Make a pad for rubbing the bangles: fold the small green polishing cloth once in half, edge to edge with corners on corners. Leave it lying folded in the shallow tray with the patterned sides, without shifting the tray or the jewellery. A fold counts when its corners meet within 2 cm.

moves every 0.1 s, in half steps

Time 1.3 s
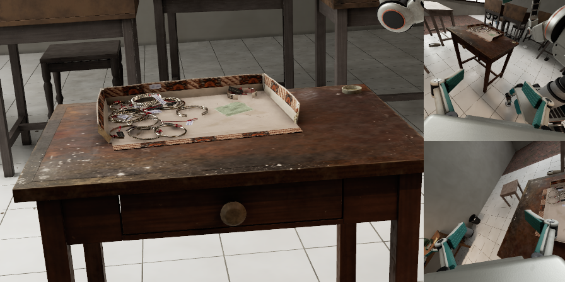C519 R563523607448540424438543565144e614571693 L669559482443545569578502563144e770581457

R500500500500500500460
R485516513504502499460
R459540535511504498460
R436562552516506500500
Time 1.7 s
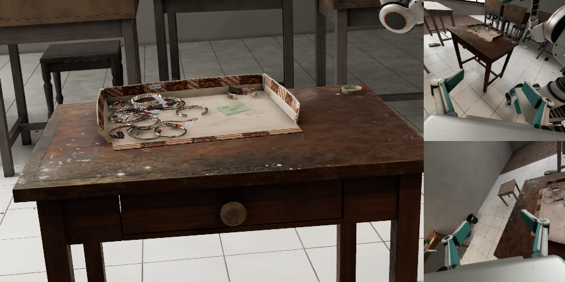C519 R559527611447543427439541568116e615572693 L669559482443545569578502563144e770581457

R428574561519508498466
R428576559519508498500
R430578559519508498500
R431580557519508498500
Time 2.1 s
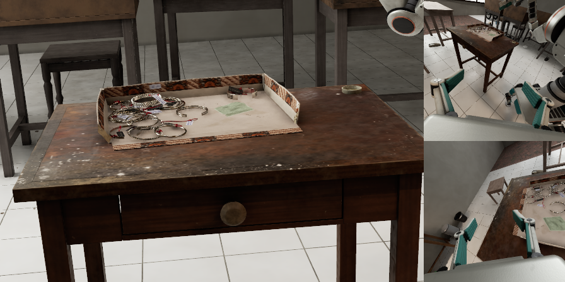C519 R546541621445551434442533574095e621575696 L669559482443545569578502563144e770581457

R433582558521508499500
R435584554521508499500
R436584552521510499500
R436588552519510498500
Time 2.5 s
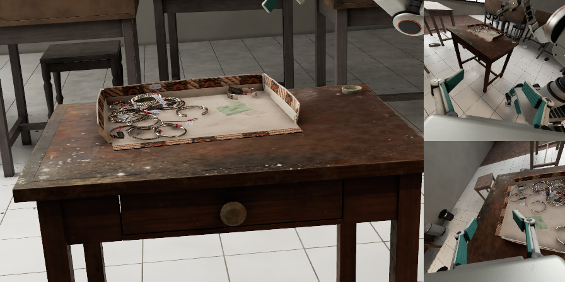C519 R536554630443558442445525580095e624575699 L669559482443545569578502563144e770581457

R438590551519510498500
R441594550519508498500
R444596546521508499500
R447600543521508499500
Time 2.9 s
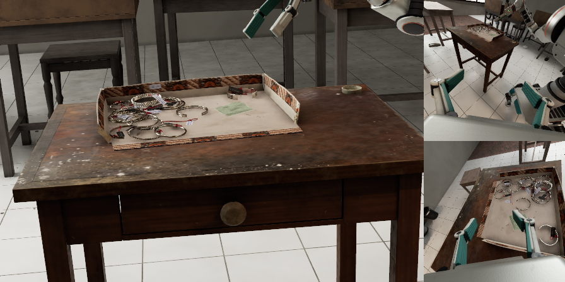C519 R525571639441565452449516585095e626576700 L669559482443545569578502563144e770581457

R449602539518508500500
R454604536518508500500
R457606535518508500500
R464596528516508500500
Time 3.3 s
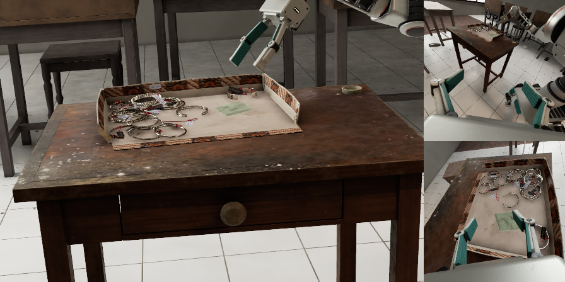C519 R515592647439571464454505588095e627577699 L669559482443545569578502563144e770581457

R474580521515506499500
R485552511510504500500
R493526504
R498508501502502500500
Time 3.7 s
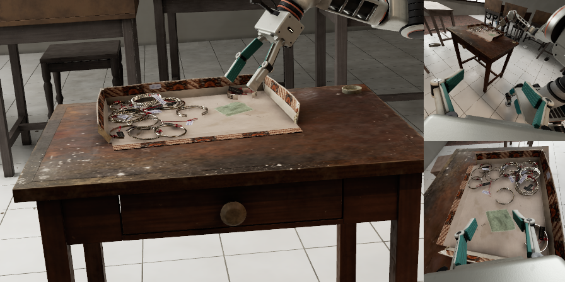C519 R512601649439573470456500590095e627579699 L669559482443545569578502563144e770581457

hold
hold
R493516496500500500460e496510491
R487532493500500500460
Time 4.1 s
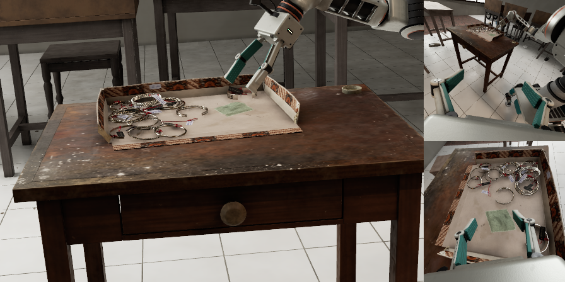C519 R512601649439573470456500590095e627579698 L669559482443545569578502563144e770581457

R484544490498500500460
R486546490
R491538494500500500460
R495530495500500500465
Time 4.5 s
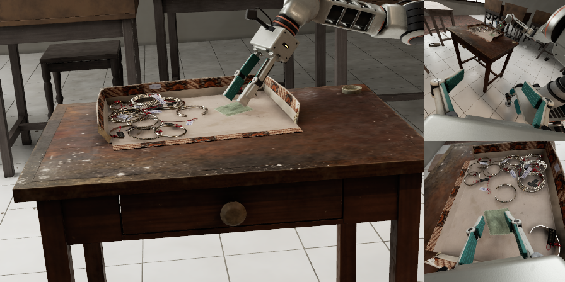C519 R509610647439573470456500590054e626582696 L669559482443545569578502563144e770581457

R499518498
hold
hold
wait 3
R500502502500498500500
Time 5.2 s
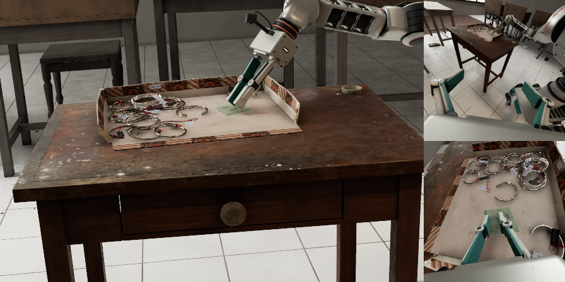C519 R509612647439573470456500590022e626583695 L669559482443545569578502563144e770581457

R500506502
R500512502
R500514500
R500514500
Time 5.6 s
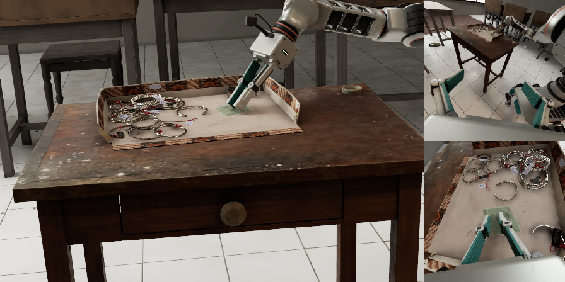C519 R509613647439573469455500589022e626583695 L669559482443545569578502563144e770581457

R500514502
R500500500
hold
hold
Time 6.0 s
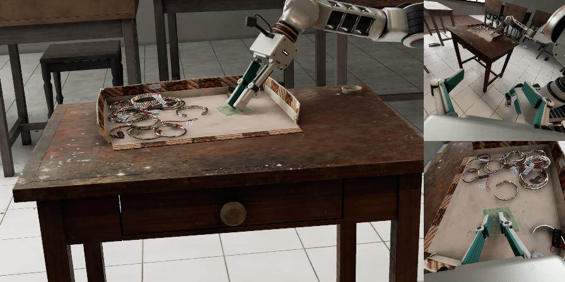C519 R509613647439573469455500589022e627583695 L669559482443545569578502563144e770581457

hold
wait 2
R500504502
R500506502502500500490
R500508502502500500490
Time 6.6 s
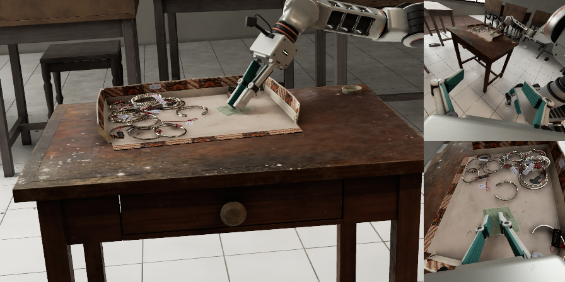C519 R509613647439573469455500589021e627583695 L669559482443545569578502563144e770581457

R501508502500500500490
R503506503500500500494
R505508503500500500494
R505506503
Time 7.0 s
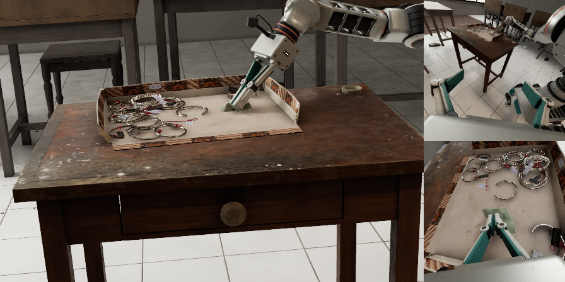C519 R510614647438573469455500589003e627584695 L669559482443545569578502563144e770581457

R505506503
hold
R505506503
hold
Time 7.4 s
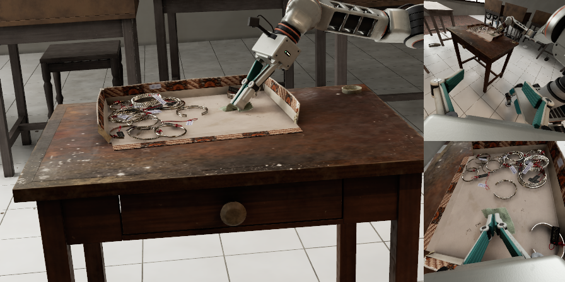C519 R510614648438573469455499589003e628584696 L669559482443545569578502563144e770581457

R505502503
R505494503495500495500
R503482503487500493500
R501466504476500488495
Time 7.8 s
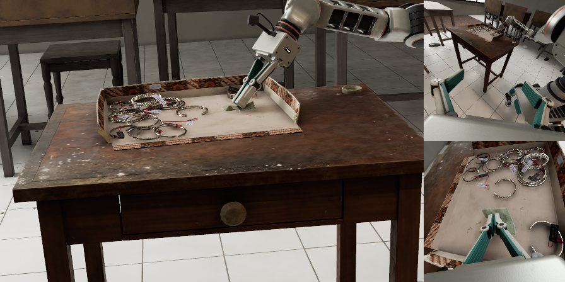C519 R511612648441573466455505589002e628584696 L669559482443545569578502563144e770581457

R500456502469500484500
R500454500463500481500
R501458496462500480500
R501466494462500480500
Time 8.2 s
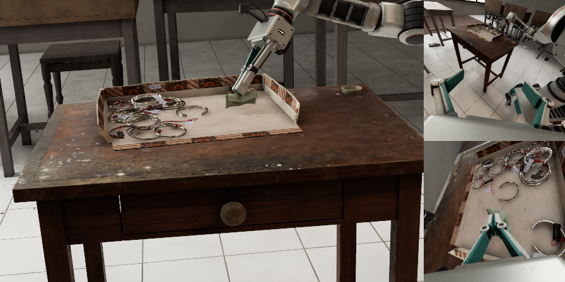C519 R511604648449570450457530585001e625582695 L669559482443545569578502563144e770581457

R501474494462500480500
R501484496462500480500
R502494499462500480500
R500500500462500480500
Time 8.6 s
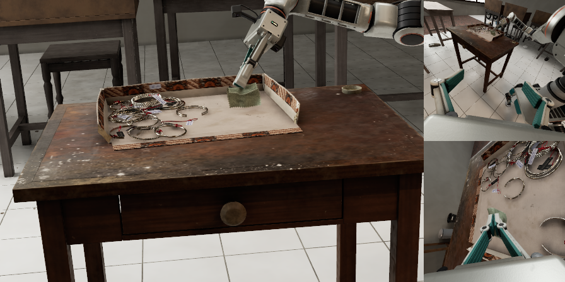C519 R512601648457562434463554575001e622581693 L669559482443545569578502563144e770581457

R500502502463500483500
R498502501476500488500
R500500500489500495500
hold
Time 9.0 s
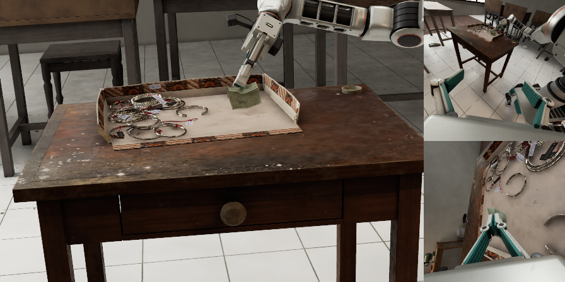C519 R511602648461554426466567567001e620582691 L669559482443545569578502563144e770581457

hold
hold
hold
hold
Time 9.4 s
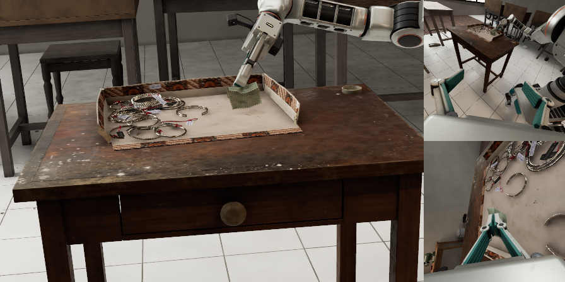C519 R511602648461554426466566567001e620582691 L669559482443545569578502563144e770581457

hold
hold
hold
R500512502
R500524502499500498500
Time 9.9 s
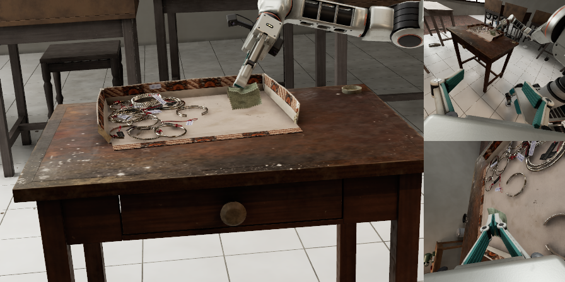C519 R511603648461555426466566567001e620582691 L669559482443545569578502563144e770581457

R497530505
R496526509500502500500
R495522513511502505500e502506499
R494518515522500511500e506506501
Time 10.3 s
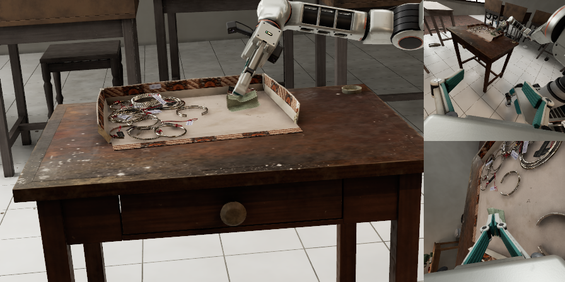C519 R511607649460555427467566568001e620583691 L669559482443545569578502563144e770581457

R492514517522500511500e505500505
R492514517519500509500
R492512515522500510500
R493510511530500513500
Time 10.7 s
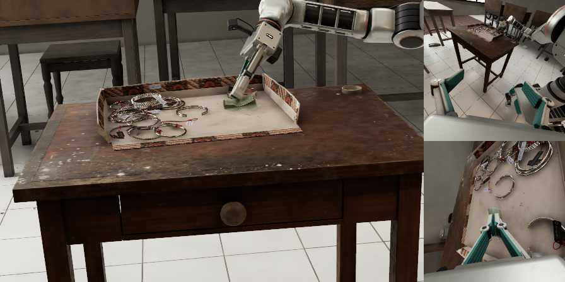C519 R509609652457562434463554576001e621583692 L669559482443545569578502563144e770581457

R496508507535500517500
R499506506535500519500
R499504504535500519500
R500504500533500518500
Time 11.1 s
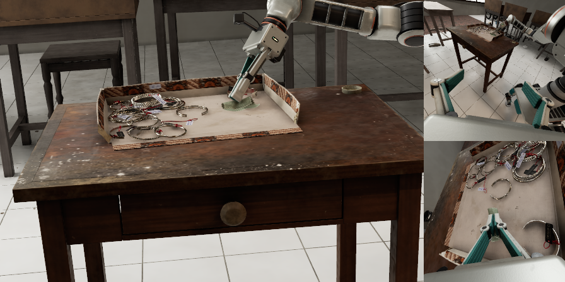C519 R509611653448570451457529586001e624582694 L669559482443545569578502563144e770581457

R500502498533500516500
R501502496533500516500
R501500496531500516500
R501500494527500515500
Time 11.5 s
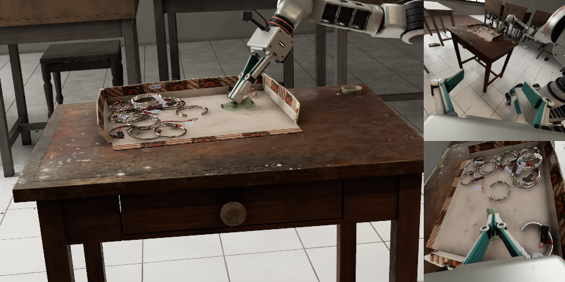C519 R509611653442573464456509589001e627581697 L669559482443545569578502563144e770581457

R503502497519500509500
R502502499509500504500
R500500500
hold
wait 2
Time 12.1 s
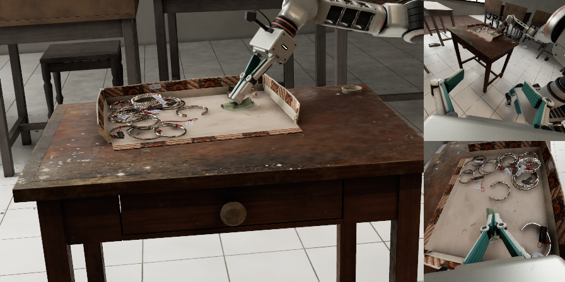C519 R509611652439573470456500590001e628581697 L669559482443545569578502563144e770581457

R500506500e501510494
R500510500
R500514500
R500514500
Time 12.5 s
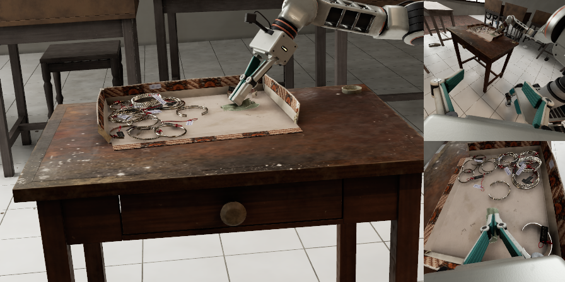C519 R509612652439573470456500590001e628582697 L669559482443545569578502563144e770581457

R500510500
R500506500500500500519
R500504500
hold
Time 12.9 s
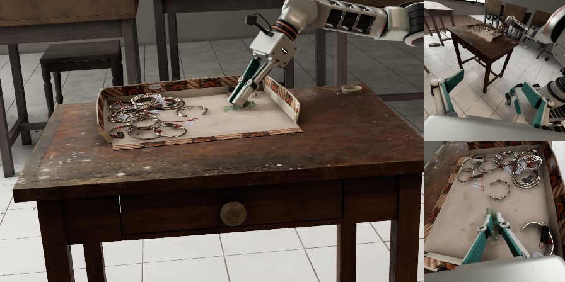C519 R509613652439573470456500590019e628583696 L669559482443545569578502563144e770581457

hold
R500504498
R500494498
R500482498500500500540
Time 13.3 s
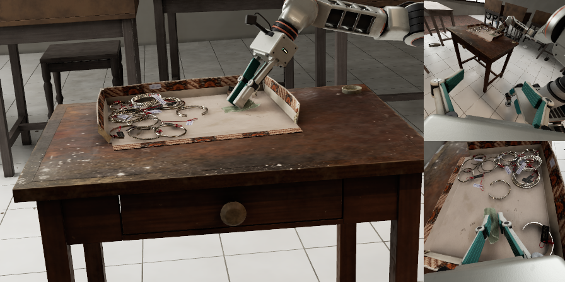C519 R509613652439573470456500590020e628583696 L669559482443545569578502563144e770581457

R502468499500500500540
R509458498500500500540
R515460496500500500540
R521466491500500500538
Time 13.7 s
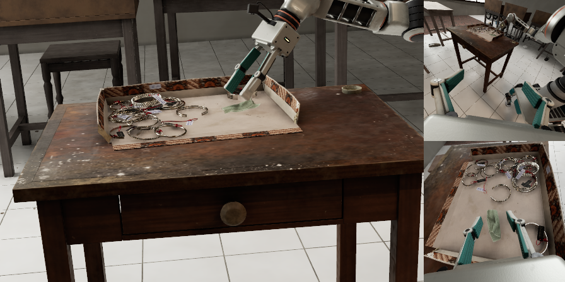C519 R511607652439573470456500590066e628581698 L669559482443545569578502563144e770581457

R523476489
R523486489
R516494494
hold
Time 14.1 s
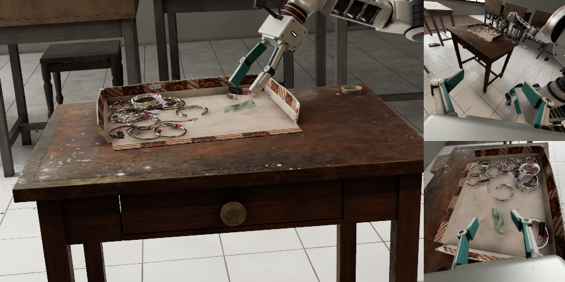C519 R515603650439573470456500590087e630580699 L669559482443545569578502563144e770581457

R502500500
hold
hold
R505506505500510500460
R510514509500522500460
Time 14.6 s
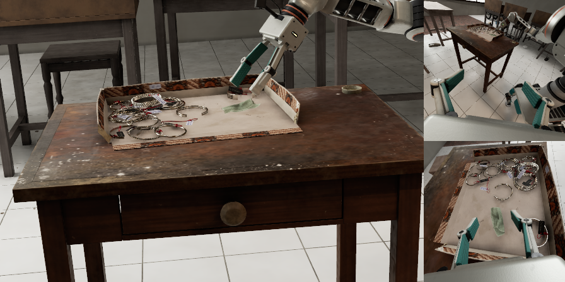C519 R515604651438573472459500591086e630580699 L669559482443545569578502563144e770581457

R512522509500528500460
R511526507500530500460
R505524503500526500460
R502520500502520500466
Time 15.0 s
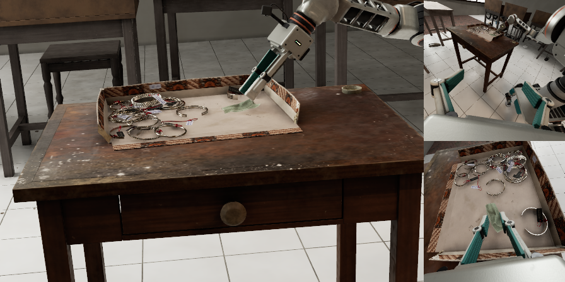C519 R517608652434573483475500597019e633584699 L669559482443545569578502563144e770581457

R500520500502512500500
R500522500
R500522500
R500518500
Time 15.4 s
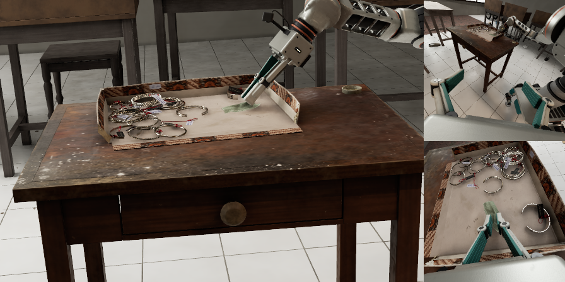C519 R517612652433573486479499598013e633585698 L669559482443545569578502563144e770581457

R502514500
R501510502502500499516
R498506508
R497504514
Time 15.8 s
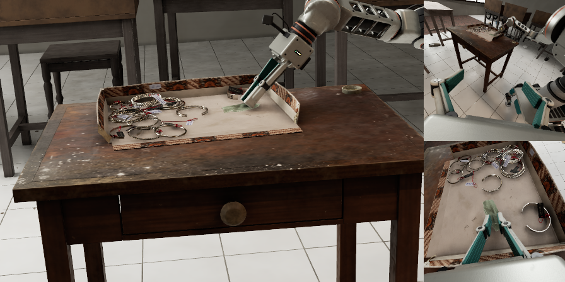C519 R517613652433573487479498598026e634585698 L669559482443545569578502563144e770581457

R495504511500500500500
R497504505
R495494503498500500500
R498482501498500500536
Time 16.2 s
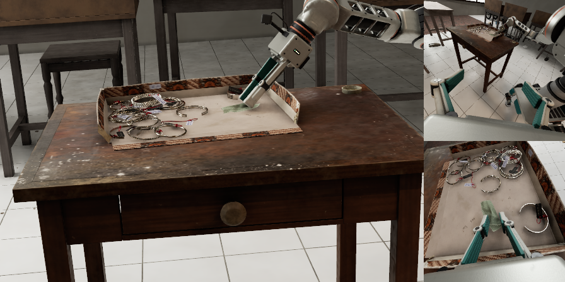C519 R516613654433573486479500598033e634585698 L669559482443545569578502563144e770581457

R500464502
R504452501500500500540
R510452502500500500531
R514462503
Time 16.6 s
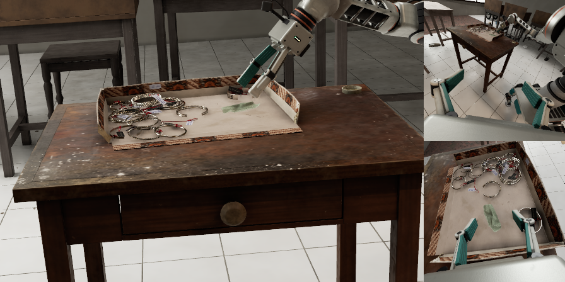C519 R517605654433573486479500598095e633582699 L669559482443545569578502563144e770581457

R512476503
hold
R502498500
hold
hold
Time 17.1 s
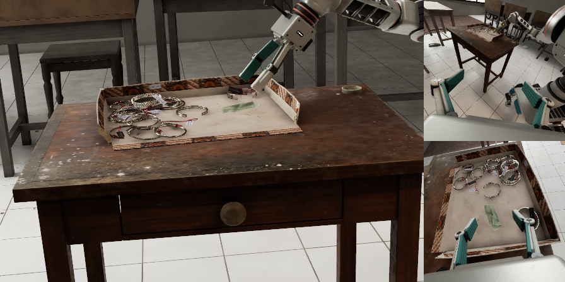C519 R518603654433573486479500598095e633581700 L669559482443545569578502563144e770581457

R500504498502486500460
R501510494504472501460
R501516494505462503460
R501516494505460503460
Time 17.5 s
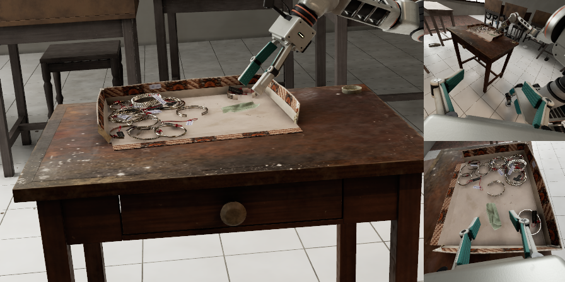C519 R519604653435573480469498595079e634581701 L669559482443545569578502563144e770581457

R501516496505460503460
R500516498503460503460
R500516498503460503464
R500516498503460503500
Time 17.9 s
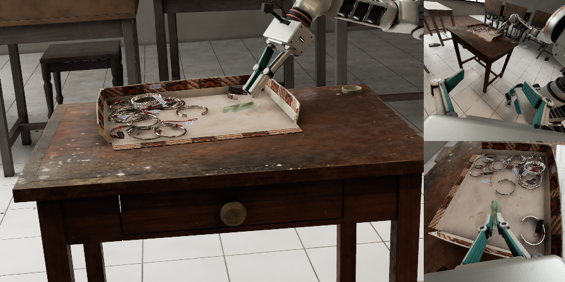C519 R519607653441573465443494582009e635580702 L669559482443545569578502563144e770581457

R500514498503466503500
R500512500503474503500
R500514500
R500518500502494500500
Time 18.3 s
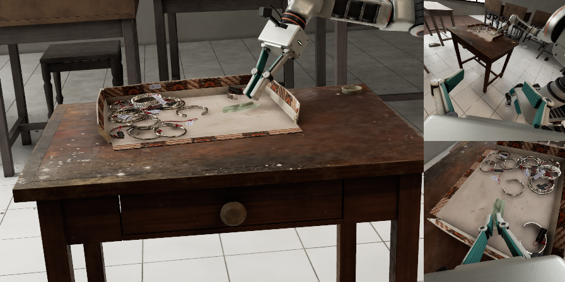C519 R519610653447573456430491571009e634578702 L669559482443545569578502563144e770581457

R500520500
R500518500
R500514500
R500510500
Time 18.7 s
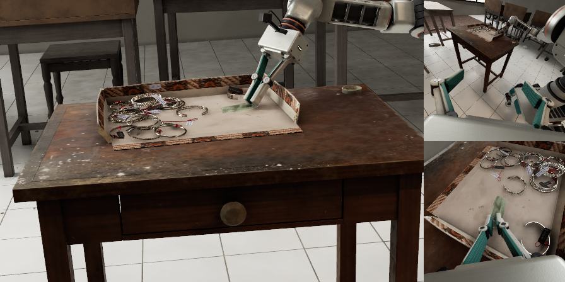C519 R519613653447573456430491570009e634579702 L669559482443545569578502563144e770581457

hold
R500504500500500500508
R497504503499500498500e495504495
R494502507497500495516
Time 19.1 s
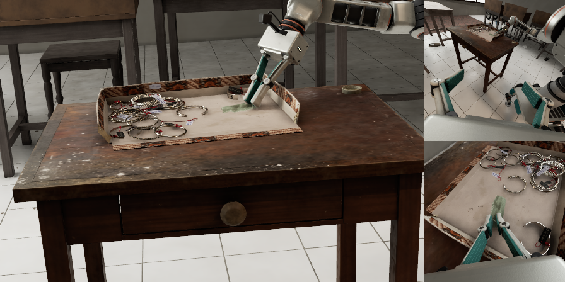C519 R518613653447573456430492571020e634580701 L669559482443545569578502563144e770581457

R492504508495500495500
R492506508
R494504507499500498500
hold
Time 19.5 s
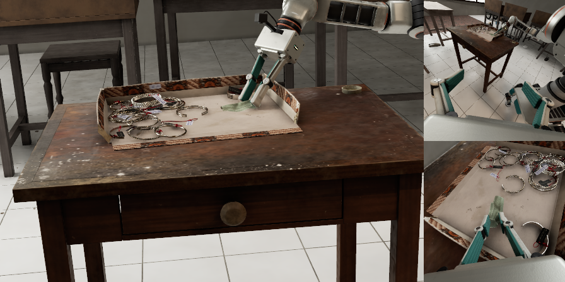C519 R517613654449573454429495571025e632579701 L669559482443545569578502563144e770581457

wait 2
R498500500
R498494500502500500518
R496482499500500498500
R495468497497500495540
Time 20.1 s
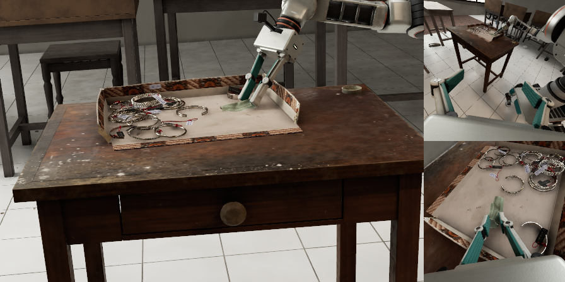C519 R517612654449573454429495571028e632579701 L669559482443545569578502563144e770581457

R492458492495500495540
R488458489495500495540
R485468486497500497528
R485478486
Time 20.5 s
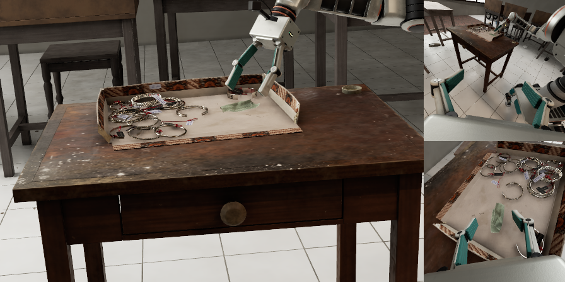C519 R515605653452573452429499571095e627575701 L669559482443545569578502563144e770581457

R490488489
R495494495
hold
hold
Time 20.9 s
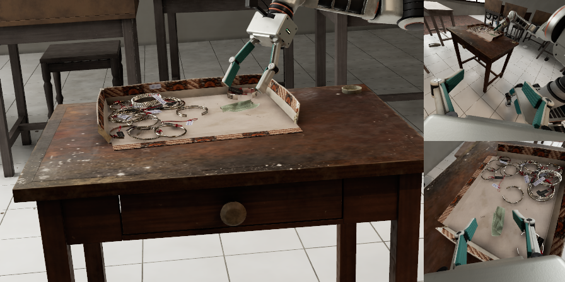C519 R514603651452573452429500571095e626574700 L669559482443545569578502563144e770581457

hold
R500498498499512494460
R503496497497524485460
R505494495498534481460
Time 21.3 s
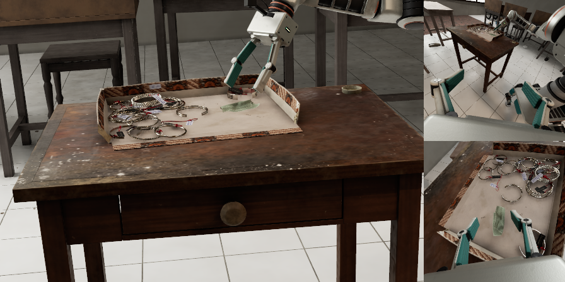C519 R514603651452575456436504577075e625573700 L669559482443545569578502563144e770581457

R505494495497536479460
R505494497497536479461
R505496497497536479500
R505496495498536481500
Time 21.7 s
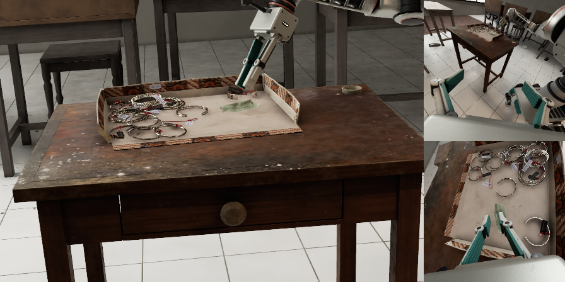C519 R515602650453581465456513589023e623570700 L669559482443545569578502563144e770581457

R505496495498536481500
R507500498499536479500
R507500498497534479500
R507502496497534479500
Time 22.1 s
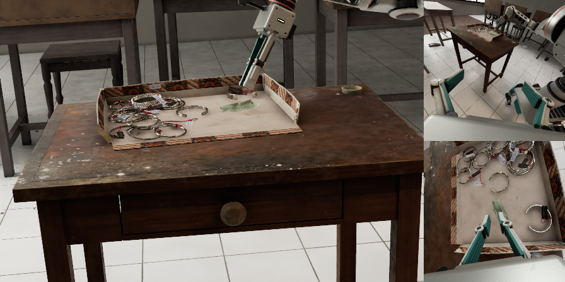C519 R516602650456586474479518596023e620566700 L669559482443545569578502563144e770581457

R505504497496534481500
R505506497498536481500
R504508499499536479500
R504508499499536479500
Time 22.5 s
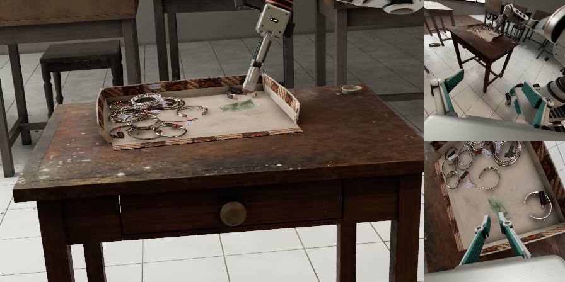C519 R517603649463591482503521598023e616563698 L669559482443545569578502563144e770581457

R504510501497536479500
R504512501496536481500
R501510502496534481500
R502510500498534481500
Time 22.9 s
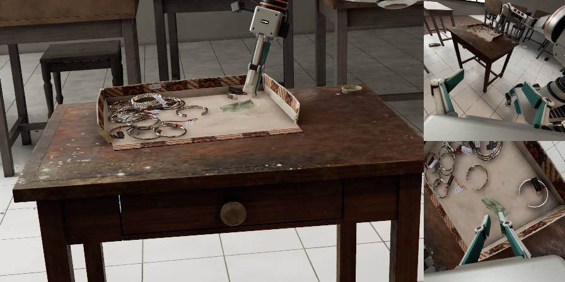C519 R517605649471595487527521594023e611559696 L669559482443545569578502563144e770581457

R500510502499534479500
R501512502497536479500
R501512502497536479500
R501512502496536481500
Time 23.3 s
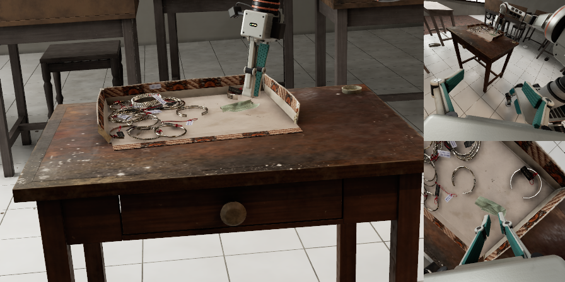C519 R518607650481598491550518585023e606554692 L669559482443545569578502563144e770581457

R500510502498534481500
R501512502498536481500
R501512502496536481500
R501512502496536481500
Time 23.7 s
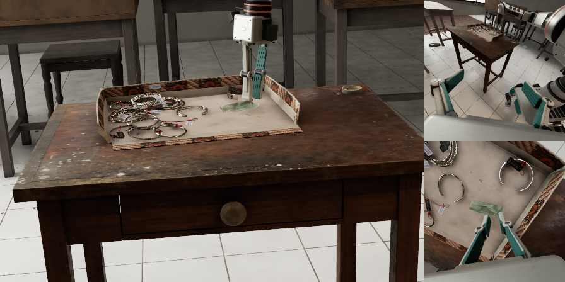C519 R518609650490599492567512573023e602549689 L669559482443545569578502563144e770581457

R499512504496534481500
R500510502498528483500
R500506502499522487500
hold
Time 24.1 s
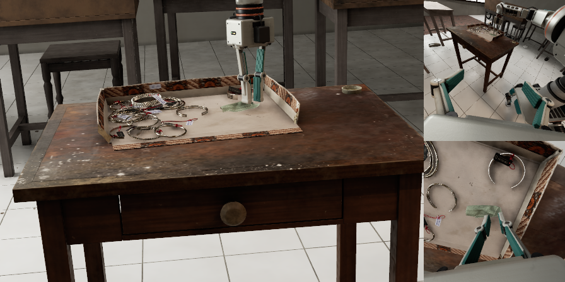C519 R518611650499600492580505559023e598542685 L669559482443545569578502563144e770581457

hold
R500502502500502500500
hold
hold
hold
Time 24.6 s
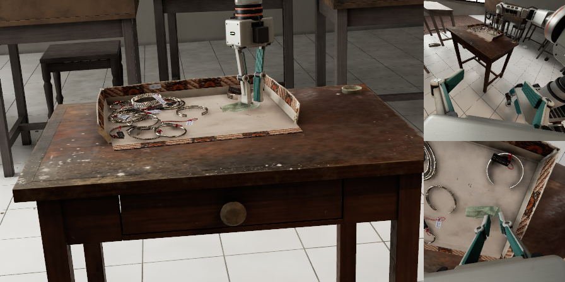C519 R518611651500600492582505557023e597542684 L669559482443545569578502563144e770581457

R502504500
R502510499
R502512500
R500512500
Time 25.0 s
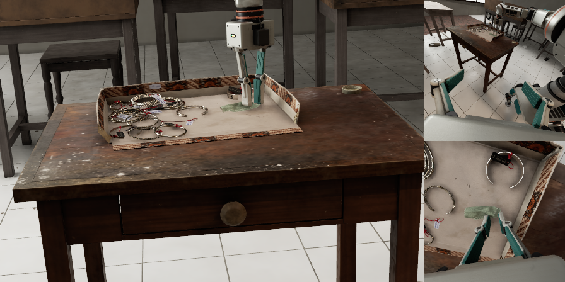C519 R518613651500600492582505557023e597542684 L669559482443545569578502563144e770581457

R500510500
R500512500
R500512500
R500512500
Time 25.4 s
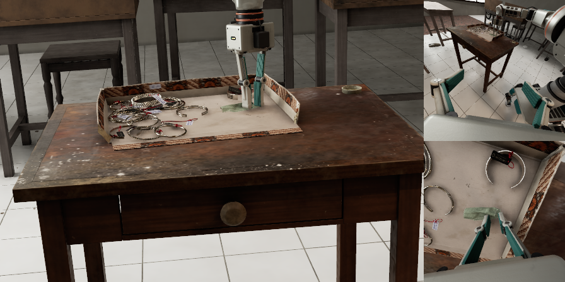C519 R518614651500600492582505557023e597542684 L669559482443545569578502563144e770581457

R500500500
hold
hold
hold
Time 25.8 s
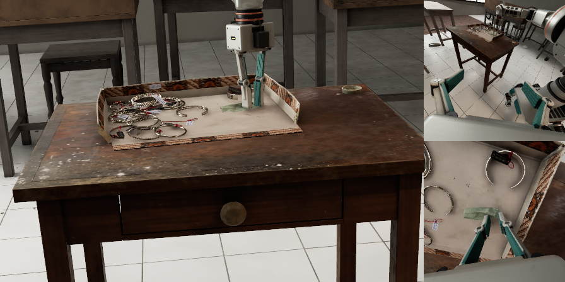C519 R518614651500600492582505557023e597542684 L669559482443545569578502563144e770581457

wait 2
R500502500
R500504500498498500494
R500504502
R501504502500498500490
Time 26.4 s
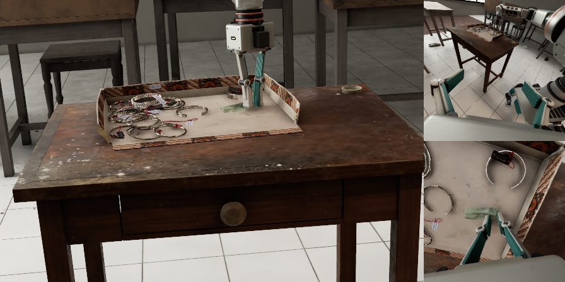C519 R518614651500600491582505558018e597542684 L669559482443545569578502563144e770581457

R503504503500500500500
R503502503
R503502503
hold
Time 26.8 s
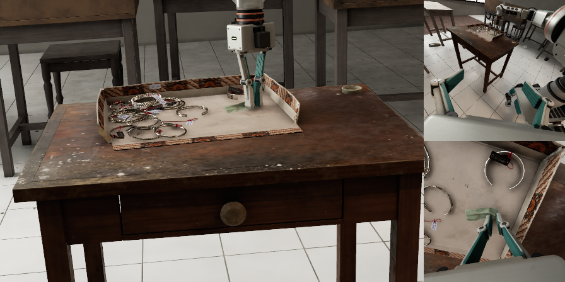C519 R519614651500600491582505558012e598543685 L669559482443545569578502563144e770581457

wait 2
R500498500
R500492500
R500482500
R500474498
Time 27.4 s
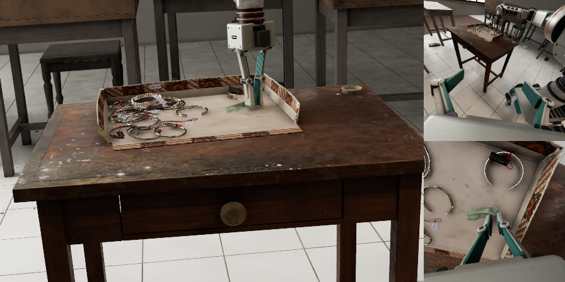C519 R519613651500600491582505558012e598543685 L669559482443545569578502563144e770581457

R507466496
R514464495
R511472497
R507486498500500500500
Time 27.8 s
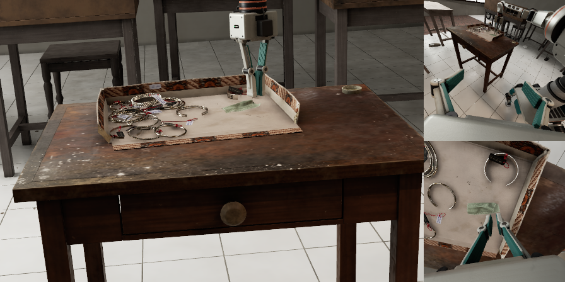C519 R520607650500600491582505557013e599545686 L669559482443545569578502563144e770581457

hold
hold
hold
R496510501500506498512
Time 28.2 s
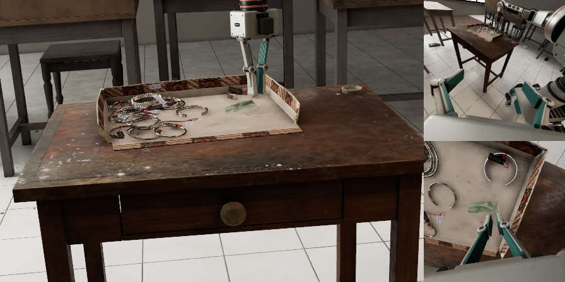C519 R521606650500600491582505557013e599545686 L669559482443545569578502563144e770581457

R492518500500512498500
R491526502500514498500
R494528501500512500500
R498526501
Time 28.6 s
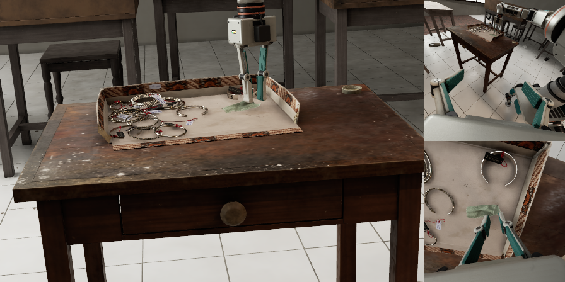C519 R519611650500600491586504551024e598544685 L669559482443545569578502563144e770581457

R498522501
R500518500
R500514500
R500510500
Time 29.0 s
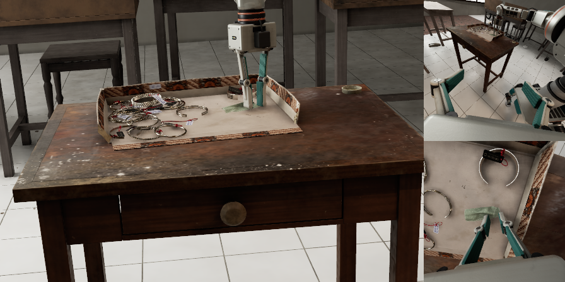C519 R519614650500600491586504550025e598544685 L669559482443545569578502563144e770581457

R500504500500500500490
R501504502500500500490
R505504503500500502490
R507504506
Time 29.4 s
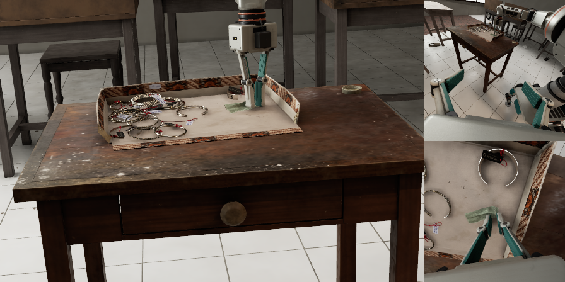C519 R520614651499600491586505550014e599545686 L669559482443545569578502563144e770581457

R507502504498500501496
R505504503
hold
hold
hold
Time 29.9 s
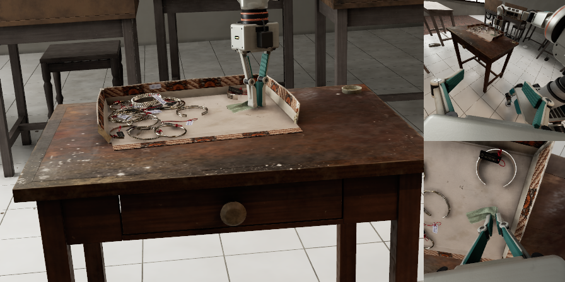C519 R520614651499600490586506550011e600547687 L669559482443545569578502563144e770581457

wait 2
R502498500
R502492500
R500482500
R500474500
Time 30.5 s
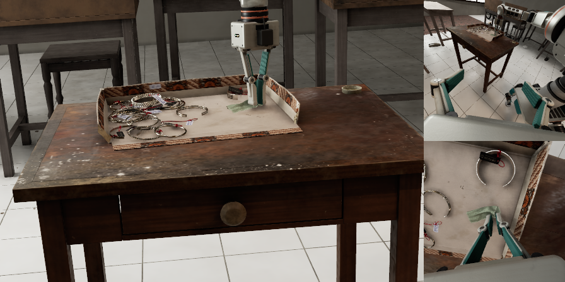C519 R520613651499600490586506550011e600547687 L669559482443545569578502563144e770581457

R506464493
R513460491
R511468490
hold
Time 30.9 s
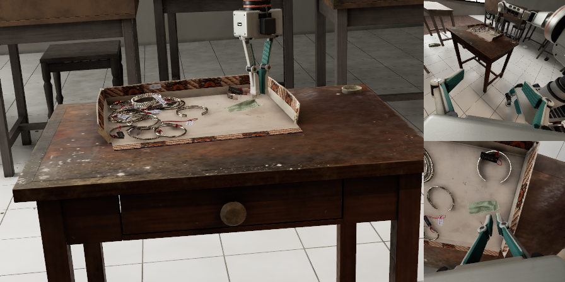C519 R522606650499600490586506550011e601547688 L669559482443545569578502563144e770581457

hold
hold
hold
R502488492507492506540
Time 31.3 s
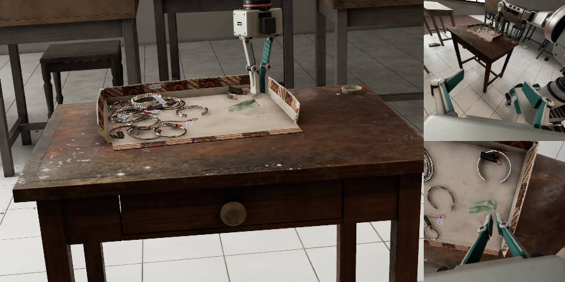C519 R522606650499600491586506551011e601547688 L669559482443545569578502563144e770581457

R504478484514482512540
R506472475519474515540
R507472473521474515540
R507476471521474513540
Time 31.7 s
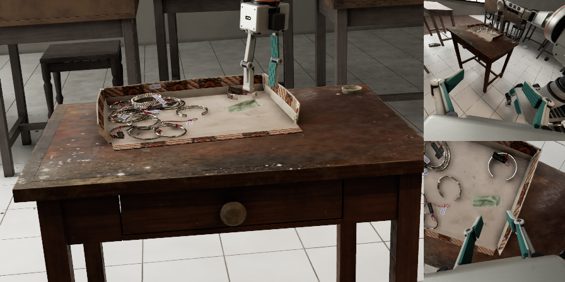C519 R523601646491600501577507563069e601547688 L669559482443545569578502563144e770581457

R508478467521474513532
R508484465521472515500
R509488463519472515500
R509492463519474515500
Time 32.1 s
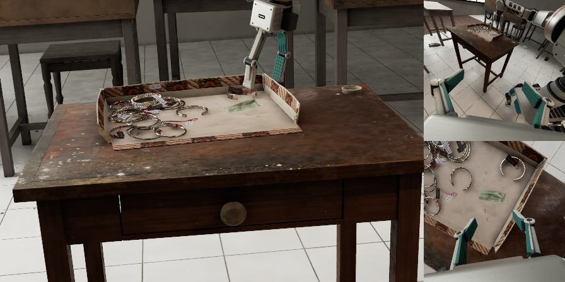C519 R524598640481598511566504575095e600545687 L669559482443545569578502563144e770581457

R507494463520474513500
R506496466516478512500
R504498474512482509500
R503500486
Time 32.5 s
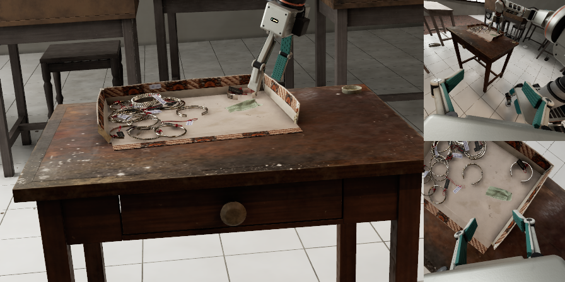C519 R526597634471594518554500584095e599543686 L669559482443545569578502563144e770581457

hold
R500500498
R500500500500500500500
hold
R500500502500498498460
R496502516498492489460
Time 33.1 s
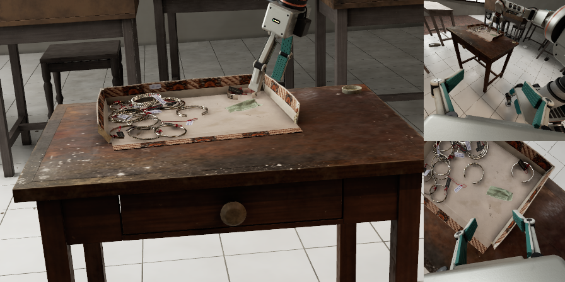C519 R526597633471594518553500585095e599543686 L669559482443545569578502563144e770581457

R493504531494482480460
R487508544492476473460
R487510546491474471460
R485516544493474470467
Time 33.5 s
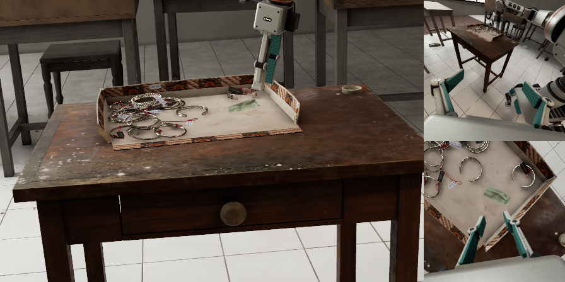C519 R524598639481597513543497590049e599543686 L669559482443545569578502563144e770581457

R486518542495474470500
R486526540495474470500
R487528538492476471500
R486536532492476471500
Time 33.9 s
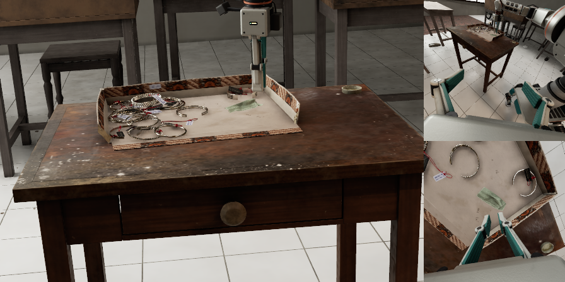C519 R522602647499600507527494596022e596538682 L669559482443545569578502563144e770581457

R486538525492476471500
R488534518495478476500
R489528510496484483500
R495522505
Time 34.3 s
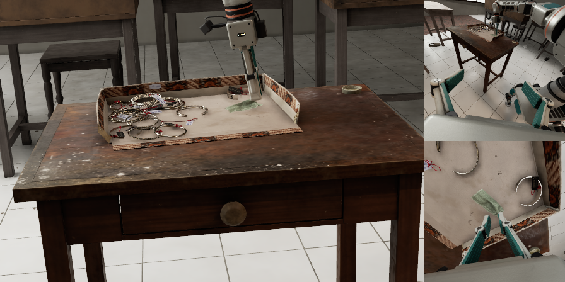C519 R520609651515599504512495599022e589531671 L669559482443545569578502563144e770581457

R498520501499496498500
R500520502
R498516500
R500512500
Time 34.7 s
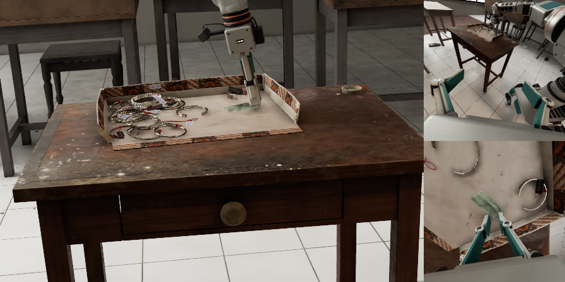C519 R519612651518598503509495599022e588531668 L669559482443545569578502563144e770581457

R500508500
hold
hold
hold
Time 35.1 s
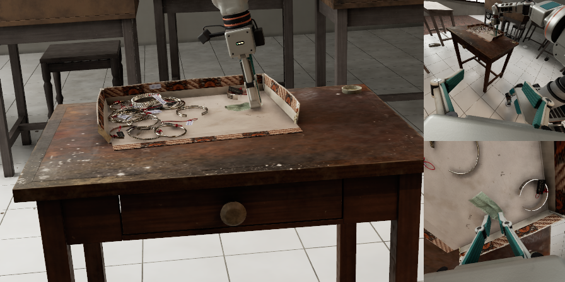C519 R519613651517598503509495599022e588531668 L669559482443545569578502563144e770581457

hold
hold
R500504500500500500508
R501504504
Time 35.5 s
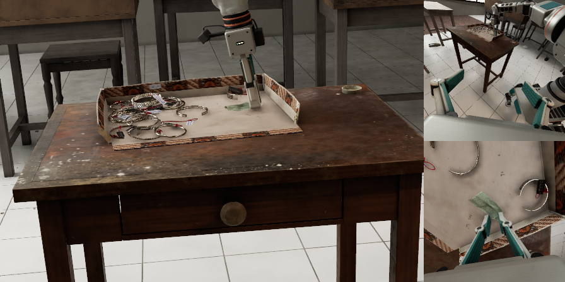C519 R519613651517598503509495599024e588531669 L669559482443545569578502563144e770581457

R500504508498500500513
R502504511
R502504511
hold
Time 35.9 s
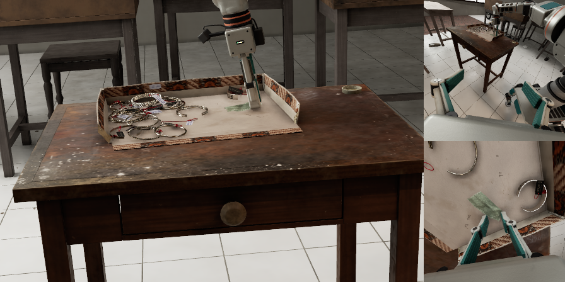C519 R519613652517598502509497600036e588532669 L669559482443545569578502563144e770581457

R501504506
hold
hold
hold
R501498502
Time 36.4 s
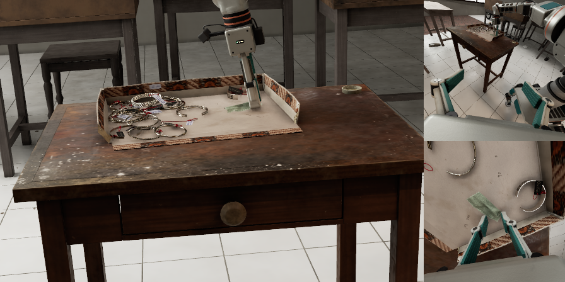C519 R519613653517598502509497600037e588532670 L669559482443545569578502563144e770581457

R501490502
R501482502
R502472500
R516466494
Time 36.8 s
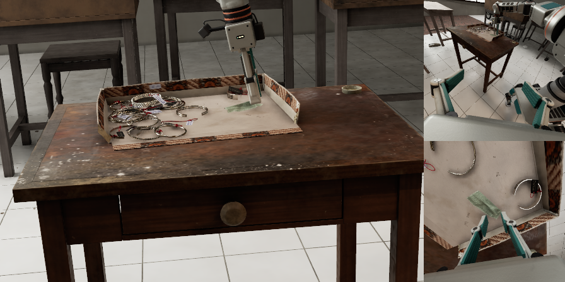C519 R519611653517598502509496599037e589531671 L669559482443545569578502563144e770581457

R527462490
R527472492
hold
R504498499
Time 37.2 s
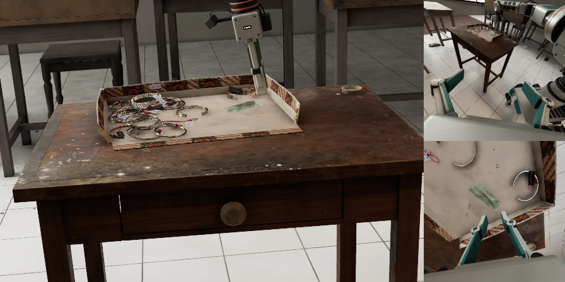C519 R523605652517599502509496599037e592532676 L669559482443545569578502563144e770581457

hold
hold
R496500499500514502482
R493502496499530504500
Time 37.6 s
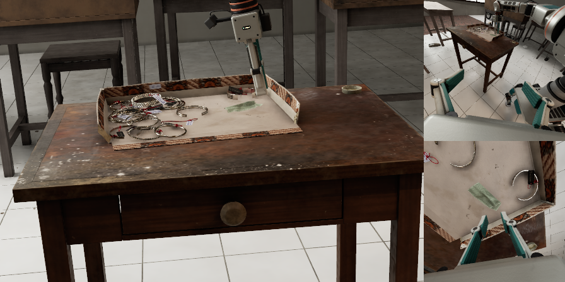C519 R523605652517599501514496599037e592532676 L669559482443545569578502563144e770581457

R493504496499540506500
R493504496498540508500
R493506496498540508500
R492506498498540508500
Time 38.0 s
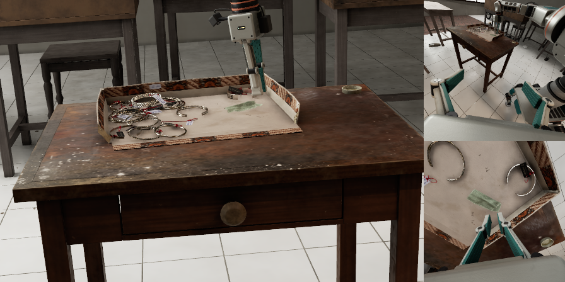C519 R522606651512599497538498592019e593535679 L669559482443545569578502563144e770581457

R496510499499542506500
R496510499499540506500
R498512501499540506500
R498512501498540508500
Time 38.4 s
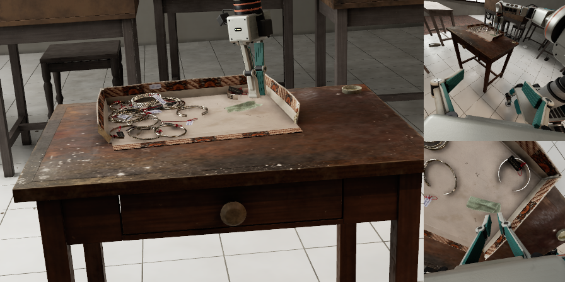C519 R521608651508599494558501581019e596538682 L669559482443545569578502563144e770581457

R500514502498542508500
R501512502499540506500e521524526
R502510500499534504500
R501510502499524504500
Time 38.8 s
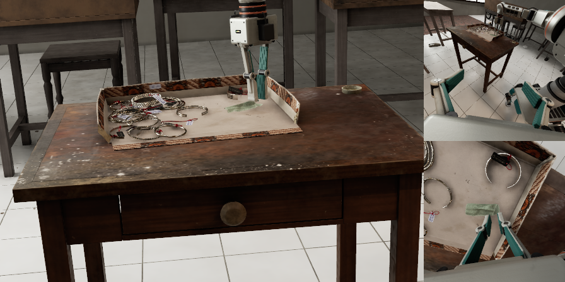C519 R521610651502600492577504563019e599543686 L669559482443545569578502563144e770581457

R500514500499514504500
R500518502
R500520500500502500500
R500516500
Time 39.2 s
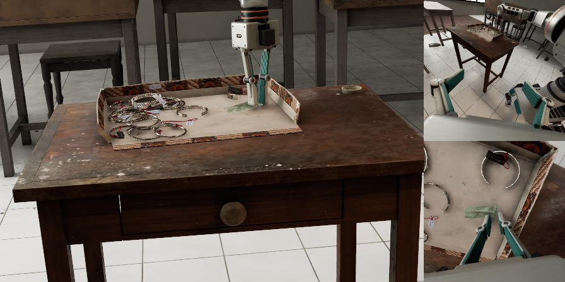C519 R521613652500600491580505560019e600545687 L669559482443545569578502563144e770581457

R500512500
R500504500500500500491
R502504500498500501491
R505504503498500501491
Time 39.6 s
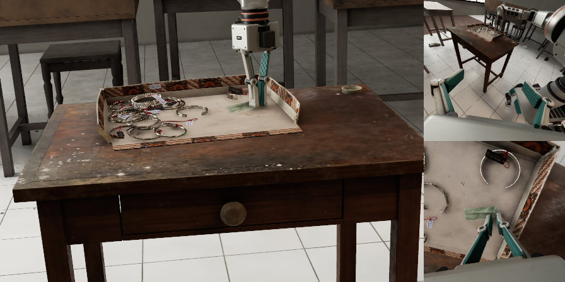C519 R521614652500600491580506559010e600545687 L669559482443545569578502563144e770581457

R507502506497500503500
R509502506497500505497
hold
R504500501497500503505
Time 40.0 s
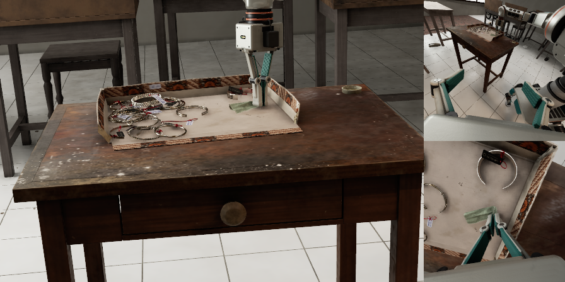C519 R522614653497599489580509559003e603549690 L669559482443545569578502563144e770581457

R500500500
hold
hold
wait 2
R500496500
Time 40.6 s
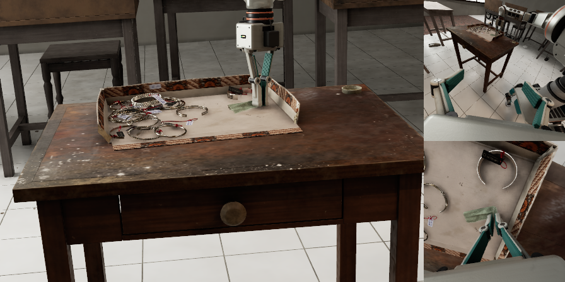C519 R522614653497599489580509559006e603549690 L669559482443545569578502563144e770581457

R500490500
R500480500
R500474498500500498500
R507466489503500497500
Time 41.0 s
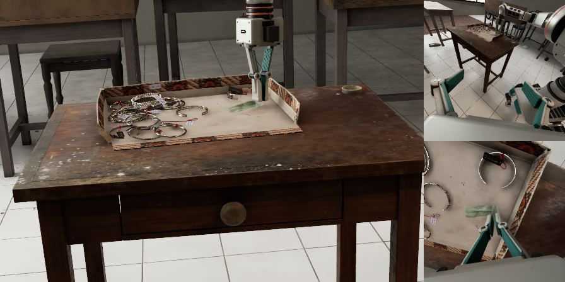C519 R523611652497599489580509559006e603549690 L669559482443545569578502563144e770581457

R509460480506500493500
R511470482
R504484491
hold
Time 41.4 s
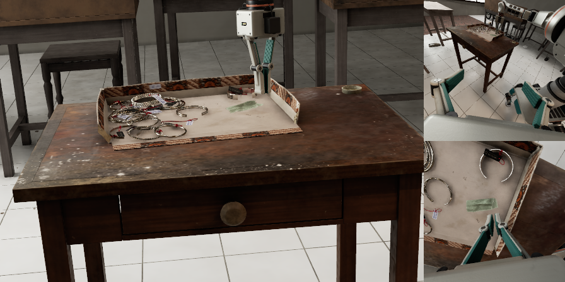C519 R524606650500600491580505559006e601546689 L669559482443545569578502563144e770581457

hold
hold
R498498501500486498504
R495498505502472499500
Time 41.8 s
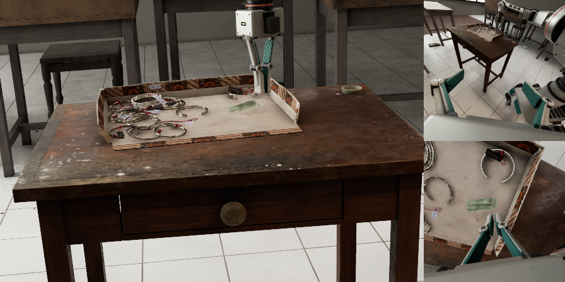C519 R524606650501600491578505563009e601545688 L669559482443545569578502563144e770581457

R495498505503462497500
R495498505505460497500
R495498505503462497500
R494498507504462499500
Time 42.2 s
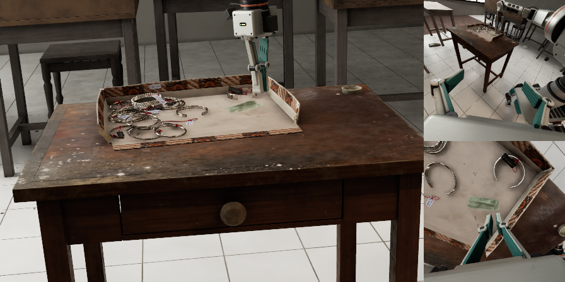C519 R523605651505600494560502580010e599542686 L669559482443545569578502563144e770581457

R494498507502462499500
R495498505502460499500
R495500505503460497500
R495500505505460497500
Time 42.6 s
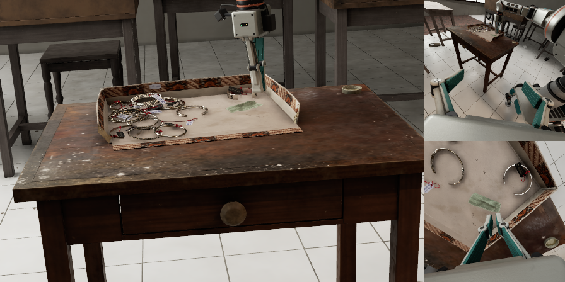C519 R522605652507600497541500591010e597539683 L669559482443545569578502563144e770581457

R497500505504462499500
R497498503504462499500
R497500505504462499500
R497500505505462497500
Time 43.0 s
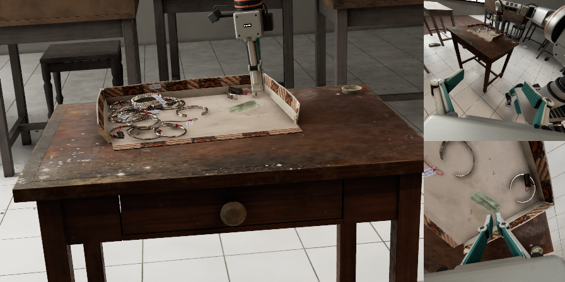C519 R521605653508600502515497599010e595537681 L669559482443545569578502563144e770581457

R497502505503462497500
R497500503503460497500
R497500503502460499500
R499502504504462499500
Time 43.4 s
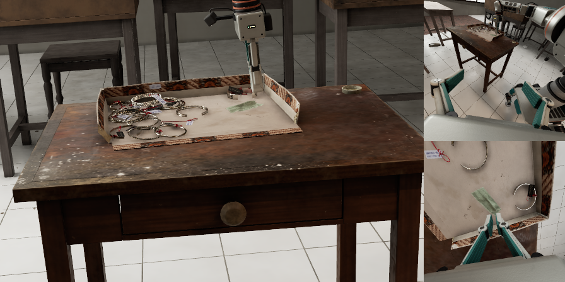C519 R521605654509599506490495599010e594536679 L669559482443545569578502563144e770581457

R499502504504462499500
R499502504505462497500
R499504504503460497500
R499504504503462497500
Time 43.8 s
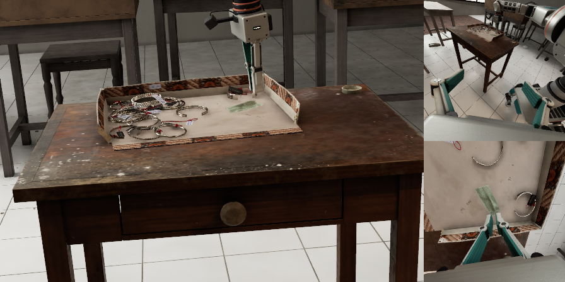C519 R520606654508599510469493595010e593535678 L669559482443545569578502563144e770581457

R501506504502462499500
R499506504502462499500
R501508502505460497500
R500508502505460497500
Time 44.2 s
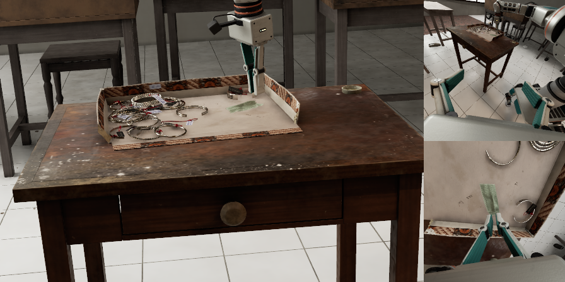C519 R521607655507599515444492583010e593535679 L669559482443545569578502563144e770581457

R502508500504460499500
R502508500502462499500
R504508501502462499500
R502510500503462497500
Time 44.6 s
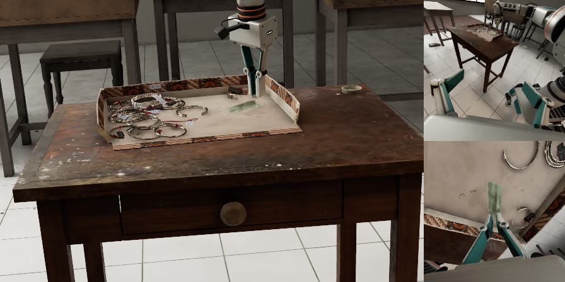C519 R521608655504598518426491567010e594536680 L669559482443545569578502563144e770581457

R502510500503468497500
R502508500502476499500
R502510499
R502516499500494500500
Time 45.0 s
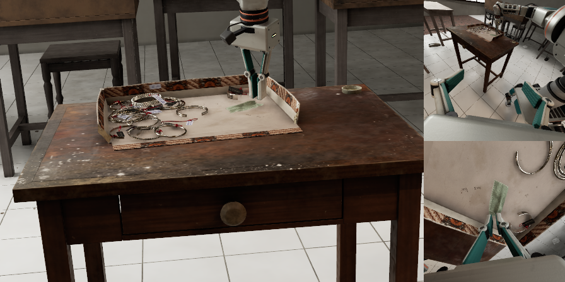C519 R521610655502598520417491556010e594537680 L669559482443545569578502563144e770581457

R500518500
R500518500
R500514500
R500512500
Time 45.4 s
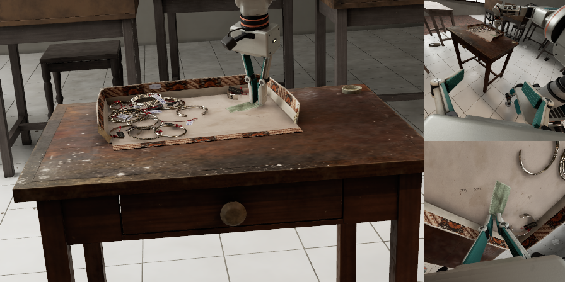C519 R521613655502598520417491555010e594537680 L669559482443545569578502563144e770581457

hold
hold
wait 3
R500502502500502500506
R497502503499512498500
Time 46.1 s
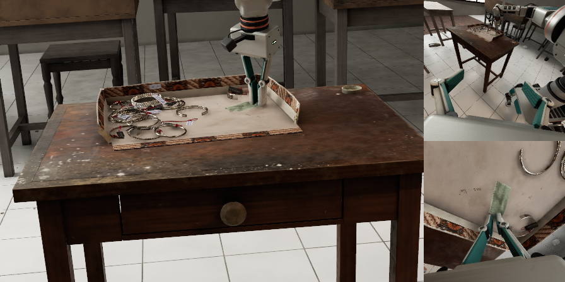C519 R521614655502598519417491556010e594537680 L669559482443545569578502563144e770581457

R497500505499524498512
R499502506499532498500
R499502506499534498506e492494484
R499502506499532498500
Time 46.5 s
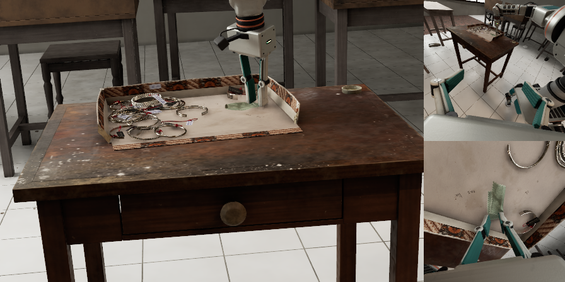C519 R521614656506598518426492567025e593535677 L669559482443545569578502563144e770581457

R499504506499528498500
R499504506499518498500
R499504504
hold
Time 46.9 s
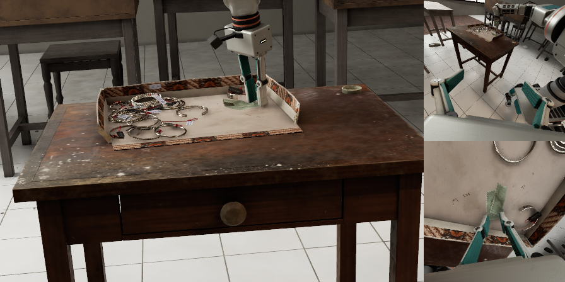C519 R521614657511598515437495577028e591534675 L669559482443545569578502563144e770581457

hold
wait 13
R500498502
R500494502
R500488502
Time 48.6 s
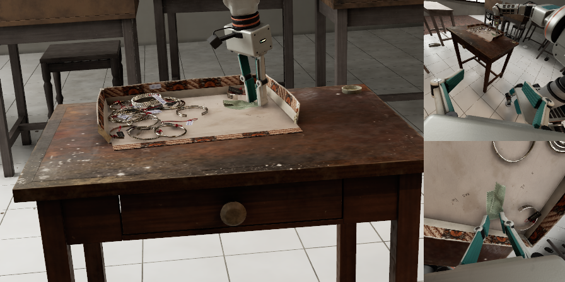C519 R521613657511598515437495578028e592534676 L669559482443545569578502563144e770581457

R500484500
R500480500
R502476500
R506470510498502500500
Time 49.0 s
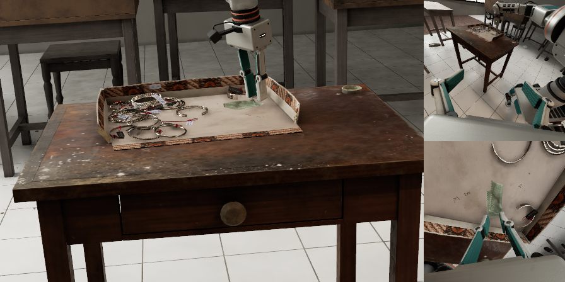C519 R520610657510598515437495577028e592534676 L669559482443545569578502563144e770581457

R513468515497502497500
R511478515
R506490508499500498500
hold
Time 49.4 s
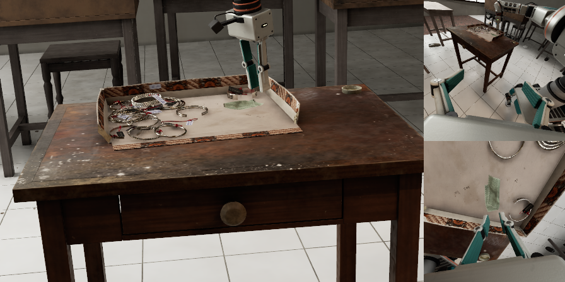C519 R522605659511598513438497578028e594535679 L669559482443545569578502563144e770581457

hold
hold
R506508491508496502472
R512518482516494504500
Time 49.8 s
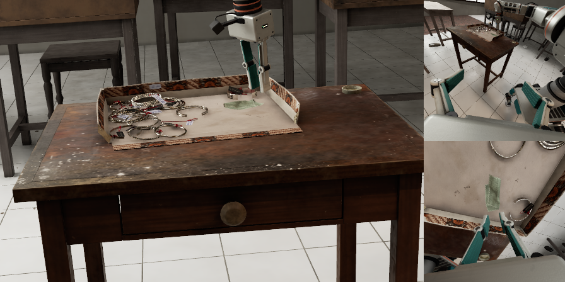C519 R523606658511598516437495577028e594535679 L669559482443545569578502563144e770581457

R512528484516494504500
R506530491
R502528499
R500524500
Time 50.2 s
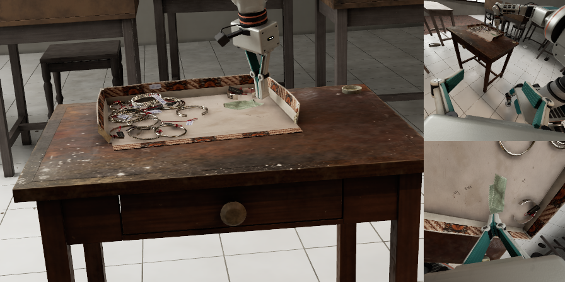C519 R524611657509597522435489575000e593535679 L669559482443545569578502563144e770581457

R500520500
R500516500
R500510500
R498506500498498500510
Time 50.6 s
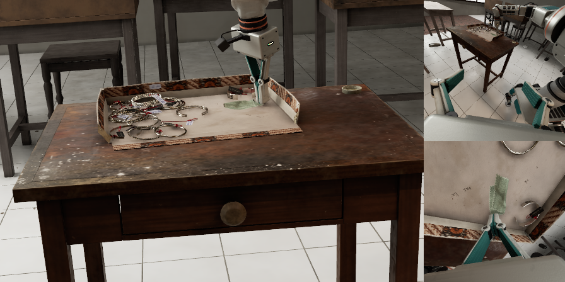C519 R524614657509597521435490576000e593535678 L669559482443545569578502563144e770581457

R494502499500490500509
R489500495500482498516
R484498490497476497500
R482498488495474495524e491492479
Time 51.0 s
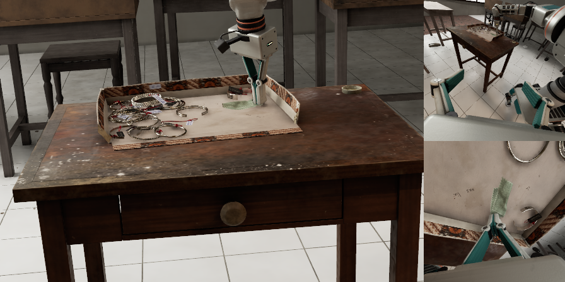C519 R522614656508597521427491568004e592534676 L669559482443545569578502563144e770581457

R483500484493478494500e487494476
R486502480495482495500
R489504485
hold
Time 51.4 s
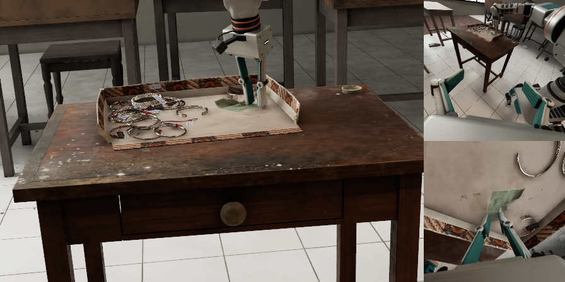C519 R520613653509598520421495561024e590532672 L669559482443545569578502563144e770581457

R499504498500498500500
hold
hold
hold
R497504495498502500510
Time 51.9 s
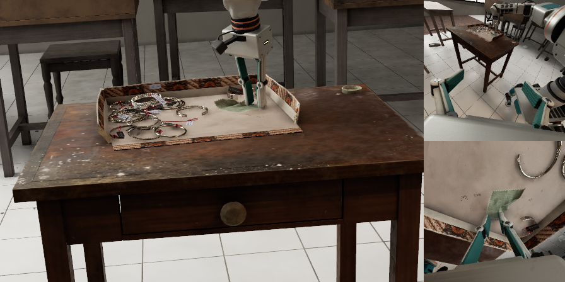C519 R519613653509598520420495560024e589532672 L669559482443545569578502563144e770581457

R495504488498502500521
R494504484499502498500
R494504482499500498515
R492504482499500498500
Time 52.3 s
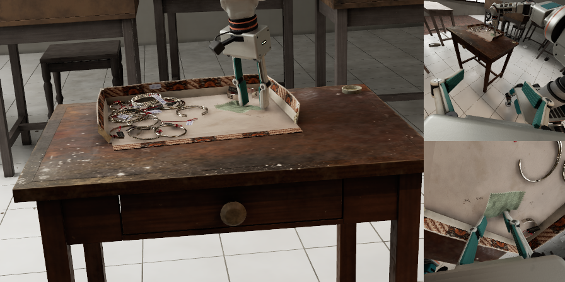C519 R519613651510598519420497561048e588531669 L669559482443545569578502563144e770581457

R492504482499500498511
R490506483
R491504486
R494504490
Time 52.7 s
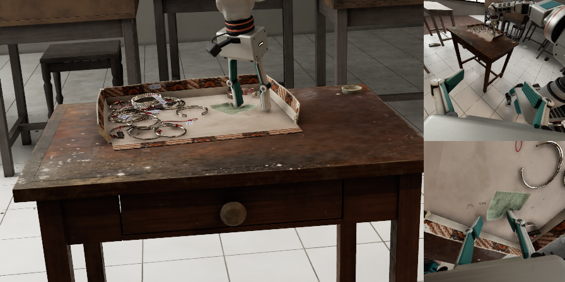C519 R517614648511598518420498560066e586530664 L669559482443545569578502563144e770581457

hold
R498498500
R500490500
R500478500
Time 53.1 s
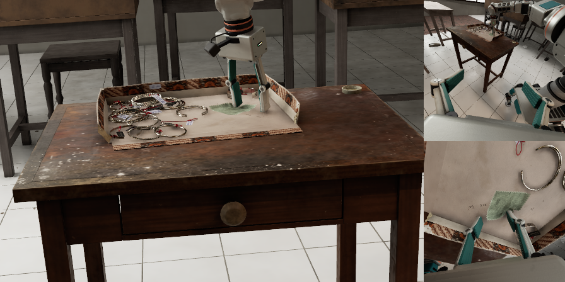C519 R516613647511598518420498560065e586530664 L669559482443545569578502563144e770581457

R501468502
R503460503
R505462505
R503474505
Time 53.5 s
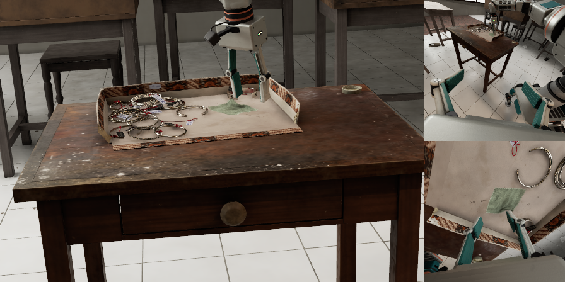C519 R517607647511598518420498560066e587528666 L669559482443545569578502563144e770581457

hold
hold
R500500500
hold
hold
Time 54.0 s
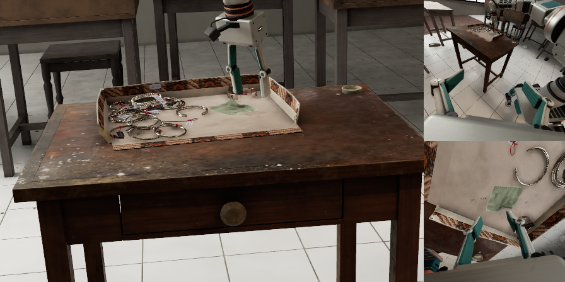C519 R517605647511598518420498560066e587528666 L669559482443545569578502563144e770581457

R496498499500514502460
R490498498499528506460
R486498499498538508460
R484498500498540508460
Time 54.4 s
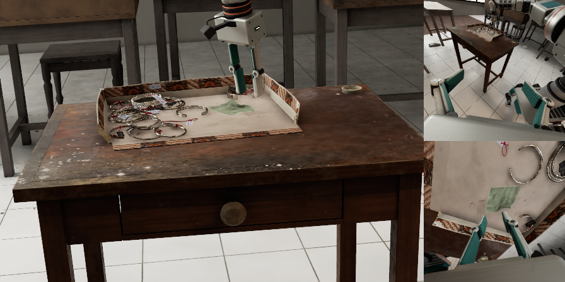C519 R516605647511598516429497571030e587528665 L669559482443545569578502563144e770581457

R484498498498540508470
R486498499500540508500
R488498499500540508500
R485500501500540508500e499510498
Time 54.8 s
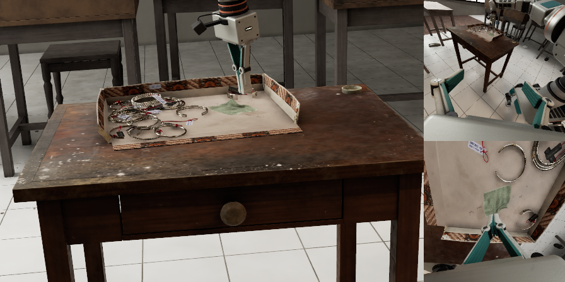C519 R513604647510599513450494586000e586527664 L669559482443545569578502563144e770581457

R486500499498540508500
R486502499498540508500
R486500499498540508500
R487502501500538508500
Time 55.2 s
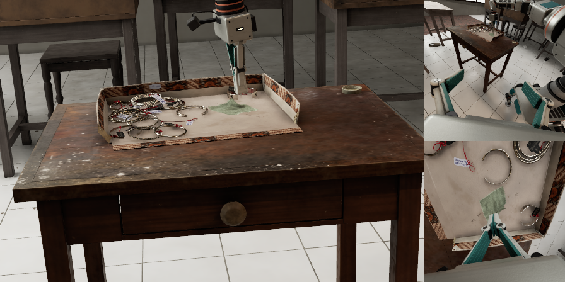C519 R511605647508599509473493596000e586529663 L669559482443545569578502563144e770581457

R488502499500538508500
R488504499498540508500
R490504500498540508500
R489504502498540508500
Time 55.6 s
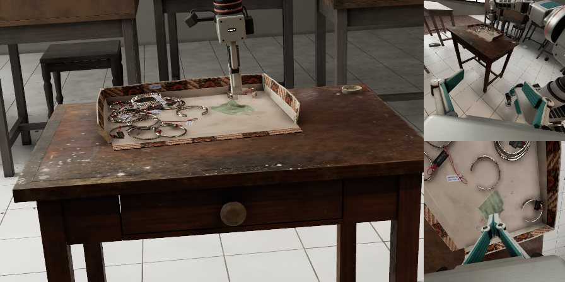C519 R509605647506600507495493600000e586529663 L669559482443545569578502563144e770581457

R490506500498538508500
R492506500498538508500
R494506501499532506500
R496508501501526504500
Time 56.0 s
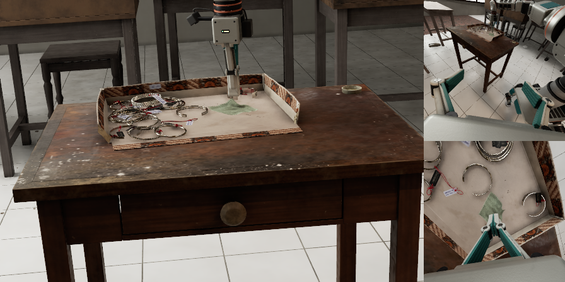C519 R507606647503600505519494598000e586530665 L669559482443545569578502563144e770581457

R496518499
R498530500500506502500
R498536501e497502495
R501532502e495498495
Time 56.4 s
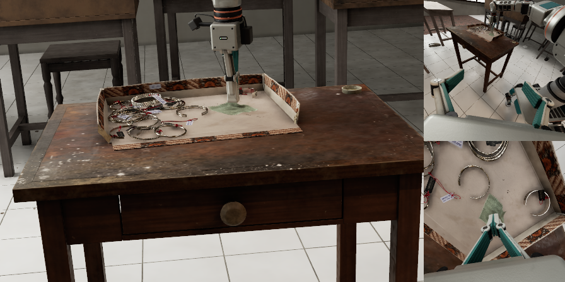C519 R506611647502600505528494596000e586531664 L669559482443545569578502563144e770581457

R500524500500500500500
R500518500500500500511
R501512504498500501500
R502506509495500503522
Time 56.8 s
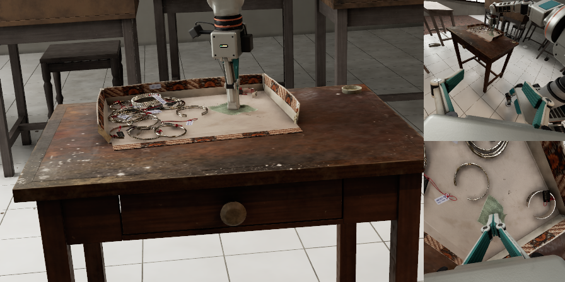C519 R506614647502600505528495596000e586531663 L669559482443545569578502563144e770581457

R505500514
R504504515496500501516
R504504515
R504506515498500500512
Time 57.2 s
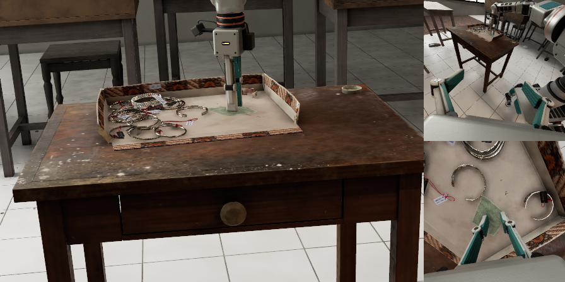C519 R507614649500600502528498596033e587531667 L669559482443545569578502563144e770581457

R506506518498500500500
R505506514498502500500
R509506504498514500500
R514506491500528500500
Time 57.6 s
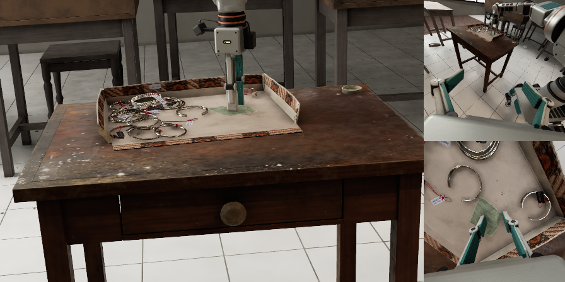C519 R508614651500600500530500595044e589532670 L669559482443545569578502563144e770581457

R519506482500540500500
R520506476500542500500
R521506474500544500500
R519506474500540498500
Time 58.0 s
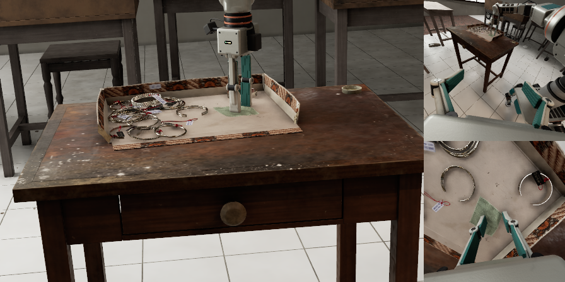C519 R511614647499600500553501585044e590533674 L669559482443545569578502563144e770581457

R512506482500528498500
hold
hold
hold
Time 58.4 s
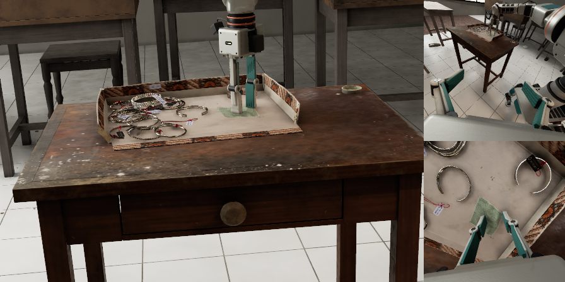C519 R512614645499600500563501578043e591533674 L669559482443545569578502563144e770581457

R502498500
R500490498500498500513
R491478486503488503500
R484470473506474508528
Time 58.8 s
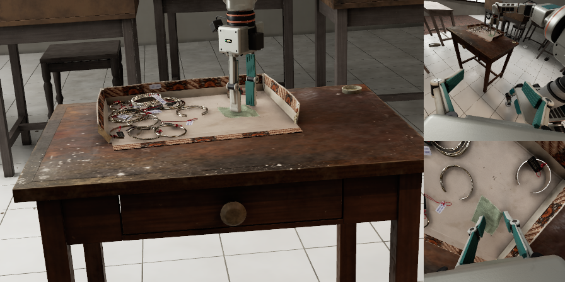C519 R512612644498600501560500580059e591533674 L669559482443545569578502563144e770581457

R488470474506464508500
R499476485503460505518
R507482496500458502500
R511488498500458500511
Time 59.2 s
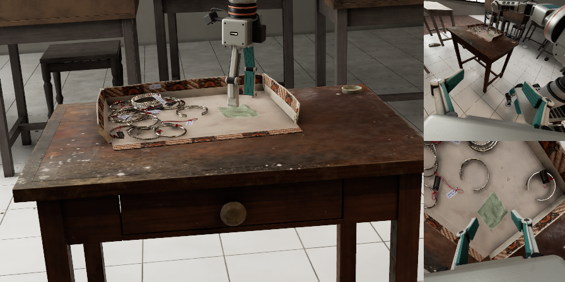C519 R511608641495600502541500591088e591531674 L669559482443545569578502563144e770580457

R510494500500458500500
R506496501500458500500
R505498503500458500500
R503500503500462500500
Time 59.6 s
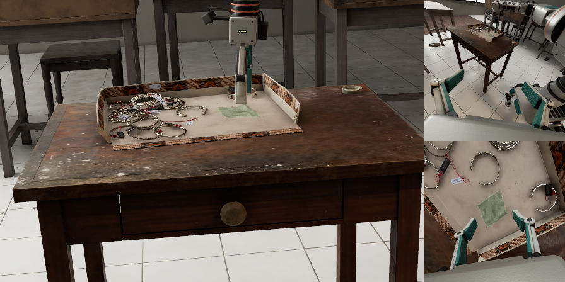C519 R513606641494600500512500599095e592533677 L669559482443545569578502563144e770580457

R501502502500474498500
hold
hold
hold
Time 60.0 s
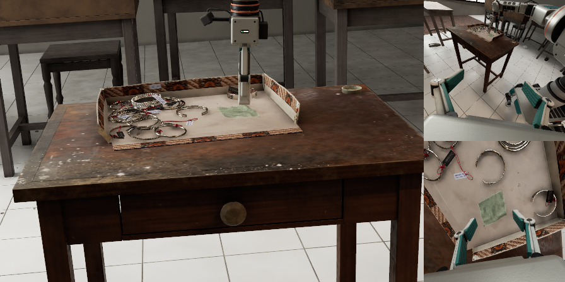C519 R513607642495600500504500600095e592533677 L669559482443545569578502563144e770580457

R498498500500514500500
R494498499500528500475
R492498498500538500500
R492500498500540500460
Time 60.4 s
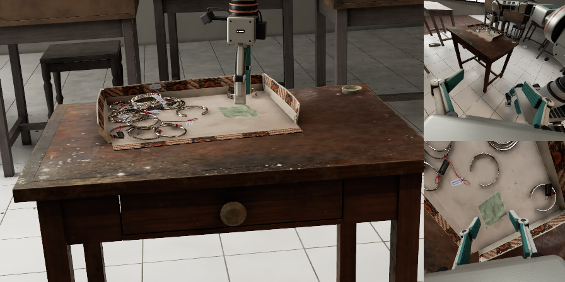C519 R512606641495600501520500598064e592532675 L669559482443545569578502563144e770580457

R492500500500540502469
R492500500500538502466e496500491
R492500498500538500500e497500489
R492500498500538500500
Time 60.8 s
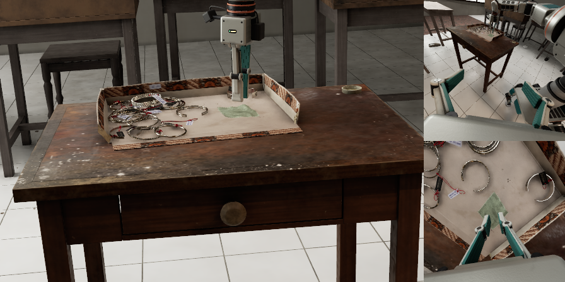C519 R510606641495600502543500590022e591531674 L669559482443545569578502563144e770580457

R494502499500540500500
R494502499500540500500
R494504499500540500500
R494506499500538500500
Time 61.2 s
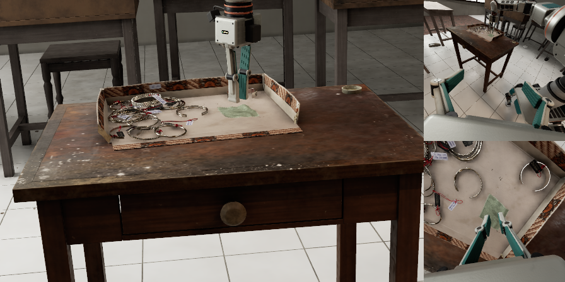C519 R509607641496600503565500576022e589530671 L669559482443545569578502563144e770580457

R496506499500538500500
R498506500500538500500
R498508500502540500500
R498510500500540500500
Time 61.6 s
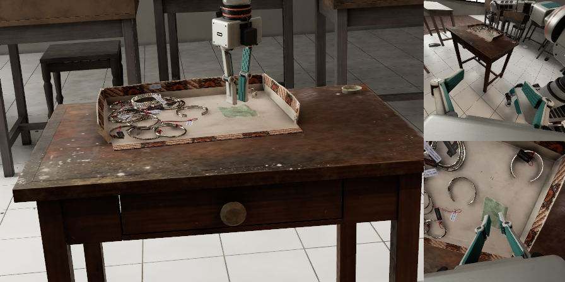C519 R509608641497600504581500558022e588529669 L669559482443545569578502563144e770580457

R500510500500540500500
R501510502500538500500
R501508502500538500500
R502508500500538500500
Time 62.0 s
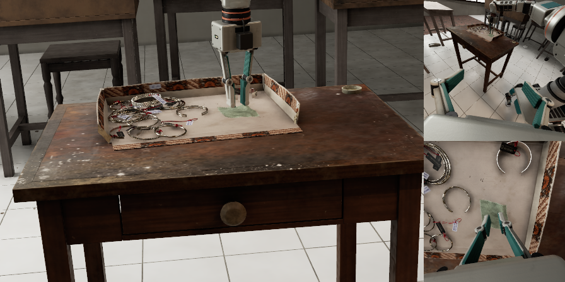C519 R509610641498600505592500540022e588529668 L669559482443545569578502563144e770580457

R502508500500532500500
R502508500500524500500
R502512500500514500500
R500518500
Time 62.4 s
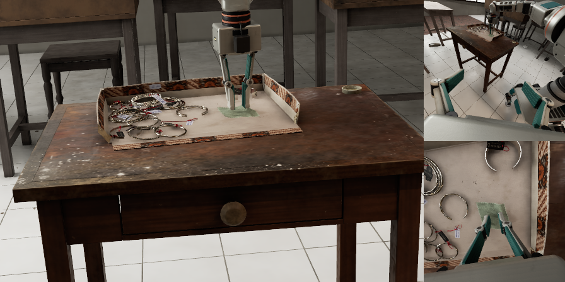C519 R509612641499600505597500523022e587530667 L669559482443545569578502563144e770580457

R500520500
R500518500
hold
hold
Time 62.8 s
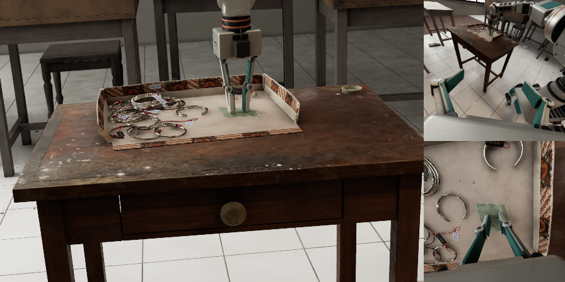C519 R509614641499600505597500523022e587530667 L669559482443545569578502563144e770580457

hold
R500506500
R500506500500500500490
R500508500500500500490
R500508500500500500490
hold
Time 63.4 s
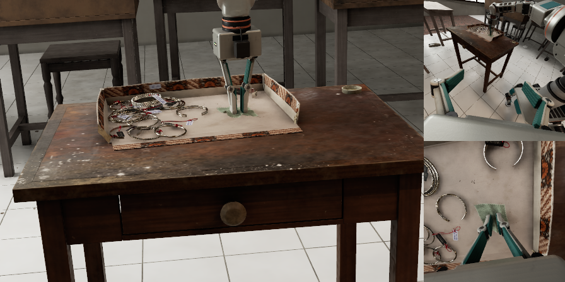C519 R509614641499600505597500523012e587530667 L669559482443545569578502563144e770581457

hold
R500506502500500500497
R500506502500500500497
R500508502500500500504
hold
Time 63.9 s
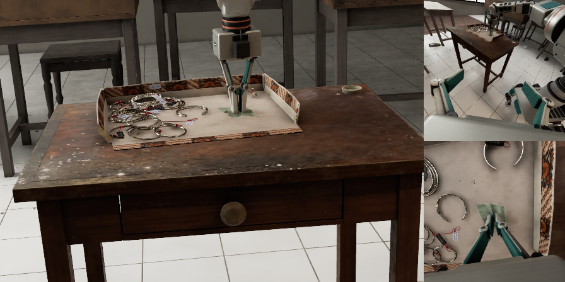C519 R509614641499600505597500523006e587530667 L669559482443545569578502563144e770581457

hold
hold
hold
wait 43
R500506502502500500495
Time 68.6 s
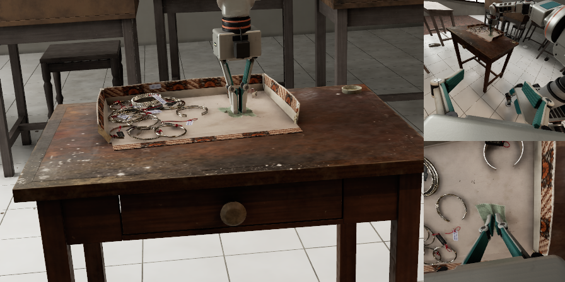C519 R509614641499600505597500523006e587530667 L669559482443545569578502563144e770580457

hold
hold
hold
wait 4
R501500502500500502500
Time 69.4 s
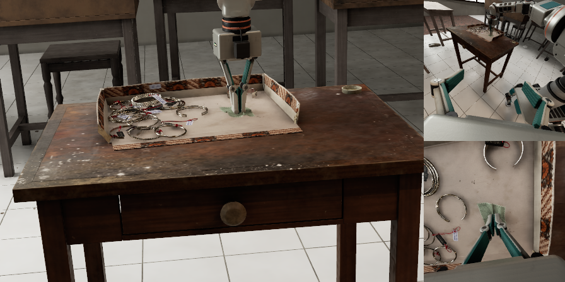C519 R509614641498600505597500523002e587530667 L669559482443545569578502563144e770580457

R501490502498500508500
R503480503496500517500
R504470501493498529500
R502468499491500539500
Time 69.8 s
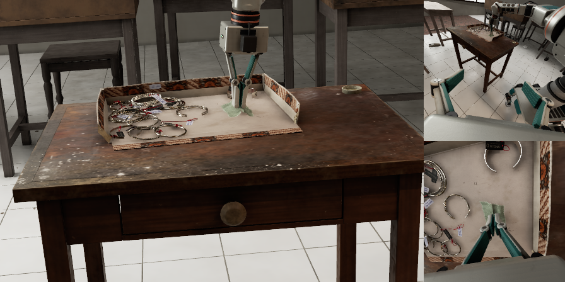C519 R510611642486599502596513523002e592534676 L669559482443545569578502563144e770580457

R499472498490500543500
R495474497489500545500e564582575
R494478499489500545500e565578563
R496482501489500545500
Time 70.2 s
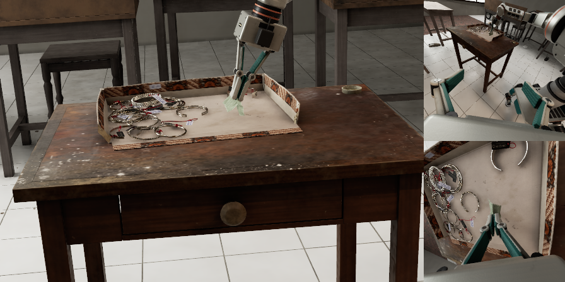C519 R509606641459591496589540521002e603548690 L669559482443545569578502563144e770580457

R496488499488500542500
R498494500490500543500
R500500500490500541500
R502504500491500539500
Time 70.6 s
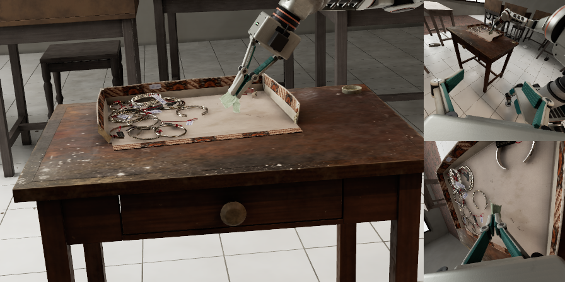C519 R509605641437578491576563518002e615561698 L669559482443545569578502563144e770581457

R502506500492498535500
R502504499493498527500
R502502499496500517500
hold
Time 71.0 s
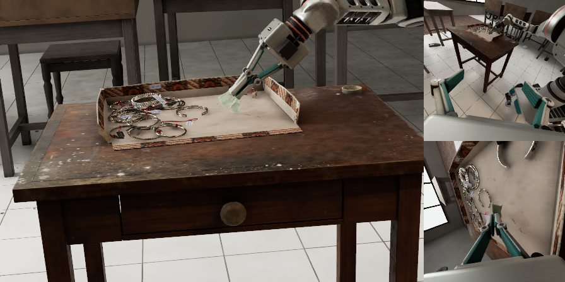C519 R509605641427567488565574516002e623571700 L669559482443545569578502563144e770581457

hold
hold
hold
R500508502
R500516500
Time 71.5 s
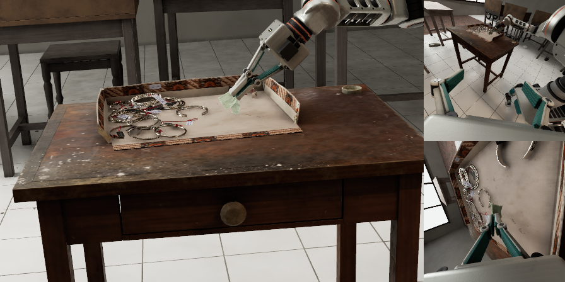C519 R509606641426566488565575515002e624572700 L669559482443545569578502563144e770581457

R502520500
R504518501
R508514502
R512510503
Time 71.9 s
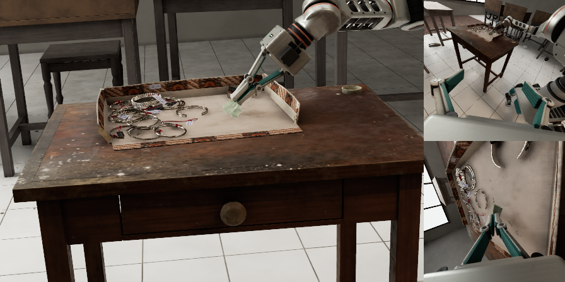C519 R510609641426566488565575515002e625574700 L669559482443545569578502563144e770581457

R516508504500500498500e511500507
R516508504e510496509
R516508504501500496500
R514510503
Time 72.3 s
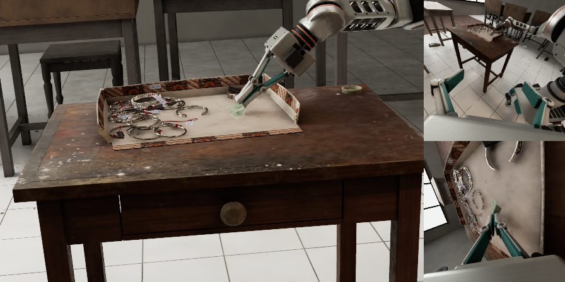C519 R513611642427567489566574516002e627573701 L669559482443545569578502563144e770581457

R512510503501500494500
R512508503501500494500
R510506502502500492500
R508504502502500492500
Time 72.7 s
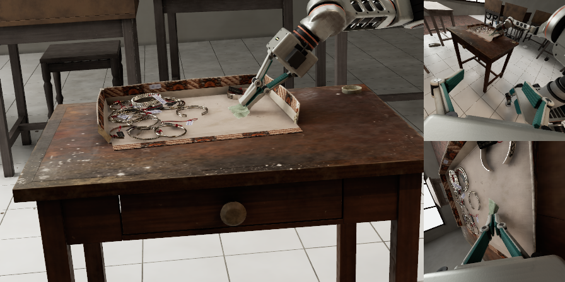C519 R515612642429570489568572516002e627573702 L669559482443545569578502563144e770581457

hold
hold
hold
hold
R504500501501500496500
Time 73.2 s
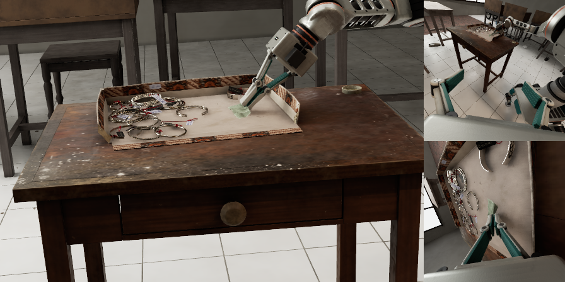C519 R515612643431572489570570517002e626572702 L669559482443545569578502563144e770581457

R508502502502500492500
R510502502502500492500
R508502502502500492510
R502498500501500496507
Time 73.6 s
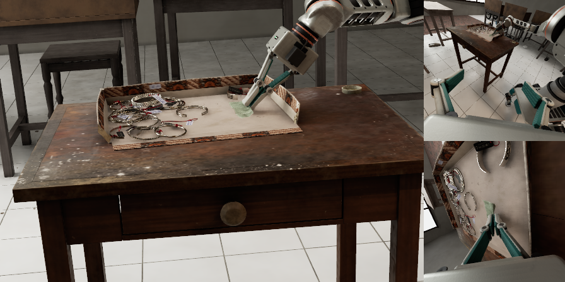C519 R517613643434575490573566517002e626570702 L669559482443545569578502563144e770581457

R498496500500500498512
R496494499
R496494499
R500492500
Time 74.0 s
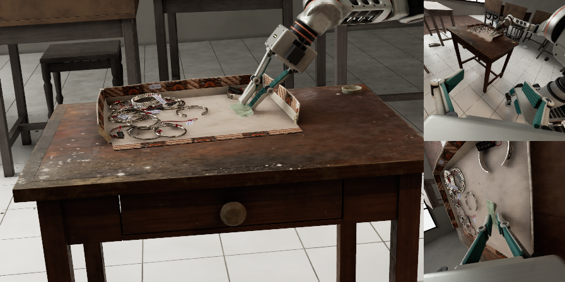C519 R516612643435575490573566517014e625569702 L669559482443545569578502563144e770581457

R504490501
R512486501
R516480502500500498506
R514474501503500486500
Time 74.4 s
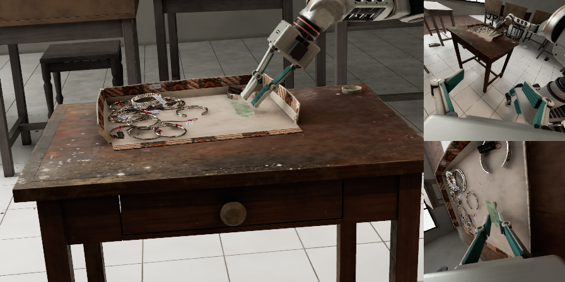C519 R518609643435576490574565517020e625569702 L669559482443545569578502563144e770581457

R507468498507500473520
R505474489509500463500
R502482482510500457529
R497490477511500455500
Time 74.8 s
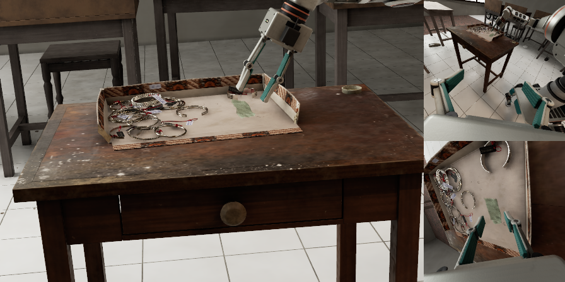C519 R519605641454588494586547521061e616559699 L669559482443545569578502563144e770581457

R489492471511500455531
R483500467511500455500
R481504467510500457519
R482510471510500457500
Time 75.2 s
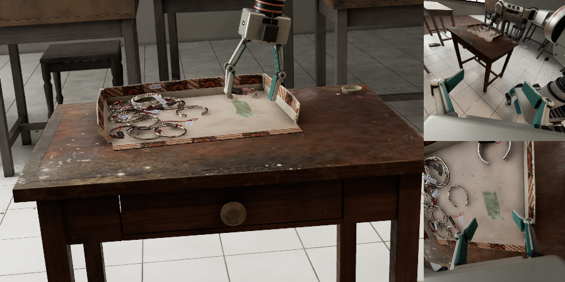C519 R516605636477597500595523523094e599543687 L669559482443545569578502563144e770581457

R485510476509500461500
R490506483507500473500
hold
hold
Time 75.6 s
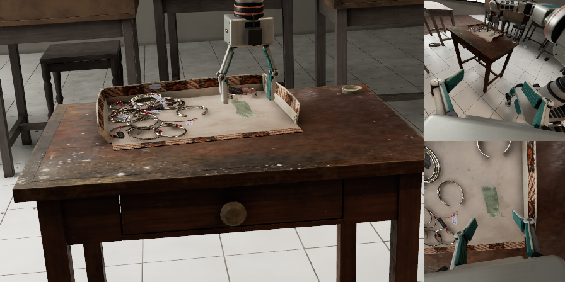C519 R514606633495600504597503523095e590531673 L669559482443545569578502563144e770581457

hold
hold
R499500504499486498500
R498498508497474495487
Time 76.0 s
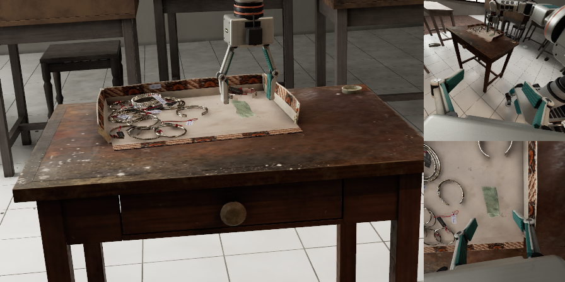C519 R514606633496600504597503525095e590532673 L669559482443545569578502563144e770581457

R500498510498464493500
R500498510498462493474
R500498510498460493500
R500498510496460491486
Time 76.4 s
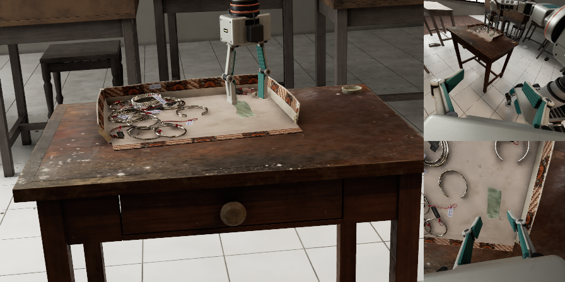C519 R514605635500600501587500550065e590531672 L669559482443545569578502563144e770581457

R500498510496460491500
R500498510496462491486
R500500510496462493500
R500500508496462493486
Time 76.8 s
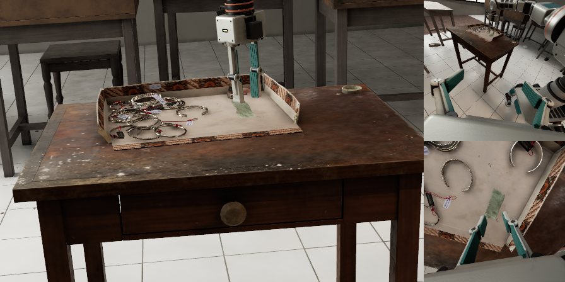C519 R514605637505600499572497569039e588530669 L669559482443545569578502563144e770581457

R500500508498462493500e492502484
R500500508498462493500
R500500508498460491500
R500500508496460491500
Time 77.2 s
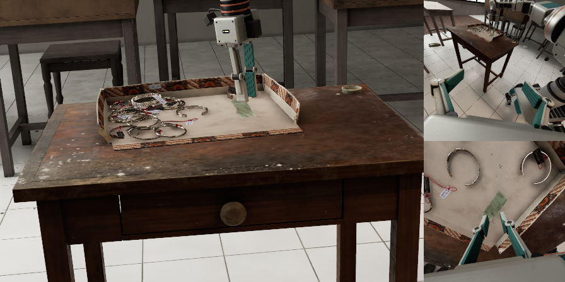C519 R514605638510600499556496583031e587530666 L669559482443545569578502563144e770581457

R500500508496462491500
R502502509496462493500
R502502509498462493500
R502502507496460493500
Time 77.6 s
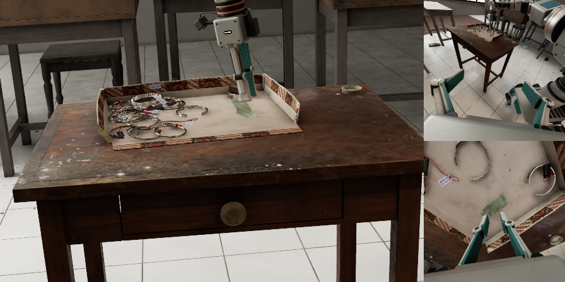C519 R515605640515599499534496594031e585529662 L669559482443545569578502563144e770581457

R501502506498460493500
R502502509496462491500
R502502507496462491500
R504502507496462491500
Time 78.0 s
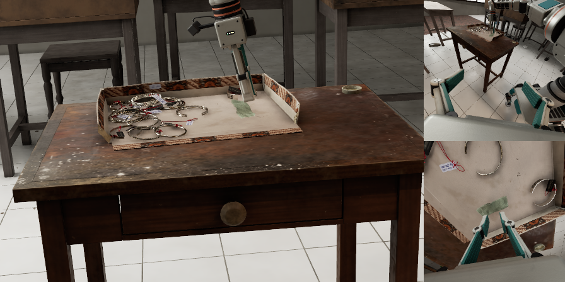C519 R515606641520598501509497600031e583529656 L669559482443545569578502563144e770581457

R502504507498460493500
R502504507498462493500
R503502505498468493500
R503502505497476495500
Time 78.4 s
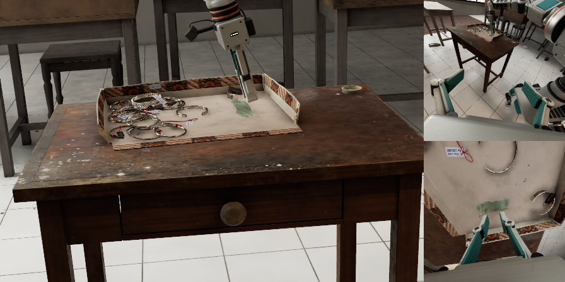C519 R516606642525597505484499599031e582529652 L669559482443545569578502563144e770581457

R501502502499486498500
hold
hold
R500500500
hold
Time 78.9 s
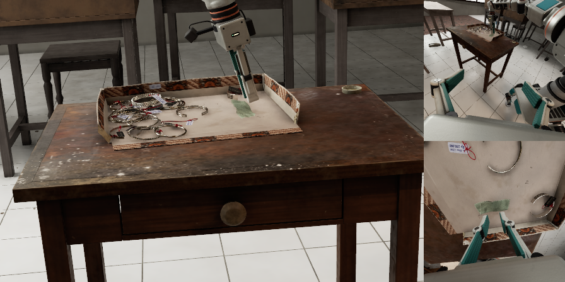C519 R516607642525597505480500598031e582529651 L669559482443545569578502563144e770581457

R500500502500500502505
R500508502499500512500
R500516502496500526500
R500522500492500535500
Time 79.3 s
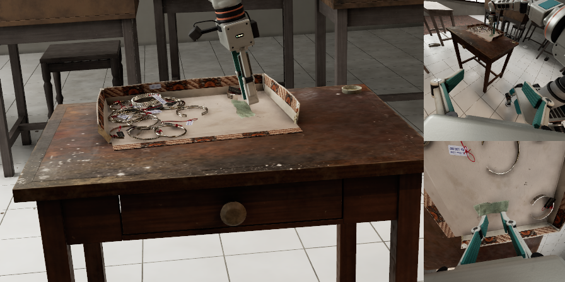C519 R516608643516599505480499598036e584528659 L669559482443545569578502563144e770581457

R501524496491500537500
R501524494493500531500
R503520497494500523500
R504516499495500513500
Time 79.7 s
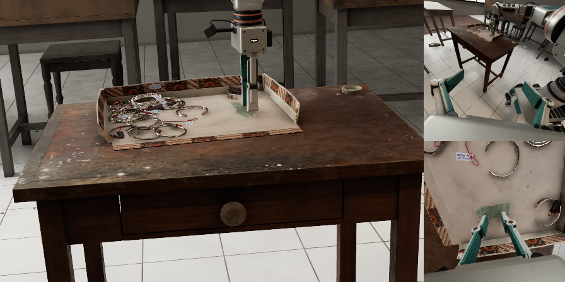C519 R516612642499600501480499598036e592535677 L669559482443545569578502563144e770581457

R506514501
R504512501
R502510500500500500509
hold
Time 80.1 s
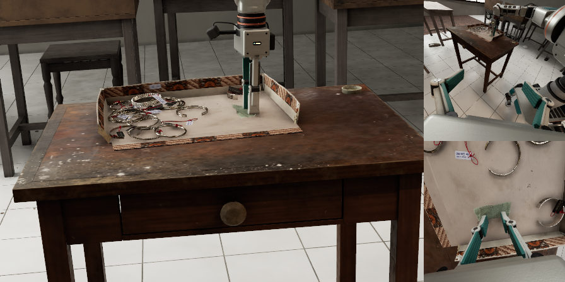C519 R516614642496600499480500598036e594537680 L669559482443545569578502563144e770581457

hold
hold
hold
hold
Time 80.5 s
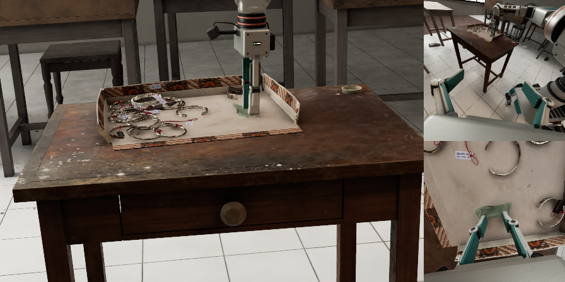C519 R516614642496600500480500598044e594537680 L669559482443545569578502563144e770581457

R501506502500500498510
hold
hold
hold
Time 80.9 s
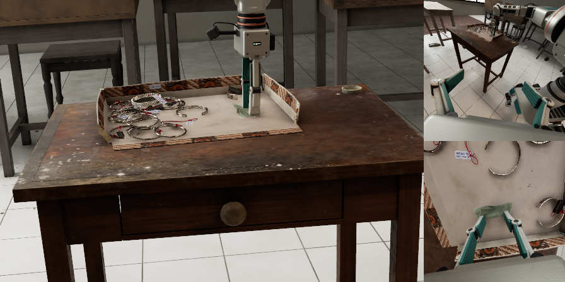C519 R517614642496600500480500598053e594537680 L669559482443545569578502563144e770581457

R502506500500500500507
hold
R502506500
hold
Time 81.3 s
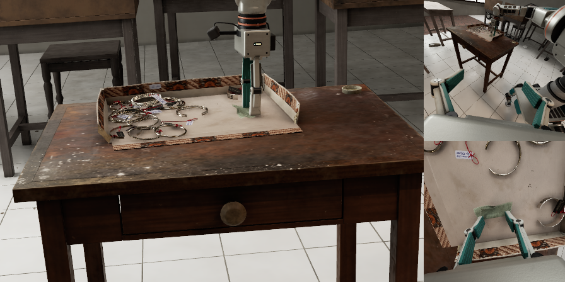C519 R517614642495600500480500598060e594537680 L669559482443545569578502563144e770581457

hold
R500500502
R501494502500500498500
R500484502502500492500
R500476502503500486500
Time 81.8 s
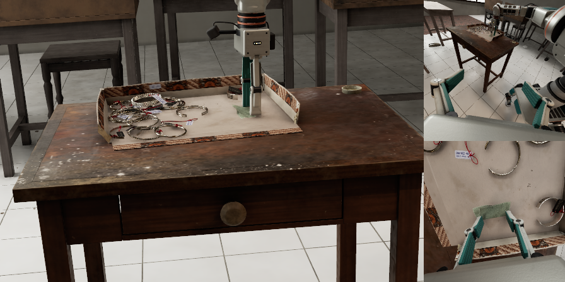C519 R517613643497600500480500598062e594536679 L669559482443545569578502563144e770581457

R500470502506500477500e469460439
R500472502507500469500e456458411
R500476500506500465500
R499484496506500466500
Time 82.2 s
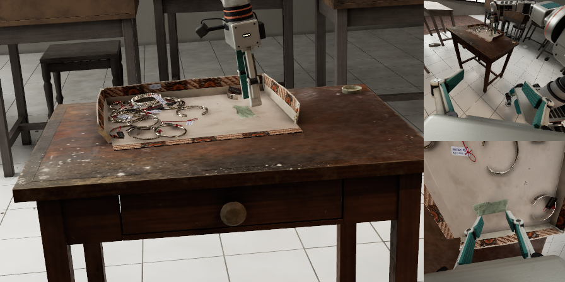C519 R517609643511599503480500598062e587529666 L669559482443545569578502563144e770581457

R497490495
R499496496502500490500
hold
R500500500
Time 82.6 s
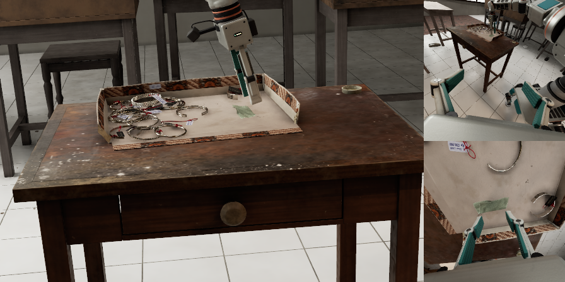C519 R516607642524597505480500598062e583529655 L669559482443545569578502563144e770581457

hold
hold
R498500501501514502504
R496500501503528505500
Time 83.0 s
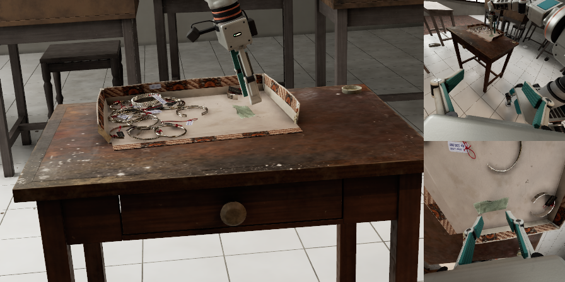C519 R516607642523597505482500598062e583529654 L669559482443545569578502563144e770581457

R494500501502538507500
R494498501504540507500
R496500501505540505500
R496500501505540505500
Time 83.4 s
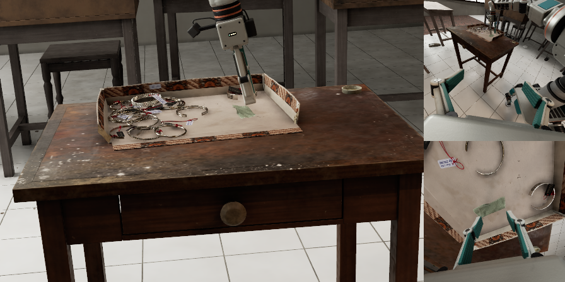C519 R515607642521598502503497600066e583529657 L669559482443545569578502563144e770581457

R496500501503540505500
R494500501502540507500
R496500501502538507500
R496500501502540507500
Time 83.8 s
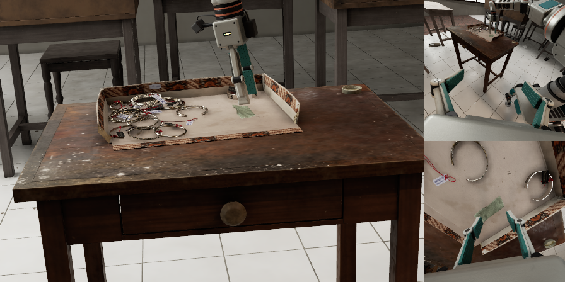C519 R514607643518598500528495596066e585529660 L669559482443545569578502563144e770581457

R496500501505540505500
R496500501505540505500
R496502499505538505500
R498502500502538507500
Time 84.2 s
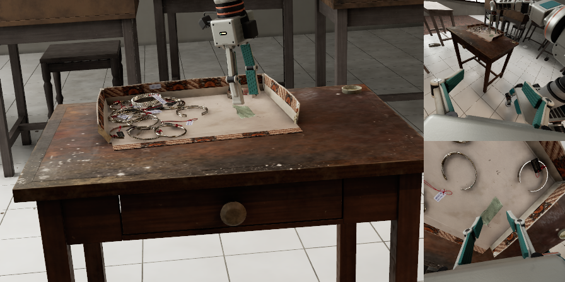C519 R514607643513599498554494584066e586529664 L669559482443545569578502563144e770581457

R498500500502540507500
R498502501502540507500e510512525
R498502500503540505500
R498502500503540505500
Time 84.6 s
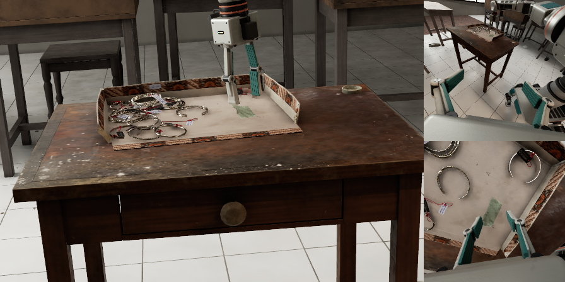C519 R513607643509600497571495571066e588530668 L669559482443545569578502563144e770580457

R498502500505540505500
R499500498504540507500
R499502498504540507500
R499502498502540507500
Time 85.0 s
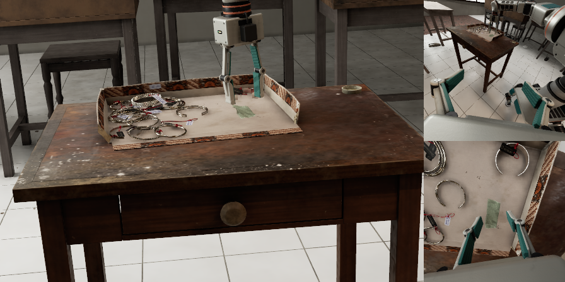C519 R513607643504600498588497547066e589531671 L669559482443545569578502563144e770580457

R499502498503538505500
R499502498503538505500
R499502498503532505500
R500502498501526504500
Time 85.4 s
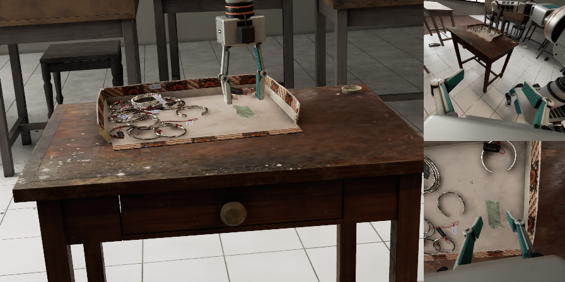C519 R513608642501600500596499528066e590532673 L669559482443545569578502563144e770580457

R500502498501514502500
hold
hold
hold
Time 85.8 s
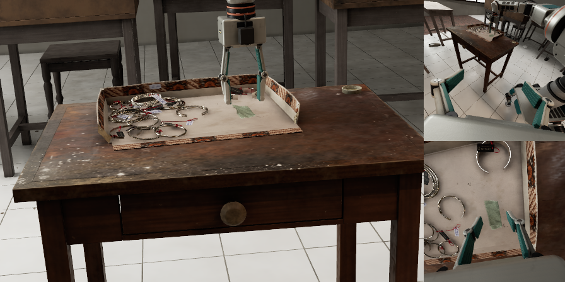C519 R513608642499600500598500519066e590532673 L669559482443545569578502563144e770580457

R502502511500500500464
R502506519500500500460
R502512525500500500460
R502516525500500500460
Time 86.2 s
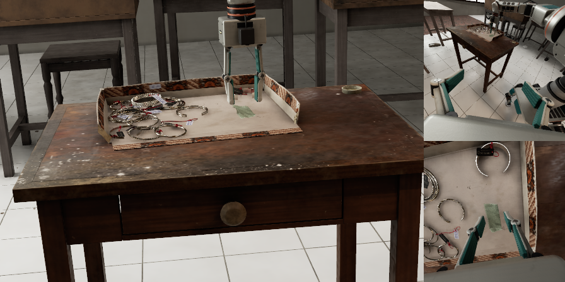C519 R513609644500600500598500519040e591533675 L669559482443545569578502563144e770580457

R502518519500500500460
R501518513
R501518506
R500516502
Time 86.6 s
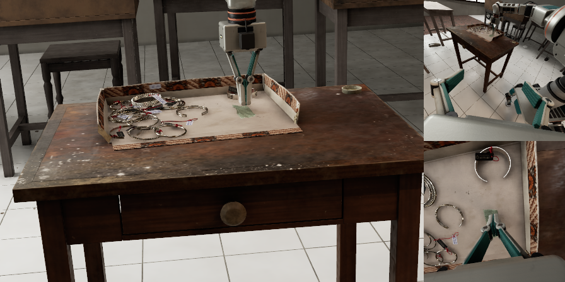C519 R513612647500600500598500520000e592534676 L669559482443545569578502563144e770580457

R500514500
R498512500500500500509
R496508499
R494504499500500500516
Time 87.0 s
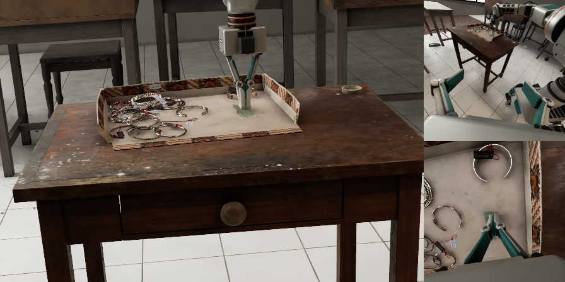C519 R513614647500600500598500519001e591534675 L669559482443545569578502563144e770580457

R490500498
R490502498500500500509
R488502497
R490502500500500500509
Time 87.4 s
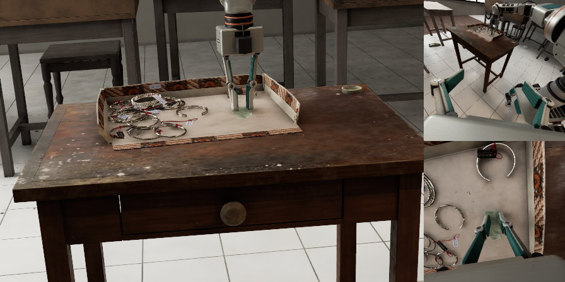C519 R511614647500600500598500519023e590533673 L669559482443545569578502563144e770580457

R488502499
R488502499
R492498498
R496490499500500500513
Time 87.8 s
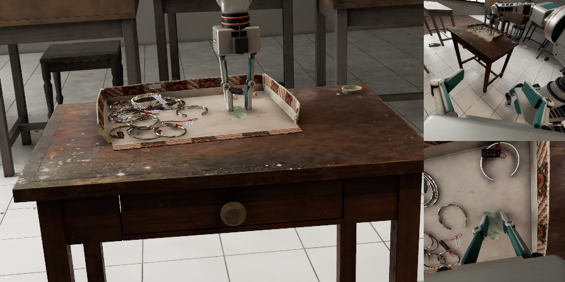C519 R509614646500600500598500519032e589532670 L669559482443545569578502563144e770580457

R501480494
R505472487500500500523
R512472482
R515476481
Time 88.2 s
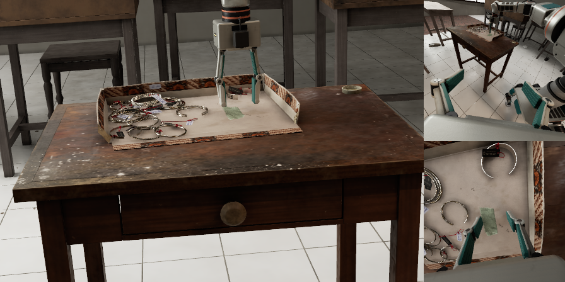C519 R510610645499600500598500519065e589531671 L669559482443545569578502563144e770580457

R512486486
hold
hold
R500500498
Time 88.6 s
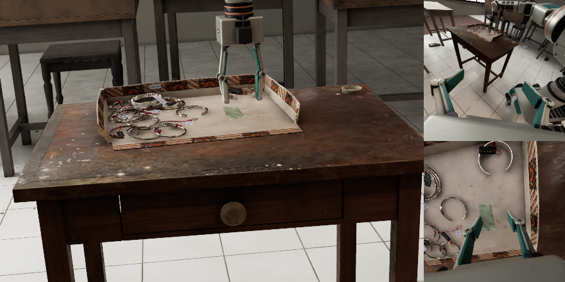C519 R512608643500600500598500519066e590531673 L669559482443545569578502563144e770580457

hold
R500500500500498500503
R497500497500484500500e499506496
R493502496498470500505
R491502496498460500500
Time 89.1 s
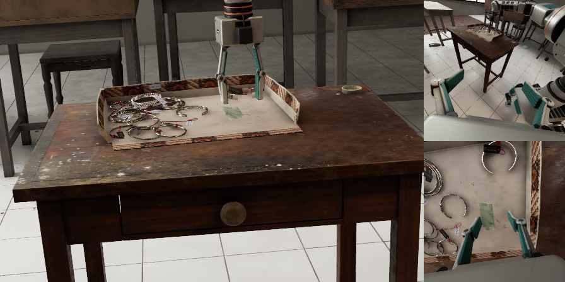C519 R511608642500600500596500527071e590532672 L669559482443545569578502563144e770581457

R491502496498456500503
R490502498498456500500
R490502498499456498500
R488502497499456498500
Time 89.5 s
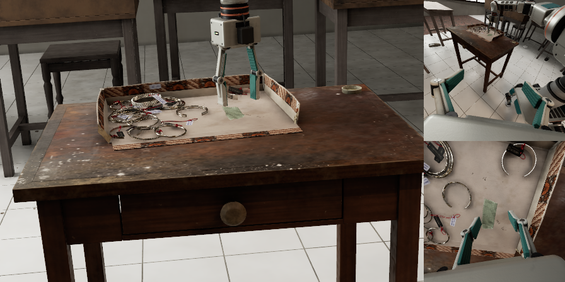C519 R510608642500600499587500550074e588531669 L669559482443545569578502563144e770581457

R490502498499456498505
R490502498498456500500
R490502498498456500503
R490504498498456500500
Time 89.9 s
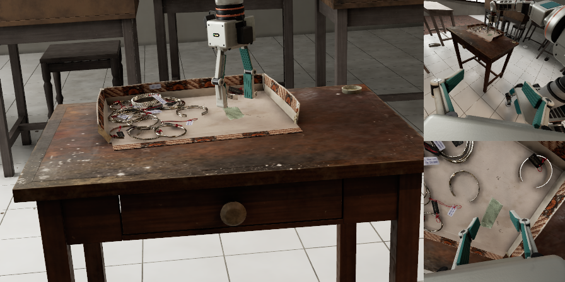C519 R508609641502600498567500574082e586530665 L669559482443545569578502563144e770581457

R488502497499456498500
R488504497499456498500
R489502495499456498505
R491502496499456498500
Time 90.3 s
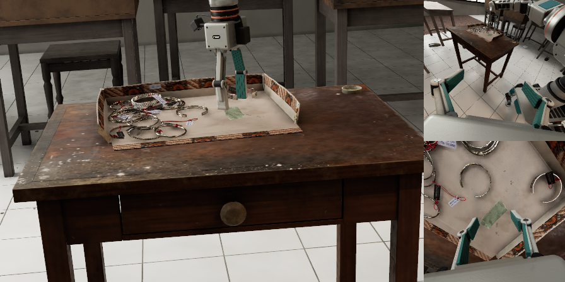C519 R506609641504600498544500590087e584529659 L669559482443545569578502563144e770581457

R491502496499456498503
R490502498500456498500
R490502498500456498500
R488502497500456498500
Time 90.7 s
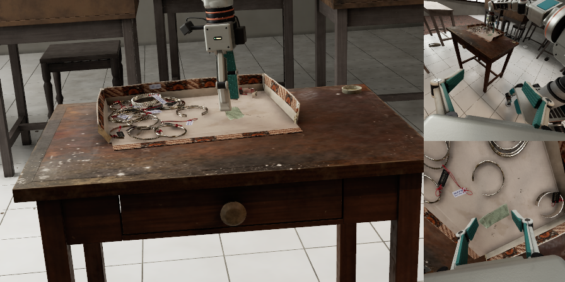C519 R504609640506600499518500598090e582530653 L669559482443545569578502563144e770581457

R490502498500456498505
R491504496500456498500
R490502498500458498500
R493502496500472498500
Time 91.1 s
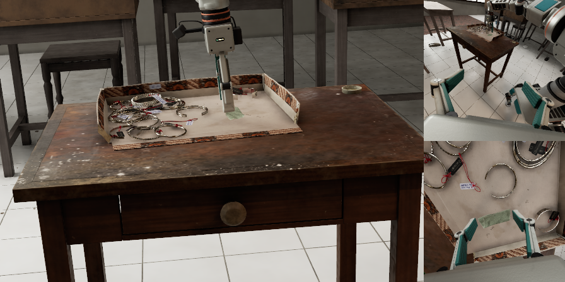C519 R502610640508600501490500600095e580532646 L669559482443545569578502563144e770581457

R496502499500486498500
hold
hold
hold
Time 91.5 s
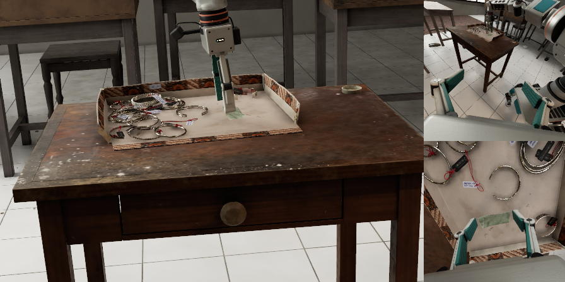C519 R502610640508600502484500599095e580534643 L669559482443545569578502563144e770580457

R501494496501514502488
R504490493501528502477
R505488489501538504500
R507492489501540502472
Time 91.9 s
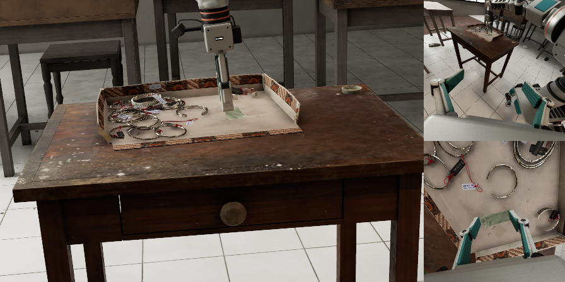C519 R502609638507600501498499600072e580531646 L669559482443545569578502563144e770581457

R505494489501540502500
R505496489501540502488
R505496489503540503500
R507498489503540503487
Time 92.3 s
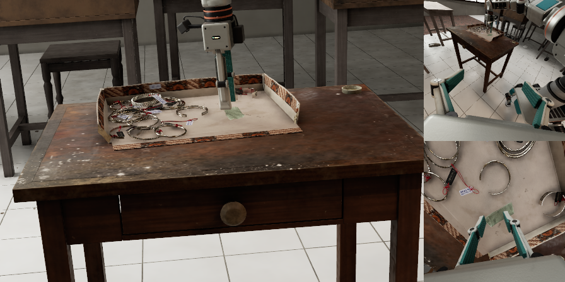C519 R503608636506600501523498597049e581529649 L669559482443545569578502563144e770581457

R505500487503540503500
R505500487501540502487
R505502487501540502500
R507502489503540503487
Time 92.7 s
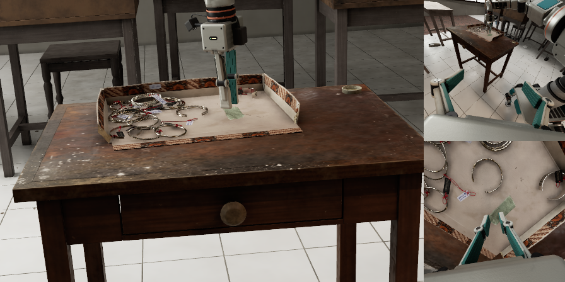C519 R504608634504600501547497588025e582527651 L669559482443545569578502563144e770581457

R507504489504540501500e502502507
R507504489504540501493e502504507
R505506487502540500500
R505508487502540500500
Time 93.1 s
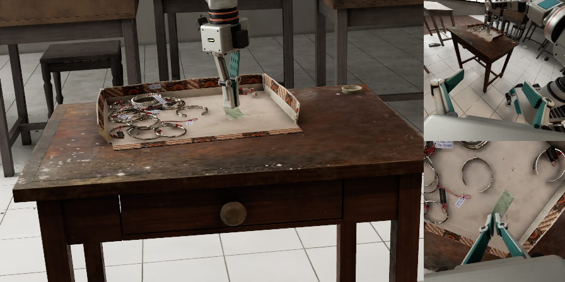C519 R505608632504600503565495576005e582527653 L669559482443545569578502563144e770580457

R505510487504538501500
R505510489504536501500
R504514493502526500500
R501516496
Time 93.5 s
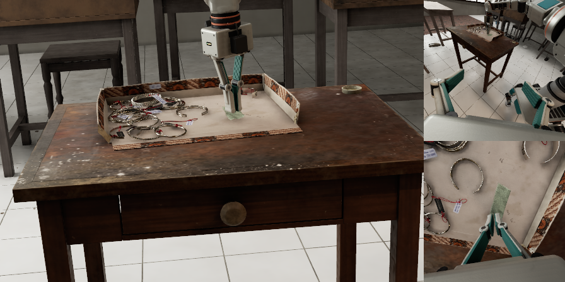C519 R506610630504600504582494557005e582528652 L669559482443545569578502563144e770580457

R500516498
R500516500
R500512502
R500510502
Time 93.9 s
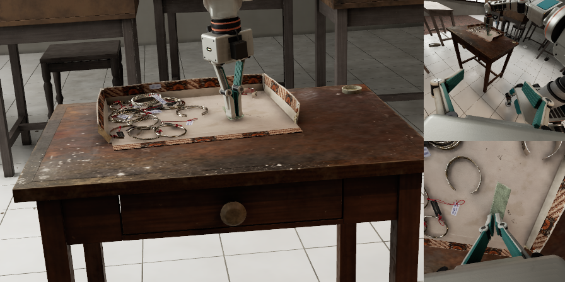C519 R506613630505600504583494556005e582529651 L669559482443545569578502563144e770580457

R500508500
R502506500500500500505
R504504501
R505502503500500502511
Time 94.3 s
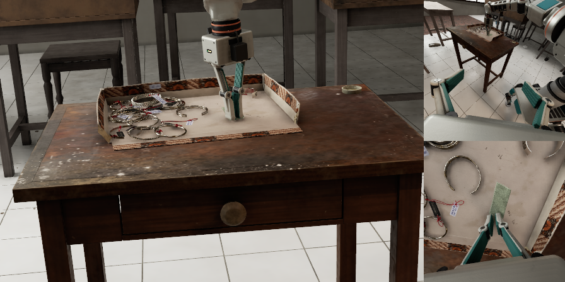C519 R506614630504600503583494556008e582529652 L669559482443545569578502563144e770580457

R507504504497500503500e507490524
R507504506497500503507
R509504506
R507504506500500502506
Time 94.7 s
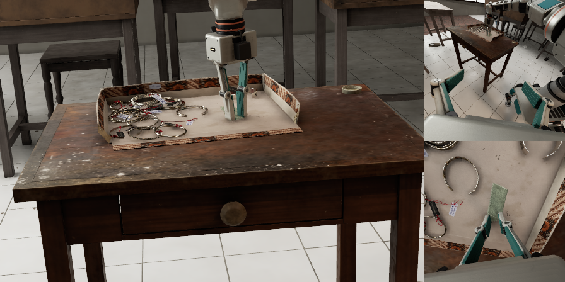C519 R507614631502600502583497556022e583527656 L669559482443545569578502563144e770581457

R509504506
R507506506500498500506
R507506506
R507506506498500500500
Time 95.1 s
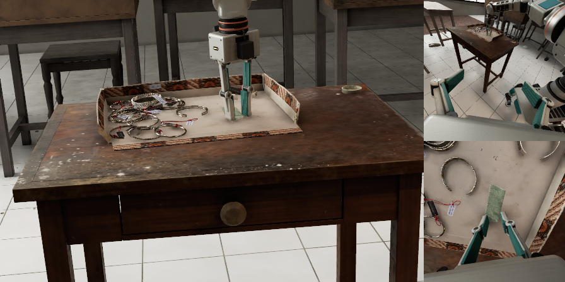C519 R509614631501600502583498556033e584527659 L669559482443545569578502563144e770581457

hold
hold
hold
hold
R501498502
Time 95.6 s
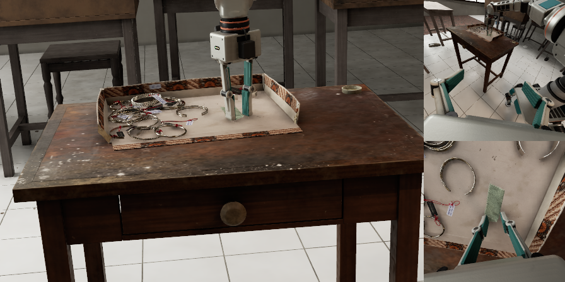C519 R509614632501600501583499556034e585527660 L669559482443545569578502563144e770581457

R501492502
R501484502499500496500
R500478500495500495485
R497482497491506494500
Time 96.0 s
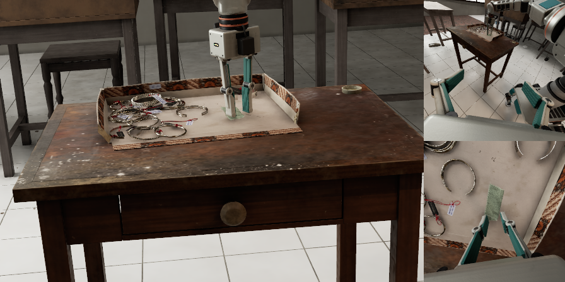C519 R509612632502600500583498556033e585527660 L669559482443545569578502563144e770581457

R491490494491512494475
R488498491491512494500
R486502488491506494500
R491508494
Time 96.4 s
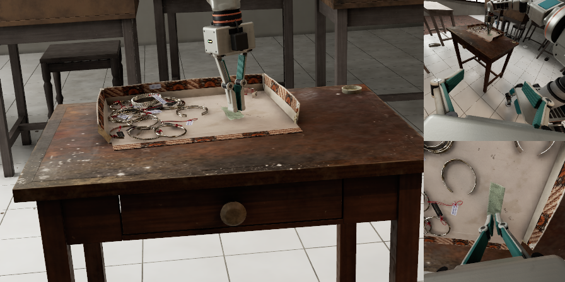C519 R507610631506600494586498551007e583527655 L669559482443545569578502563144e770581457

R496514499496500499500
R498516500
R500516500
R498514500
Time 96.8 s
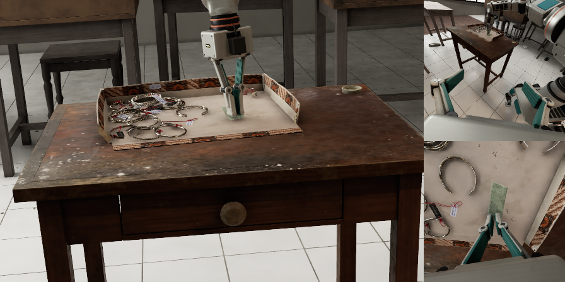C519 R507613630507599492586498551007e583529654 L669559482443545569578502563144e770581457

R500512500
hold
R502504500500500500505
R501504502
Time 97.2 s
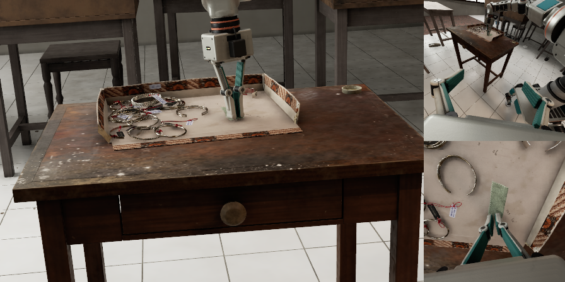C519 R507614630507599492586498551008e582529654 L669559482443545569578502563144e770581457

R503504503500500500509
R505504505
R507504506500500500506
R507504506
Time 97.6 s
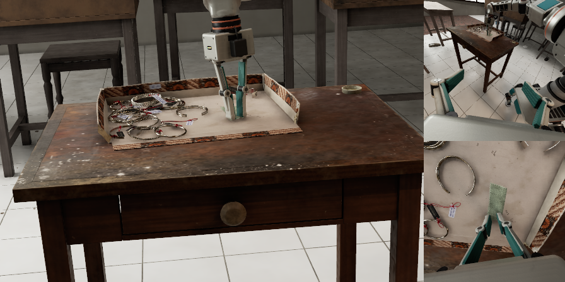C519 R508614631506599492586499551021e583529656 L669559482443545569578502563144e770581457

R507506504
R505506503500500500500
hold
hold
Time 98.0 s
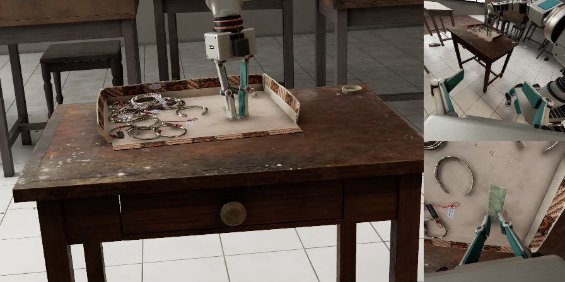C519 R508614631506600492586499551022e584529657 L669559482443545569578502563144e770581457

hold
R501500502
R501494502500502500504
R503484503502506500500
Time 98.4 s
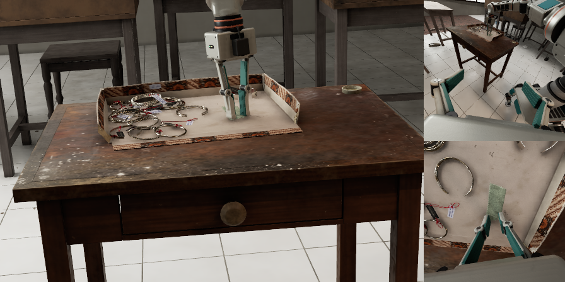C519 R508613632506600492586499550026e584529658 L669559482443545569578502563144e770581457

R503478503503512503512
R499478512505522503500
R491486527507530506509
R481494543508534508500
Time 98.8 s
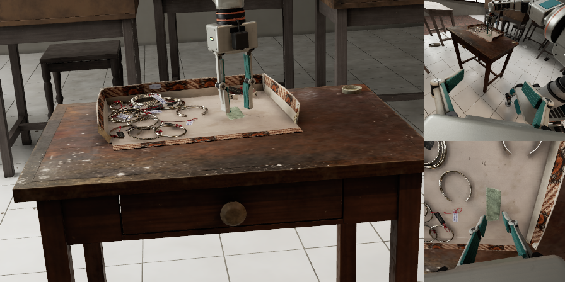C519 R508610635502600495593500538044e585527661 L669559482443545569578502563144e770581457

R475500552508534508500
R476506550507528506500
R481510543505522505500
R489510528505512503500
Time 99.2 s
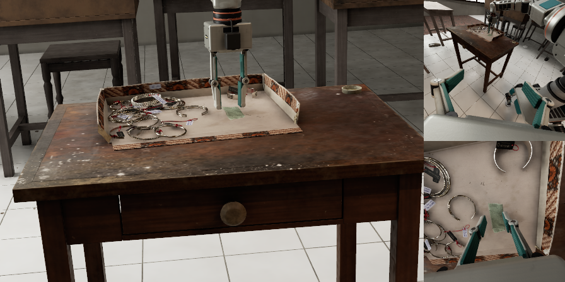C519 R504611642498600498597502523044e586527663 L669559482443545569578502563144e770581457

R495504513503506503503
R497500503502502500503
R500500500
hold
hold
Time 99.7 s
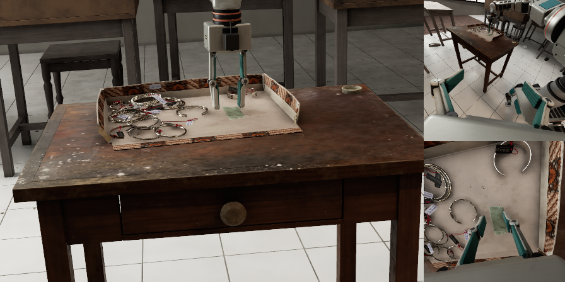C519 R503611644497600500598503520047e586528663 L669559482443545569578502563144e770581457

hold
R502506500500500502491
R506510501500500502487
R508512502
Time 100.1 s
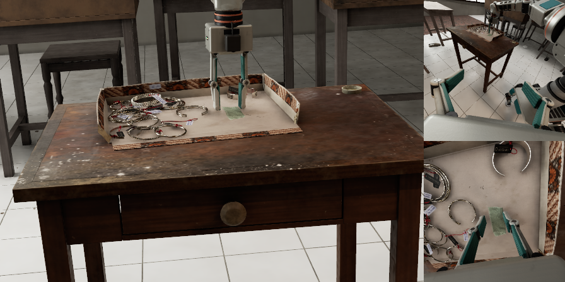C519 R504612644496600500598504520041e586528664 L669559482443545569578502563144e770581457

R506512499
R504510501
R502508500500500500497
R502506500
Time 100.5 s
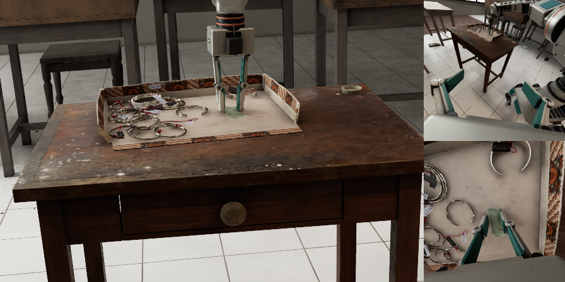C519 R505614644496600500598504520031e587529665 L669559482443545569578502563144e770581457

R504504501500500500495
R504504501500500502500
R505502503499500504497
R507502504498500508500
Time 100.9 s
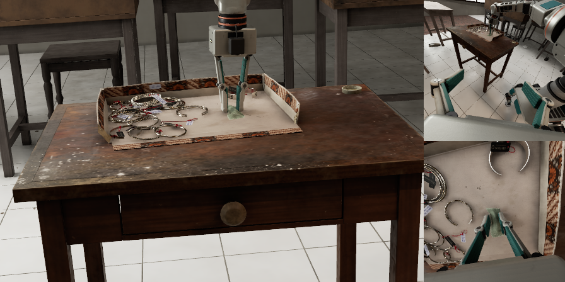C519 R506614644495600500598505520023e588529667 L669559482443545569578502563144e770581457

R507500504497500514500
R507498504495500521500
R506498501493500527500
R507498498493498531500
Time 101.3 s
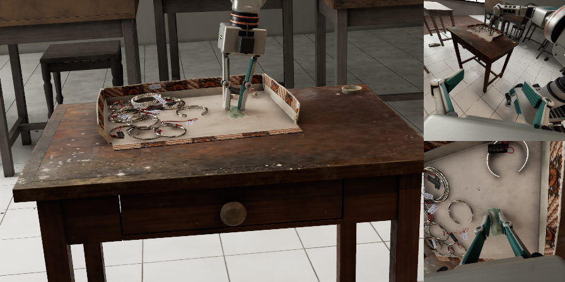C519 R507613645484599497597516520023e594536680 L669559482443545569578502563144e770581457

R505496497492498533500e561604570
R506496499494500534500
R505496503494502532500
R503496503494502523500
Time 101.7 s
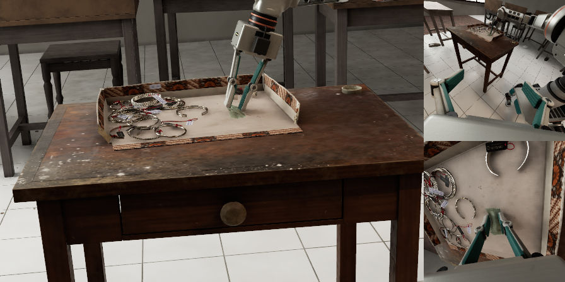C519 R508612645463592493591538519023e605553691 L669559482443545569578502563144e770581457

R502496500497500512500
R500498500
hold
hold
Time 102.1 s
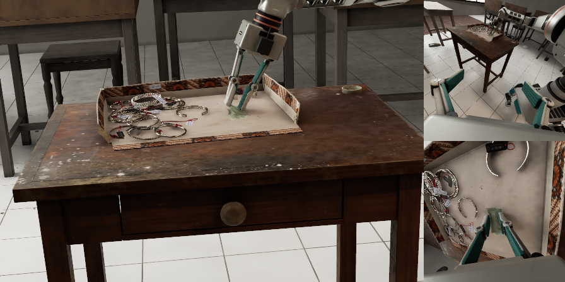C519 R508612645460591492589541519023e607557693 L669559482443545569578502563144e770581457

hold
R500500500500500502500
R502500500497500512500
R506500501495500521500
R508500502493500529500
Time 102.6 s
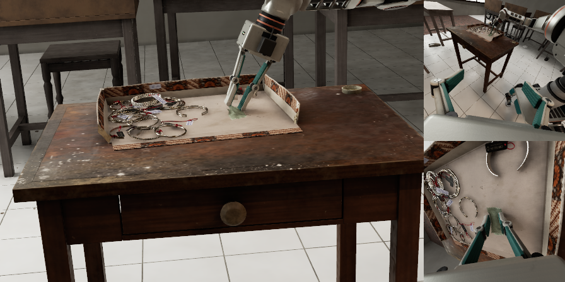C519 R509612645455589491587546518023e610560694 L669559482443545569578502563144e770581457

R510498502494500534500
R508498502494500532500
R508498502493500527500
R510494502497500514500
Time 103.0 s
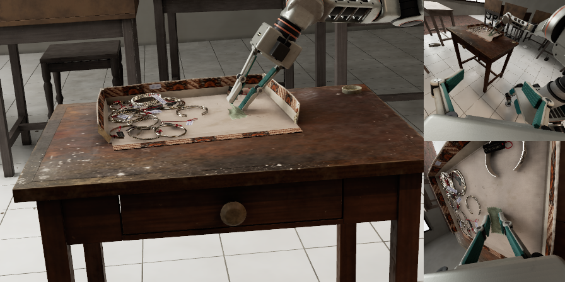C519 R510612645439578488576563516023e621572698 L669559482443545569578502563144e770581457

R514492503500500498500
R514488501504500484500
R514488503506500477500
hold
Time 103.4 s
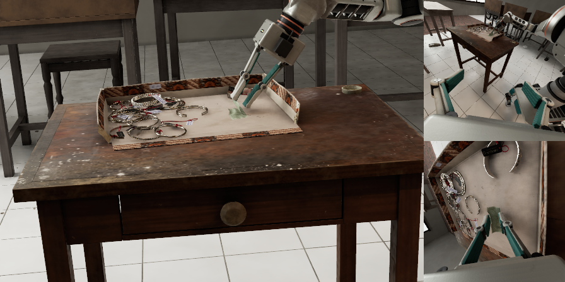C519 R513610646443581489579558517023e620569699 L669559482443545569578502563144e770581457

R506496501502500490500
R502500500
hold
hold
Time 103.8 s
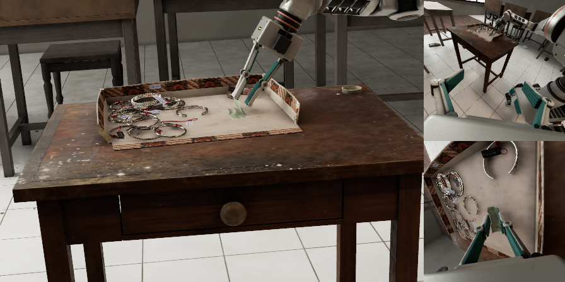C519 R513609646446584490582555517023e618567698 L669559482443545569578502563144e770581457

R506496501501500488500
R512492503504500476500
R516490502506500466500
R518492502509500463500
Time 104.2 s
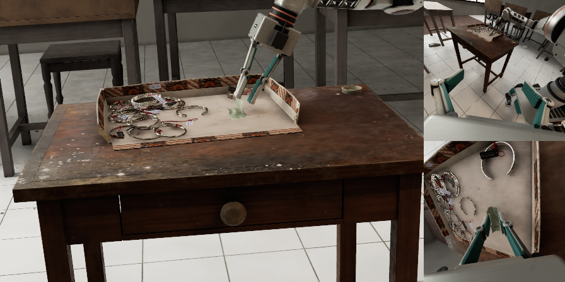C519 R515608646456589491587545518023e614561697 L669559482443545569578502563144e770581457

R518494502509500461500
R516496502509500461500
R516500504507500463500
R516504504508500467500
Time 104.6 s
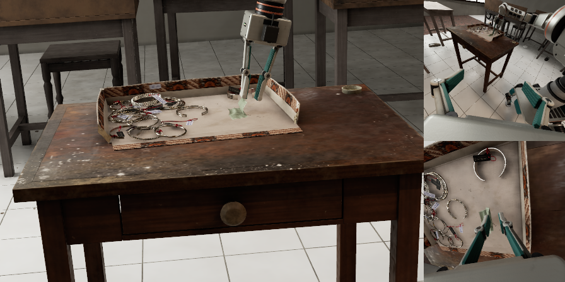C519 R517608647476597495595525520023e605550692 L669559482443545569578502563144e770581457

R514506503507500469500
R512508503507500473500
R510512502505500479500
R510516502504502484500
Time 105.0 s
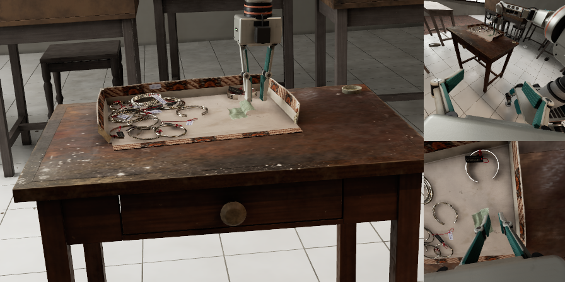C519 R520609647496600500598504521023e598542685 L669559482443545569578502563144e770581457

R508516502
R506518501501500496500
R504516501
R504514501
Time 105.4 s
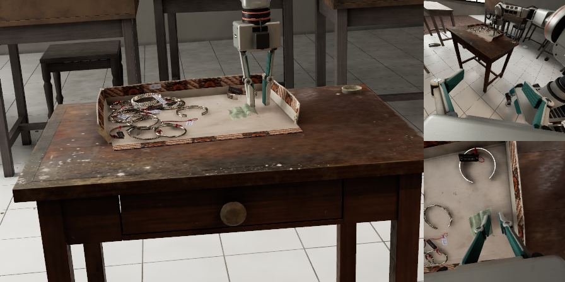C519 R521612647500600501598500520023e597541684 L669559482443545569578502563144e770581457

hold
hold
hold
R500492500
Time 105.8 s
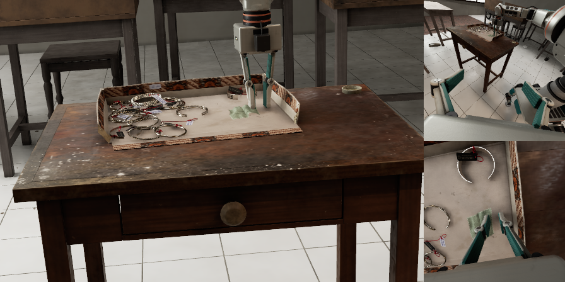C519 R522613648500600501598500520023e597541684 L669559482443545569578502563144e770581457

R498482500500500500521
R491470494
R485466486500500500540
R473472475500500500540
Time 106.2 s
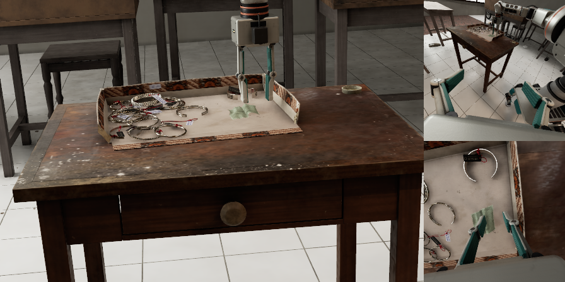C519 R520608646499600500598501520060e596540683 L669559482443545569578502563144e770581457

R467486467500500500540
R465502465500500500534
R473512469
R482512479
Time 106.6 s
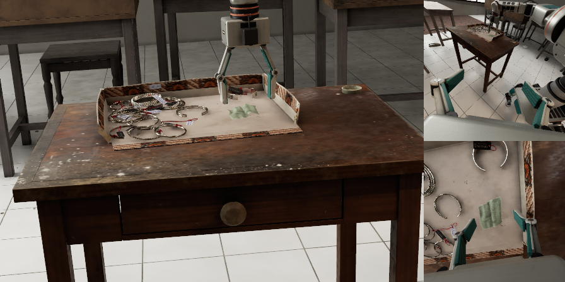C519 R514608640500600501598500520100e591532675 L669559482443545569578502563144e770581457

hold
R499500498
hold
hold
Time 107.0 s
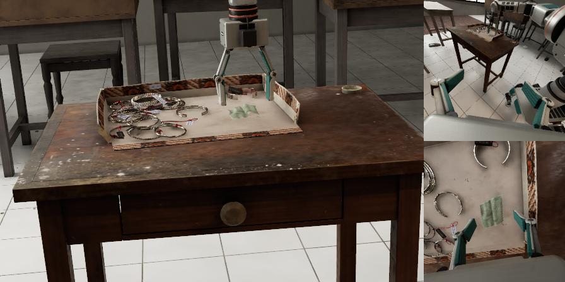C519 R514609639500600500598500520100e590532673 L669559482443545569578502563144e770581457

R476498498500506500472
R455498497500510500460
R455502497500508502460
R471512499499504504460
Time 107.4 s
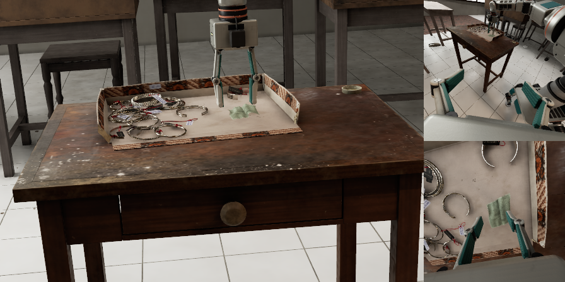C519 R508609639500600500599500516053e587529666 L669559481443545569578502563144e770581457

R489516502499502506483
R500520502
R504520501
R506518501
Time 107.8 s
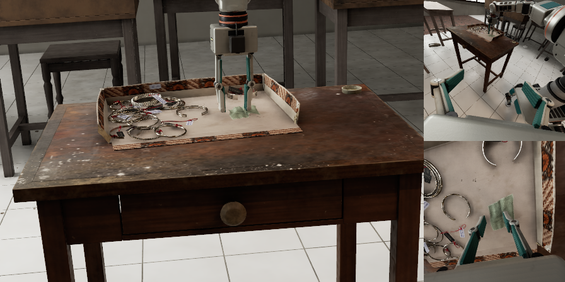C519 R507612639497600500599503516047e587530667 L669559482443545569578502563144e770581457

R504516501500500502500
R504514501
R502510500
hold
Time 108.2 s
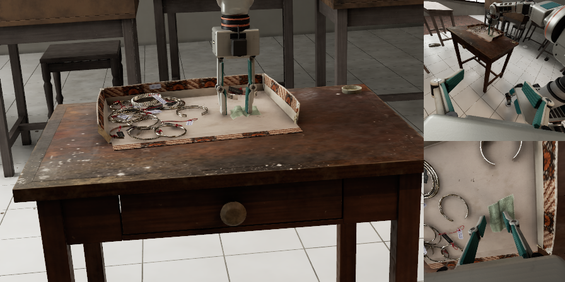C519 R508614639497600500599503515047e587531668 L669559482443545569578502563144e770580457

hold
R502506500500500498496
R502506500501500496492
R504506501501500494500
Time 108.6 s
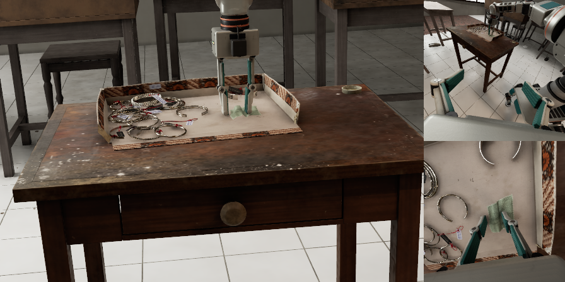C519 R508614639499600500599501516039e587531667 L669559482443545569578502563144e770581457

R503506503501500496493
R505506503
R503504503500500500494
R505504503
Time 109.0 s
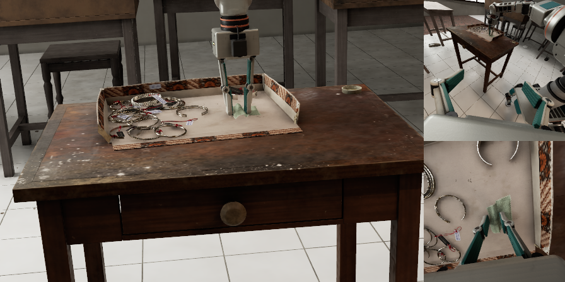C519 R509614640500600500599500516029e587531666 L669559482443545569578502563144e770581457

hold
R503502503501500506500
R505502503499500514500
R505500503497500522500
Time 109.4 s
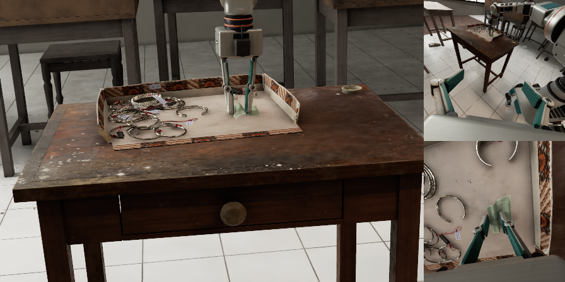C519 R510614640497600500599503516029e589531670 L669559482443545569578502563144e770581457

R506498501495500528500
R506498501494500534500
R508496502493500537500
R510496502493500539500e566578578
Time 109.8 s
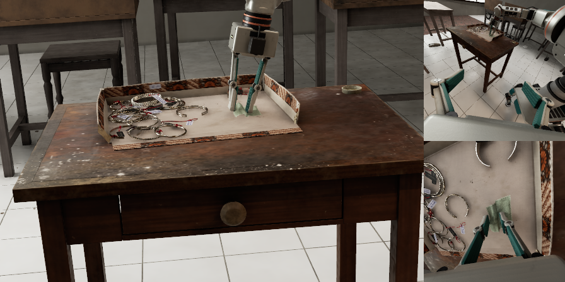C519 R511613640478597497596522515029e598541685 L669559482443545569578502563144e770581457

R508496502493500539500
R508496502495500540500
R508496502493500537500
R506498501496500526500
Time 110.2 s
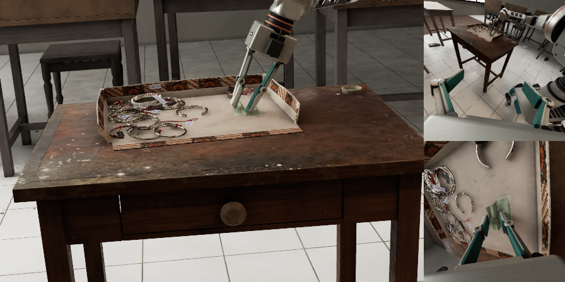C519 R513612640453588493587547514029e609553695 L669559482443545569578502563144e770580457

R504500501
R500500500499500504500
hold
hold
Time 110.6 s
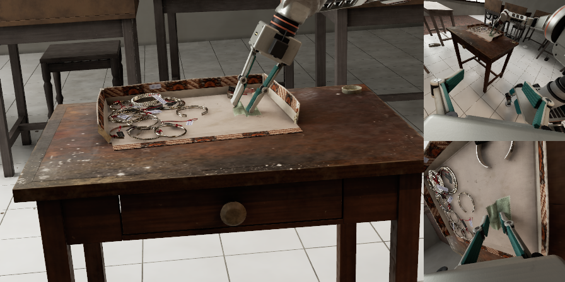C519 R513612640450586492585550513029e612556697 L669559482443545569578502563144e770580457

hold
R504500501499500514500
R508498500496500524500
R514494501497500522500
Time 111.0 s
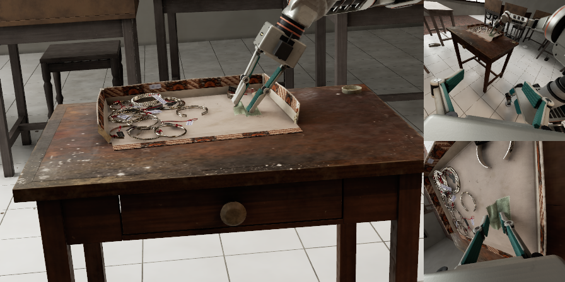C519 R514611641443582492581558513029e615559699 L669559482443545569578502563144e770580457

R516490502498500508500
R516488502502500492500
R517488504503500480503
R519488505505500472500
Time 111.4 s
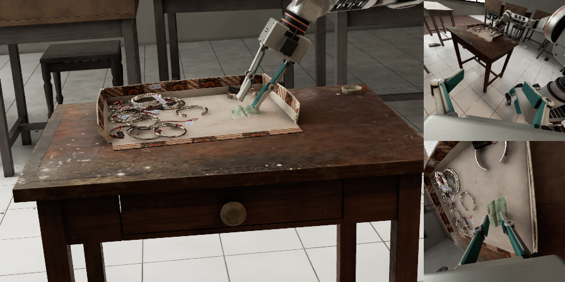C519 R517609641447585492583553513031e617560700 L669559482443545569578502563144e770580457

R520490503505500470500
R515494499503500478500
hold
R502500500501500496500
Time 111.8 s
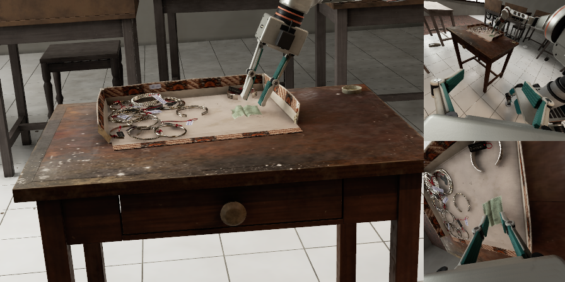C519 R519608641457590493589543514032e613555698 L669559482443545569578502563144e770580457

hold
hold
hold
hold
R485500503502500484504
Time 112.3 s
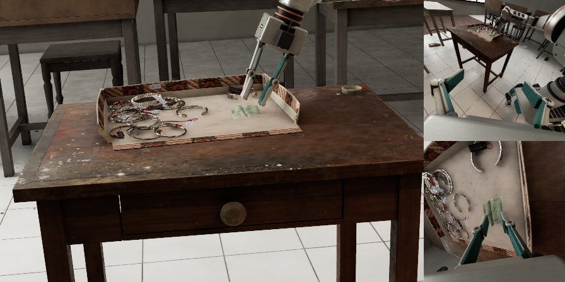C519 R519608641458591494589542514032e613555698 L669559482443545569578502563144e770580457

R471500501506500468509
R457500500506500458500
R456506502508500457500
R461510507508500459500
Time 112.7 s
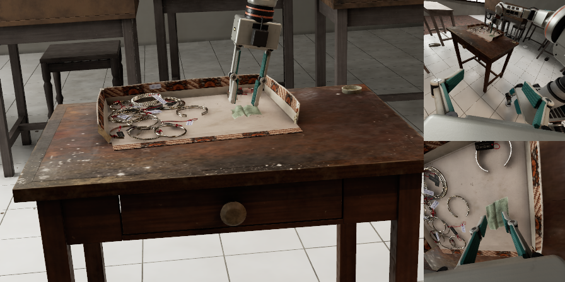C519 R512609642482598497597518516041e599543687 L669559482443545569578502563144e770581457

R468514507507500463500
R478518505505502472500
R487518501502502484500
R496520501502500492500
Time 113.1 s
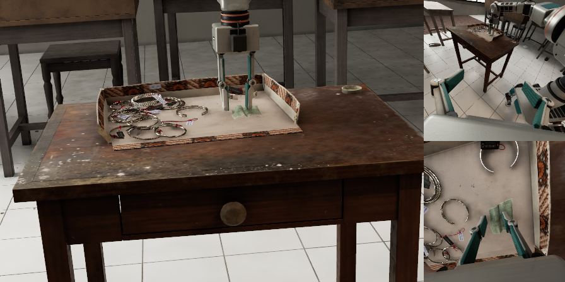C519 R508612642499600500599501515041e588532670 L669559482443545569578502563144e770581457

R500518500501500496496
R502514500
R504506501500500500492
hold
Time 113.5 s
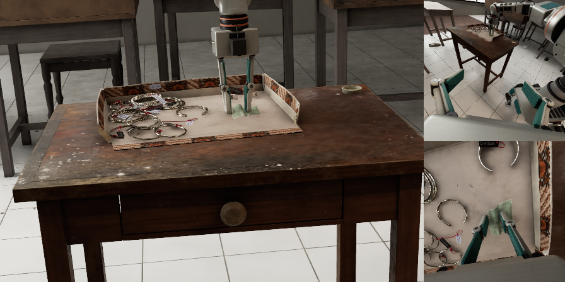C519 R509614642500600500599500516033e587532667 L669559482443545569578502563144e770580457

R503504503500500500494
R503504503
R503502503
R505502503501500504500
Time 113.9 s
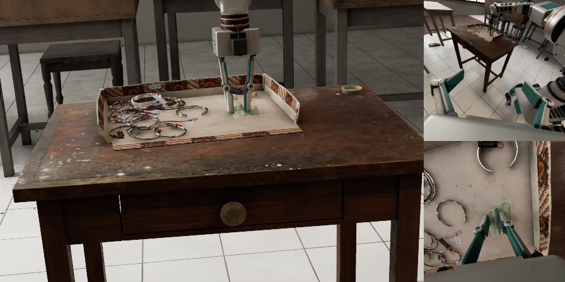C519 R509614643500600500599500516027e588532668 L669559482443545569578502563144e770581457

R505502503500500510500
R507500504497500520500
R508498502495500528500
R508498502494500534500
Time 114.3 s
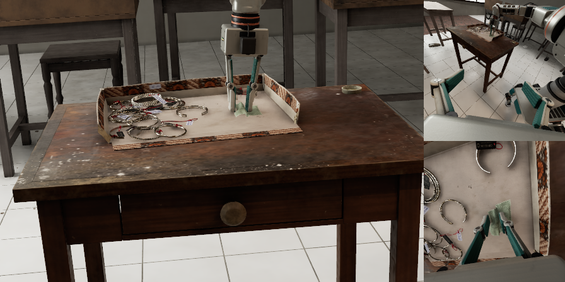C519 R511613643488599499598512516027e593536678 L669559482443545569578502563144e770580457

R506496499493500537500
R508496500493500539500
R508496500493500539500
R508496502493500539500
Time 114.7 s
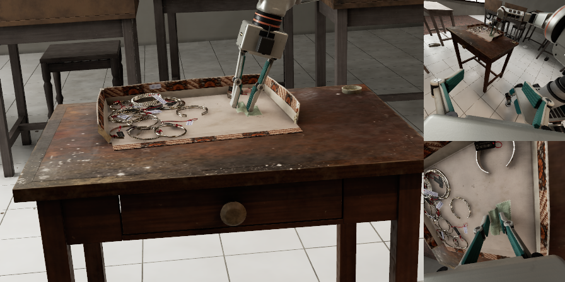C519 R512612643465594495592535515027e604548691 L669559482443545569578502563144e770581457

R508496502493500539500
R510498502493500539500
R510496502493500537500
R514494501
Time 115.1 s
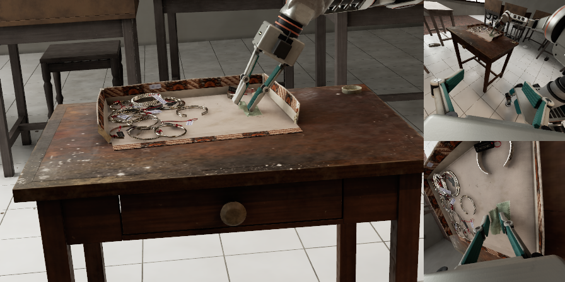C519 R514612643445583492582556513027e616559699 L669559482443545569578502563144e770580457

R516490502498500508500
R516488502502500492500
R518490502503500480503
R516492504505500470500
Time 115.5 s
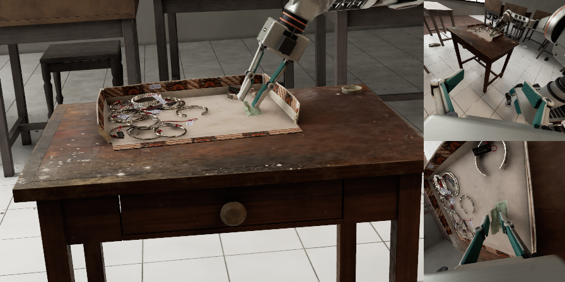C519 R517610644447585492583553514028e618560701 L669559482443545569578502563144e770580457

R516494502506500466500
R510494500504500476500
hold
hold
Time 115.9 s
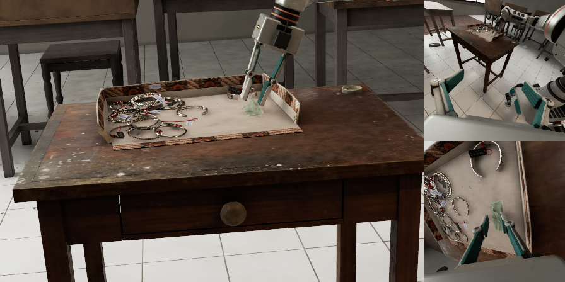C519 R519609644461592494591540515031e612555698 L669559482443545569578502563144e770580457

R500500500
hold
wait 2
R502502500503500488506
R504504501504500476517
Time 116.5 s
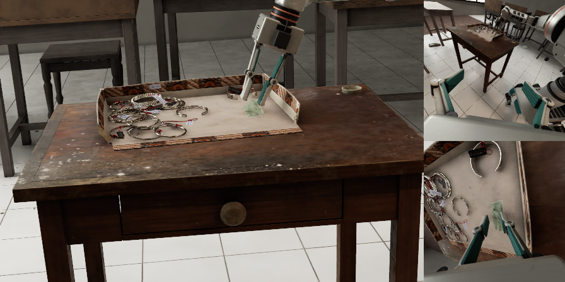C519 R519609644462592494591538515032e612554697 L669559482443545569578502563144e770580457

R502502500506500466500
R500502498507500463515
R496496493507500463500
R495492488506500466520
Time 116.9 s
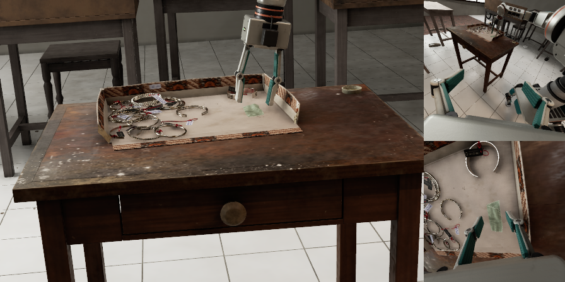C519 R519610644480598497597520516062e602545689 L669559482443545569578502563144e770580457

R494492484505500470500
R492494484504502476500
R493496488
R497498495501500494500
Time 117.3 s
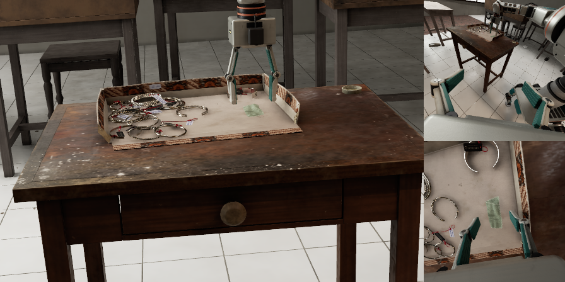C519 R517608641499600500599501515080e593536679 L669559482443545569578502563144e770580457

R500498498
hold
hold
R501502502500486500497
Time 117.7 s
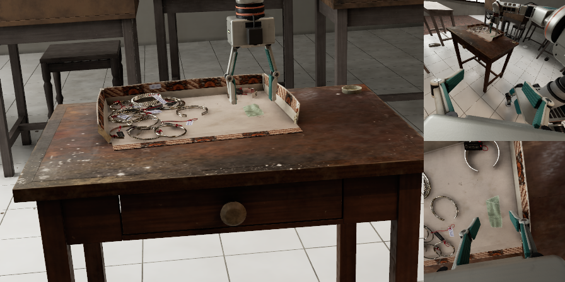C519 R518608641500600500599500516080e593536678 L669559482443545569578502563144e770580457

R504500507500470500500
R506500510500460500496
R506500510500456500496
R506502510500456500500
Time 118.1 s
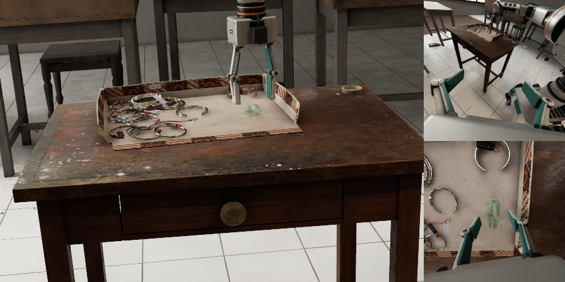C519 R518608642499600500593501536073e594536680 L669559482443545569578502563144e770580457

R506502510500456500497
R504502507500456500500
R504500507500456500500
R506502508502456499500
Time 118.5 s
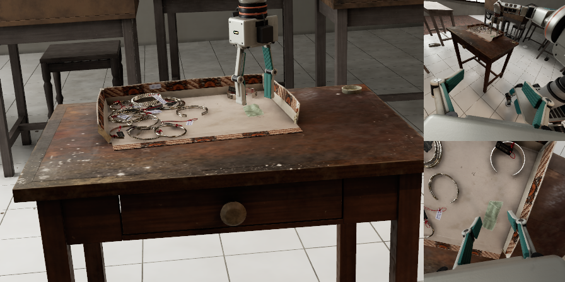C519 R519608644499600500579501561070e595538681 L669559482443545569578502563144e770580457

R506502510502456499495
R506502510500456500500
R506500508500458500500
R506500508500458500500
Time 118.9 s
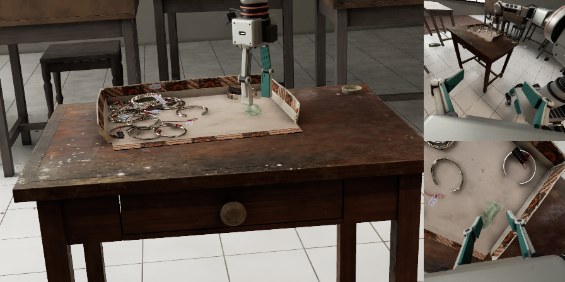C519 R520609645500600500562500578065e596539683 L669559482443545569578502563144e770580457

R504500507500456500496
R506502510500456500500
R506502510500456500497
R506502510500456500500
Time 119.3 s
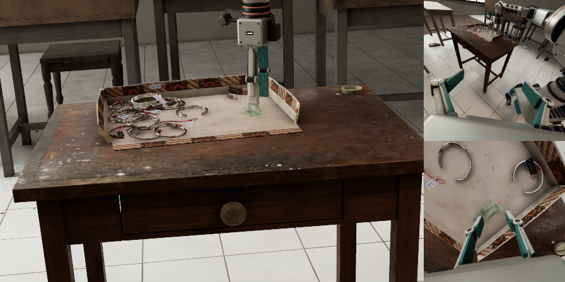C519 R522609647499600500536500593058e597540684 L669559482443545569578502563144e770580457

R504500507500456500500
R504502507500458500500
R506502508500458500496
R506502510500456498500
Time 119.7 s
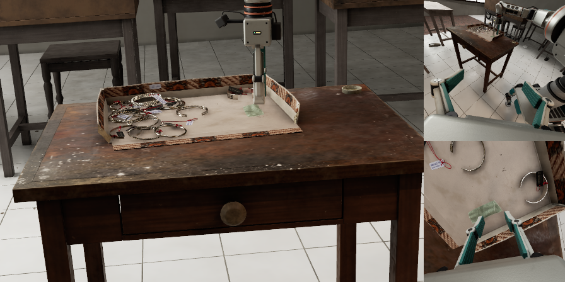C519 R522609648499600500509500600054e598542686 L669559482443545569578502563144e770580457

R506502510500458498500
R502500507500472500500
hold
R500500500
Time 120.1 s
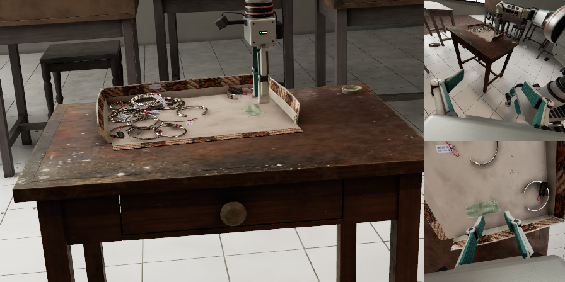C519 R523609649500600500490500599054e599543687 L669559482443545569578502563144e770580457

hold
hold
R494502499498500500482
R486504497494500499473
R484506498492500498500
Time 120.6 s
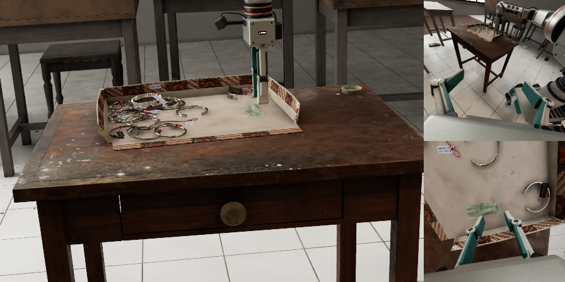C519 R522610649500600499490501599054e599542686 L669559482443545569578502563144e770580457

R485508501492500500500
R491512502494500501500
R496514501
R500516500
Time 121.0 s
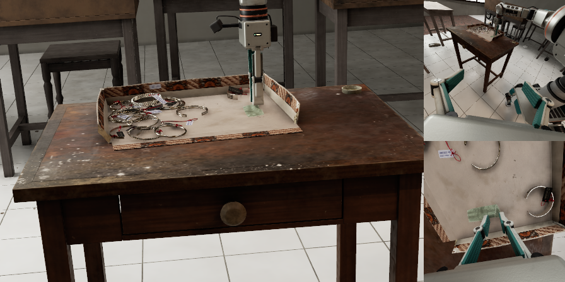C519 R520611649500600495490505599027e598541685 L669559482443545569578502563144e770580457

R500516500
R500512500
R500510500
hold
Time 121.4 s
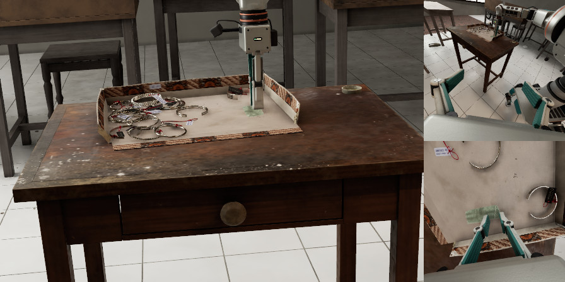C519 R520614649500600495490505599027e598541685 L669559482443545569578502563144e770580457

R500504500500500500495
R500504502
R499504504498500500500
R501502504498500500497
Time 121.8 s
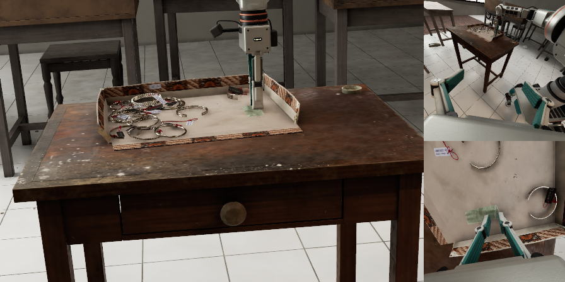C519 R520614649500600495490505599022e598541685 L669559482443545569578502563144e770580457

R501502504496500499494
R501502504
R499502504498500500497
R499502504498500500500
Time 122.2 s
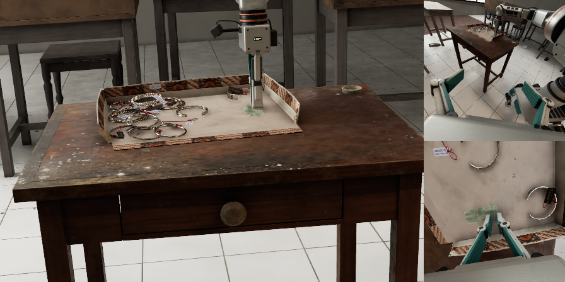C519 R520614650500600493490507599013e598542685 L669559482443545569578502563144e770580457

R499502504
R499502504498500500500
hold
hold
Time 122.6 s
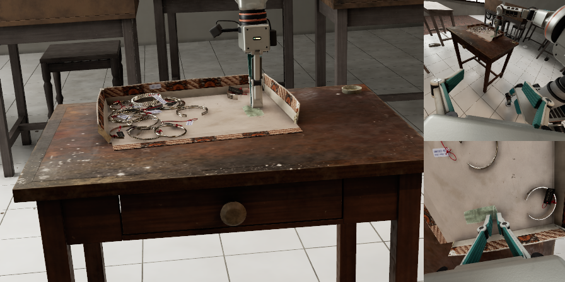C519 R520614651500600492490508599013e598542686 L669559482443545569578502563144e770580457

hold
R500496500
R500492500
R500486500
R502482499500500500517
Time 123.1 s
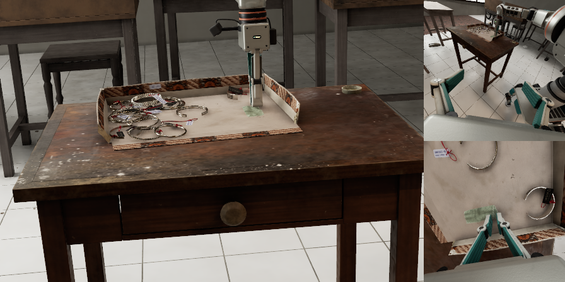C519 R520613651501600492490508599013e599542686 L669559482443545569578502563144e770580457

R507480498506500499500
R511480497512500501539
R514486493514500501500
R516492492512500503500e503496505
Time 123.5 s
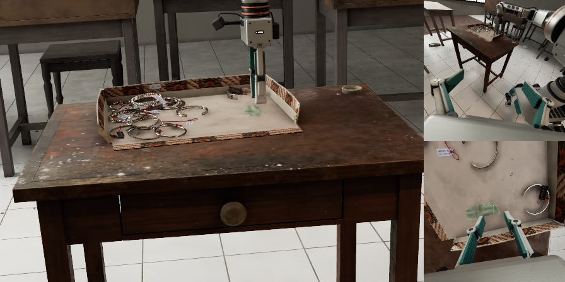C519 R522609650500600497490503599054e599542686 L669559482443545569578502563144e770580457

hold
hold
hold
hold
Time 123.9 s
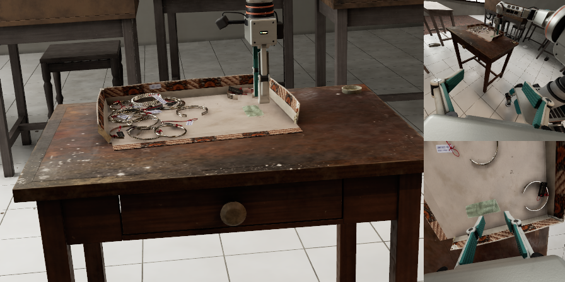C519 R523609650499600500490500599054e599542687 L669559482443545569578502563144e770580457

hold
R496500483498504500521
R492504465498508500540
R491510453498508500539
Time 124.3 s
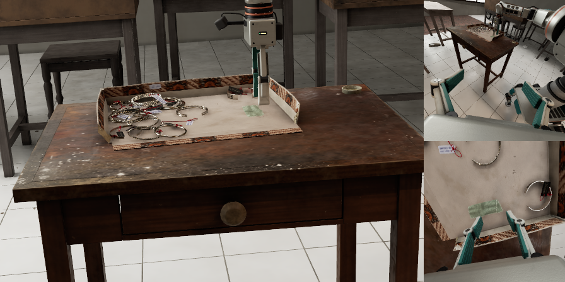C519 R522610647499600500492500600077e598540685 L669559482443545569578502563144e770580457

R494514455500506500500
R497518470500504500500
R499520485
R499520498
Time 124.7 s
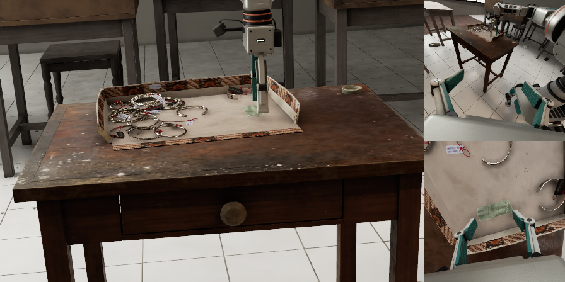C519 R522612641500600500495500600095e595537681 L669559482443545569578502563144e770580457

R500518500
R500514500498500500500
R500512500
hold
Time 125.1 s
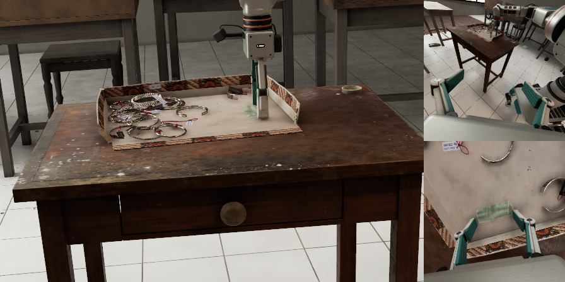C519 R522615641500600499495501600096e595537681 L669559482443545569578502563144e770580457

R500506502498500500496
hold
R501504504498500500492
R501504506
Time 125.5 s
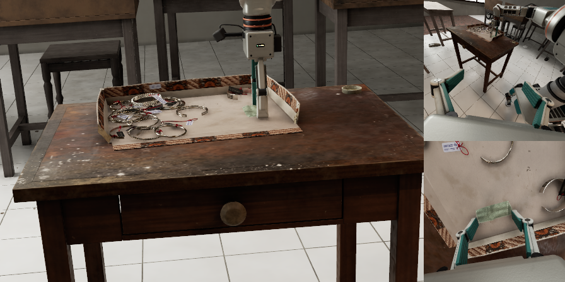C519 R521615641500600499495501600090e595537681 L669559482443545569578502563144e770580457

R501506506498500500493
R501506506
R501506504496500499497
R501506506
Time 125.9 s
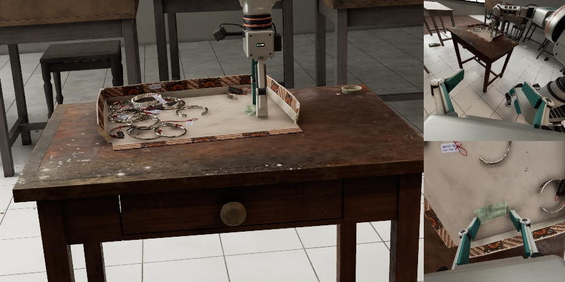C519 R521614642499600500495500600081e595537681 L669559482443545569578502563144e770580457

R501506506
R501506504498500500500
hold
hold
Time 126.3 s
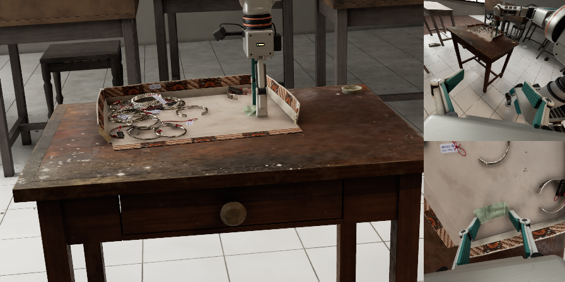C519 R521615642499600499495501600080e596538682 L669559482443545569578502563144e770580457

hold
R500506500498500500505
R500506498498500500510
R501506496
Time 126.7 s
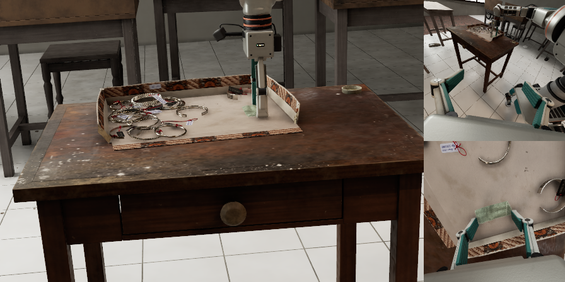C519 R521615642499600499495501600091e595538682 L669559482443545569578502563144e770580457

R501502494498500500504
R501496494
R501488496500500500496
R503480505500498500500
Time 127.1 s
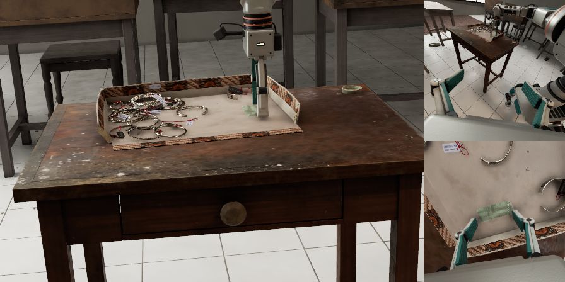C519 R522614641499600499495501600094e595538682 L669559482443545569578502563144e770580457

R504474515500496500472
R511476531502492499500
R513480538502492499500
R513488530502494500500
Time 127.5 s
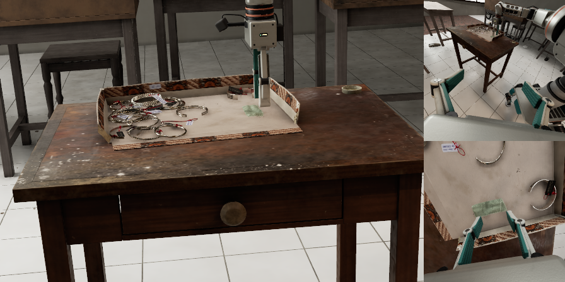C519 R523610646500600500491500600066e598540685 L669559482443545569578502563144e770580457

hold
R501498504
hold
hold
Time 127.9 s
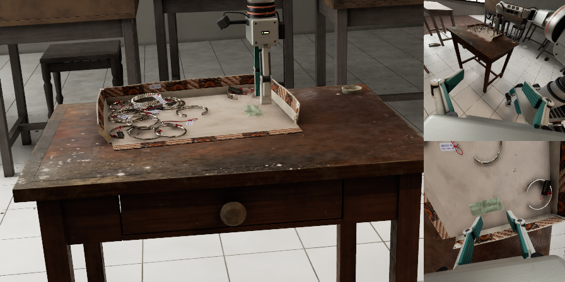C519 R524609648499600500490500599066e599542687 L669559482443545569578502563144e770580457

R495500513500512498482
R490500524500522498466
R486500532500530500500
R487502530500532500460
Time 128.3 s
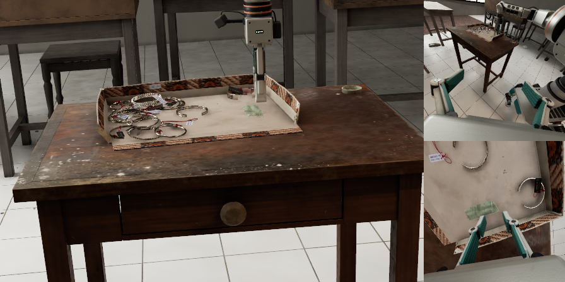C519 R522609652500600500503500600032e599542686 L669559482443545569578502563144e770580457

R486506525500532500476
R487510520502528500495
R491514510502518500500
R495518503
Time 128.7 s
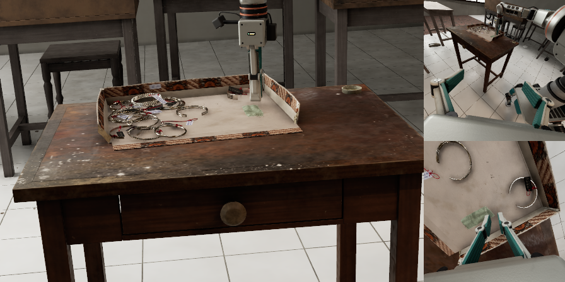C519 R520611655500600501518499598020e599542686 L669559482443545569578502563144e770580457

R498518500
R500518500
R500514502498502501500
R500512500496502501500
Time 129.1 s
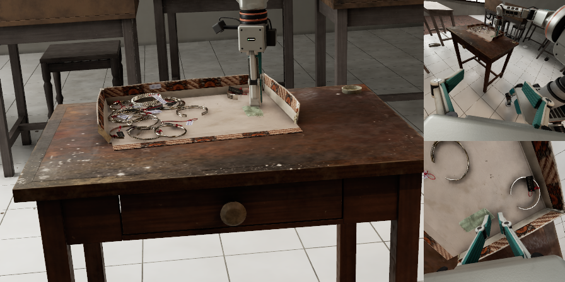C519 R520614655500600500519500598020e598541686 L669559482443545569578502563144e770580457

R499506496500500500500
R498502493506500499493
R498502491515500497500
R499500494522500495500
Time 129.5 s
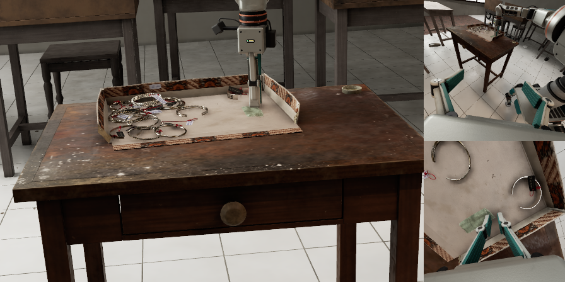C519 R520614653500600505519495598014e597540684 L669559482443545569578502563144e770580457

R499500496526500494500
R499498496528500494500
R499498494530500495500
R498500489532500493496
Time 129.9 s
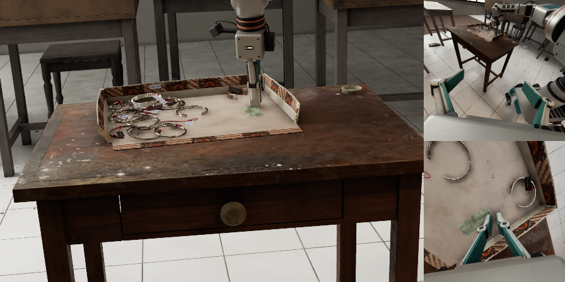C519 R520613653503598520519480596013e592533676 L669559482443545569578502563144e770580457

R498500489530500493500
R498498491530500495500
R498500493526500496500
R498500491524500495500
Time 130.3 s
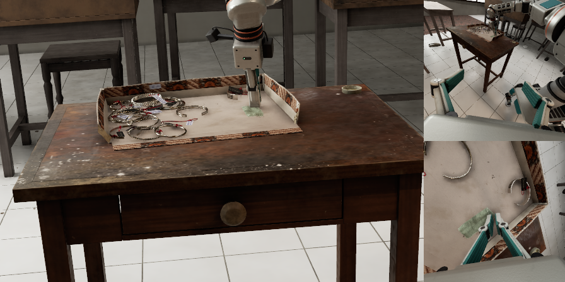C519 R519613651507592538518462591008e586528664 L669559482443545569578502563144e770580457

R498502491517500496500
R499502494513500497503e489504469
R500502498506500499503
hold
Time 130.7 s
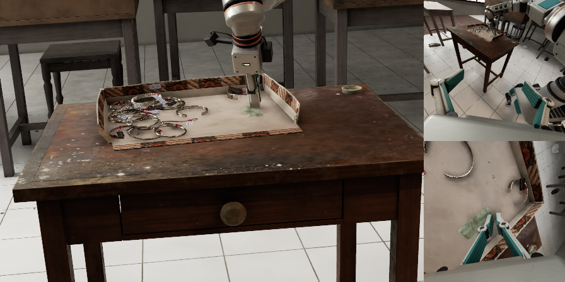C519 R519613650509588546517453587010e584527657 L669559482443545569578502563144e770580457

R500502500502500500496
hold
hold
hold
hold
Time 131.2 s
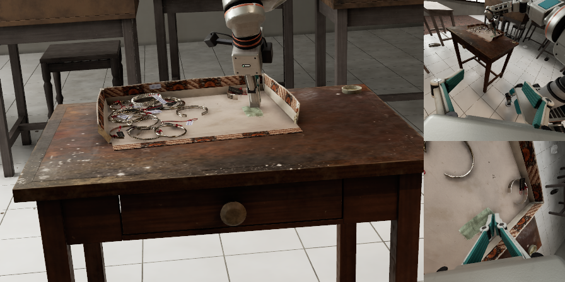C519 R519613650509588547517453586003e584527657 L669559482443545569578502563144e770580457

hold
hold
R501498504500500500514
R502494507498500500500
R502490511496500501500
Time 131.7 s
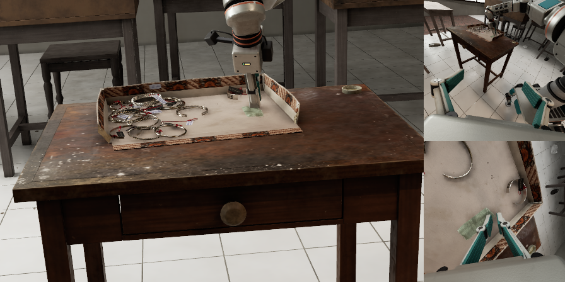C519 R519613651508588546517453587016e584527658 L669559482443545569578502563144e770580457

R502490511491500502507
R501486513481500504500
R503484513470500505508
R504482517464500506500
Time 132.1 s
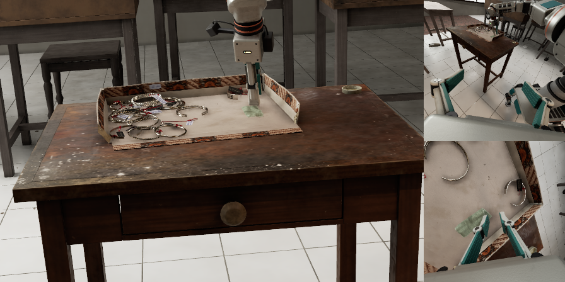C519 R520610653507593537518462591030e587528667 L669559482443545569578502563144e770580457

R505486514462498505514
R508490500464488506500
R512494482466476504524
R520500470467470502500
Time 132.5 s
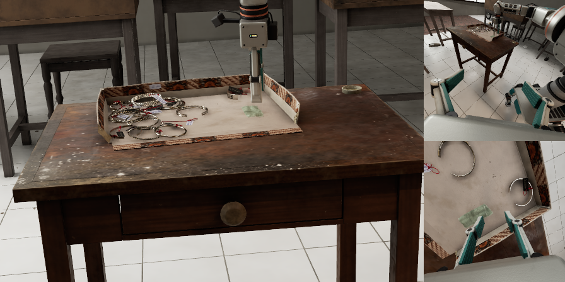C519 R521608652501599512510488599065e595537681 L669559482443545569578502563144e771580457

R521506466469470501500
R516508477479478501500
hold
hold
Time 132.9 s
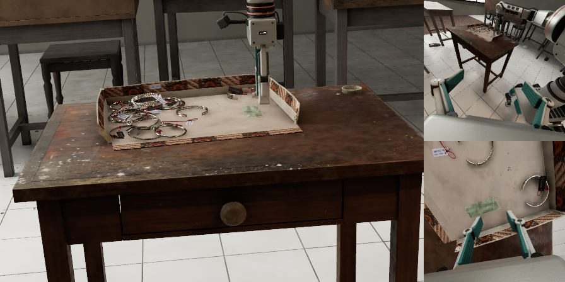C519 R524609649499600501498499600066e599544686 L669559482443545569578502563144e770580457

hold
R494498509500514500480
R488498518500528500464
R482500522500536500500
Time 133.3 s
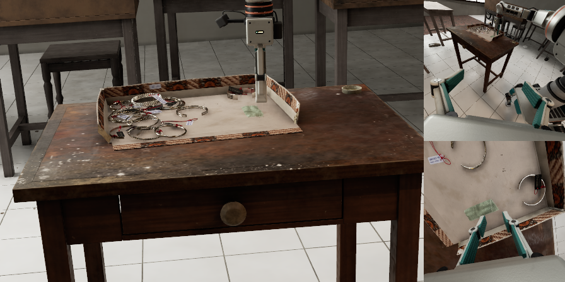C519 R523609650500600500508500600034e599543686 L669559482443545569578502563144e770580457

R480502522500538500477
R482508516500538500500
R486510509500534500500
R491516504498522501500
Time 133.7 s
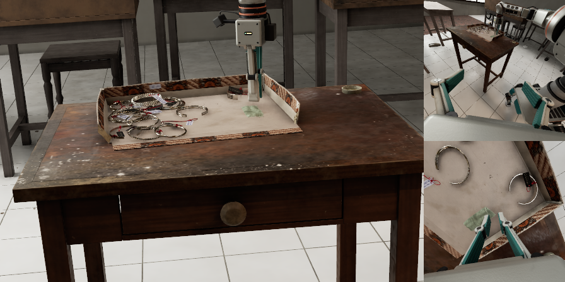C519 R519610653500600500530500595022e598541685 L669559482443545569578502563144e771580457

R496520501
R500522502
R500518502498500501500
R500512500
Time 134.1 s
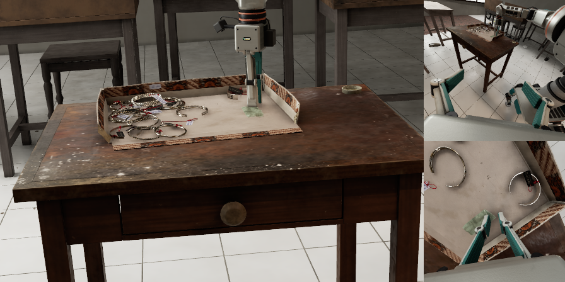C519 R519613653499600499532501595022e598542685 L669559482443545569578502563144e770580457

R500510500
R499504498
R499504496500500500495
R498504493
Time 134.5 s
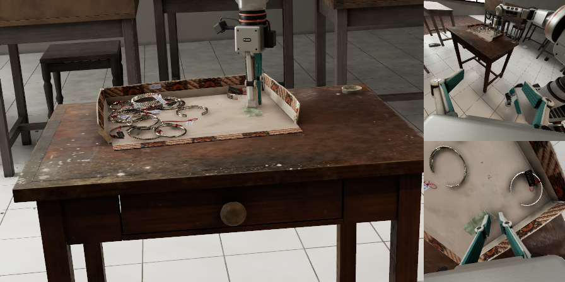C519 R519614653499600498532502595022e598542685 L669559482443545569578502563144e771580457

R498504493500500500490
R498504493
R497504495
hold
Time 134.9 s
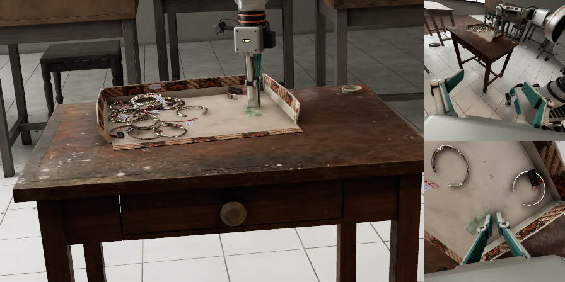C519 R519614652499600498533502595012e597541684 L669559482443545569578502563144e771580457

hold
R500502498
R500502498500500498495
hold
hold
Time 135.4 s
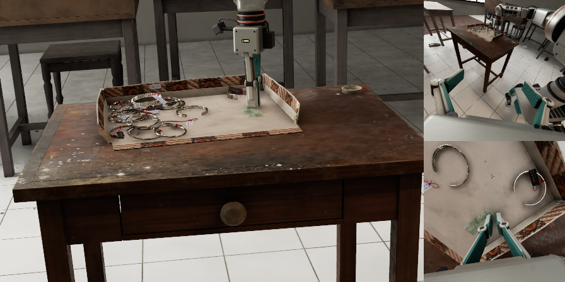C519 R518614651499600498533502595005e597540683 L669559482443545569578502563144e771580457

R500504500500500500504
R500502502
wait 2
R500502500
hold
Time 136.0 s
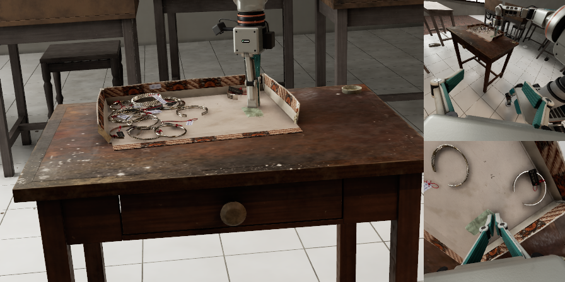C519 R518614651499600498533502595005e597540684 L669559482443545569578502563144e771580457

hold
hold
hold
hold
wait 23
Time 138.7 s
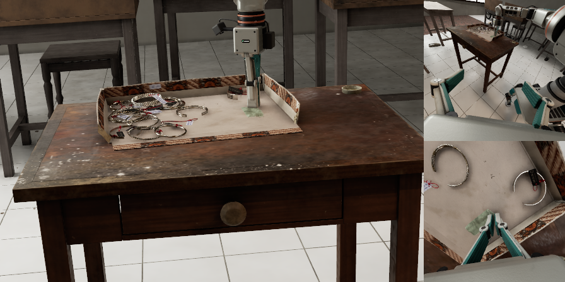C519 R518614651499600498533502595005e597540684 L669559482443545569578502563144e770580457

hold
hold
hold
hold
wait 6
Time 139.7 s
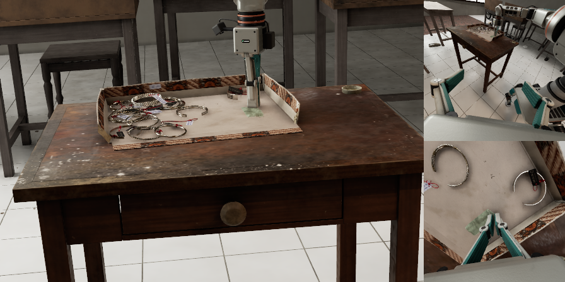C519 R518614651499600498533502595005e597540684 L669559482443545569578502563144e770580457

hold
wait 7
R500500500502500500509
R500498502502500500513
R501492504
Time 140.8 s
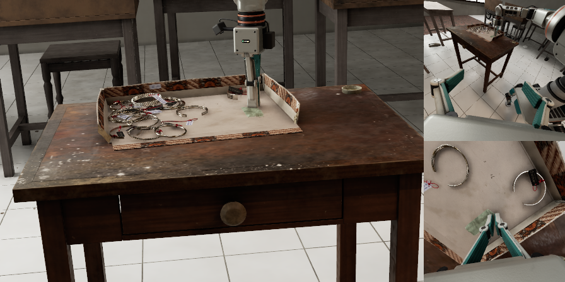C519 R518614651499600499533501595005e597540684 L669559482443545569578502563144e770580457

R502488507502500499514
R504484507
R504480507502498499519
R508478502502486500500
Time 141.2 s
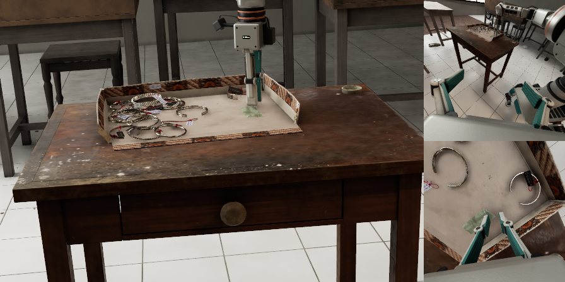C519 R519612653500600500532500595035e597541684 L669559482443545569578502563144e770580457

R514480495500474500523
R518488486500464500500
R519496480500462498512
R517500479500462500500
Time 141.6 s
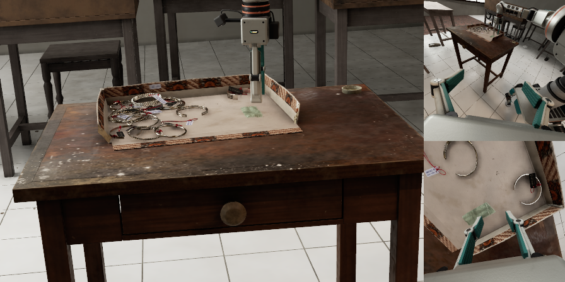C519 R522609651499600500514500599065e599543686 L669559482443545569578502563144e770580457

R516502483500468500500
R511502490500478500500
hold
hold
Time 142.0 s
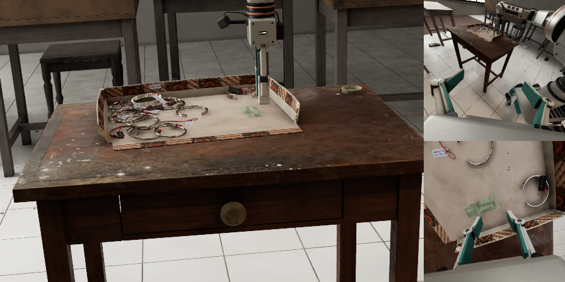C519 R524609649499600500499500600066e599544687 L669559482443545569578502563144e770580457

hold
hold
R493498502500486500482
R486498505500472500464
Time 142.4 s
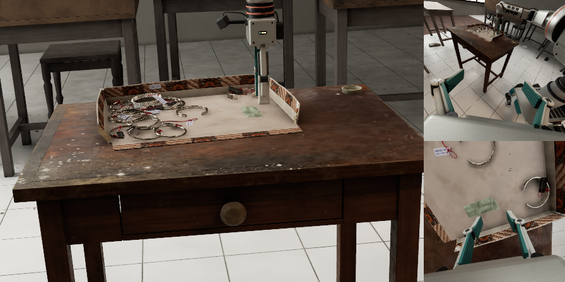C519 R523609649499600500494500600064e599544686 L669559482443545569578502563144e771580457

R480500506500462500500
R480502507500458500460
R478506505500458500500
R481510504500462500500
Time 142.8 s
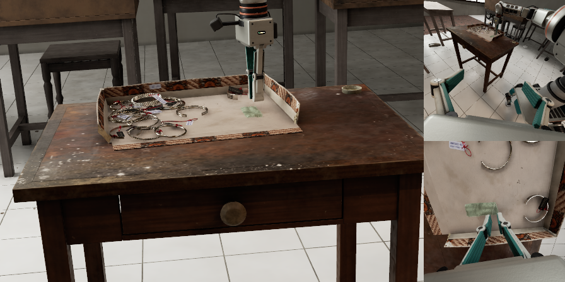C519 R519610650500600500469500595017e597540684 L669559482443545569578502563144e771580457

R485516501502474500500
R494520501
R498520500
R500518500
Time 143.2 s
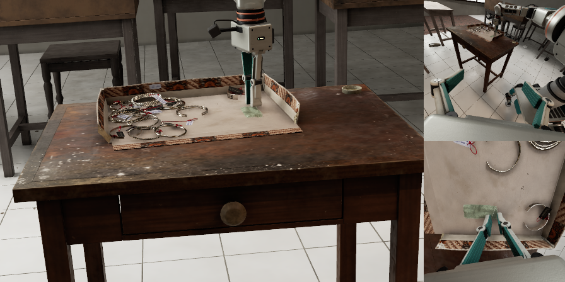C519 R518613650500600501461499592017e596538682 L669559482443545569578502563144e771580457

R500514500
R500512500
hold
hold
R500508500
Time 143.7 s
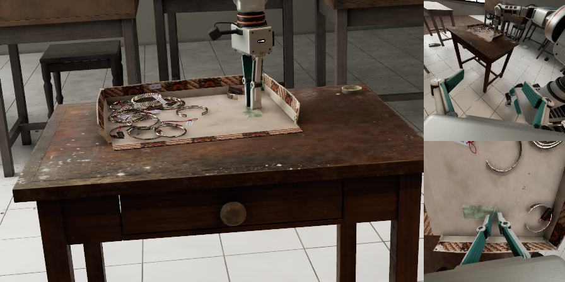C519 R518614650499600501461499592016e596538682 L669559482443545569578502563144e771580457

R500508498500500500494
R503508497
R503508497
R503506497500500498497
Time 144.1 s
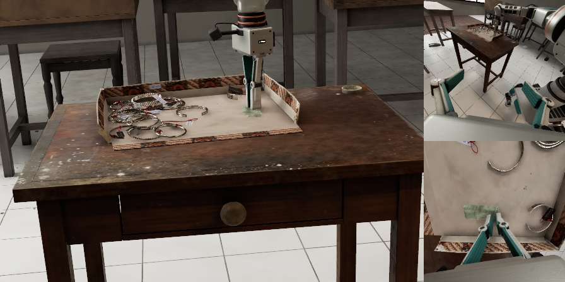C519 R518614649499600500461499592010e596538682 L669559482443545569578502563144e771580457

R503506497
hold
R502506500500502500505
R500506500500502500503
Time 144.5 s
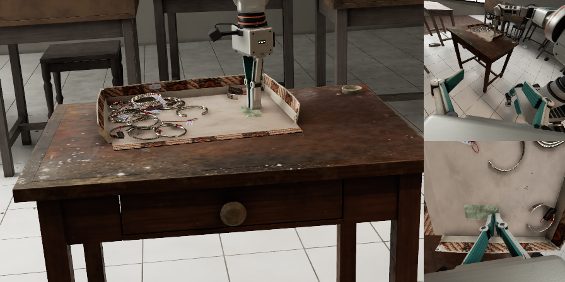C519 R519614648499600500461500592007e595537682 L669559482443545569578502563144e771580457

hold
hold
hold
hold
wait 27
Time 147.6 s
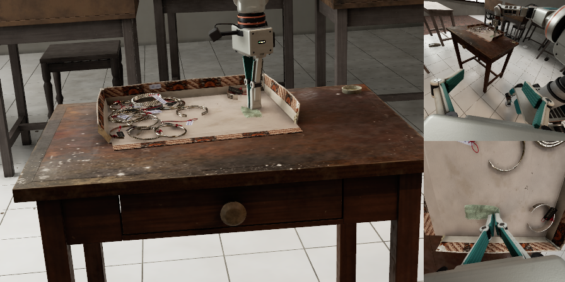C519 R519614648500600500461500592004e595537682 L669559482443545569578502563144e771580457

hold
hold
hold
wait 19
R502502500
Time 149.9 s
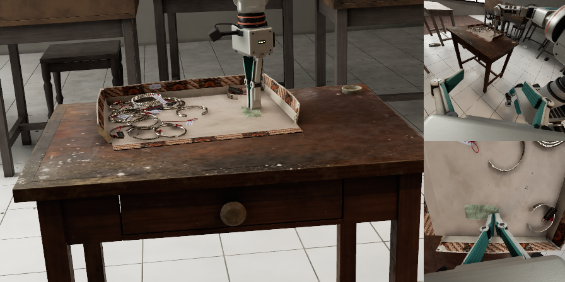C519 R519614648500600500461500592004e595537682 L669559482443545569578502563144e771580457

R501498502500500500508
R500492502
R499488504500500500512
R499482506
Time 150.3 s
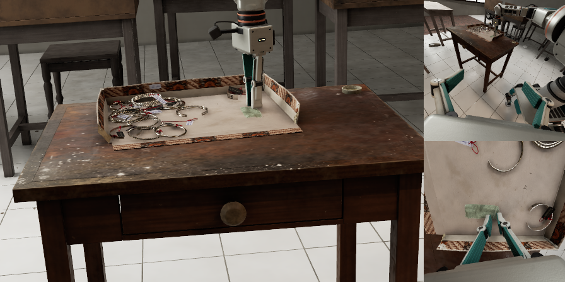C519 R519613649500600500461500592016e596538682 L669559482443545569578502563144e770580457

R498480508500502500521
R507480504500514500500
R517482498500526500527
R522488493500536500500
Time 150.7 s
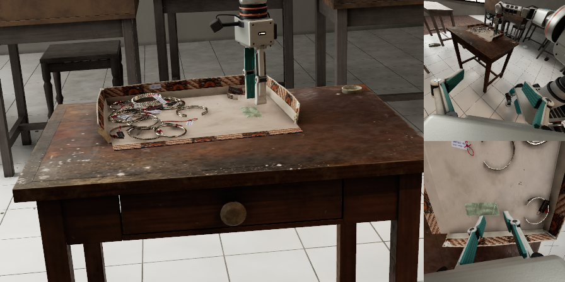C519 R520610649499600500468500595050e597540684 L669559482443545569578502563144e770580457

R523494491500542500516
R520500494500542498500
R515502499500538498500
R510502500500526500500
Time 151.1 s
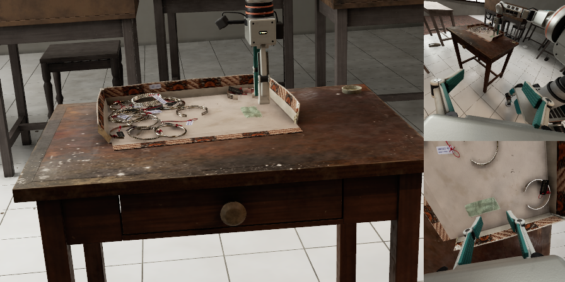C519 R523609648500600500495500600066e599544686 L669559482443545569578502563144e770580457

hold
hold
hold
hold
R488498491500486498478
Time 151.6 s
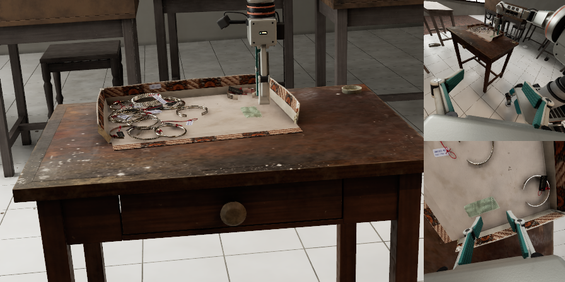C519 R524609648499600500498500600066e600545687 L669559482443545569578502563144e770580457

R474496481500472498460
R462496470500464500460
R460500468500462500460
R462504468500464502460e471450448
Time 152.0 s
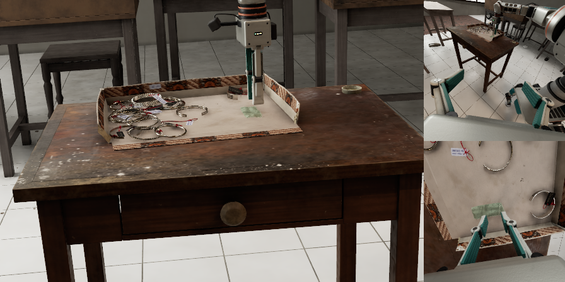C519 R518609644500600500479500598027e594534680 L669559482443545569578502563144e771580457

R469506474500460502482e476468455
R481506483500440502500e487488476
R492500492500416500500e495492488
R498500500500398500500e500498498
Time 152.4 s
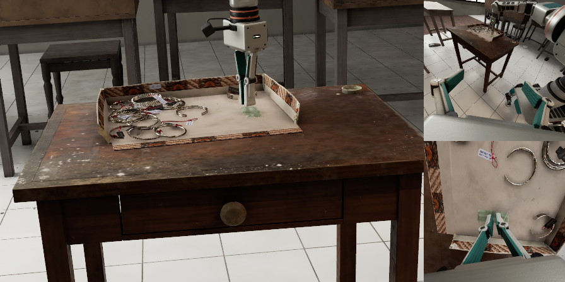C519 R514610641500600501446499584008e591530674 L669559482443545569578502563144e770580457

R500500500500392500500
R500502500500392500500
R500500500500392500500
R500500500500392500500
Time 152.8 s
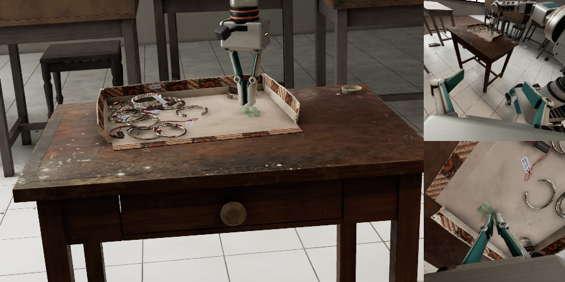C519 R514610641499600501405499533008e591529674 L669559482443545569578502563144e771580457

R500500500500396500500
R500510500500428498500
R500518500
R500524500
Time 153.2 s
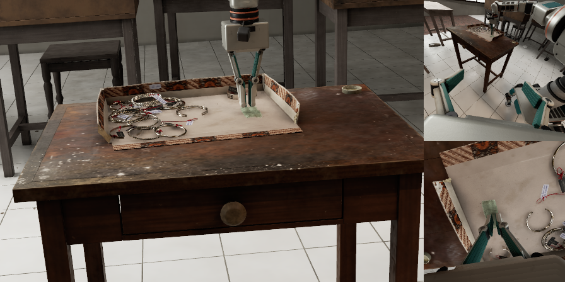C519 R514611641500600501401500485008e590529673 L669559482443545569578502563144e771580457

R500522502
R500516502
R500510500500506502500
R500506500500534502500
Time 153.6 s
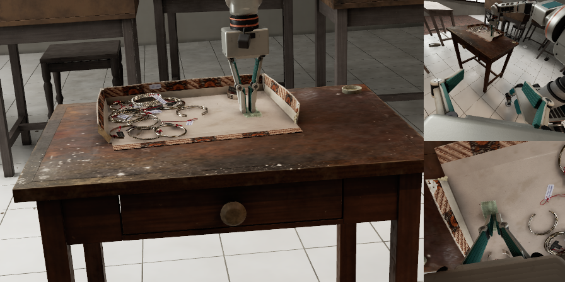C519 R514614641500600501401500486008e590529672 L669559482443545569578502563144e771580457

R500504500500568500500e503508503
R500504500500590500500
R500504500500600500500
R500504500500602500500
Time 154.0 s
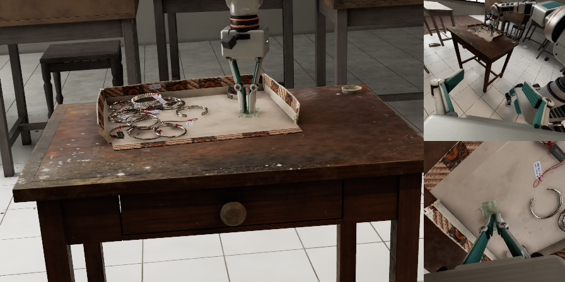C519 R514614641500600501403499525008e590530672 L669559482443545569578502563144e770580457

R500504502498602500500
R500504502500600500500
R500504500500600502500
R500504500500602502500
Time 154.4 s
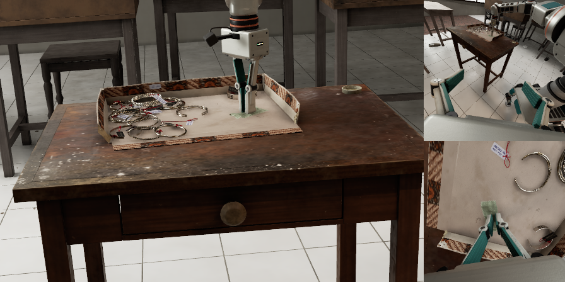C519 R514614641500600500442499582008e590530672 L669559482443545569578502563144e770580457

R502504500500602500500
R501504502500602500500e502508500
R502504500500602500500
R500504502500602500500
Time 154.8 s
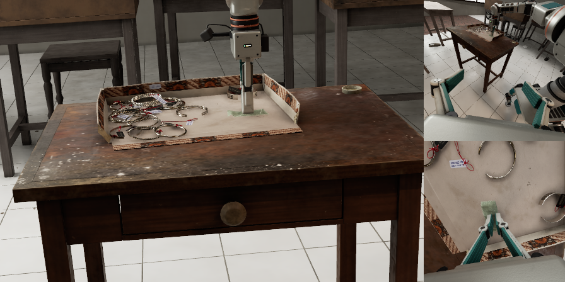C519 R514614640500600501502499600008e590530673 L669559482443545569578502563144e770580457

R500504502500602500500
R500504500500600500500
R500504500500600500500
R500504502500602502500
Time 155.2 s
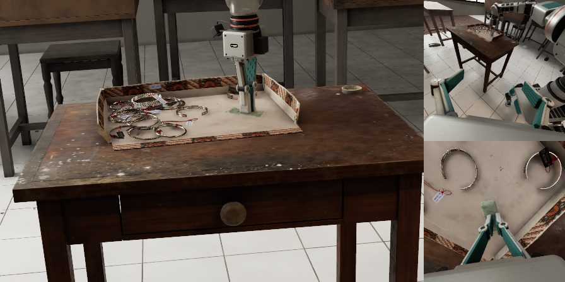C519 R514614640500600501554500584008e590530673 L669559482443545569578502563144e770580457

R500504502500602502500
R500504502500602500500e505510503
R500504502500596500500
R492504500500566500500
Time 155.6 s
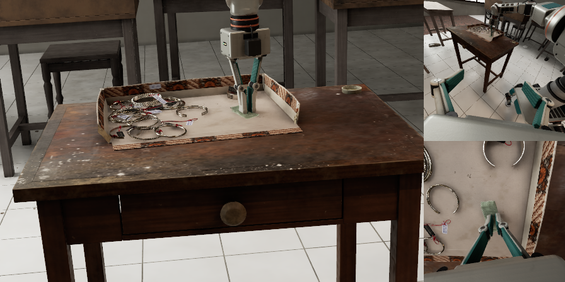C519 R514614641500600500595500530008e590531673 L669559482443545569578502563144e770580457

R484502498500534500500
R476502496
R474502496
R480502497
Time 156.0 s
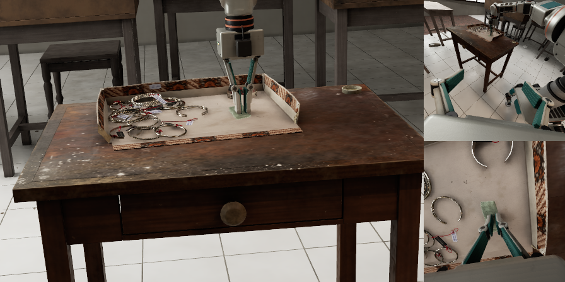C519 R511614640500600501599500515008e588530668 L669559482443545569578502563144e770580457

hold
hold
hold
R500494500
R500488500500500500514
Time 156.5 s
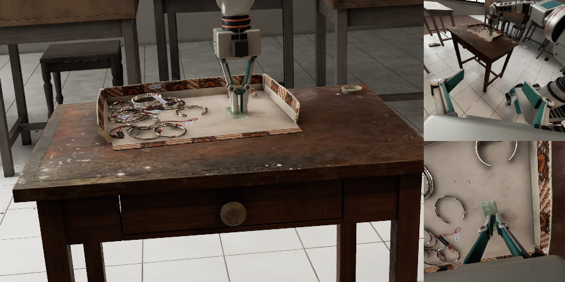C519 R510614640500600501599500515008e587529667 L669559482443545569578502563144e770580457

R497480497
R493478496500500500532
R485482494
R481494493
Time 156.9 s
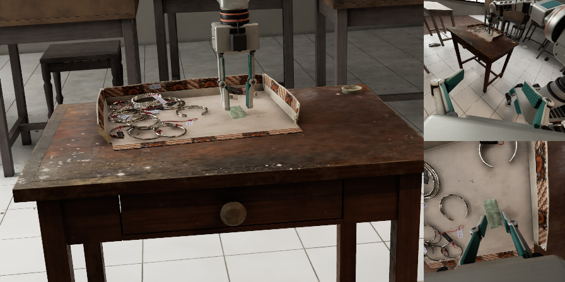C519 R509611640500600500599500515041e587528666 L669559482443545569578502563144e770580457

R485506492
R493516496
R498518500
R500518500
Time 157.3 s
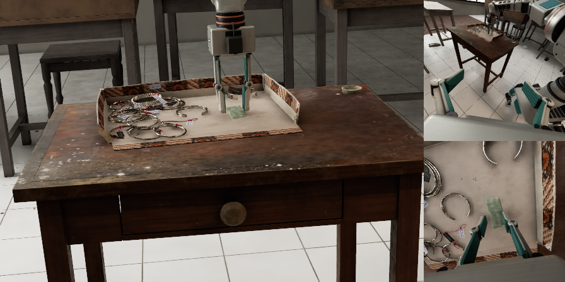C519 R507612639500600501599500515042e585528662 L669559482443545569578502563144e770580457

R500514500
R500510500500500500496
R502506500
R504506501500500500492
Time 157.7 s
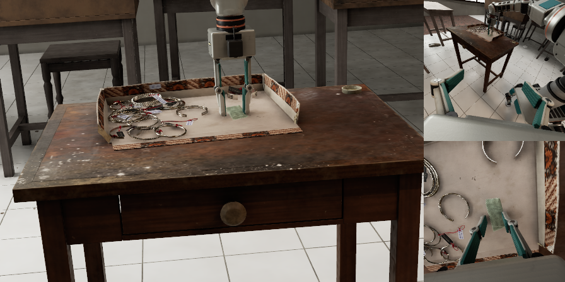C519 R507614639500600501599500515042e585529662 L669559482443545569578502563144e770580457

R506506501
R505506503500500500496
R505506503500500500494
R503506503500500500493
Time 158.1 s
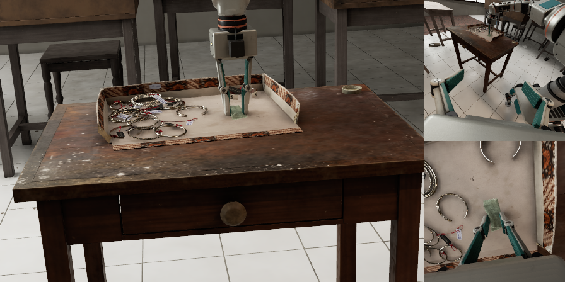C519 R508614639500600501599500515028e586529663 L669559482443545569578502563144e770580457

R504504501
R504504501500500502500
R503504503499500504500
R503502503498500510500
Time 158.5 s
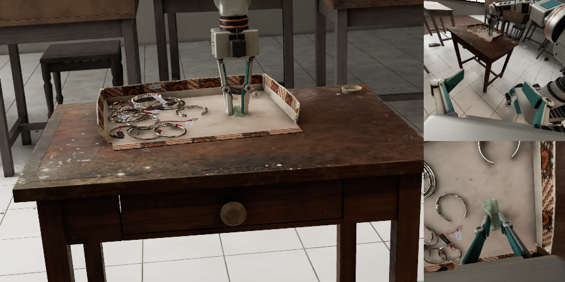C519 R508614639499600500599501515023e587529665 L669559482443545569578502563144e770580457

R505500503498500518500
R507500504496500526500
R508498502494498534500
R508498500493498537500
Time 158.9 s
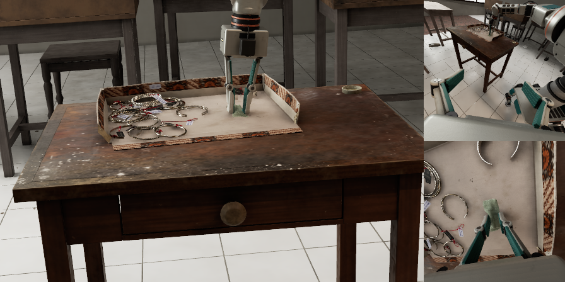C519 R509613640485599498598515515023e593535678 L669559482443545569578502563144e770580457

R507496498493500539500
R508496500493500539500e564584569
R508496500493500539500e566578559
R508496502495500538500e563570548
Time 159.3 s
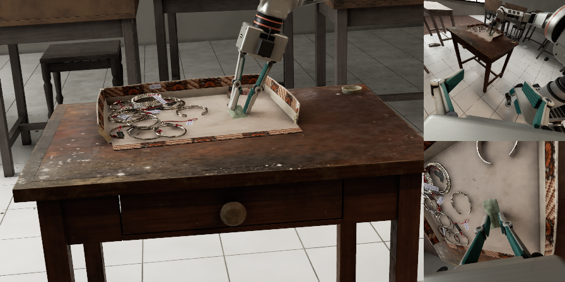C519 R511613639462592494591538515023e605550692 L669559482443545569578502563144e770580457

R506496501496500526500
hold
hold
hold
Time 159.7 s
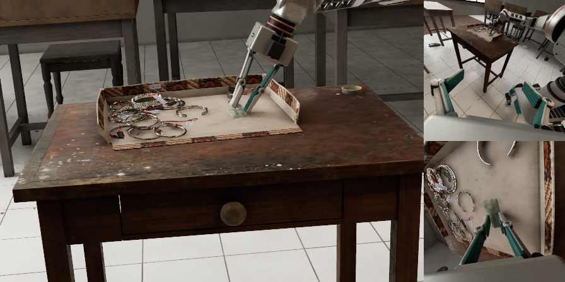C519 R512612639452587493586549514023e610556695 L669559482443545569578502563144e771580457

hold
R504500501497500512500
R506500501496500524500
R508500502495500530500
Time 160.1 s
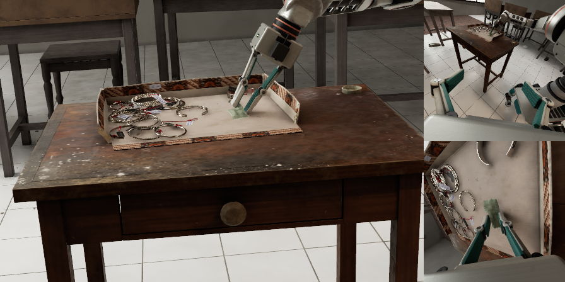C519 R512612640445583492582556513023e613560697 L669559482443545569578502563144e771580457

R508496500495500528500
R510494500497500514500
R516490504500500500500
R517488506503500486500
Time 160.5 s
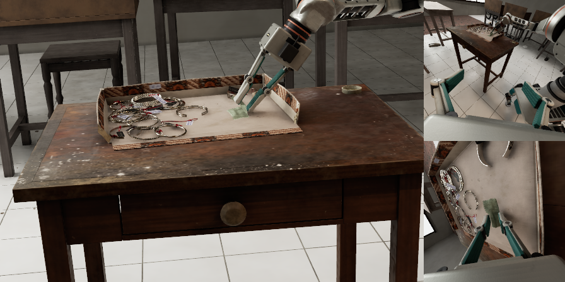C519 R514611640439579491578562512023e620565700 L669559482443545569578502563144e771580457

R517488506503500478500
R515488506505500472500
R517492506506500468500
R517494504506500465500
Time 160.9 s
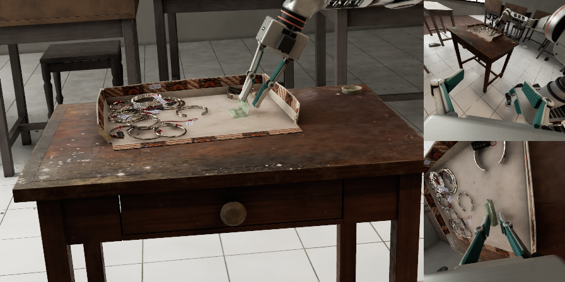C519 R517609641453588493587548514023e615559699 L669559482443545569578502563144e771580457

R516494502506500465500
R510496500504500474500
hold
hold
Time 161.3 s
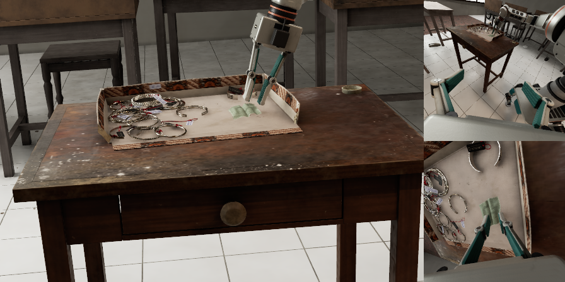C519 R519608641466594495593535515023e609553695 L669559482443545569578502563144e771580457

hold
hold
R488498497503500486511
R477496494505500472524
R462496487505500462500
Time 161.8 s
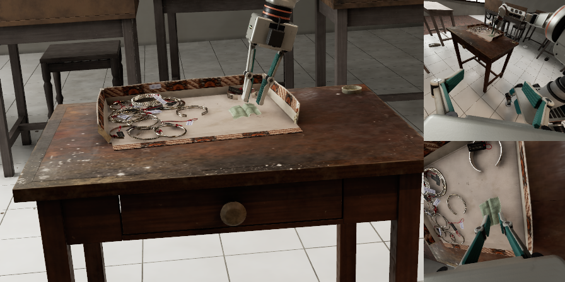C519 R517608641473596496595528516025e604548692 L669559482443545569578502563144e771580457

R456500487507500461533
R452502484506502465500
R455502483505502470500
R469504484503502480500
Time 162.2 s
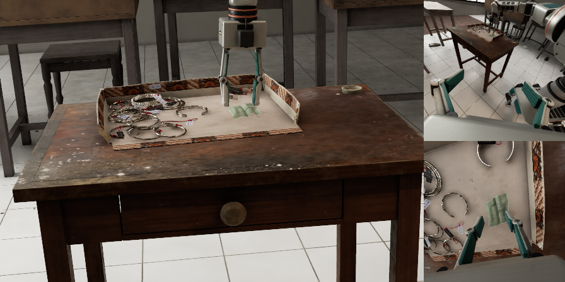C519 R510609639496600500599504516058e589530671 L669559482443545569578502563144e771580457

hold
R495500497
hold
hold
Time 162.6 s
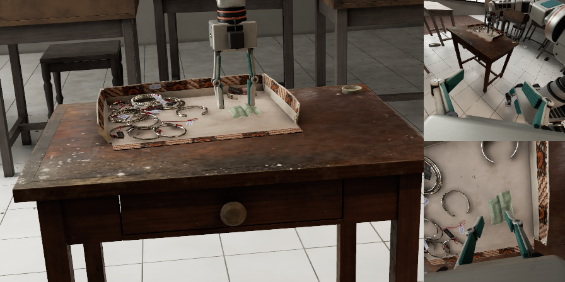C519 R508609637500600500599500515058e586528663 L669559482443545569578502563144e771580457

R501508502500500502486
R503516505
R505522503
R504524501
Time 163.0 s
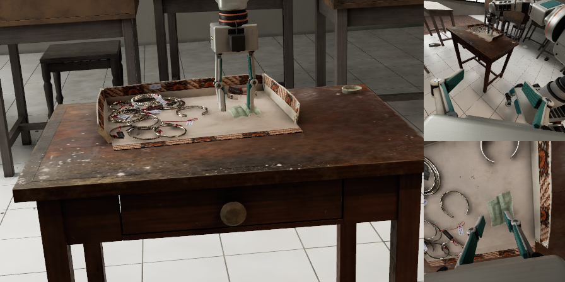C519 R508611638499600500599501516045e586528665 L669559482443545569578502563144e771580457

R502520500
R501516502500500500495
R504510501
R506506501500500500495
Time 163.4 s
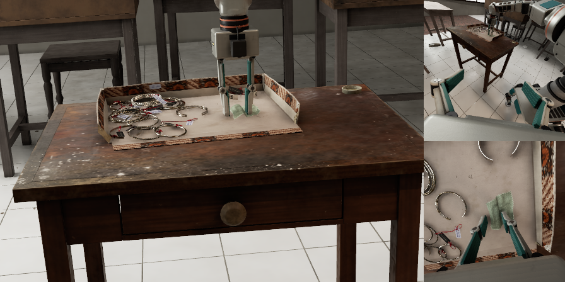C519 R508614638499600500599501515039e586529665 L669559482443545569578502563144e771580457

R508506502
R506506501500500500495
R508506502
R506506501500500500492
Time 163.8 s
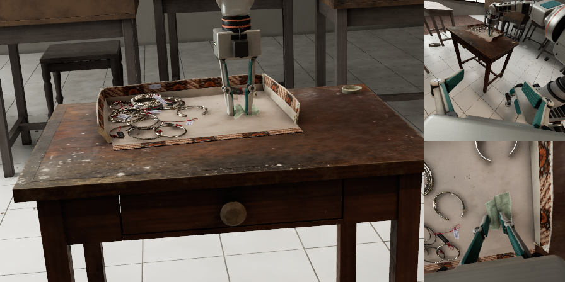C519 R510614638500600500599500515029e587529666 L669559482443545569578502563144e771580457

R508504502
R506504501
R505504503501500506500
R505502503499500512500
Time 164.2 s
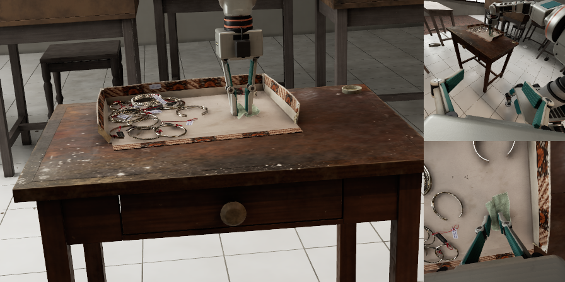C519 R511614638499600500599501515021e588530668 L669559482443545569578502563144e771580457

R507500504497500522500
R508500502494500532500
R510500502493500537500
R510500500493500539500
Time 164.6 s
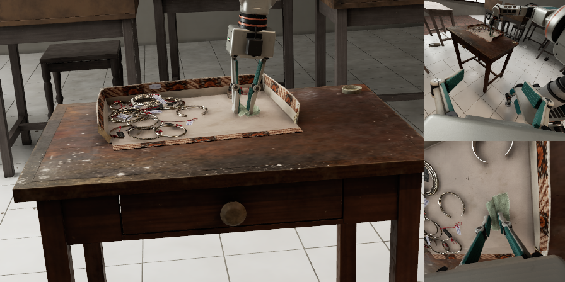C519 R512613638482598498597518515021e596538682 L669559482443545569578502563144e771580457

R510498500493500539500
R510498500495500540495
R510500502495500540500
R510500502493500537500
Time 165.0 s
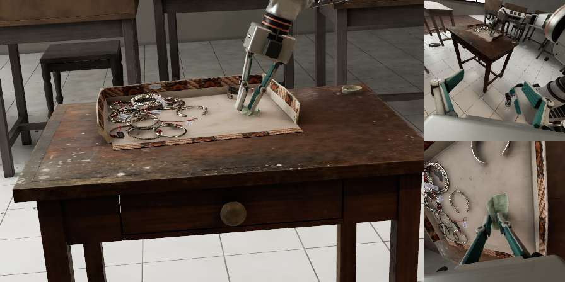C519 R514613639459591494590542514016e608553694 L669559482443545569578502563144e771580457

R510500502494500535500
R508500502495500530500
R506500499497500520500
hold
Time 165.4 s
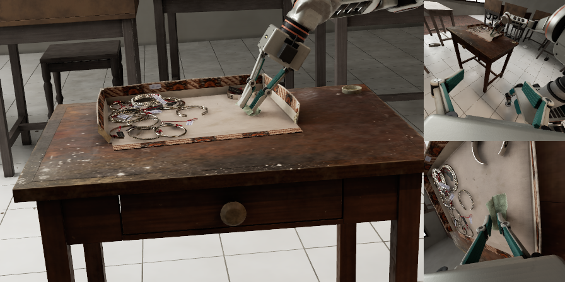C519 R515612639443582492580558513016e617562699 L669559482443545569578502563144e771580457

hold
hold
R503496503500500498500
R505492503501500496500
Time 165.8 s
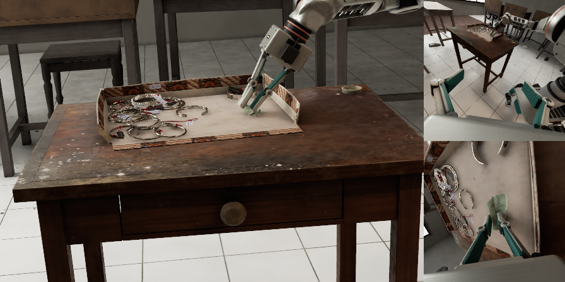C519 R516612639442581491580559513016e618563699 L669559482443545569578502563144e771580457

R509486504500500490500
R510484502502500482500
R512486503504500474500
R512490501505500470500
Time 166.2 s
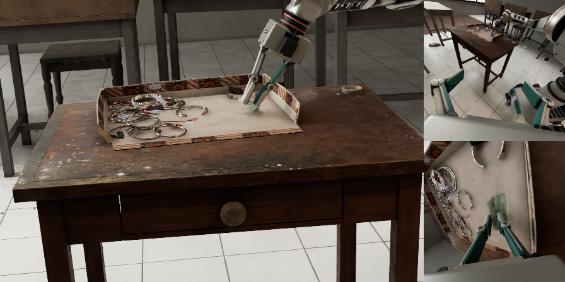C519 R517610640450586492585551513016e615559699 L669559482443545569578502563144e771580457

R512492501506500466500
R514496501507500463510
R516498502507500461500
R520500503507500461519
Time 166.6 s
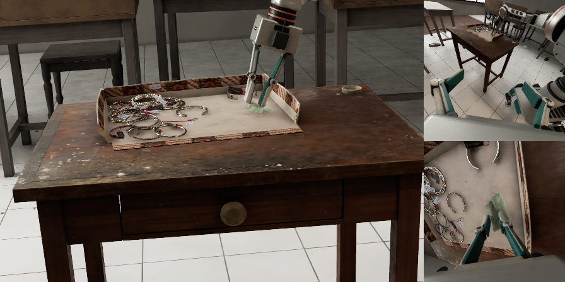C519 R520609640470595496594530515026e607550694 L669559482443545569578502563144e771580457

R520502503507500463500
R520502503506500466500
R514502501503500478500
R506500501
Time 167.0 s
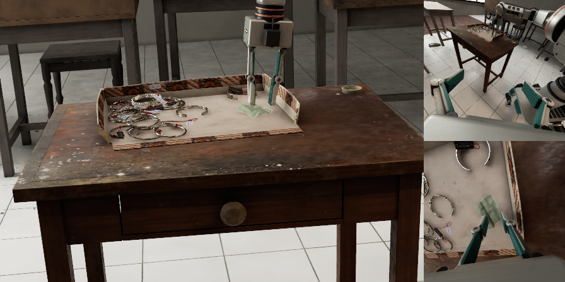C519 R523609640490599499598510516036e600543688 L669559482443545569578502563144e771580457

hold
hold
hold
R489498502502488490492
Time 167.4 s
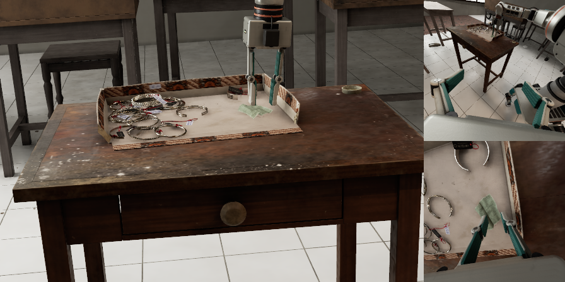C519 R523609640491600499598509516036e600542687 L669559482443545569578502563144e771580457

R477496503504478483484
R465494502504470484500
R463496501502468492483
R469500499500468498500
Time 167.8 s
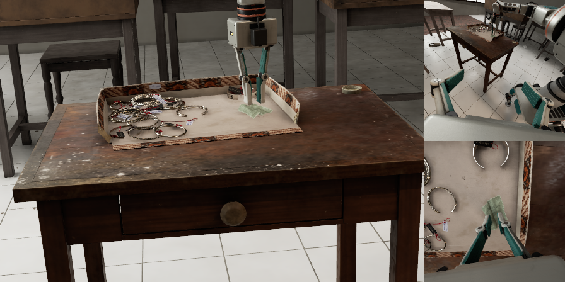C519 R518609641500600500595500531018e593535679 L669559482443545569578502563144e771580457

R478502497500470500500
R490510498502480500500
R498512500
R502514500
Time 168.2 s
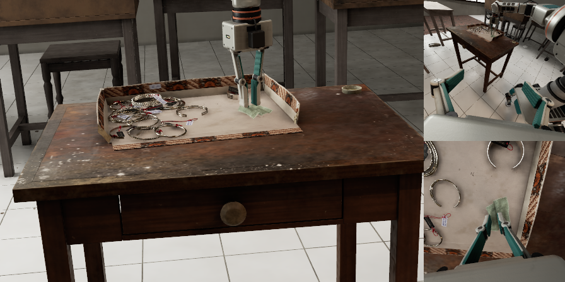C519 R516610640500600501590500544018e591533675 L669559482443545569578502563144e771580457

R502514500
R503514503
R505512503
R505510503
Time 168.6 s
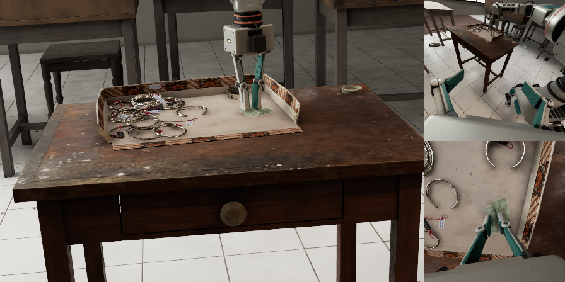C519 R517613641500600501590500544018e592533676 L669559482443545569578502563144e771580457

R504510501
R504510501
R502510500
R501508502
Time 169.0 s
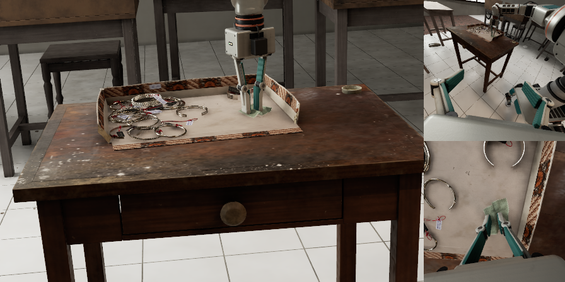C519 R517614641500600501590500544018e592534676 L669559482443545569578502563144e771580457

R500504502498500500506
R501504502
R501504502500500500511
R503506503
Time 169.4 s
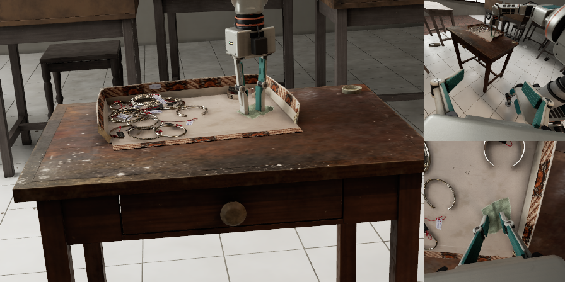C519 R517614641500600500590500544029e592534677 L669559482443545569578502563144e771580457

R503506503500500500507
R505506503
R503506503500500500504
R503506503
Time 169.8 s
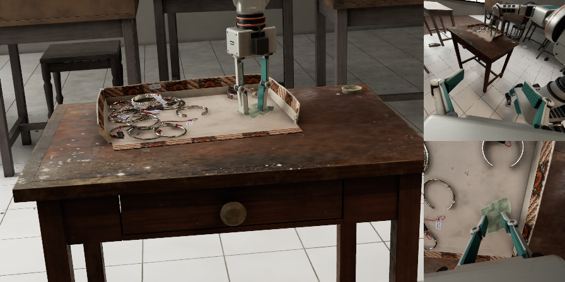C519 R518614641499600500590501544038e593535678 L669559482443545569578502563144e771580457

R503506503
hold
hold
hold
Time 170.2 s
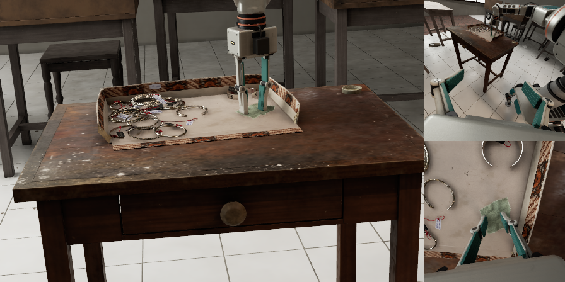C519 R518614641499600500590501544039e593535678 L669559482443545569578502563144e771580457

R500506502500462498500
R500506502500422498500
R500506502502394499500
R500506502502388499500e499502496
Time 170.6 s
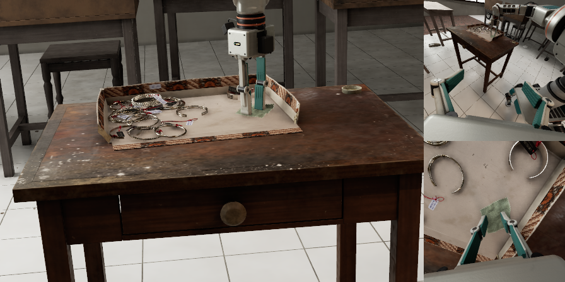C519 R518614641499600500561501579039e593534678 L669559482443545569578502563144e771580457

R501506502502388499500
R501506502500388498500
R502506500500386498500
R500506502500386500500
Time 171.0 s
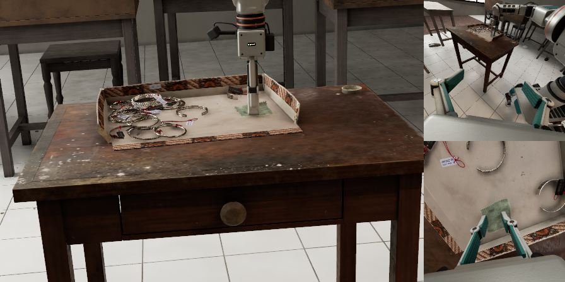C519 R518614641500600500496500600039e593535678 L669559482443545569578502563144e770580457

R500506502502386500500
R501506502502388500500
R501506502502386499500
R501506502500386498500
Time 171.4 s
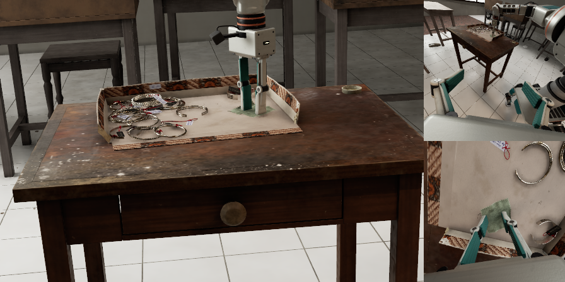C519 R518614641499600500439499580039e593534678 L669559482443545569578502563144e770580457

R500506502500386498500e500502498
R500506500500388500500
R500506500502388500500
R500506502502394500500
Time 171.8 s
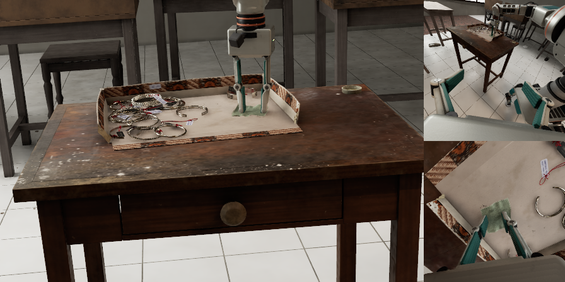C519 R518614641499600500402499522039e593535678 L669559482443545569578502563144e770580457

R493506502500424500500
R487506501
R482506500e489490477
R478506499502498500500e488494474
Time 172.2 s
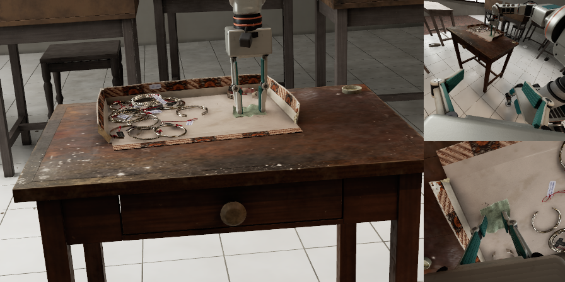C519 R516614641500600500401500489040e592533676 L669559482443545569578502563144e770580457

hold
R492504500
R498498501
R498490501500500500503
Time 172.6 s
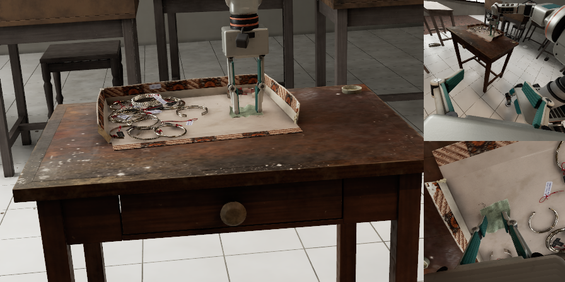C519 R514614641500600500401500489040e590533674 L669559482443545569578502563144e771580457

R491480502500496500500
R485474504500494500506
R474478506500492500500
R467486509500494500500
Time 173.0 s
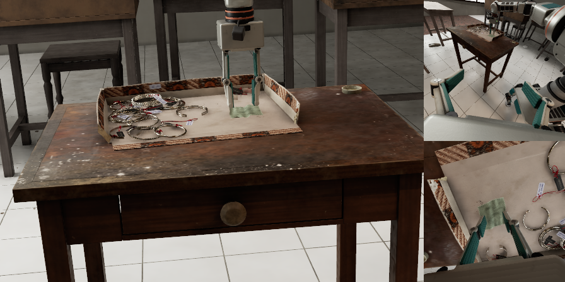C519 R511610642500600500401500486046e589531672 L669559482443545569578502563144e771580457

R474494506
hold
hold
hold
hold
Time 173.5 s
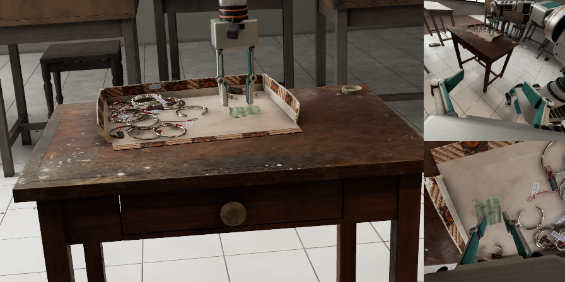C519 R509609642500600500401500485046e588530668 L669559482443545569578502563144e771580457

R498506500500500502496
R498514500
R498520500
R500522500
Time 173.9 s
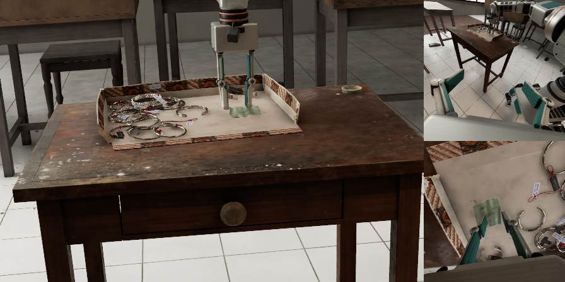C519 R508612642499600500401499485042e588530668 L669559482443545569578502563144e771580457

R500520498500500498500
R500518500500500498496
R502512500
R504508501500500500494
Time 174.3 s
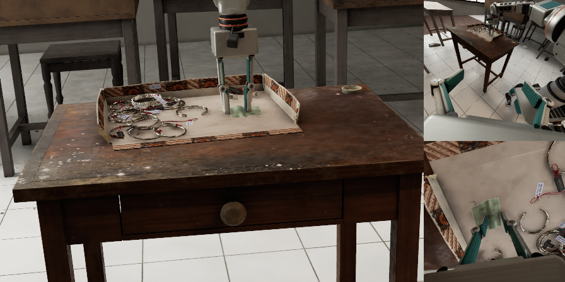C519 R508614642500600500401500485034e587531666 L669559482443545569578502563144e771580457

hold
R504506501500500500497
R506506501
R505504503
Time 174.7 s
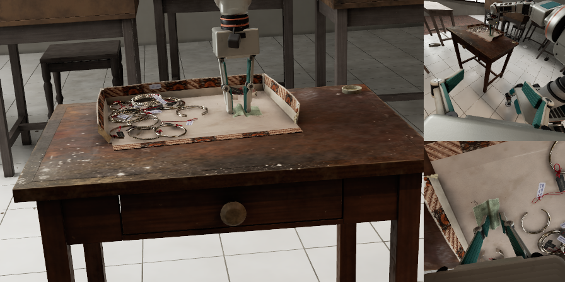C519 R509614642500600500401500485029e587531667 L669559482443545569578502563144e771580457

R505504503499500504500
R505502503500500510500
R507502504497500520500
R508500502495500528500
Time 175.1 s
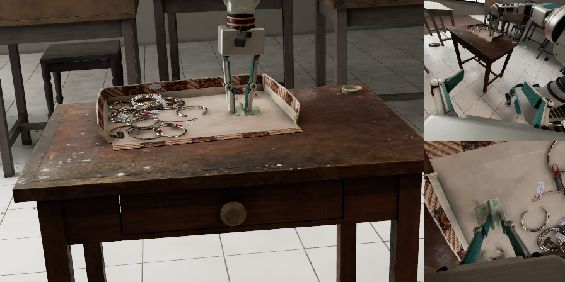C519 R510614643493600499401493485028e590532673 L669559482443545569578502563144e771580457

R508498502494498534500
R506498499493498537500
R506498499493500539500
R508498502493500539500
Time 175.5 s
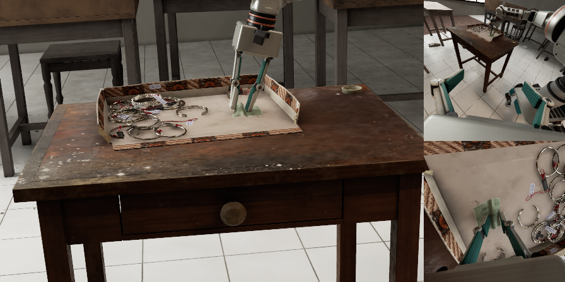C519 R511613643473596496405473485028e601544688 L669559482443545569578502563144e771580457

R508498502493500539500
R510498502495500540500
R510498502495500540500
R510496502494500535500
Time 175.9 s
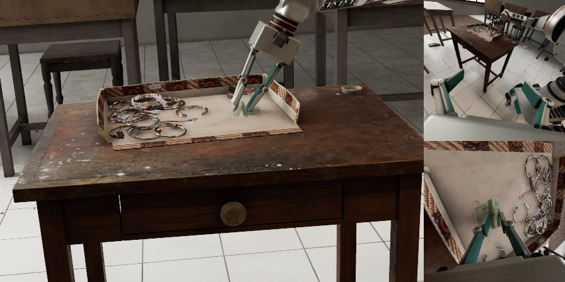C519 R513612643451587493414451486028e613556698 L669559482443545569578502563144e771580457

R514494503494500523500
R516490504498500508500
R517490504502500492500
R516490504503500480500
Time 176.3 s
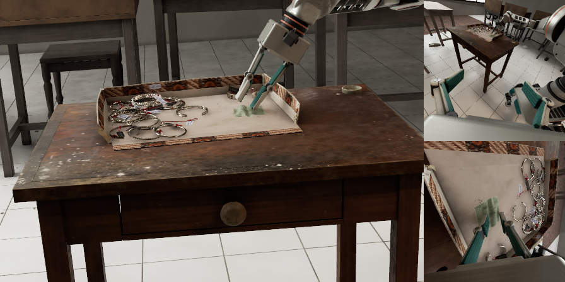C519 R516610644446584492418445487029e619561701 L669559482443545569578502563144e771580457

R515492506505500470500
R515492506506500465500
R517496506507500463500
R515498506507500463500
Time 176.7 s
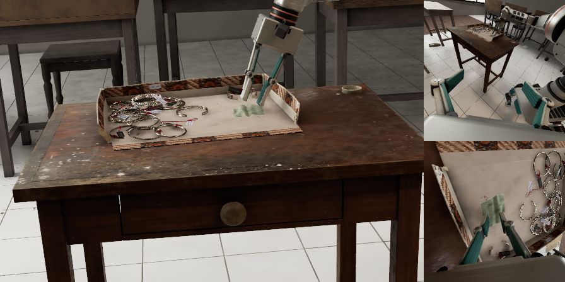C519 R519609645462592494409461485029e612553698 L669559482443545569578502563144e771580457

R513502505507500463500
R511504505506502465500
R509508504506502466500
R507506504505500472500
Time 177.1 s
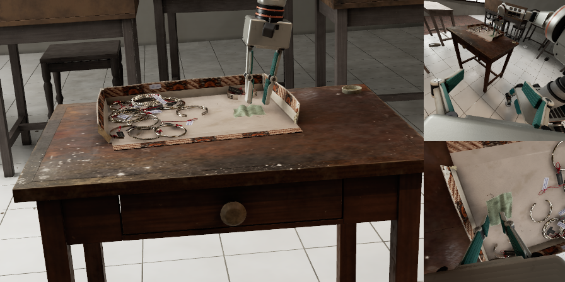C519 R521610646485599498402485485029e604546691 L669559482443545569578502563144e771580457

R504504501502500482500
hold
hold
hold
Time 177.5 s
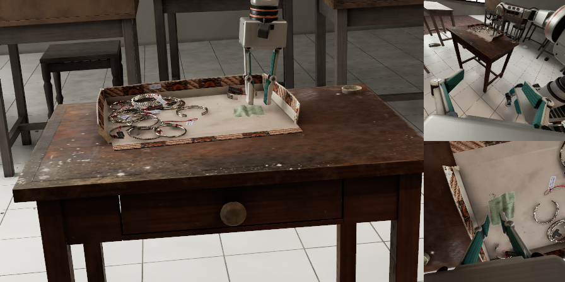C519 R521611646491600499402491485029e601543688 L669559482443545569578502563144e771580457

R486494499501504496497
R472488497502508492495
R455486491503514488500
R443490490503518488496
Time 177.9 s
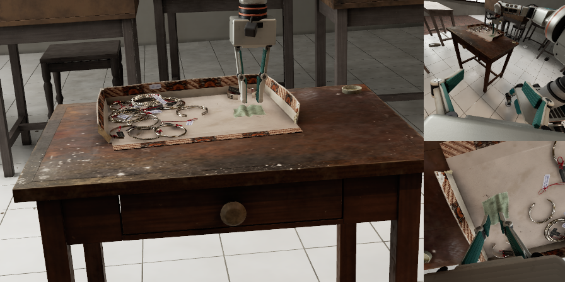C519 R516609645496600500401496490022e596538682 L669559482443545569578502563144e771580457

R441496490500514492500
R446504493501506496500
R464510497500502498500
R480514499
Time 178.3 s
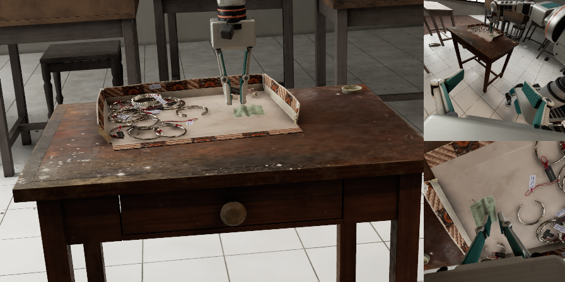C519 R507610644500600500400500495021e588531668 L669559482443545569578502563144e771580457

R492516500e495494486
R496516501e499494494
R498514501
R500514500
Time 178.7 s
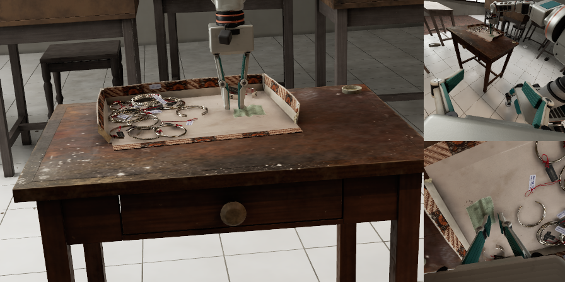C519 R507612644500600500400500495021e587530665 L669559482443545569578502563144e771580457

R500514500
R500512500
R500508500
hold
hold
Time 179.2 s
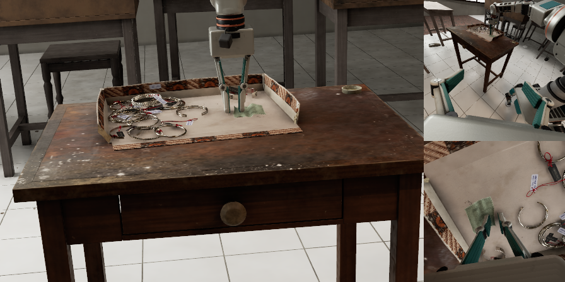C519 R507614644500600500400500495021e586531665 L669559482443545569578502563144e771580457

hold
R500500500
R500498500500500500493
hold
R502498500500500500488
hold
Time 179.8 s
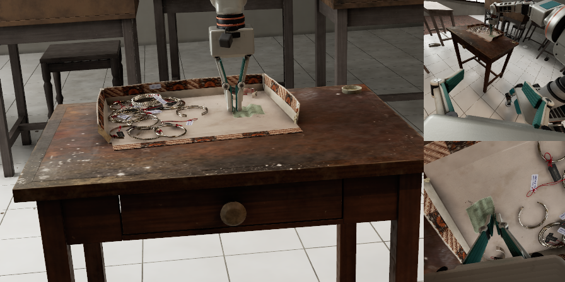C519 R507614644500600500400500495007e586531665 L669559482443545569578502563144e771580457

R504500501500500500497
R504500499
R506500499
hold
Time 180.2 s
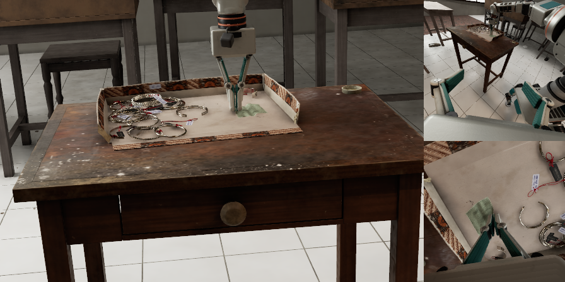C519 R508614644500600501400500495002e587531666 L669559482443545569578502563144e771580457

R504502501
hold
hold
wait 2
R494498499
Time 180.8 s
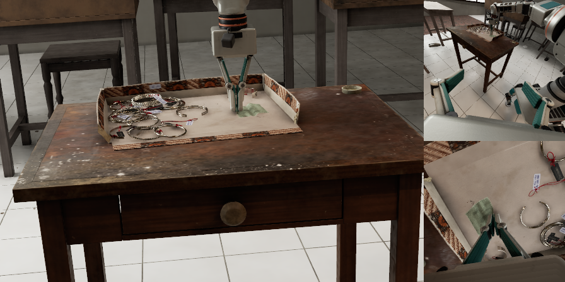C519 R508614644500600500400500495002e587531667 L669559482443545569578502563144e771580457

R488496499
R480496497
R474496496
R471496493
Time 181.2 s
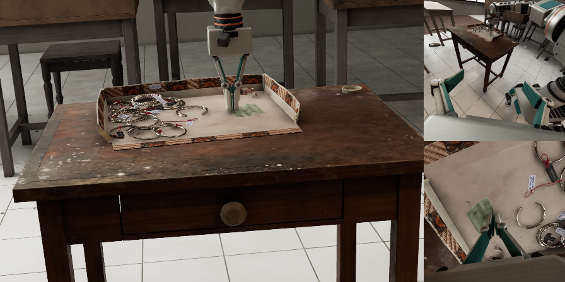C519 R506613644500600500400500495002e585530662 L669559482443545569578502563144e771580457

R471496493
R481498493
hold
R498500500500500502500
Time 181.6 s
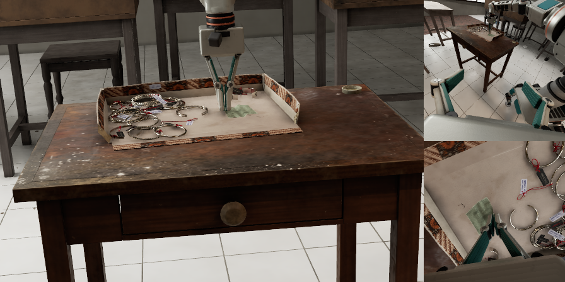C519 R501613643500600500400500495002e583531655 L669559482443545569578502563144e771580457

hold
hold
R503496503498498508500
R507490506496496516500
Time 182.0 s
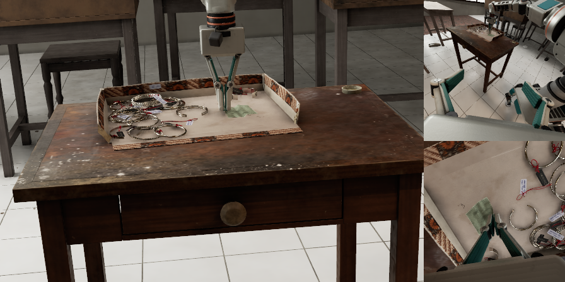C519 R501613643498600500400498495002e584531658 L669559481443545569578502563144e771580457

R513486507490492524500
R513484505487490528500
R516488504484488531500
R516488502484486531500
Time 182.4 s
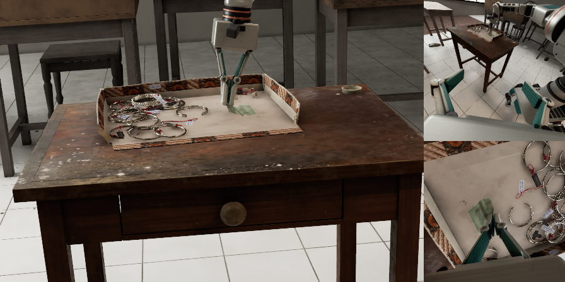C519 R504610644482598493402482490002e593535678 L669559482443545569578502563144e771580457

R517490504484484531500e574606588
R517492506484482531500e573604571
R519496507485480529500
R520496511487480528500
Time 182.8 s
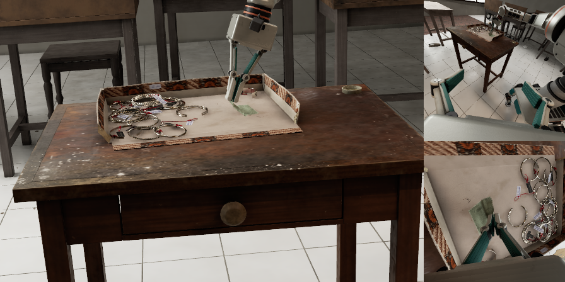C519 R507608645465592481409462482002e606553693 L669559482443545569578502563144e771580457

R520498511490480524500
R520500511493482521500
R519502509496482517500
R519504509497482514500
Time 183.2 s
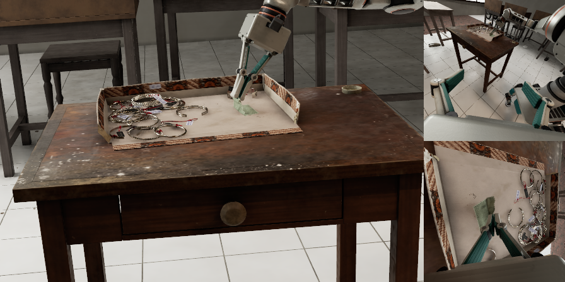C519 R510608647456586473417450475002e617563698 L669559482443545569578502563144e771580457

R517504506498482508500
R515508508501484504500
R515508506503486503500
R515510506504488501500
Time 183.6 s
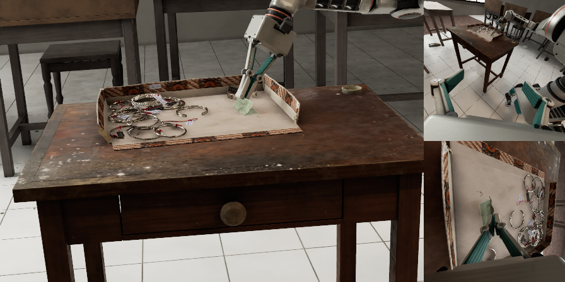C519 R513609648455583468424445466002e621566700 L669559482443545569578502563144e771580457

R513510505506490501500
R511512505506492501500
R510512502505494503500
R508512502505496503500
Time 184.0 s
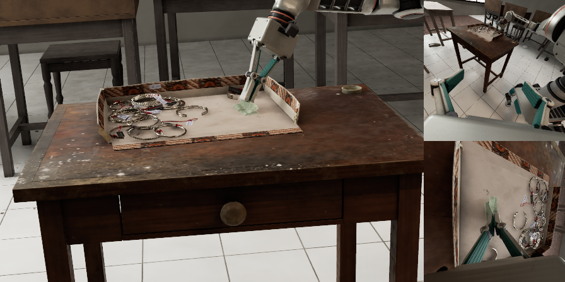C519 R516611649455584468426445460002e622567701 L669559482443545569578502563144e771580457

R506510501
R506508501504500501500
R504506501
hold
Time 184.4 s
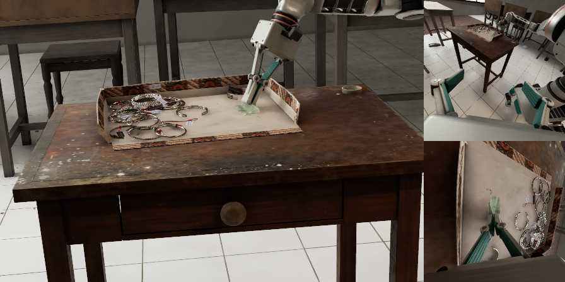C519 R517613649455584470427445458002e624567702 L669559482443545569578502563144e771580457

hold
hold
hold
R498498500500500500507
R497496497500500500511
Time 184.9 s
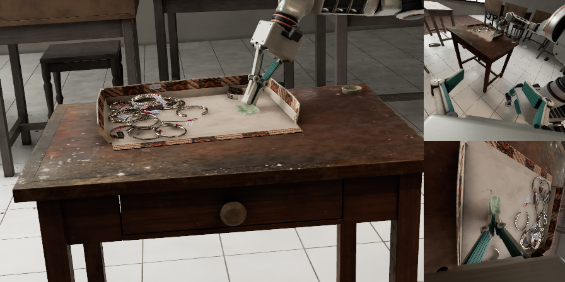C519 R516613649455584470427446458002e623567702 L669559482443545569578502563144e771580457

R495496497
R495496497
hold
R500496500
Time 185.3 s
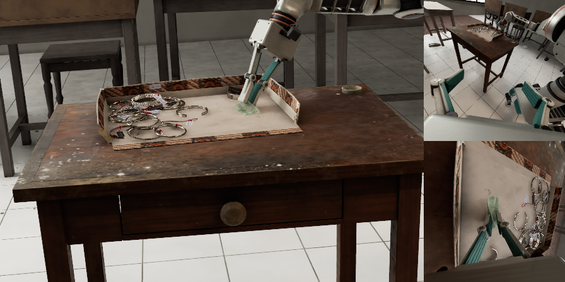C519 R516612649455584470427446458013e623566701 L669559482443545569578502563144e771580457

R504494501
R505488503
R509484506
R508480508502500499509
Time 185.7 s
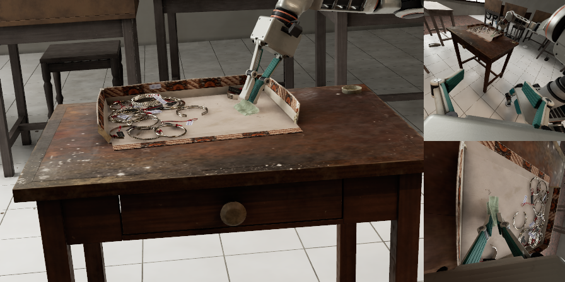C519 R517610649455584470427446458013e623566702 L669559482443545569578502563144e771580457

R506478508511506490500
R499478506519514480520
R489482512521520472500
R481488518521522466513
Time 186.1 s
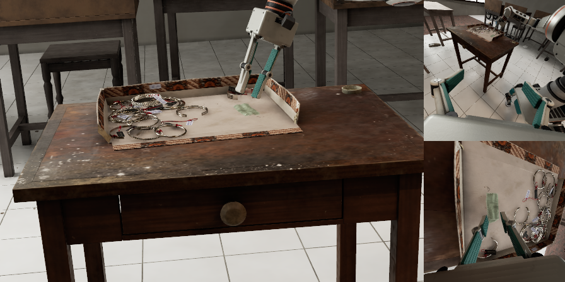C519 R516606651463591482418459460038e617558701 L669559482443545569578502563144e771580457

R477492525517522465500
R475496529517522463511
R476502531515520463500
R476502529515518464505
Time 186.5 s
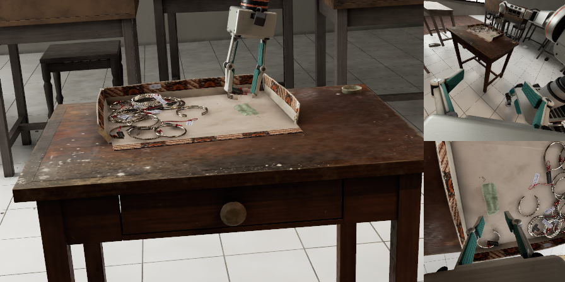C519 R512606656485599494406484469059e603544691 L669559482443545569578502563144e771580457

R481504526512514468500
R485502521510508474500
R490502514506504483500
hold
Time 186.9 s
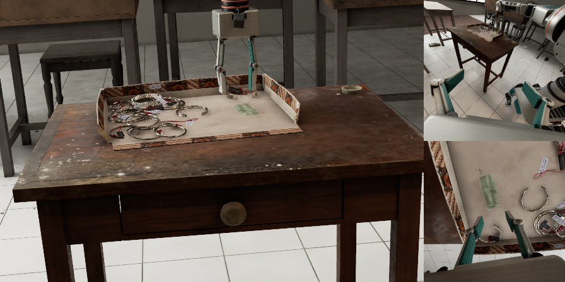C519 R509607660500600500404500473060e593534677 L669559482443545569578502563144e771580457

hold
hold
hold
R508492502497500512500
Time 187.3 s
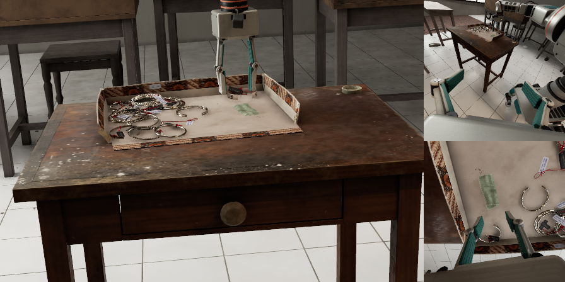C519 R509607660499600500404499473060e592534676 L669559482443545569578502563144e771580457

R516484504495500521500
R523478506490500533500
R525476506489500536500
R529480507489500536500
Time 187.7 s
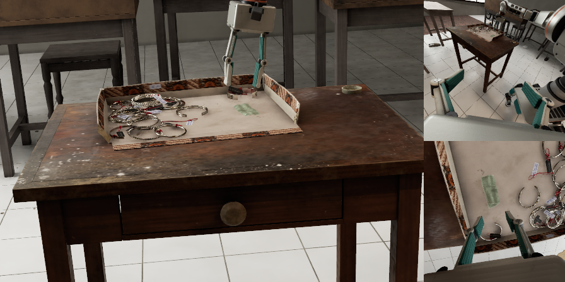C519 R513603661480598495406479474060e604546691 L669559482443545569578502563144e771580457

R529482509490500535500
R521488507492500523500
hold
R502500500500500502500
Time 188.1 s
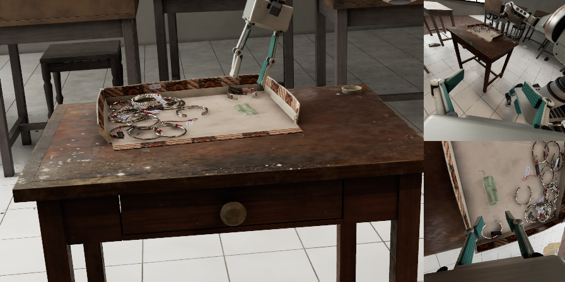C519 R517601662467594491410466475060e615556699 L669559482443545569578502563144e771580457

R500502500500500500500
hold
R500498500500500500506
R504484501
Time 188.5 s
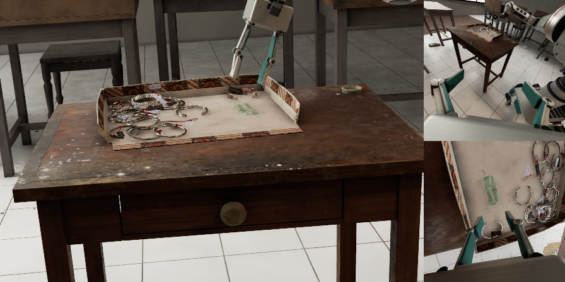C519 R517601662467594491410466475060e615557699 L669559482443545569578502563144e771580457

R508466502500500500520
R518446502
R526434502500500500536
R536428503
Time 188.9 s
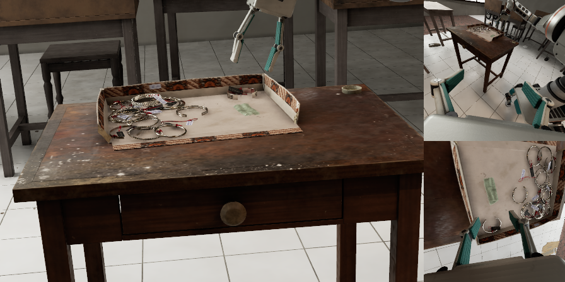C519 R520591662466594491410465475091e616555700 L669559482443545569578502563144e771580457

R542430504500500498532
R540444504
R534462504
R520482501
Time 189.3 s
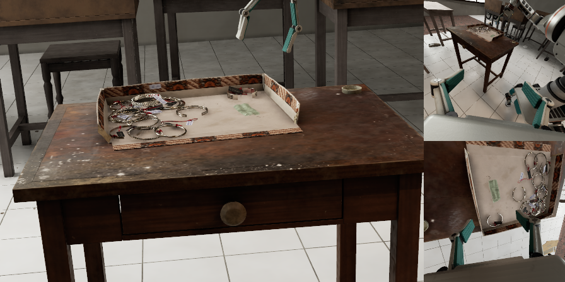C519 R527582663466594491410465475110e618553703 L669559482443545569578502563144e771580457

R510494500
hold
hold
hold
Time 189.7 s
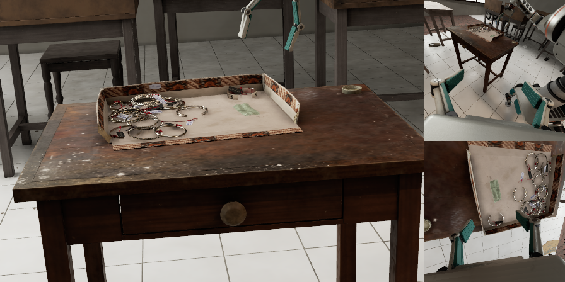C519 R528581663467594491410466475110e619553703 L669559482443545569578502563144e771580457

hold
hold
hold
hold
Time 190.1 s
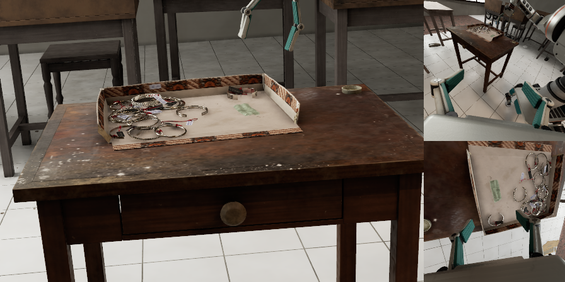C519 R528581663467594491409466475110e619553703 L669559482443545569578502563144e771580457

done
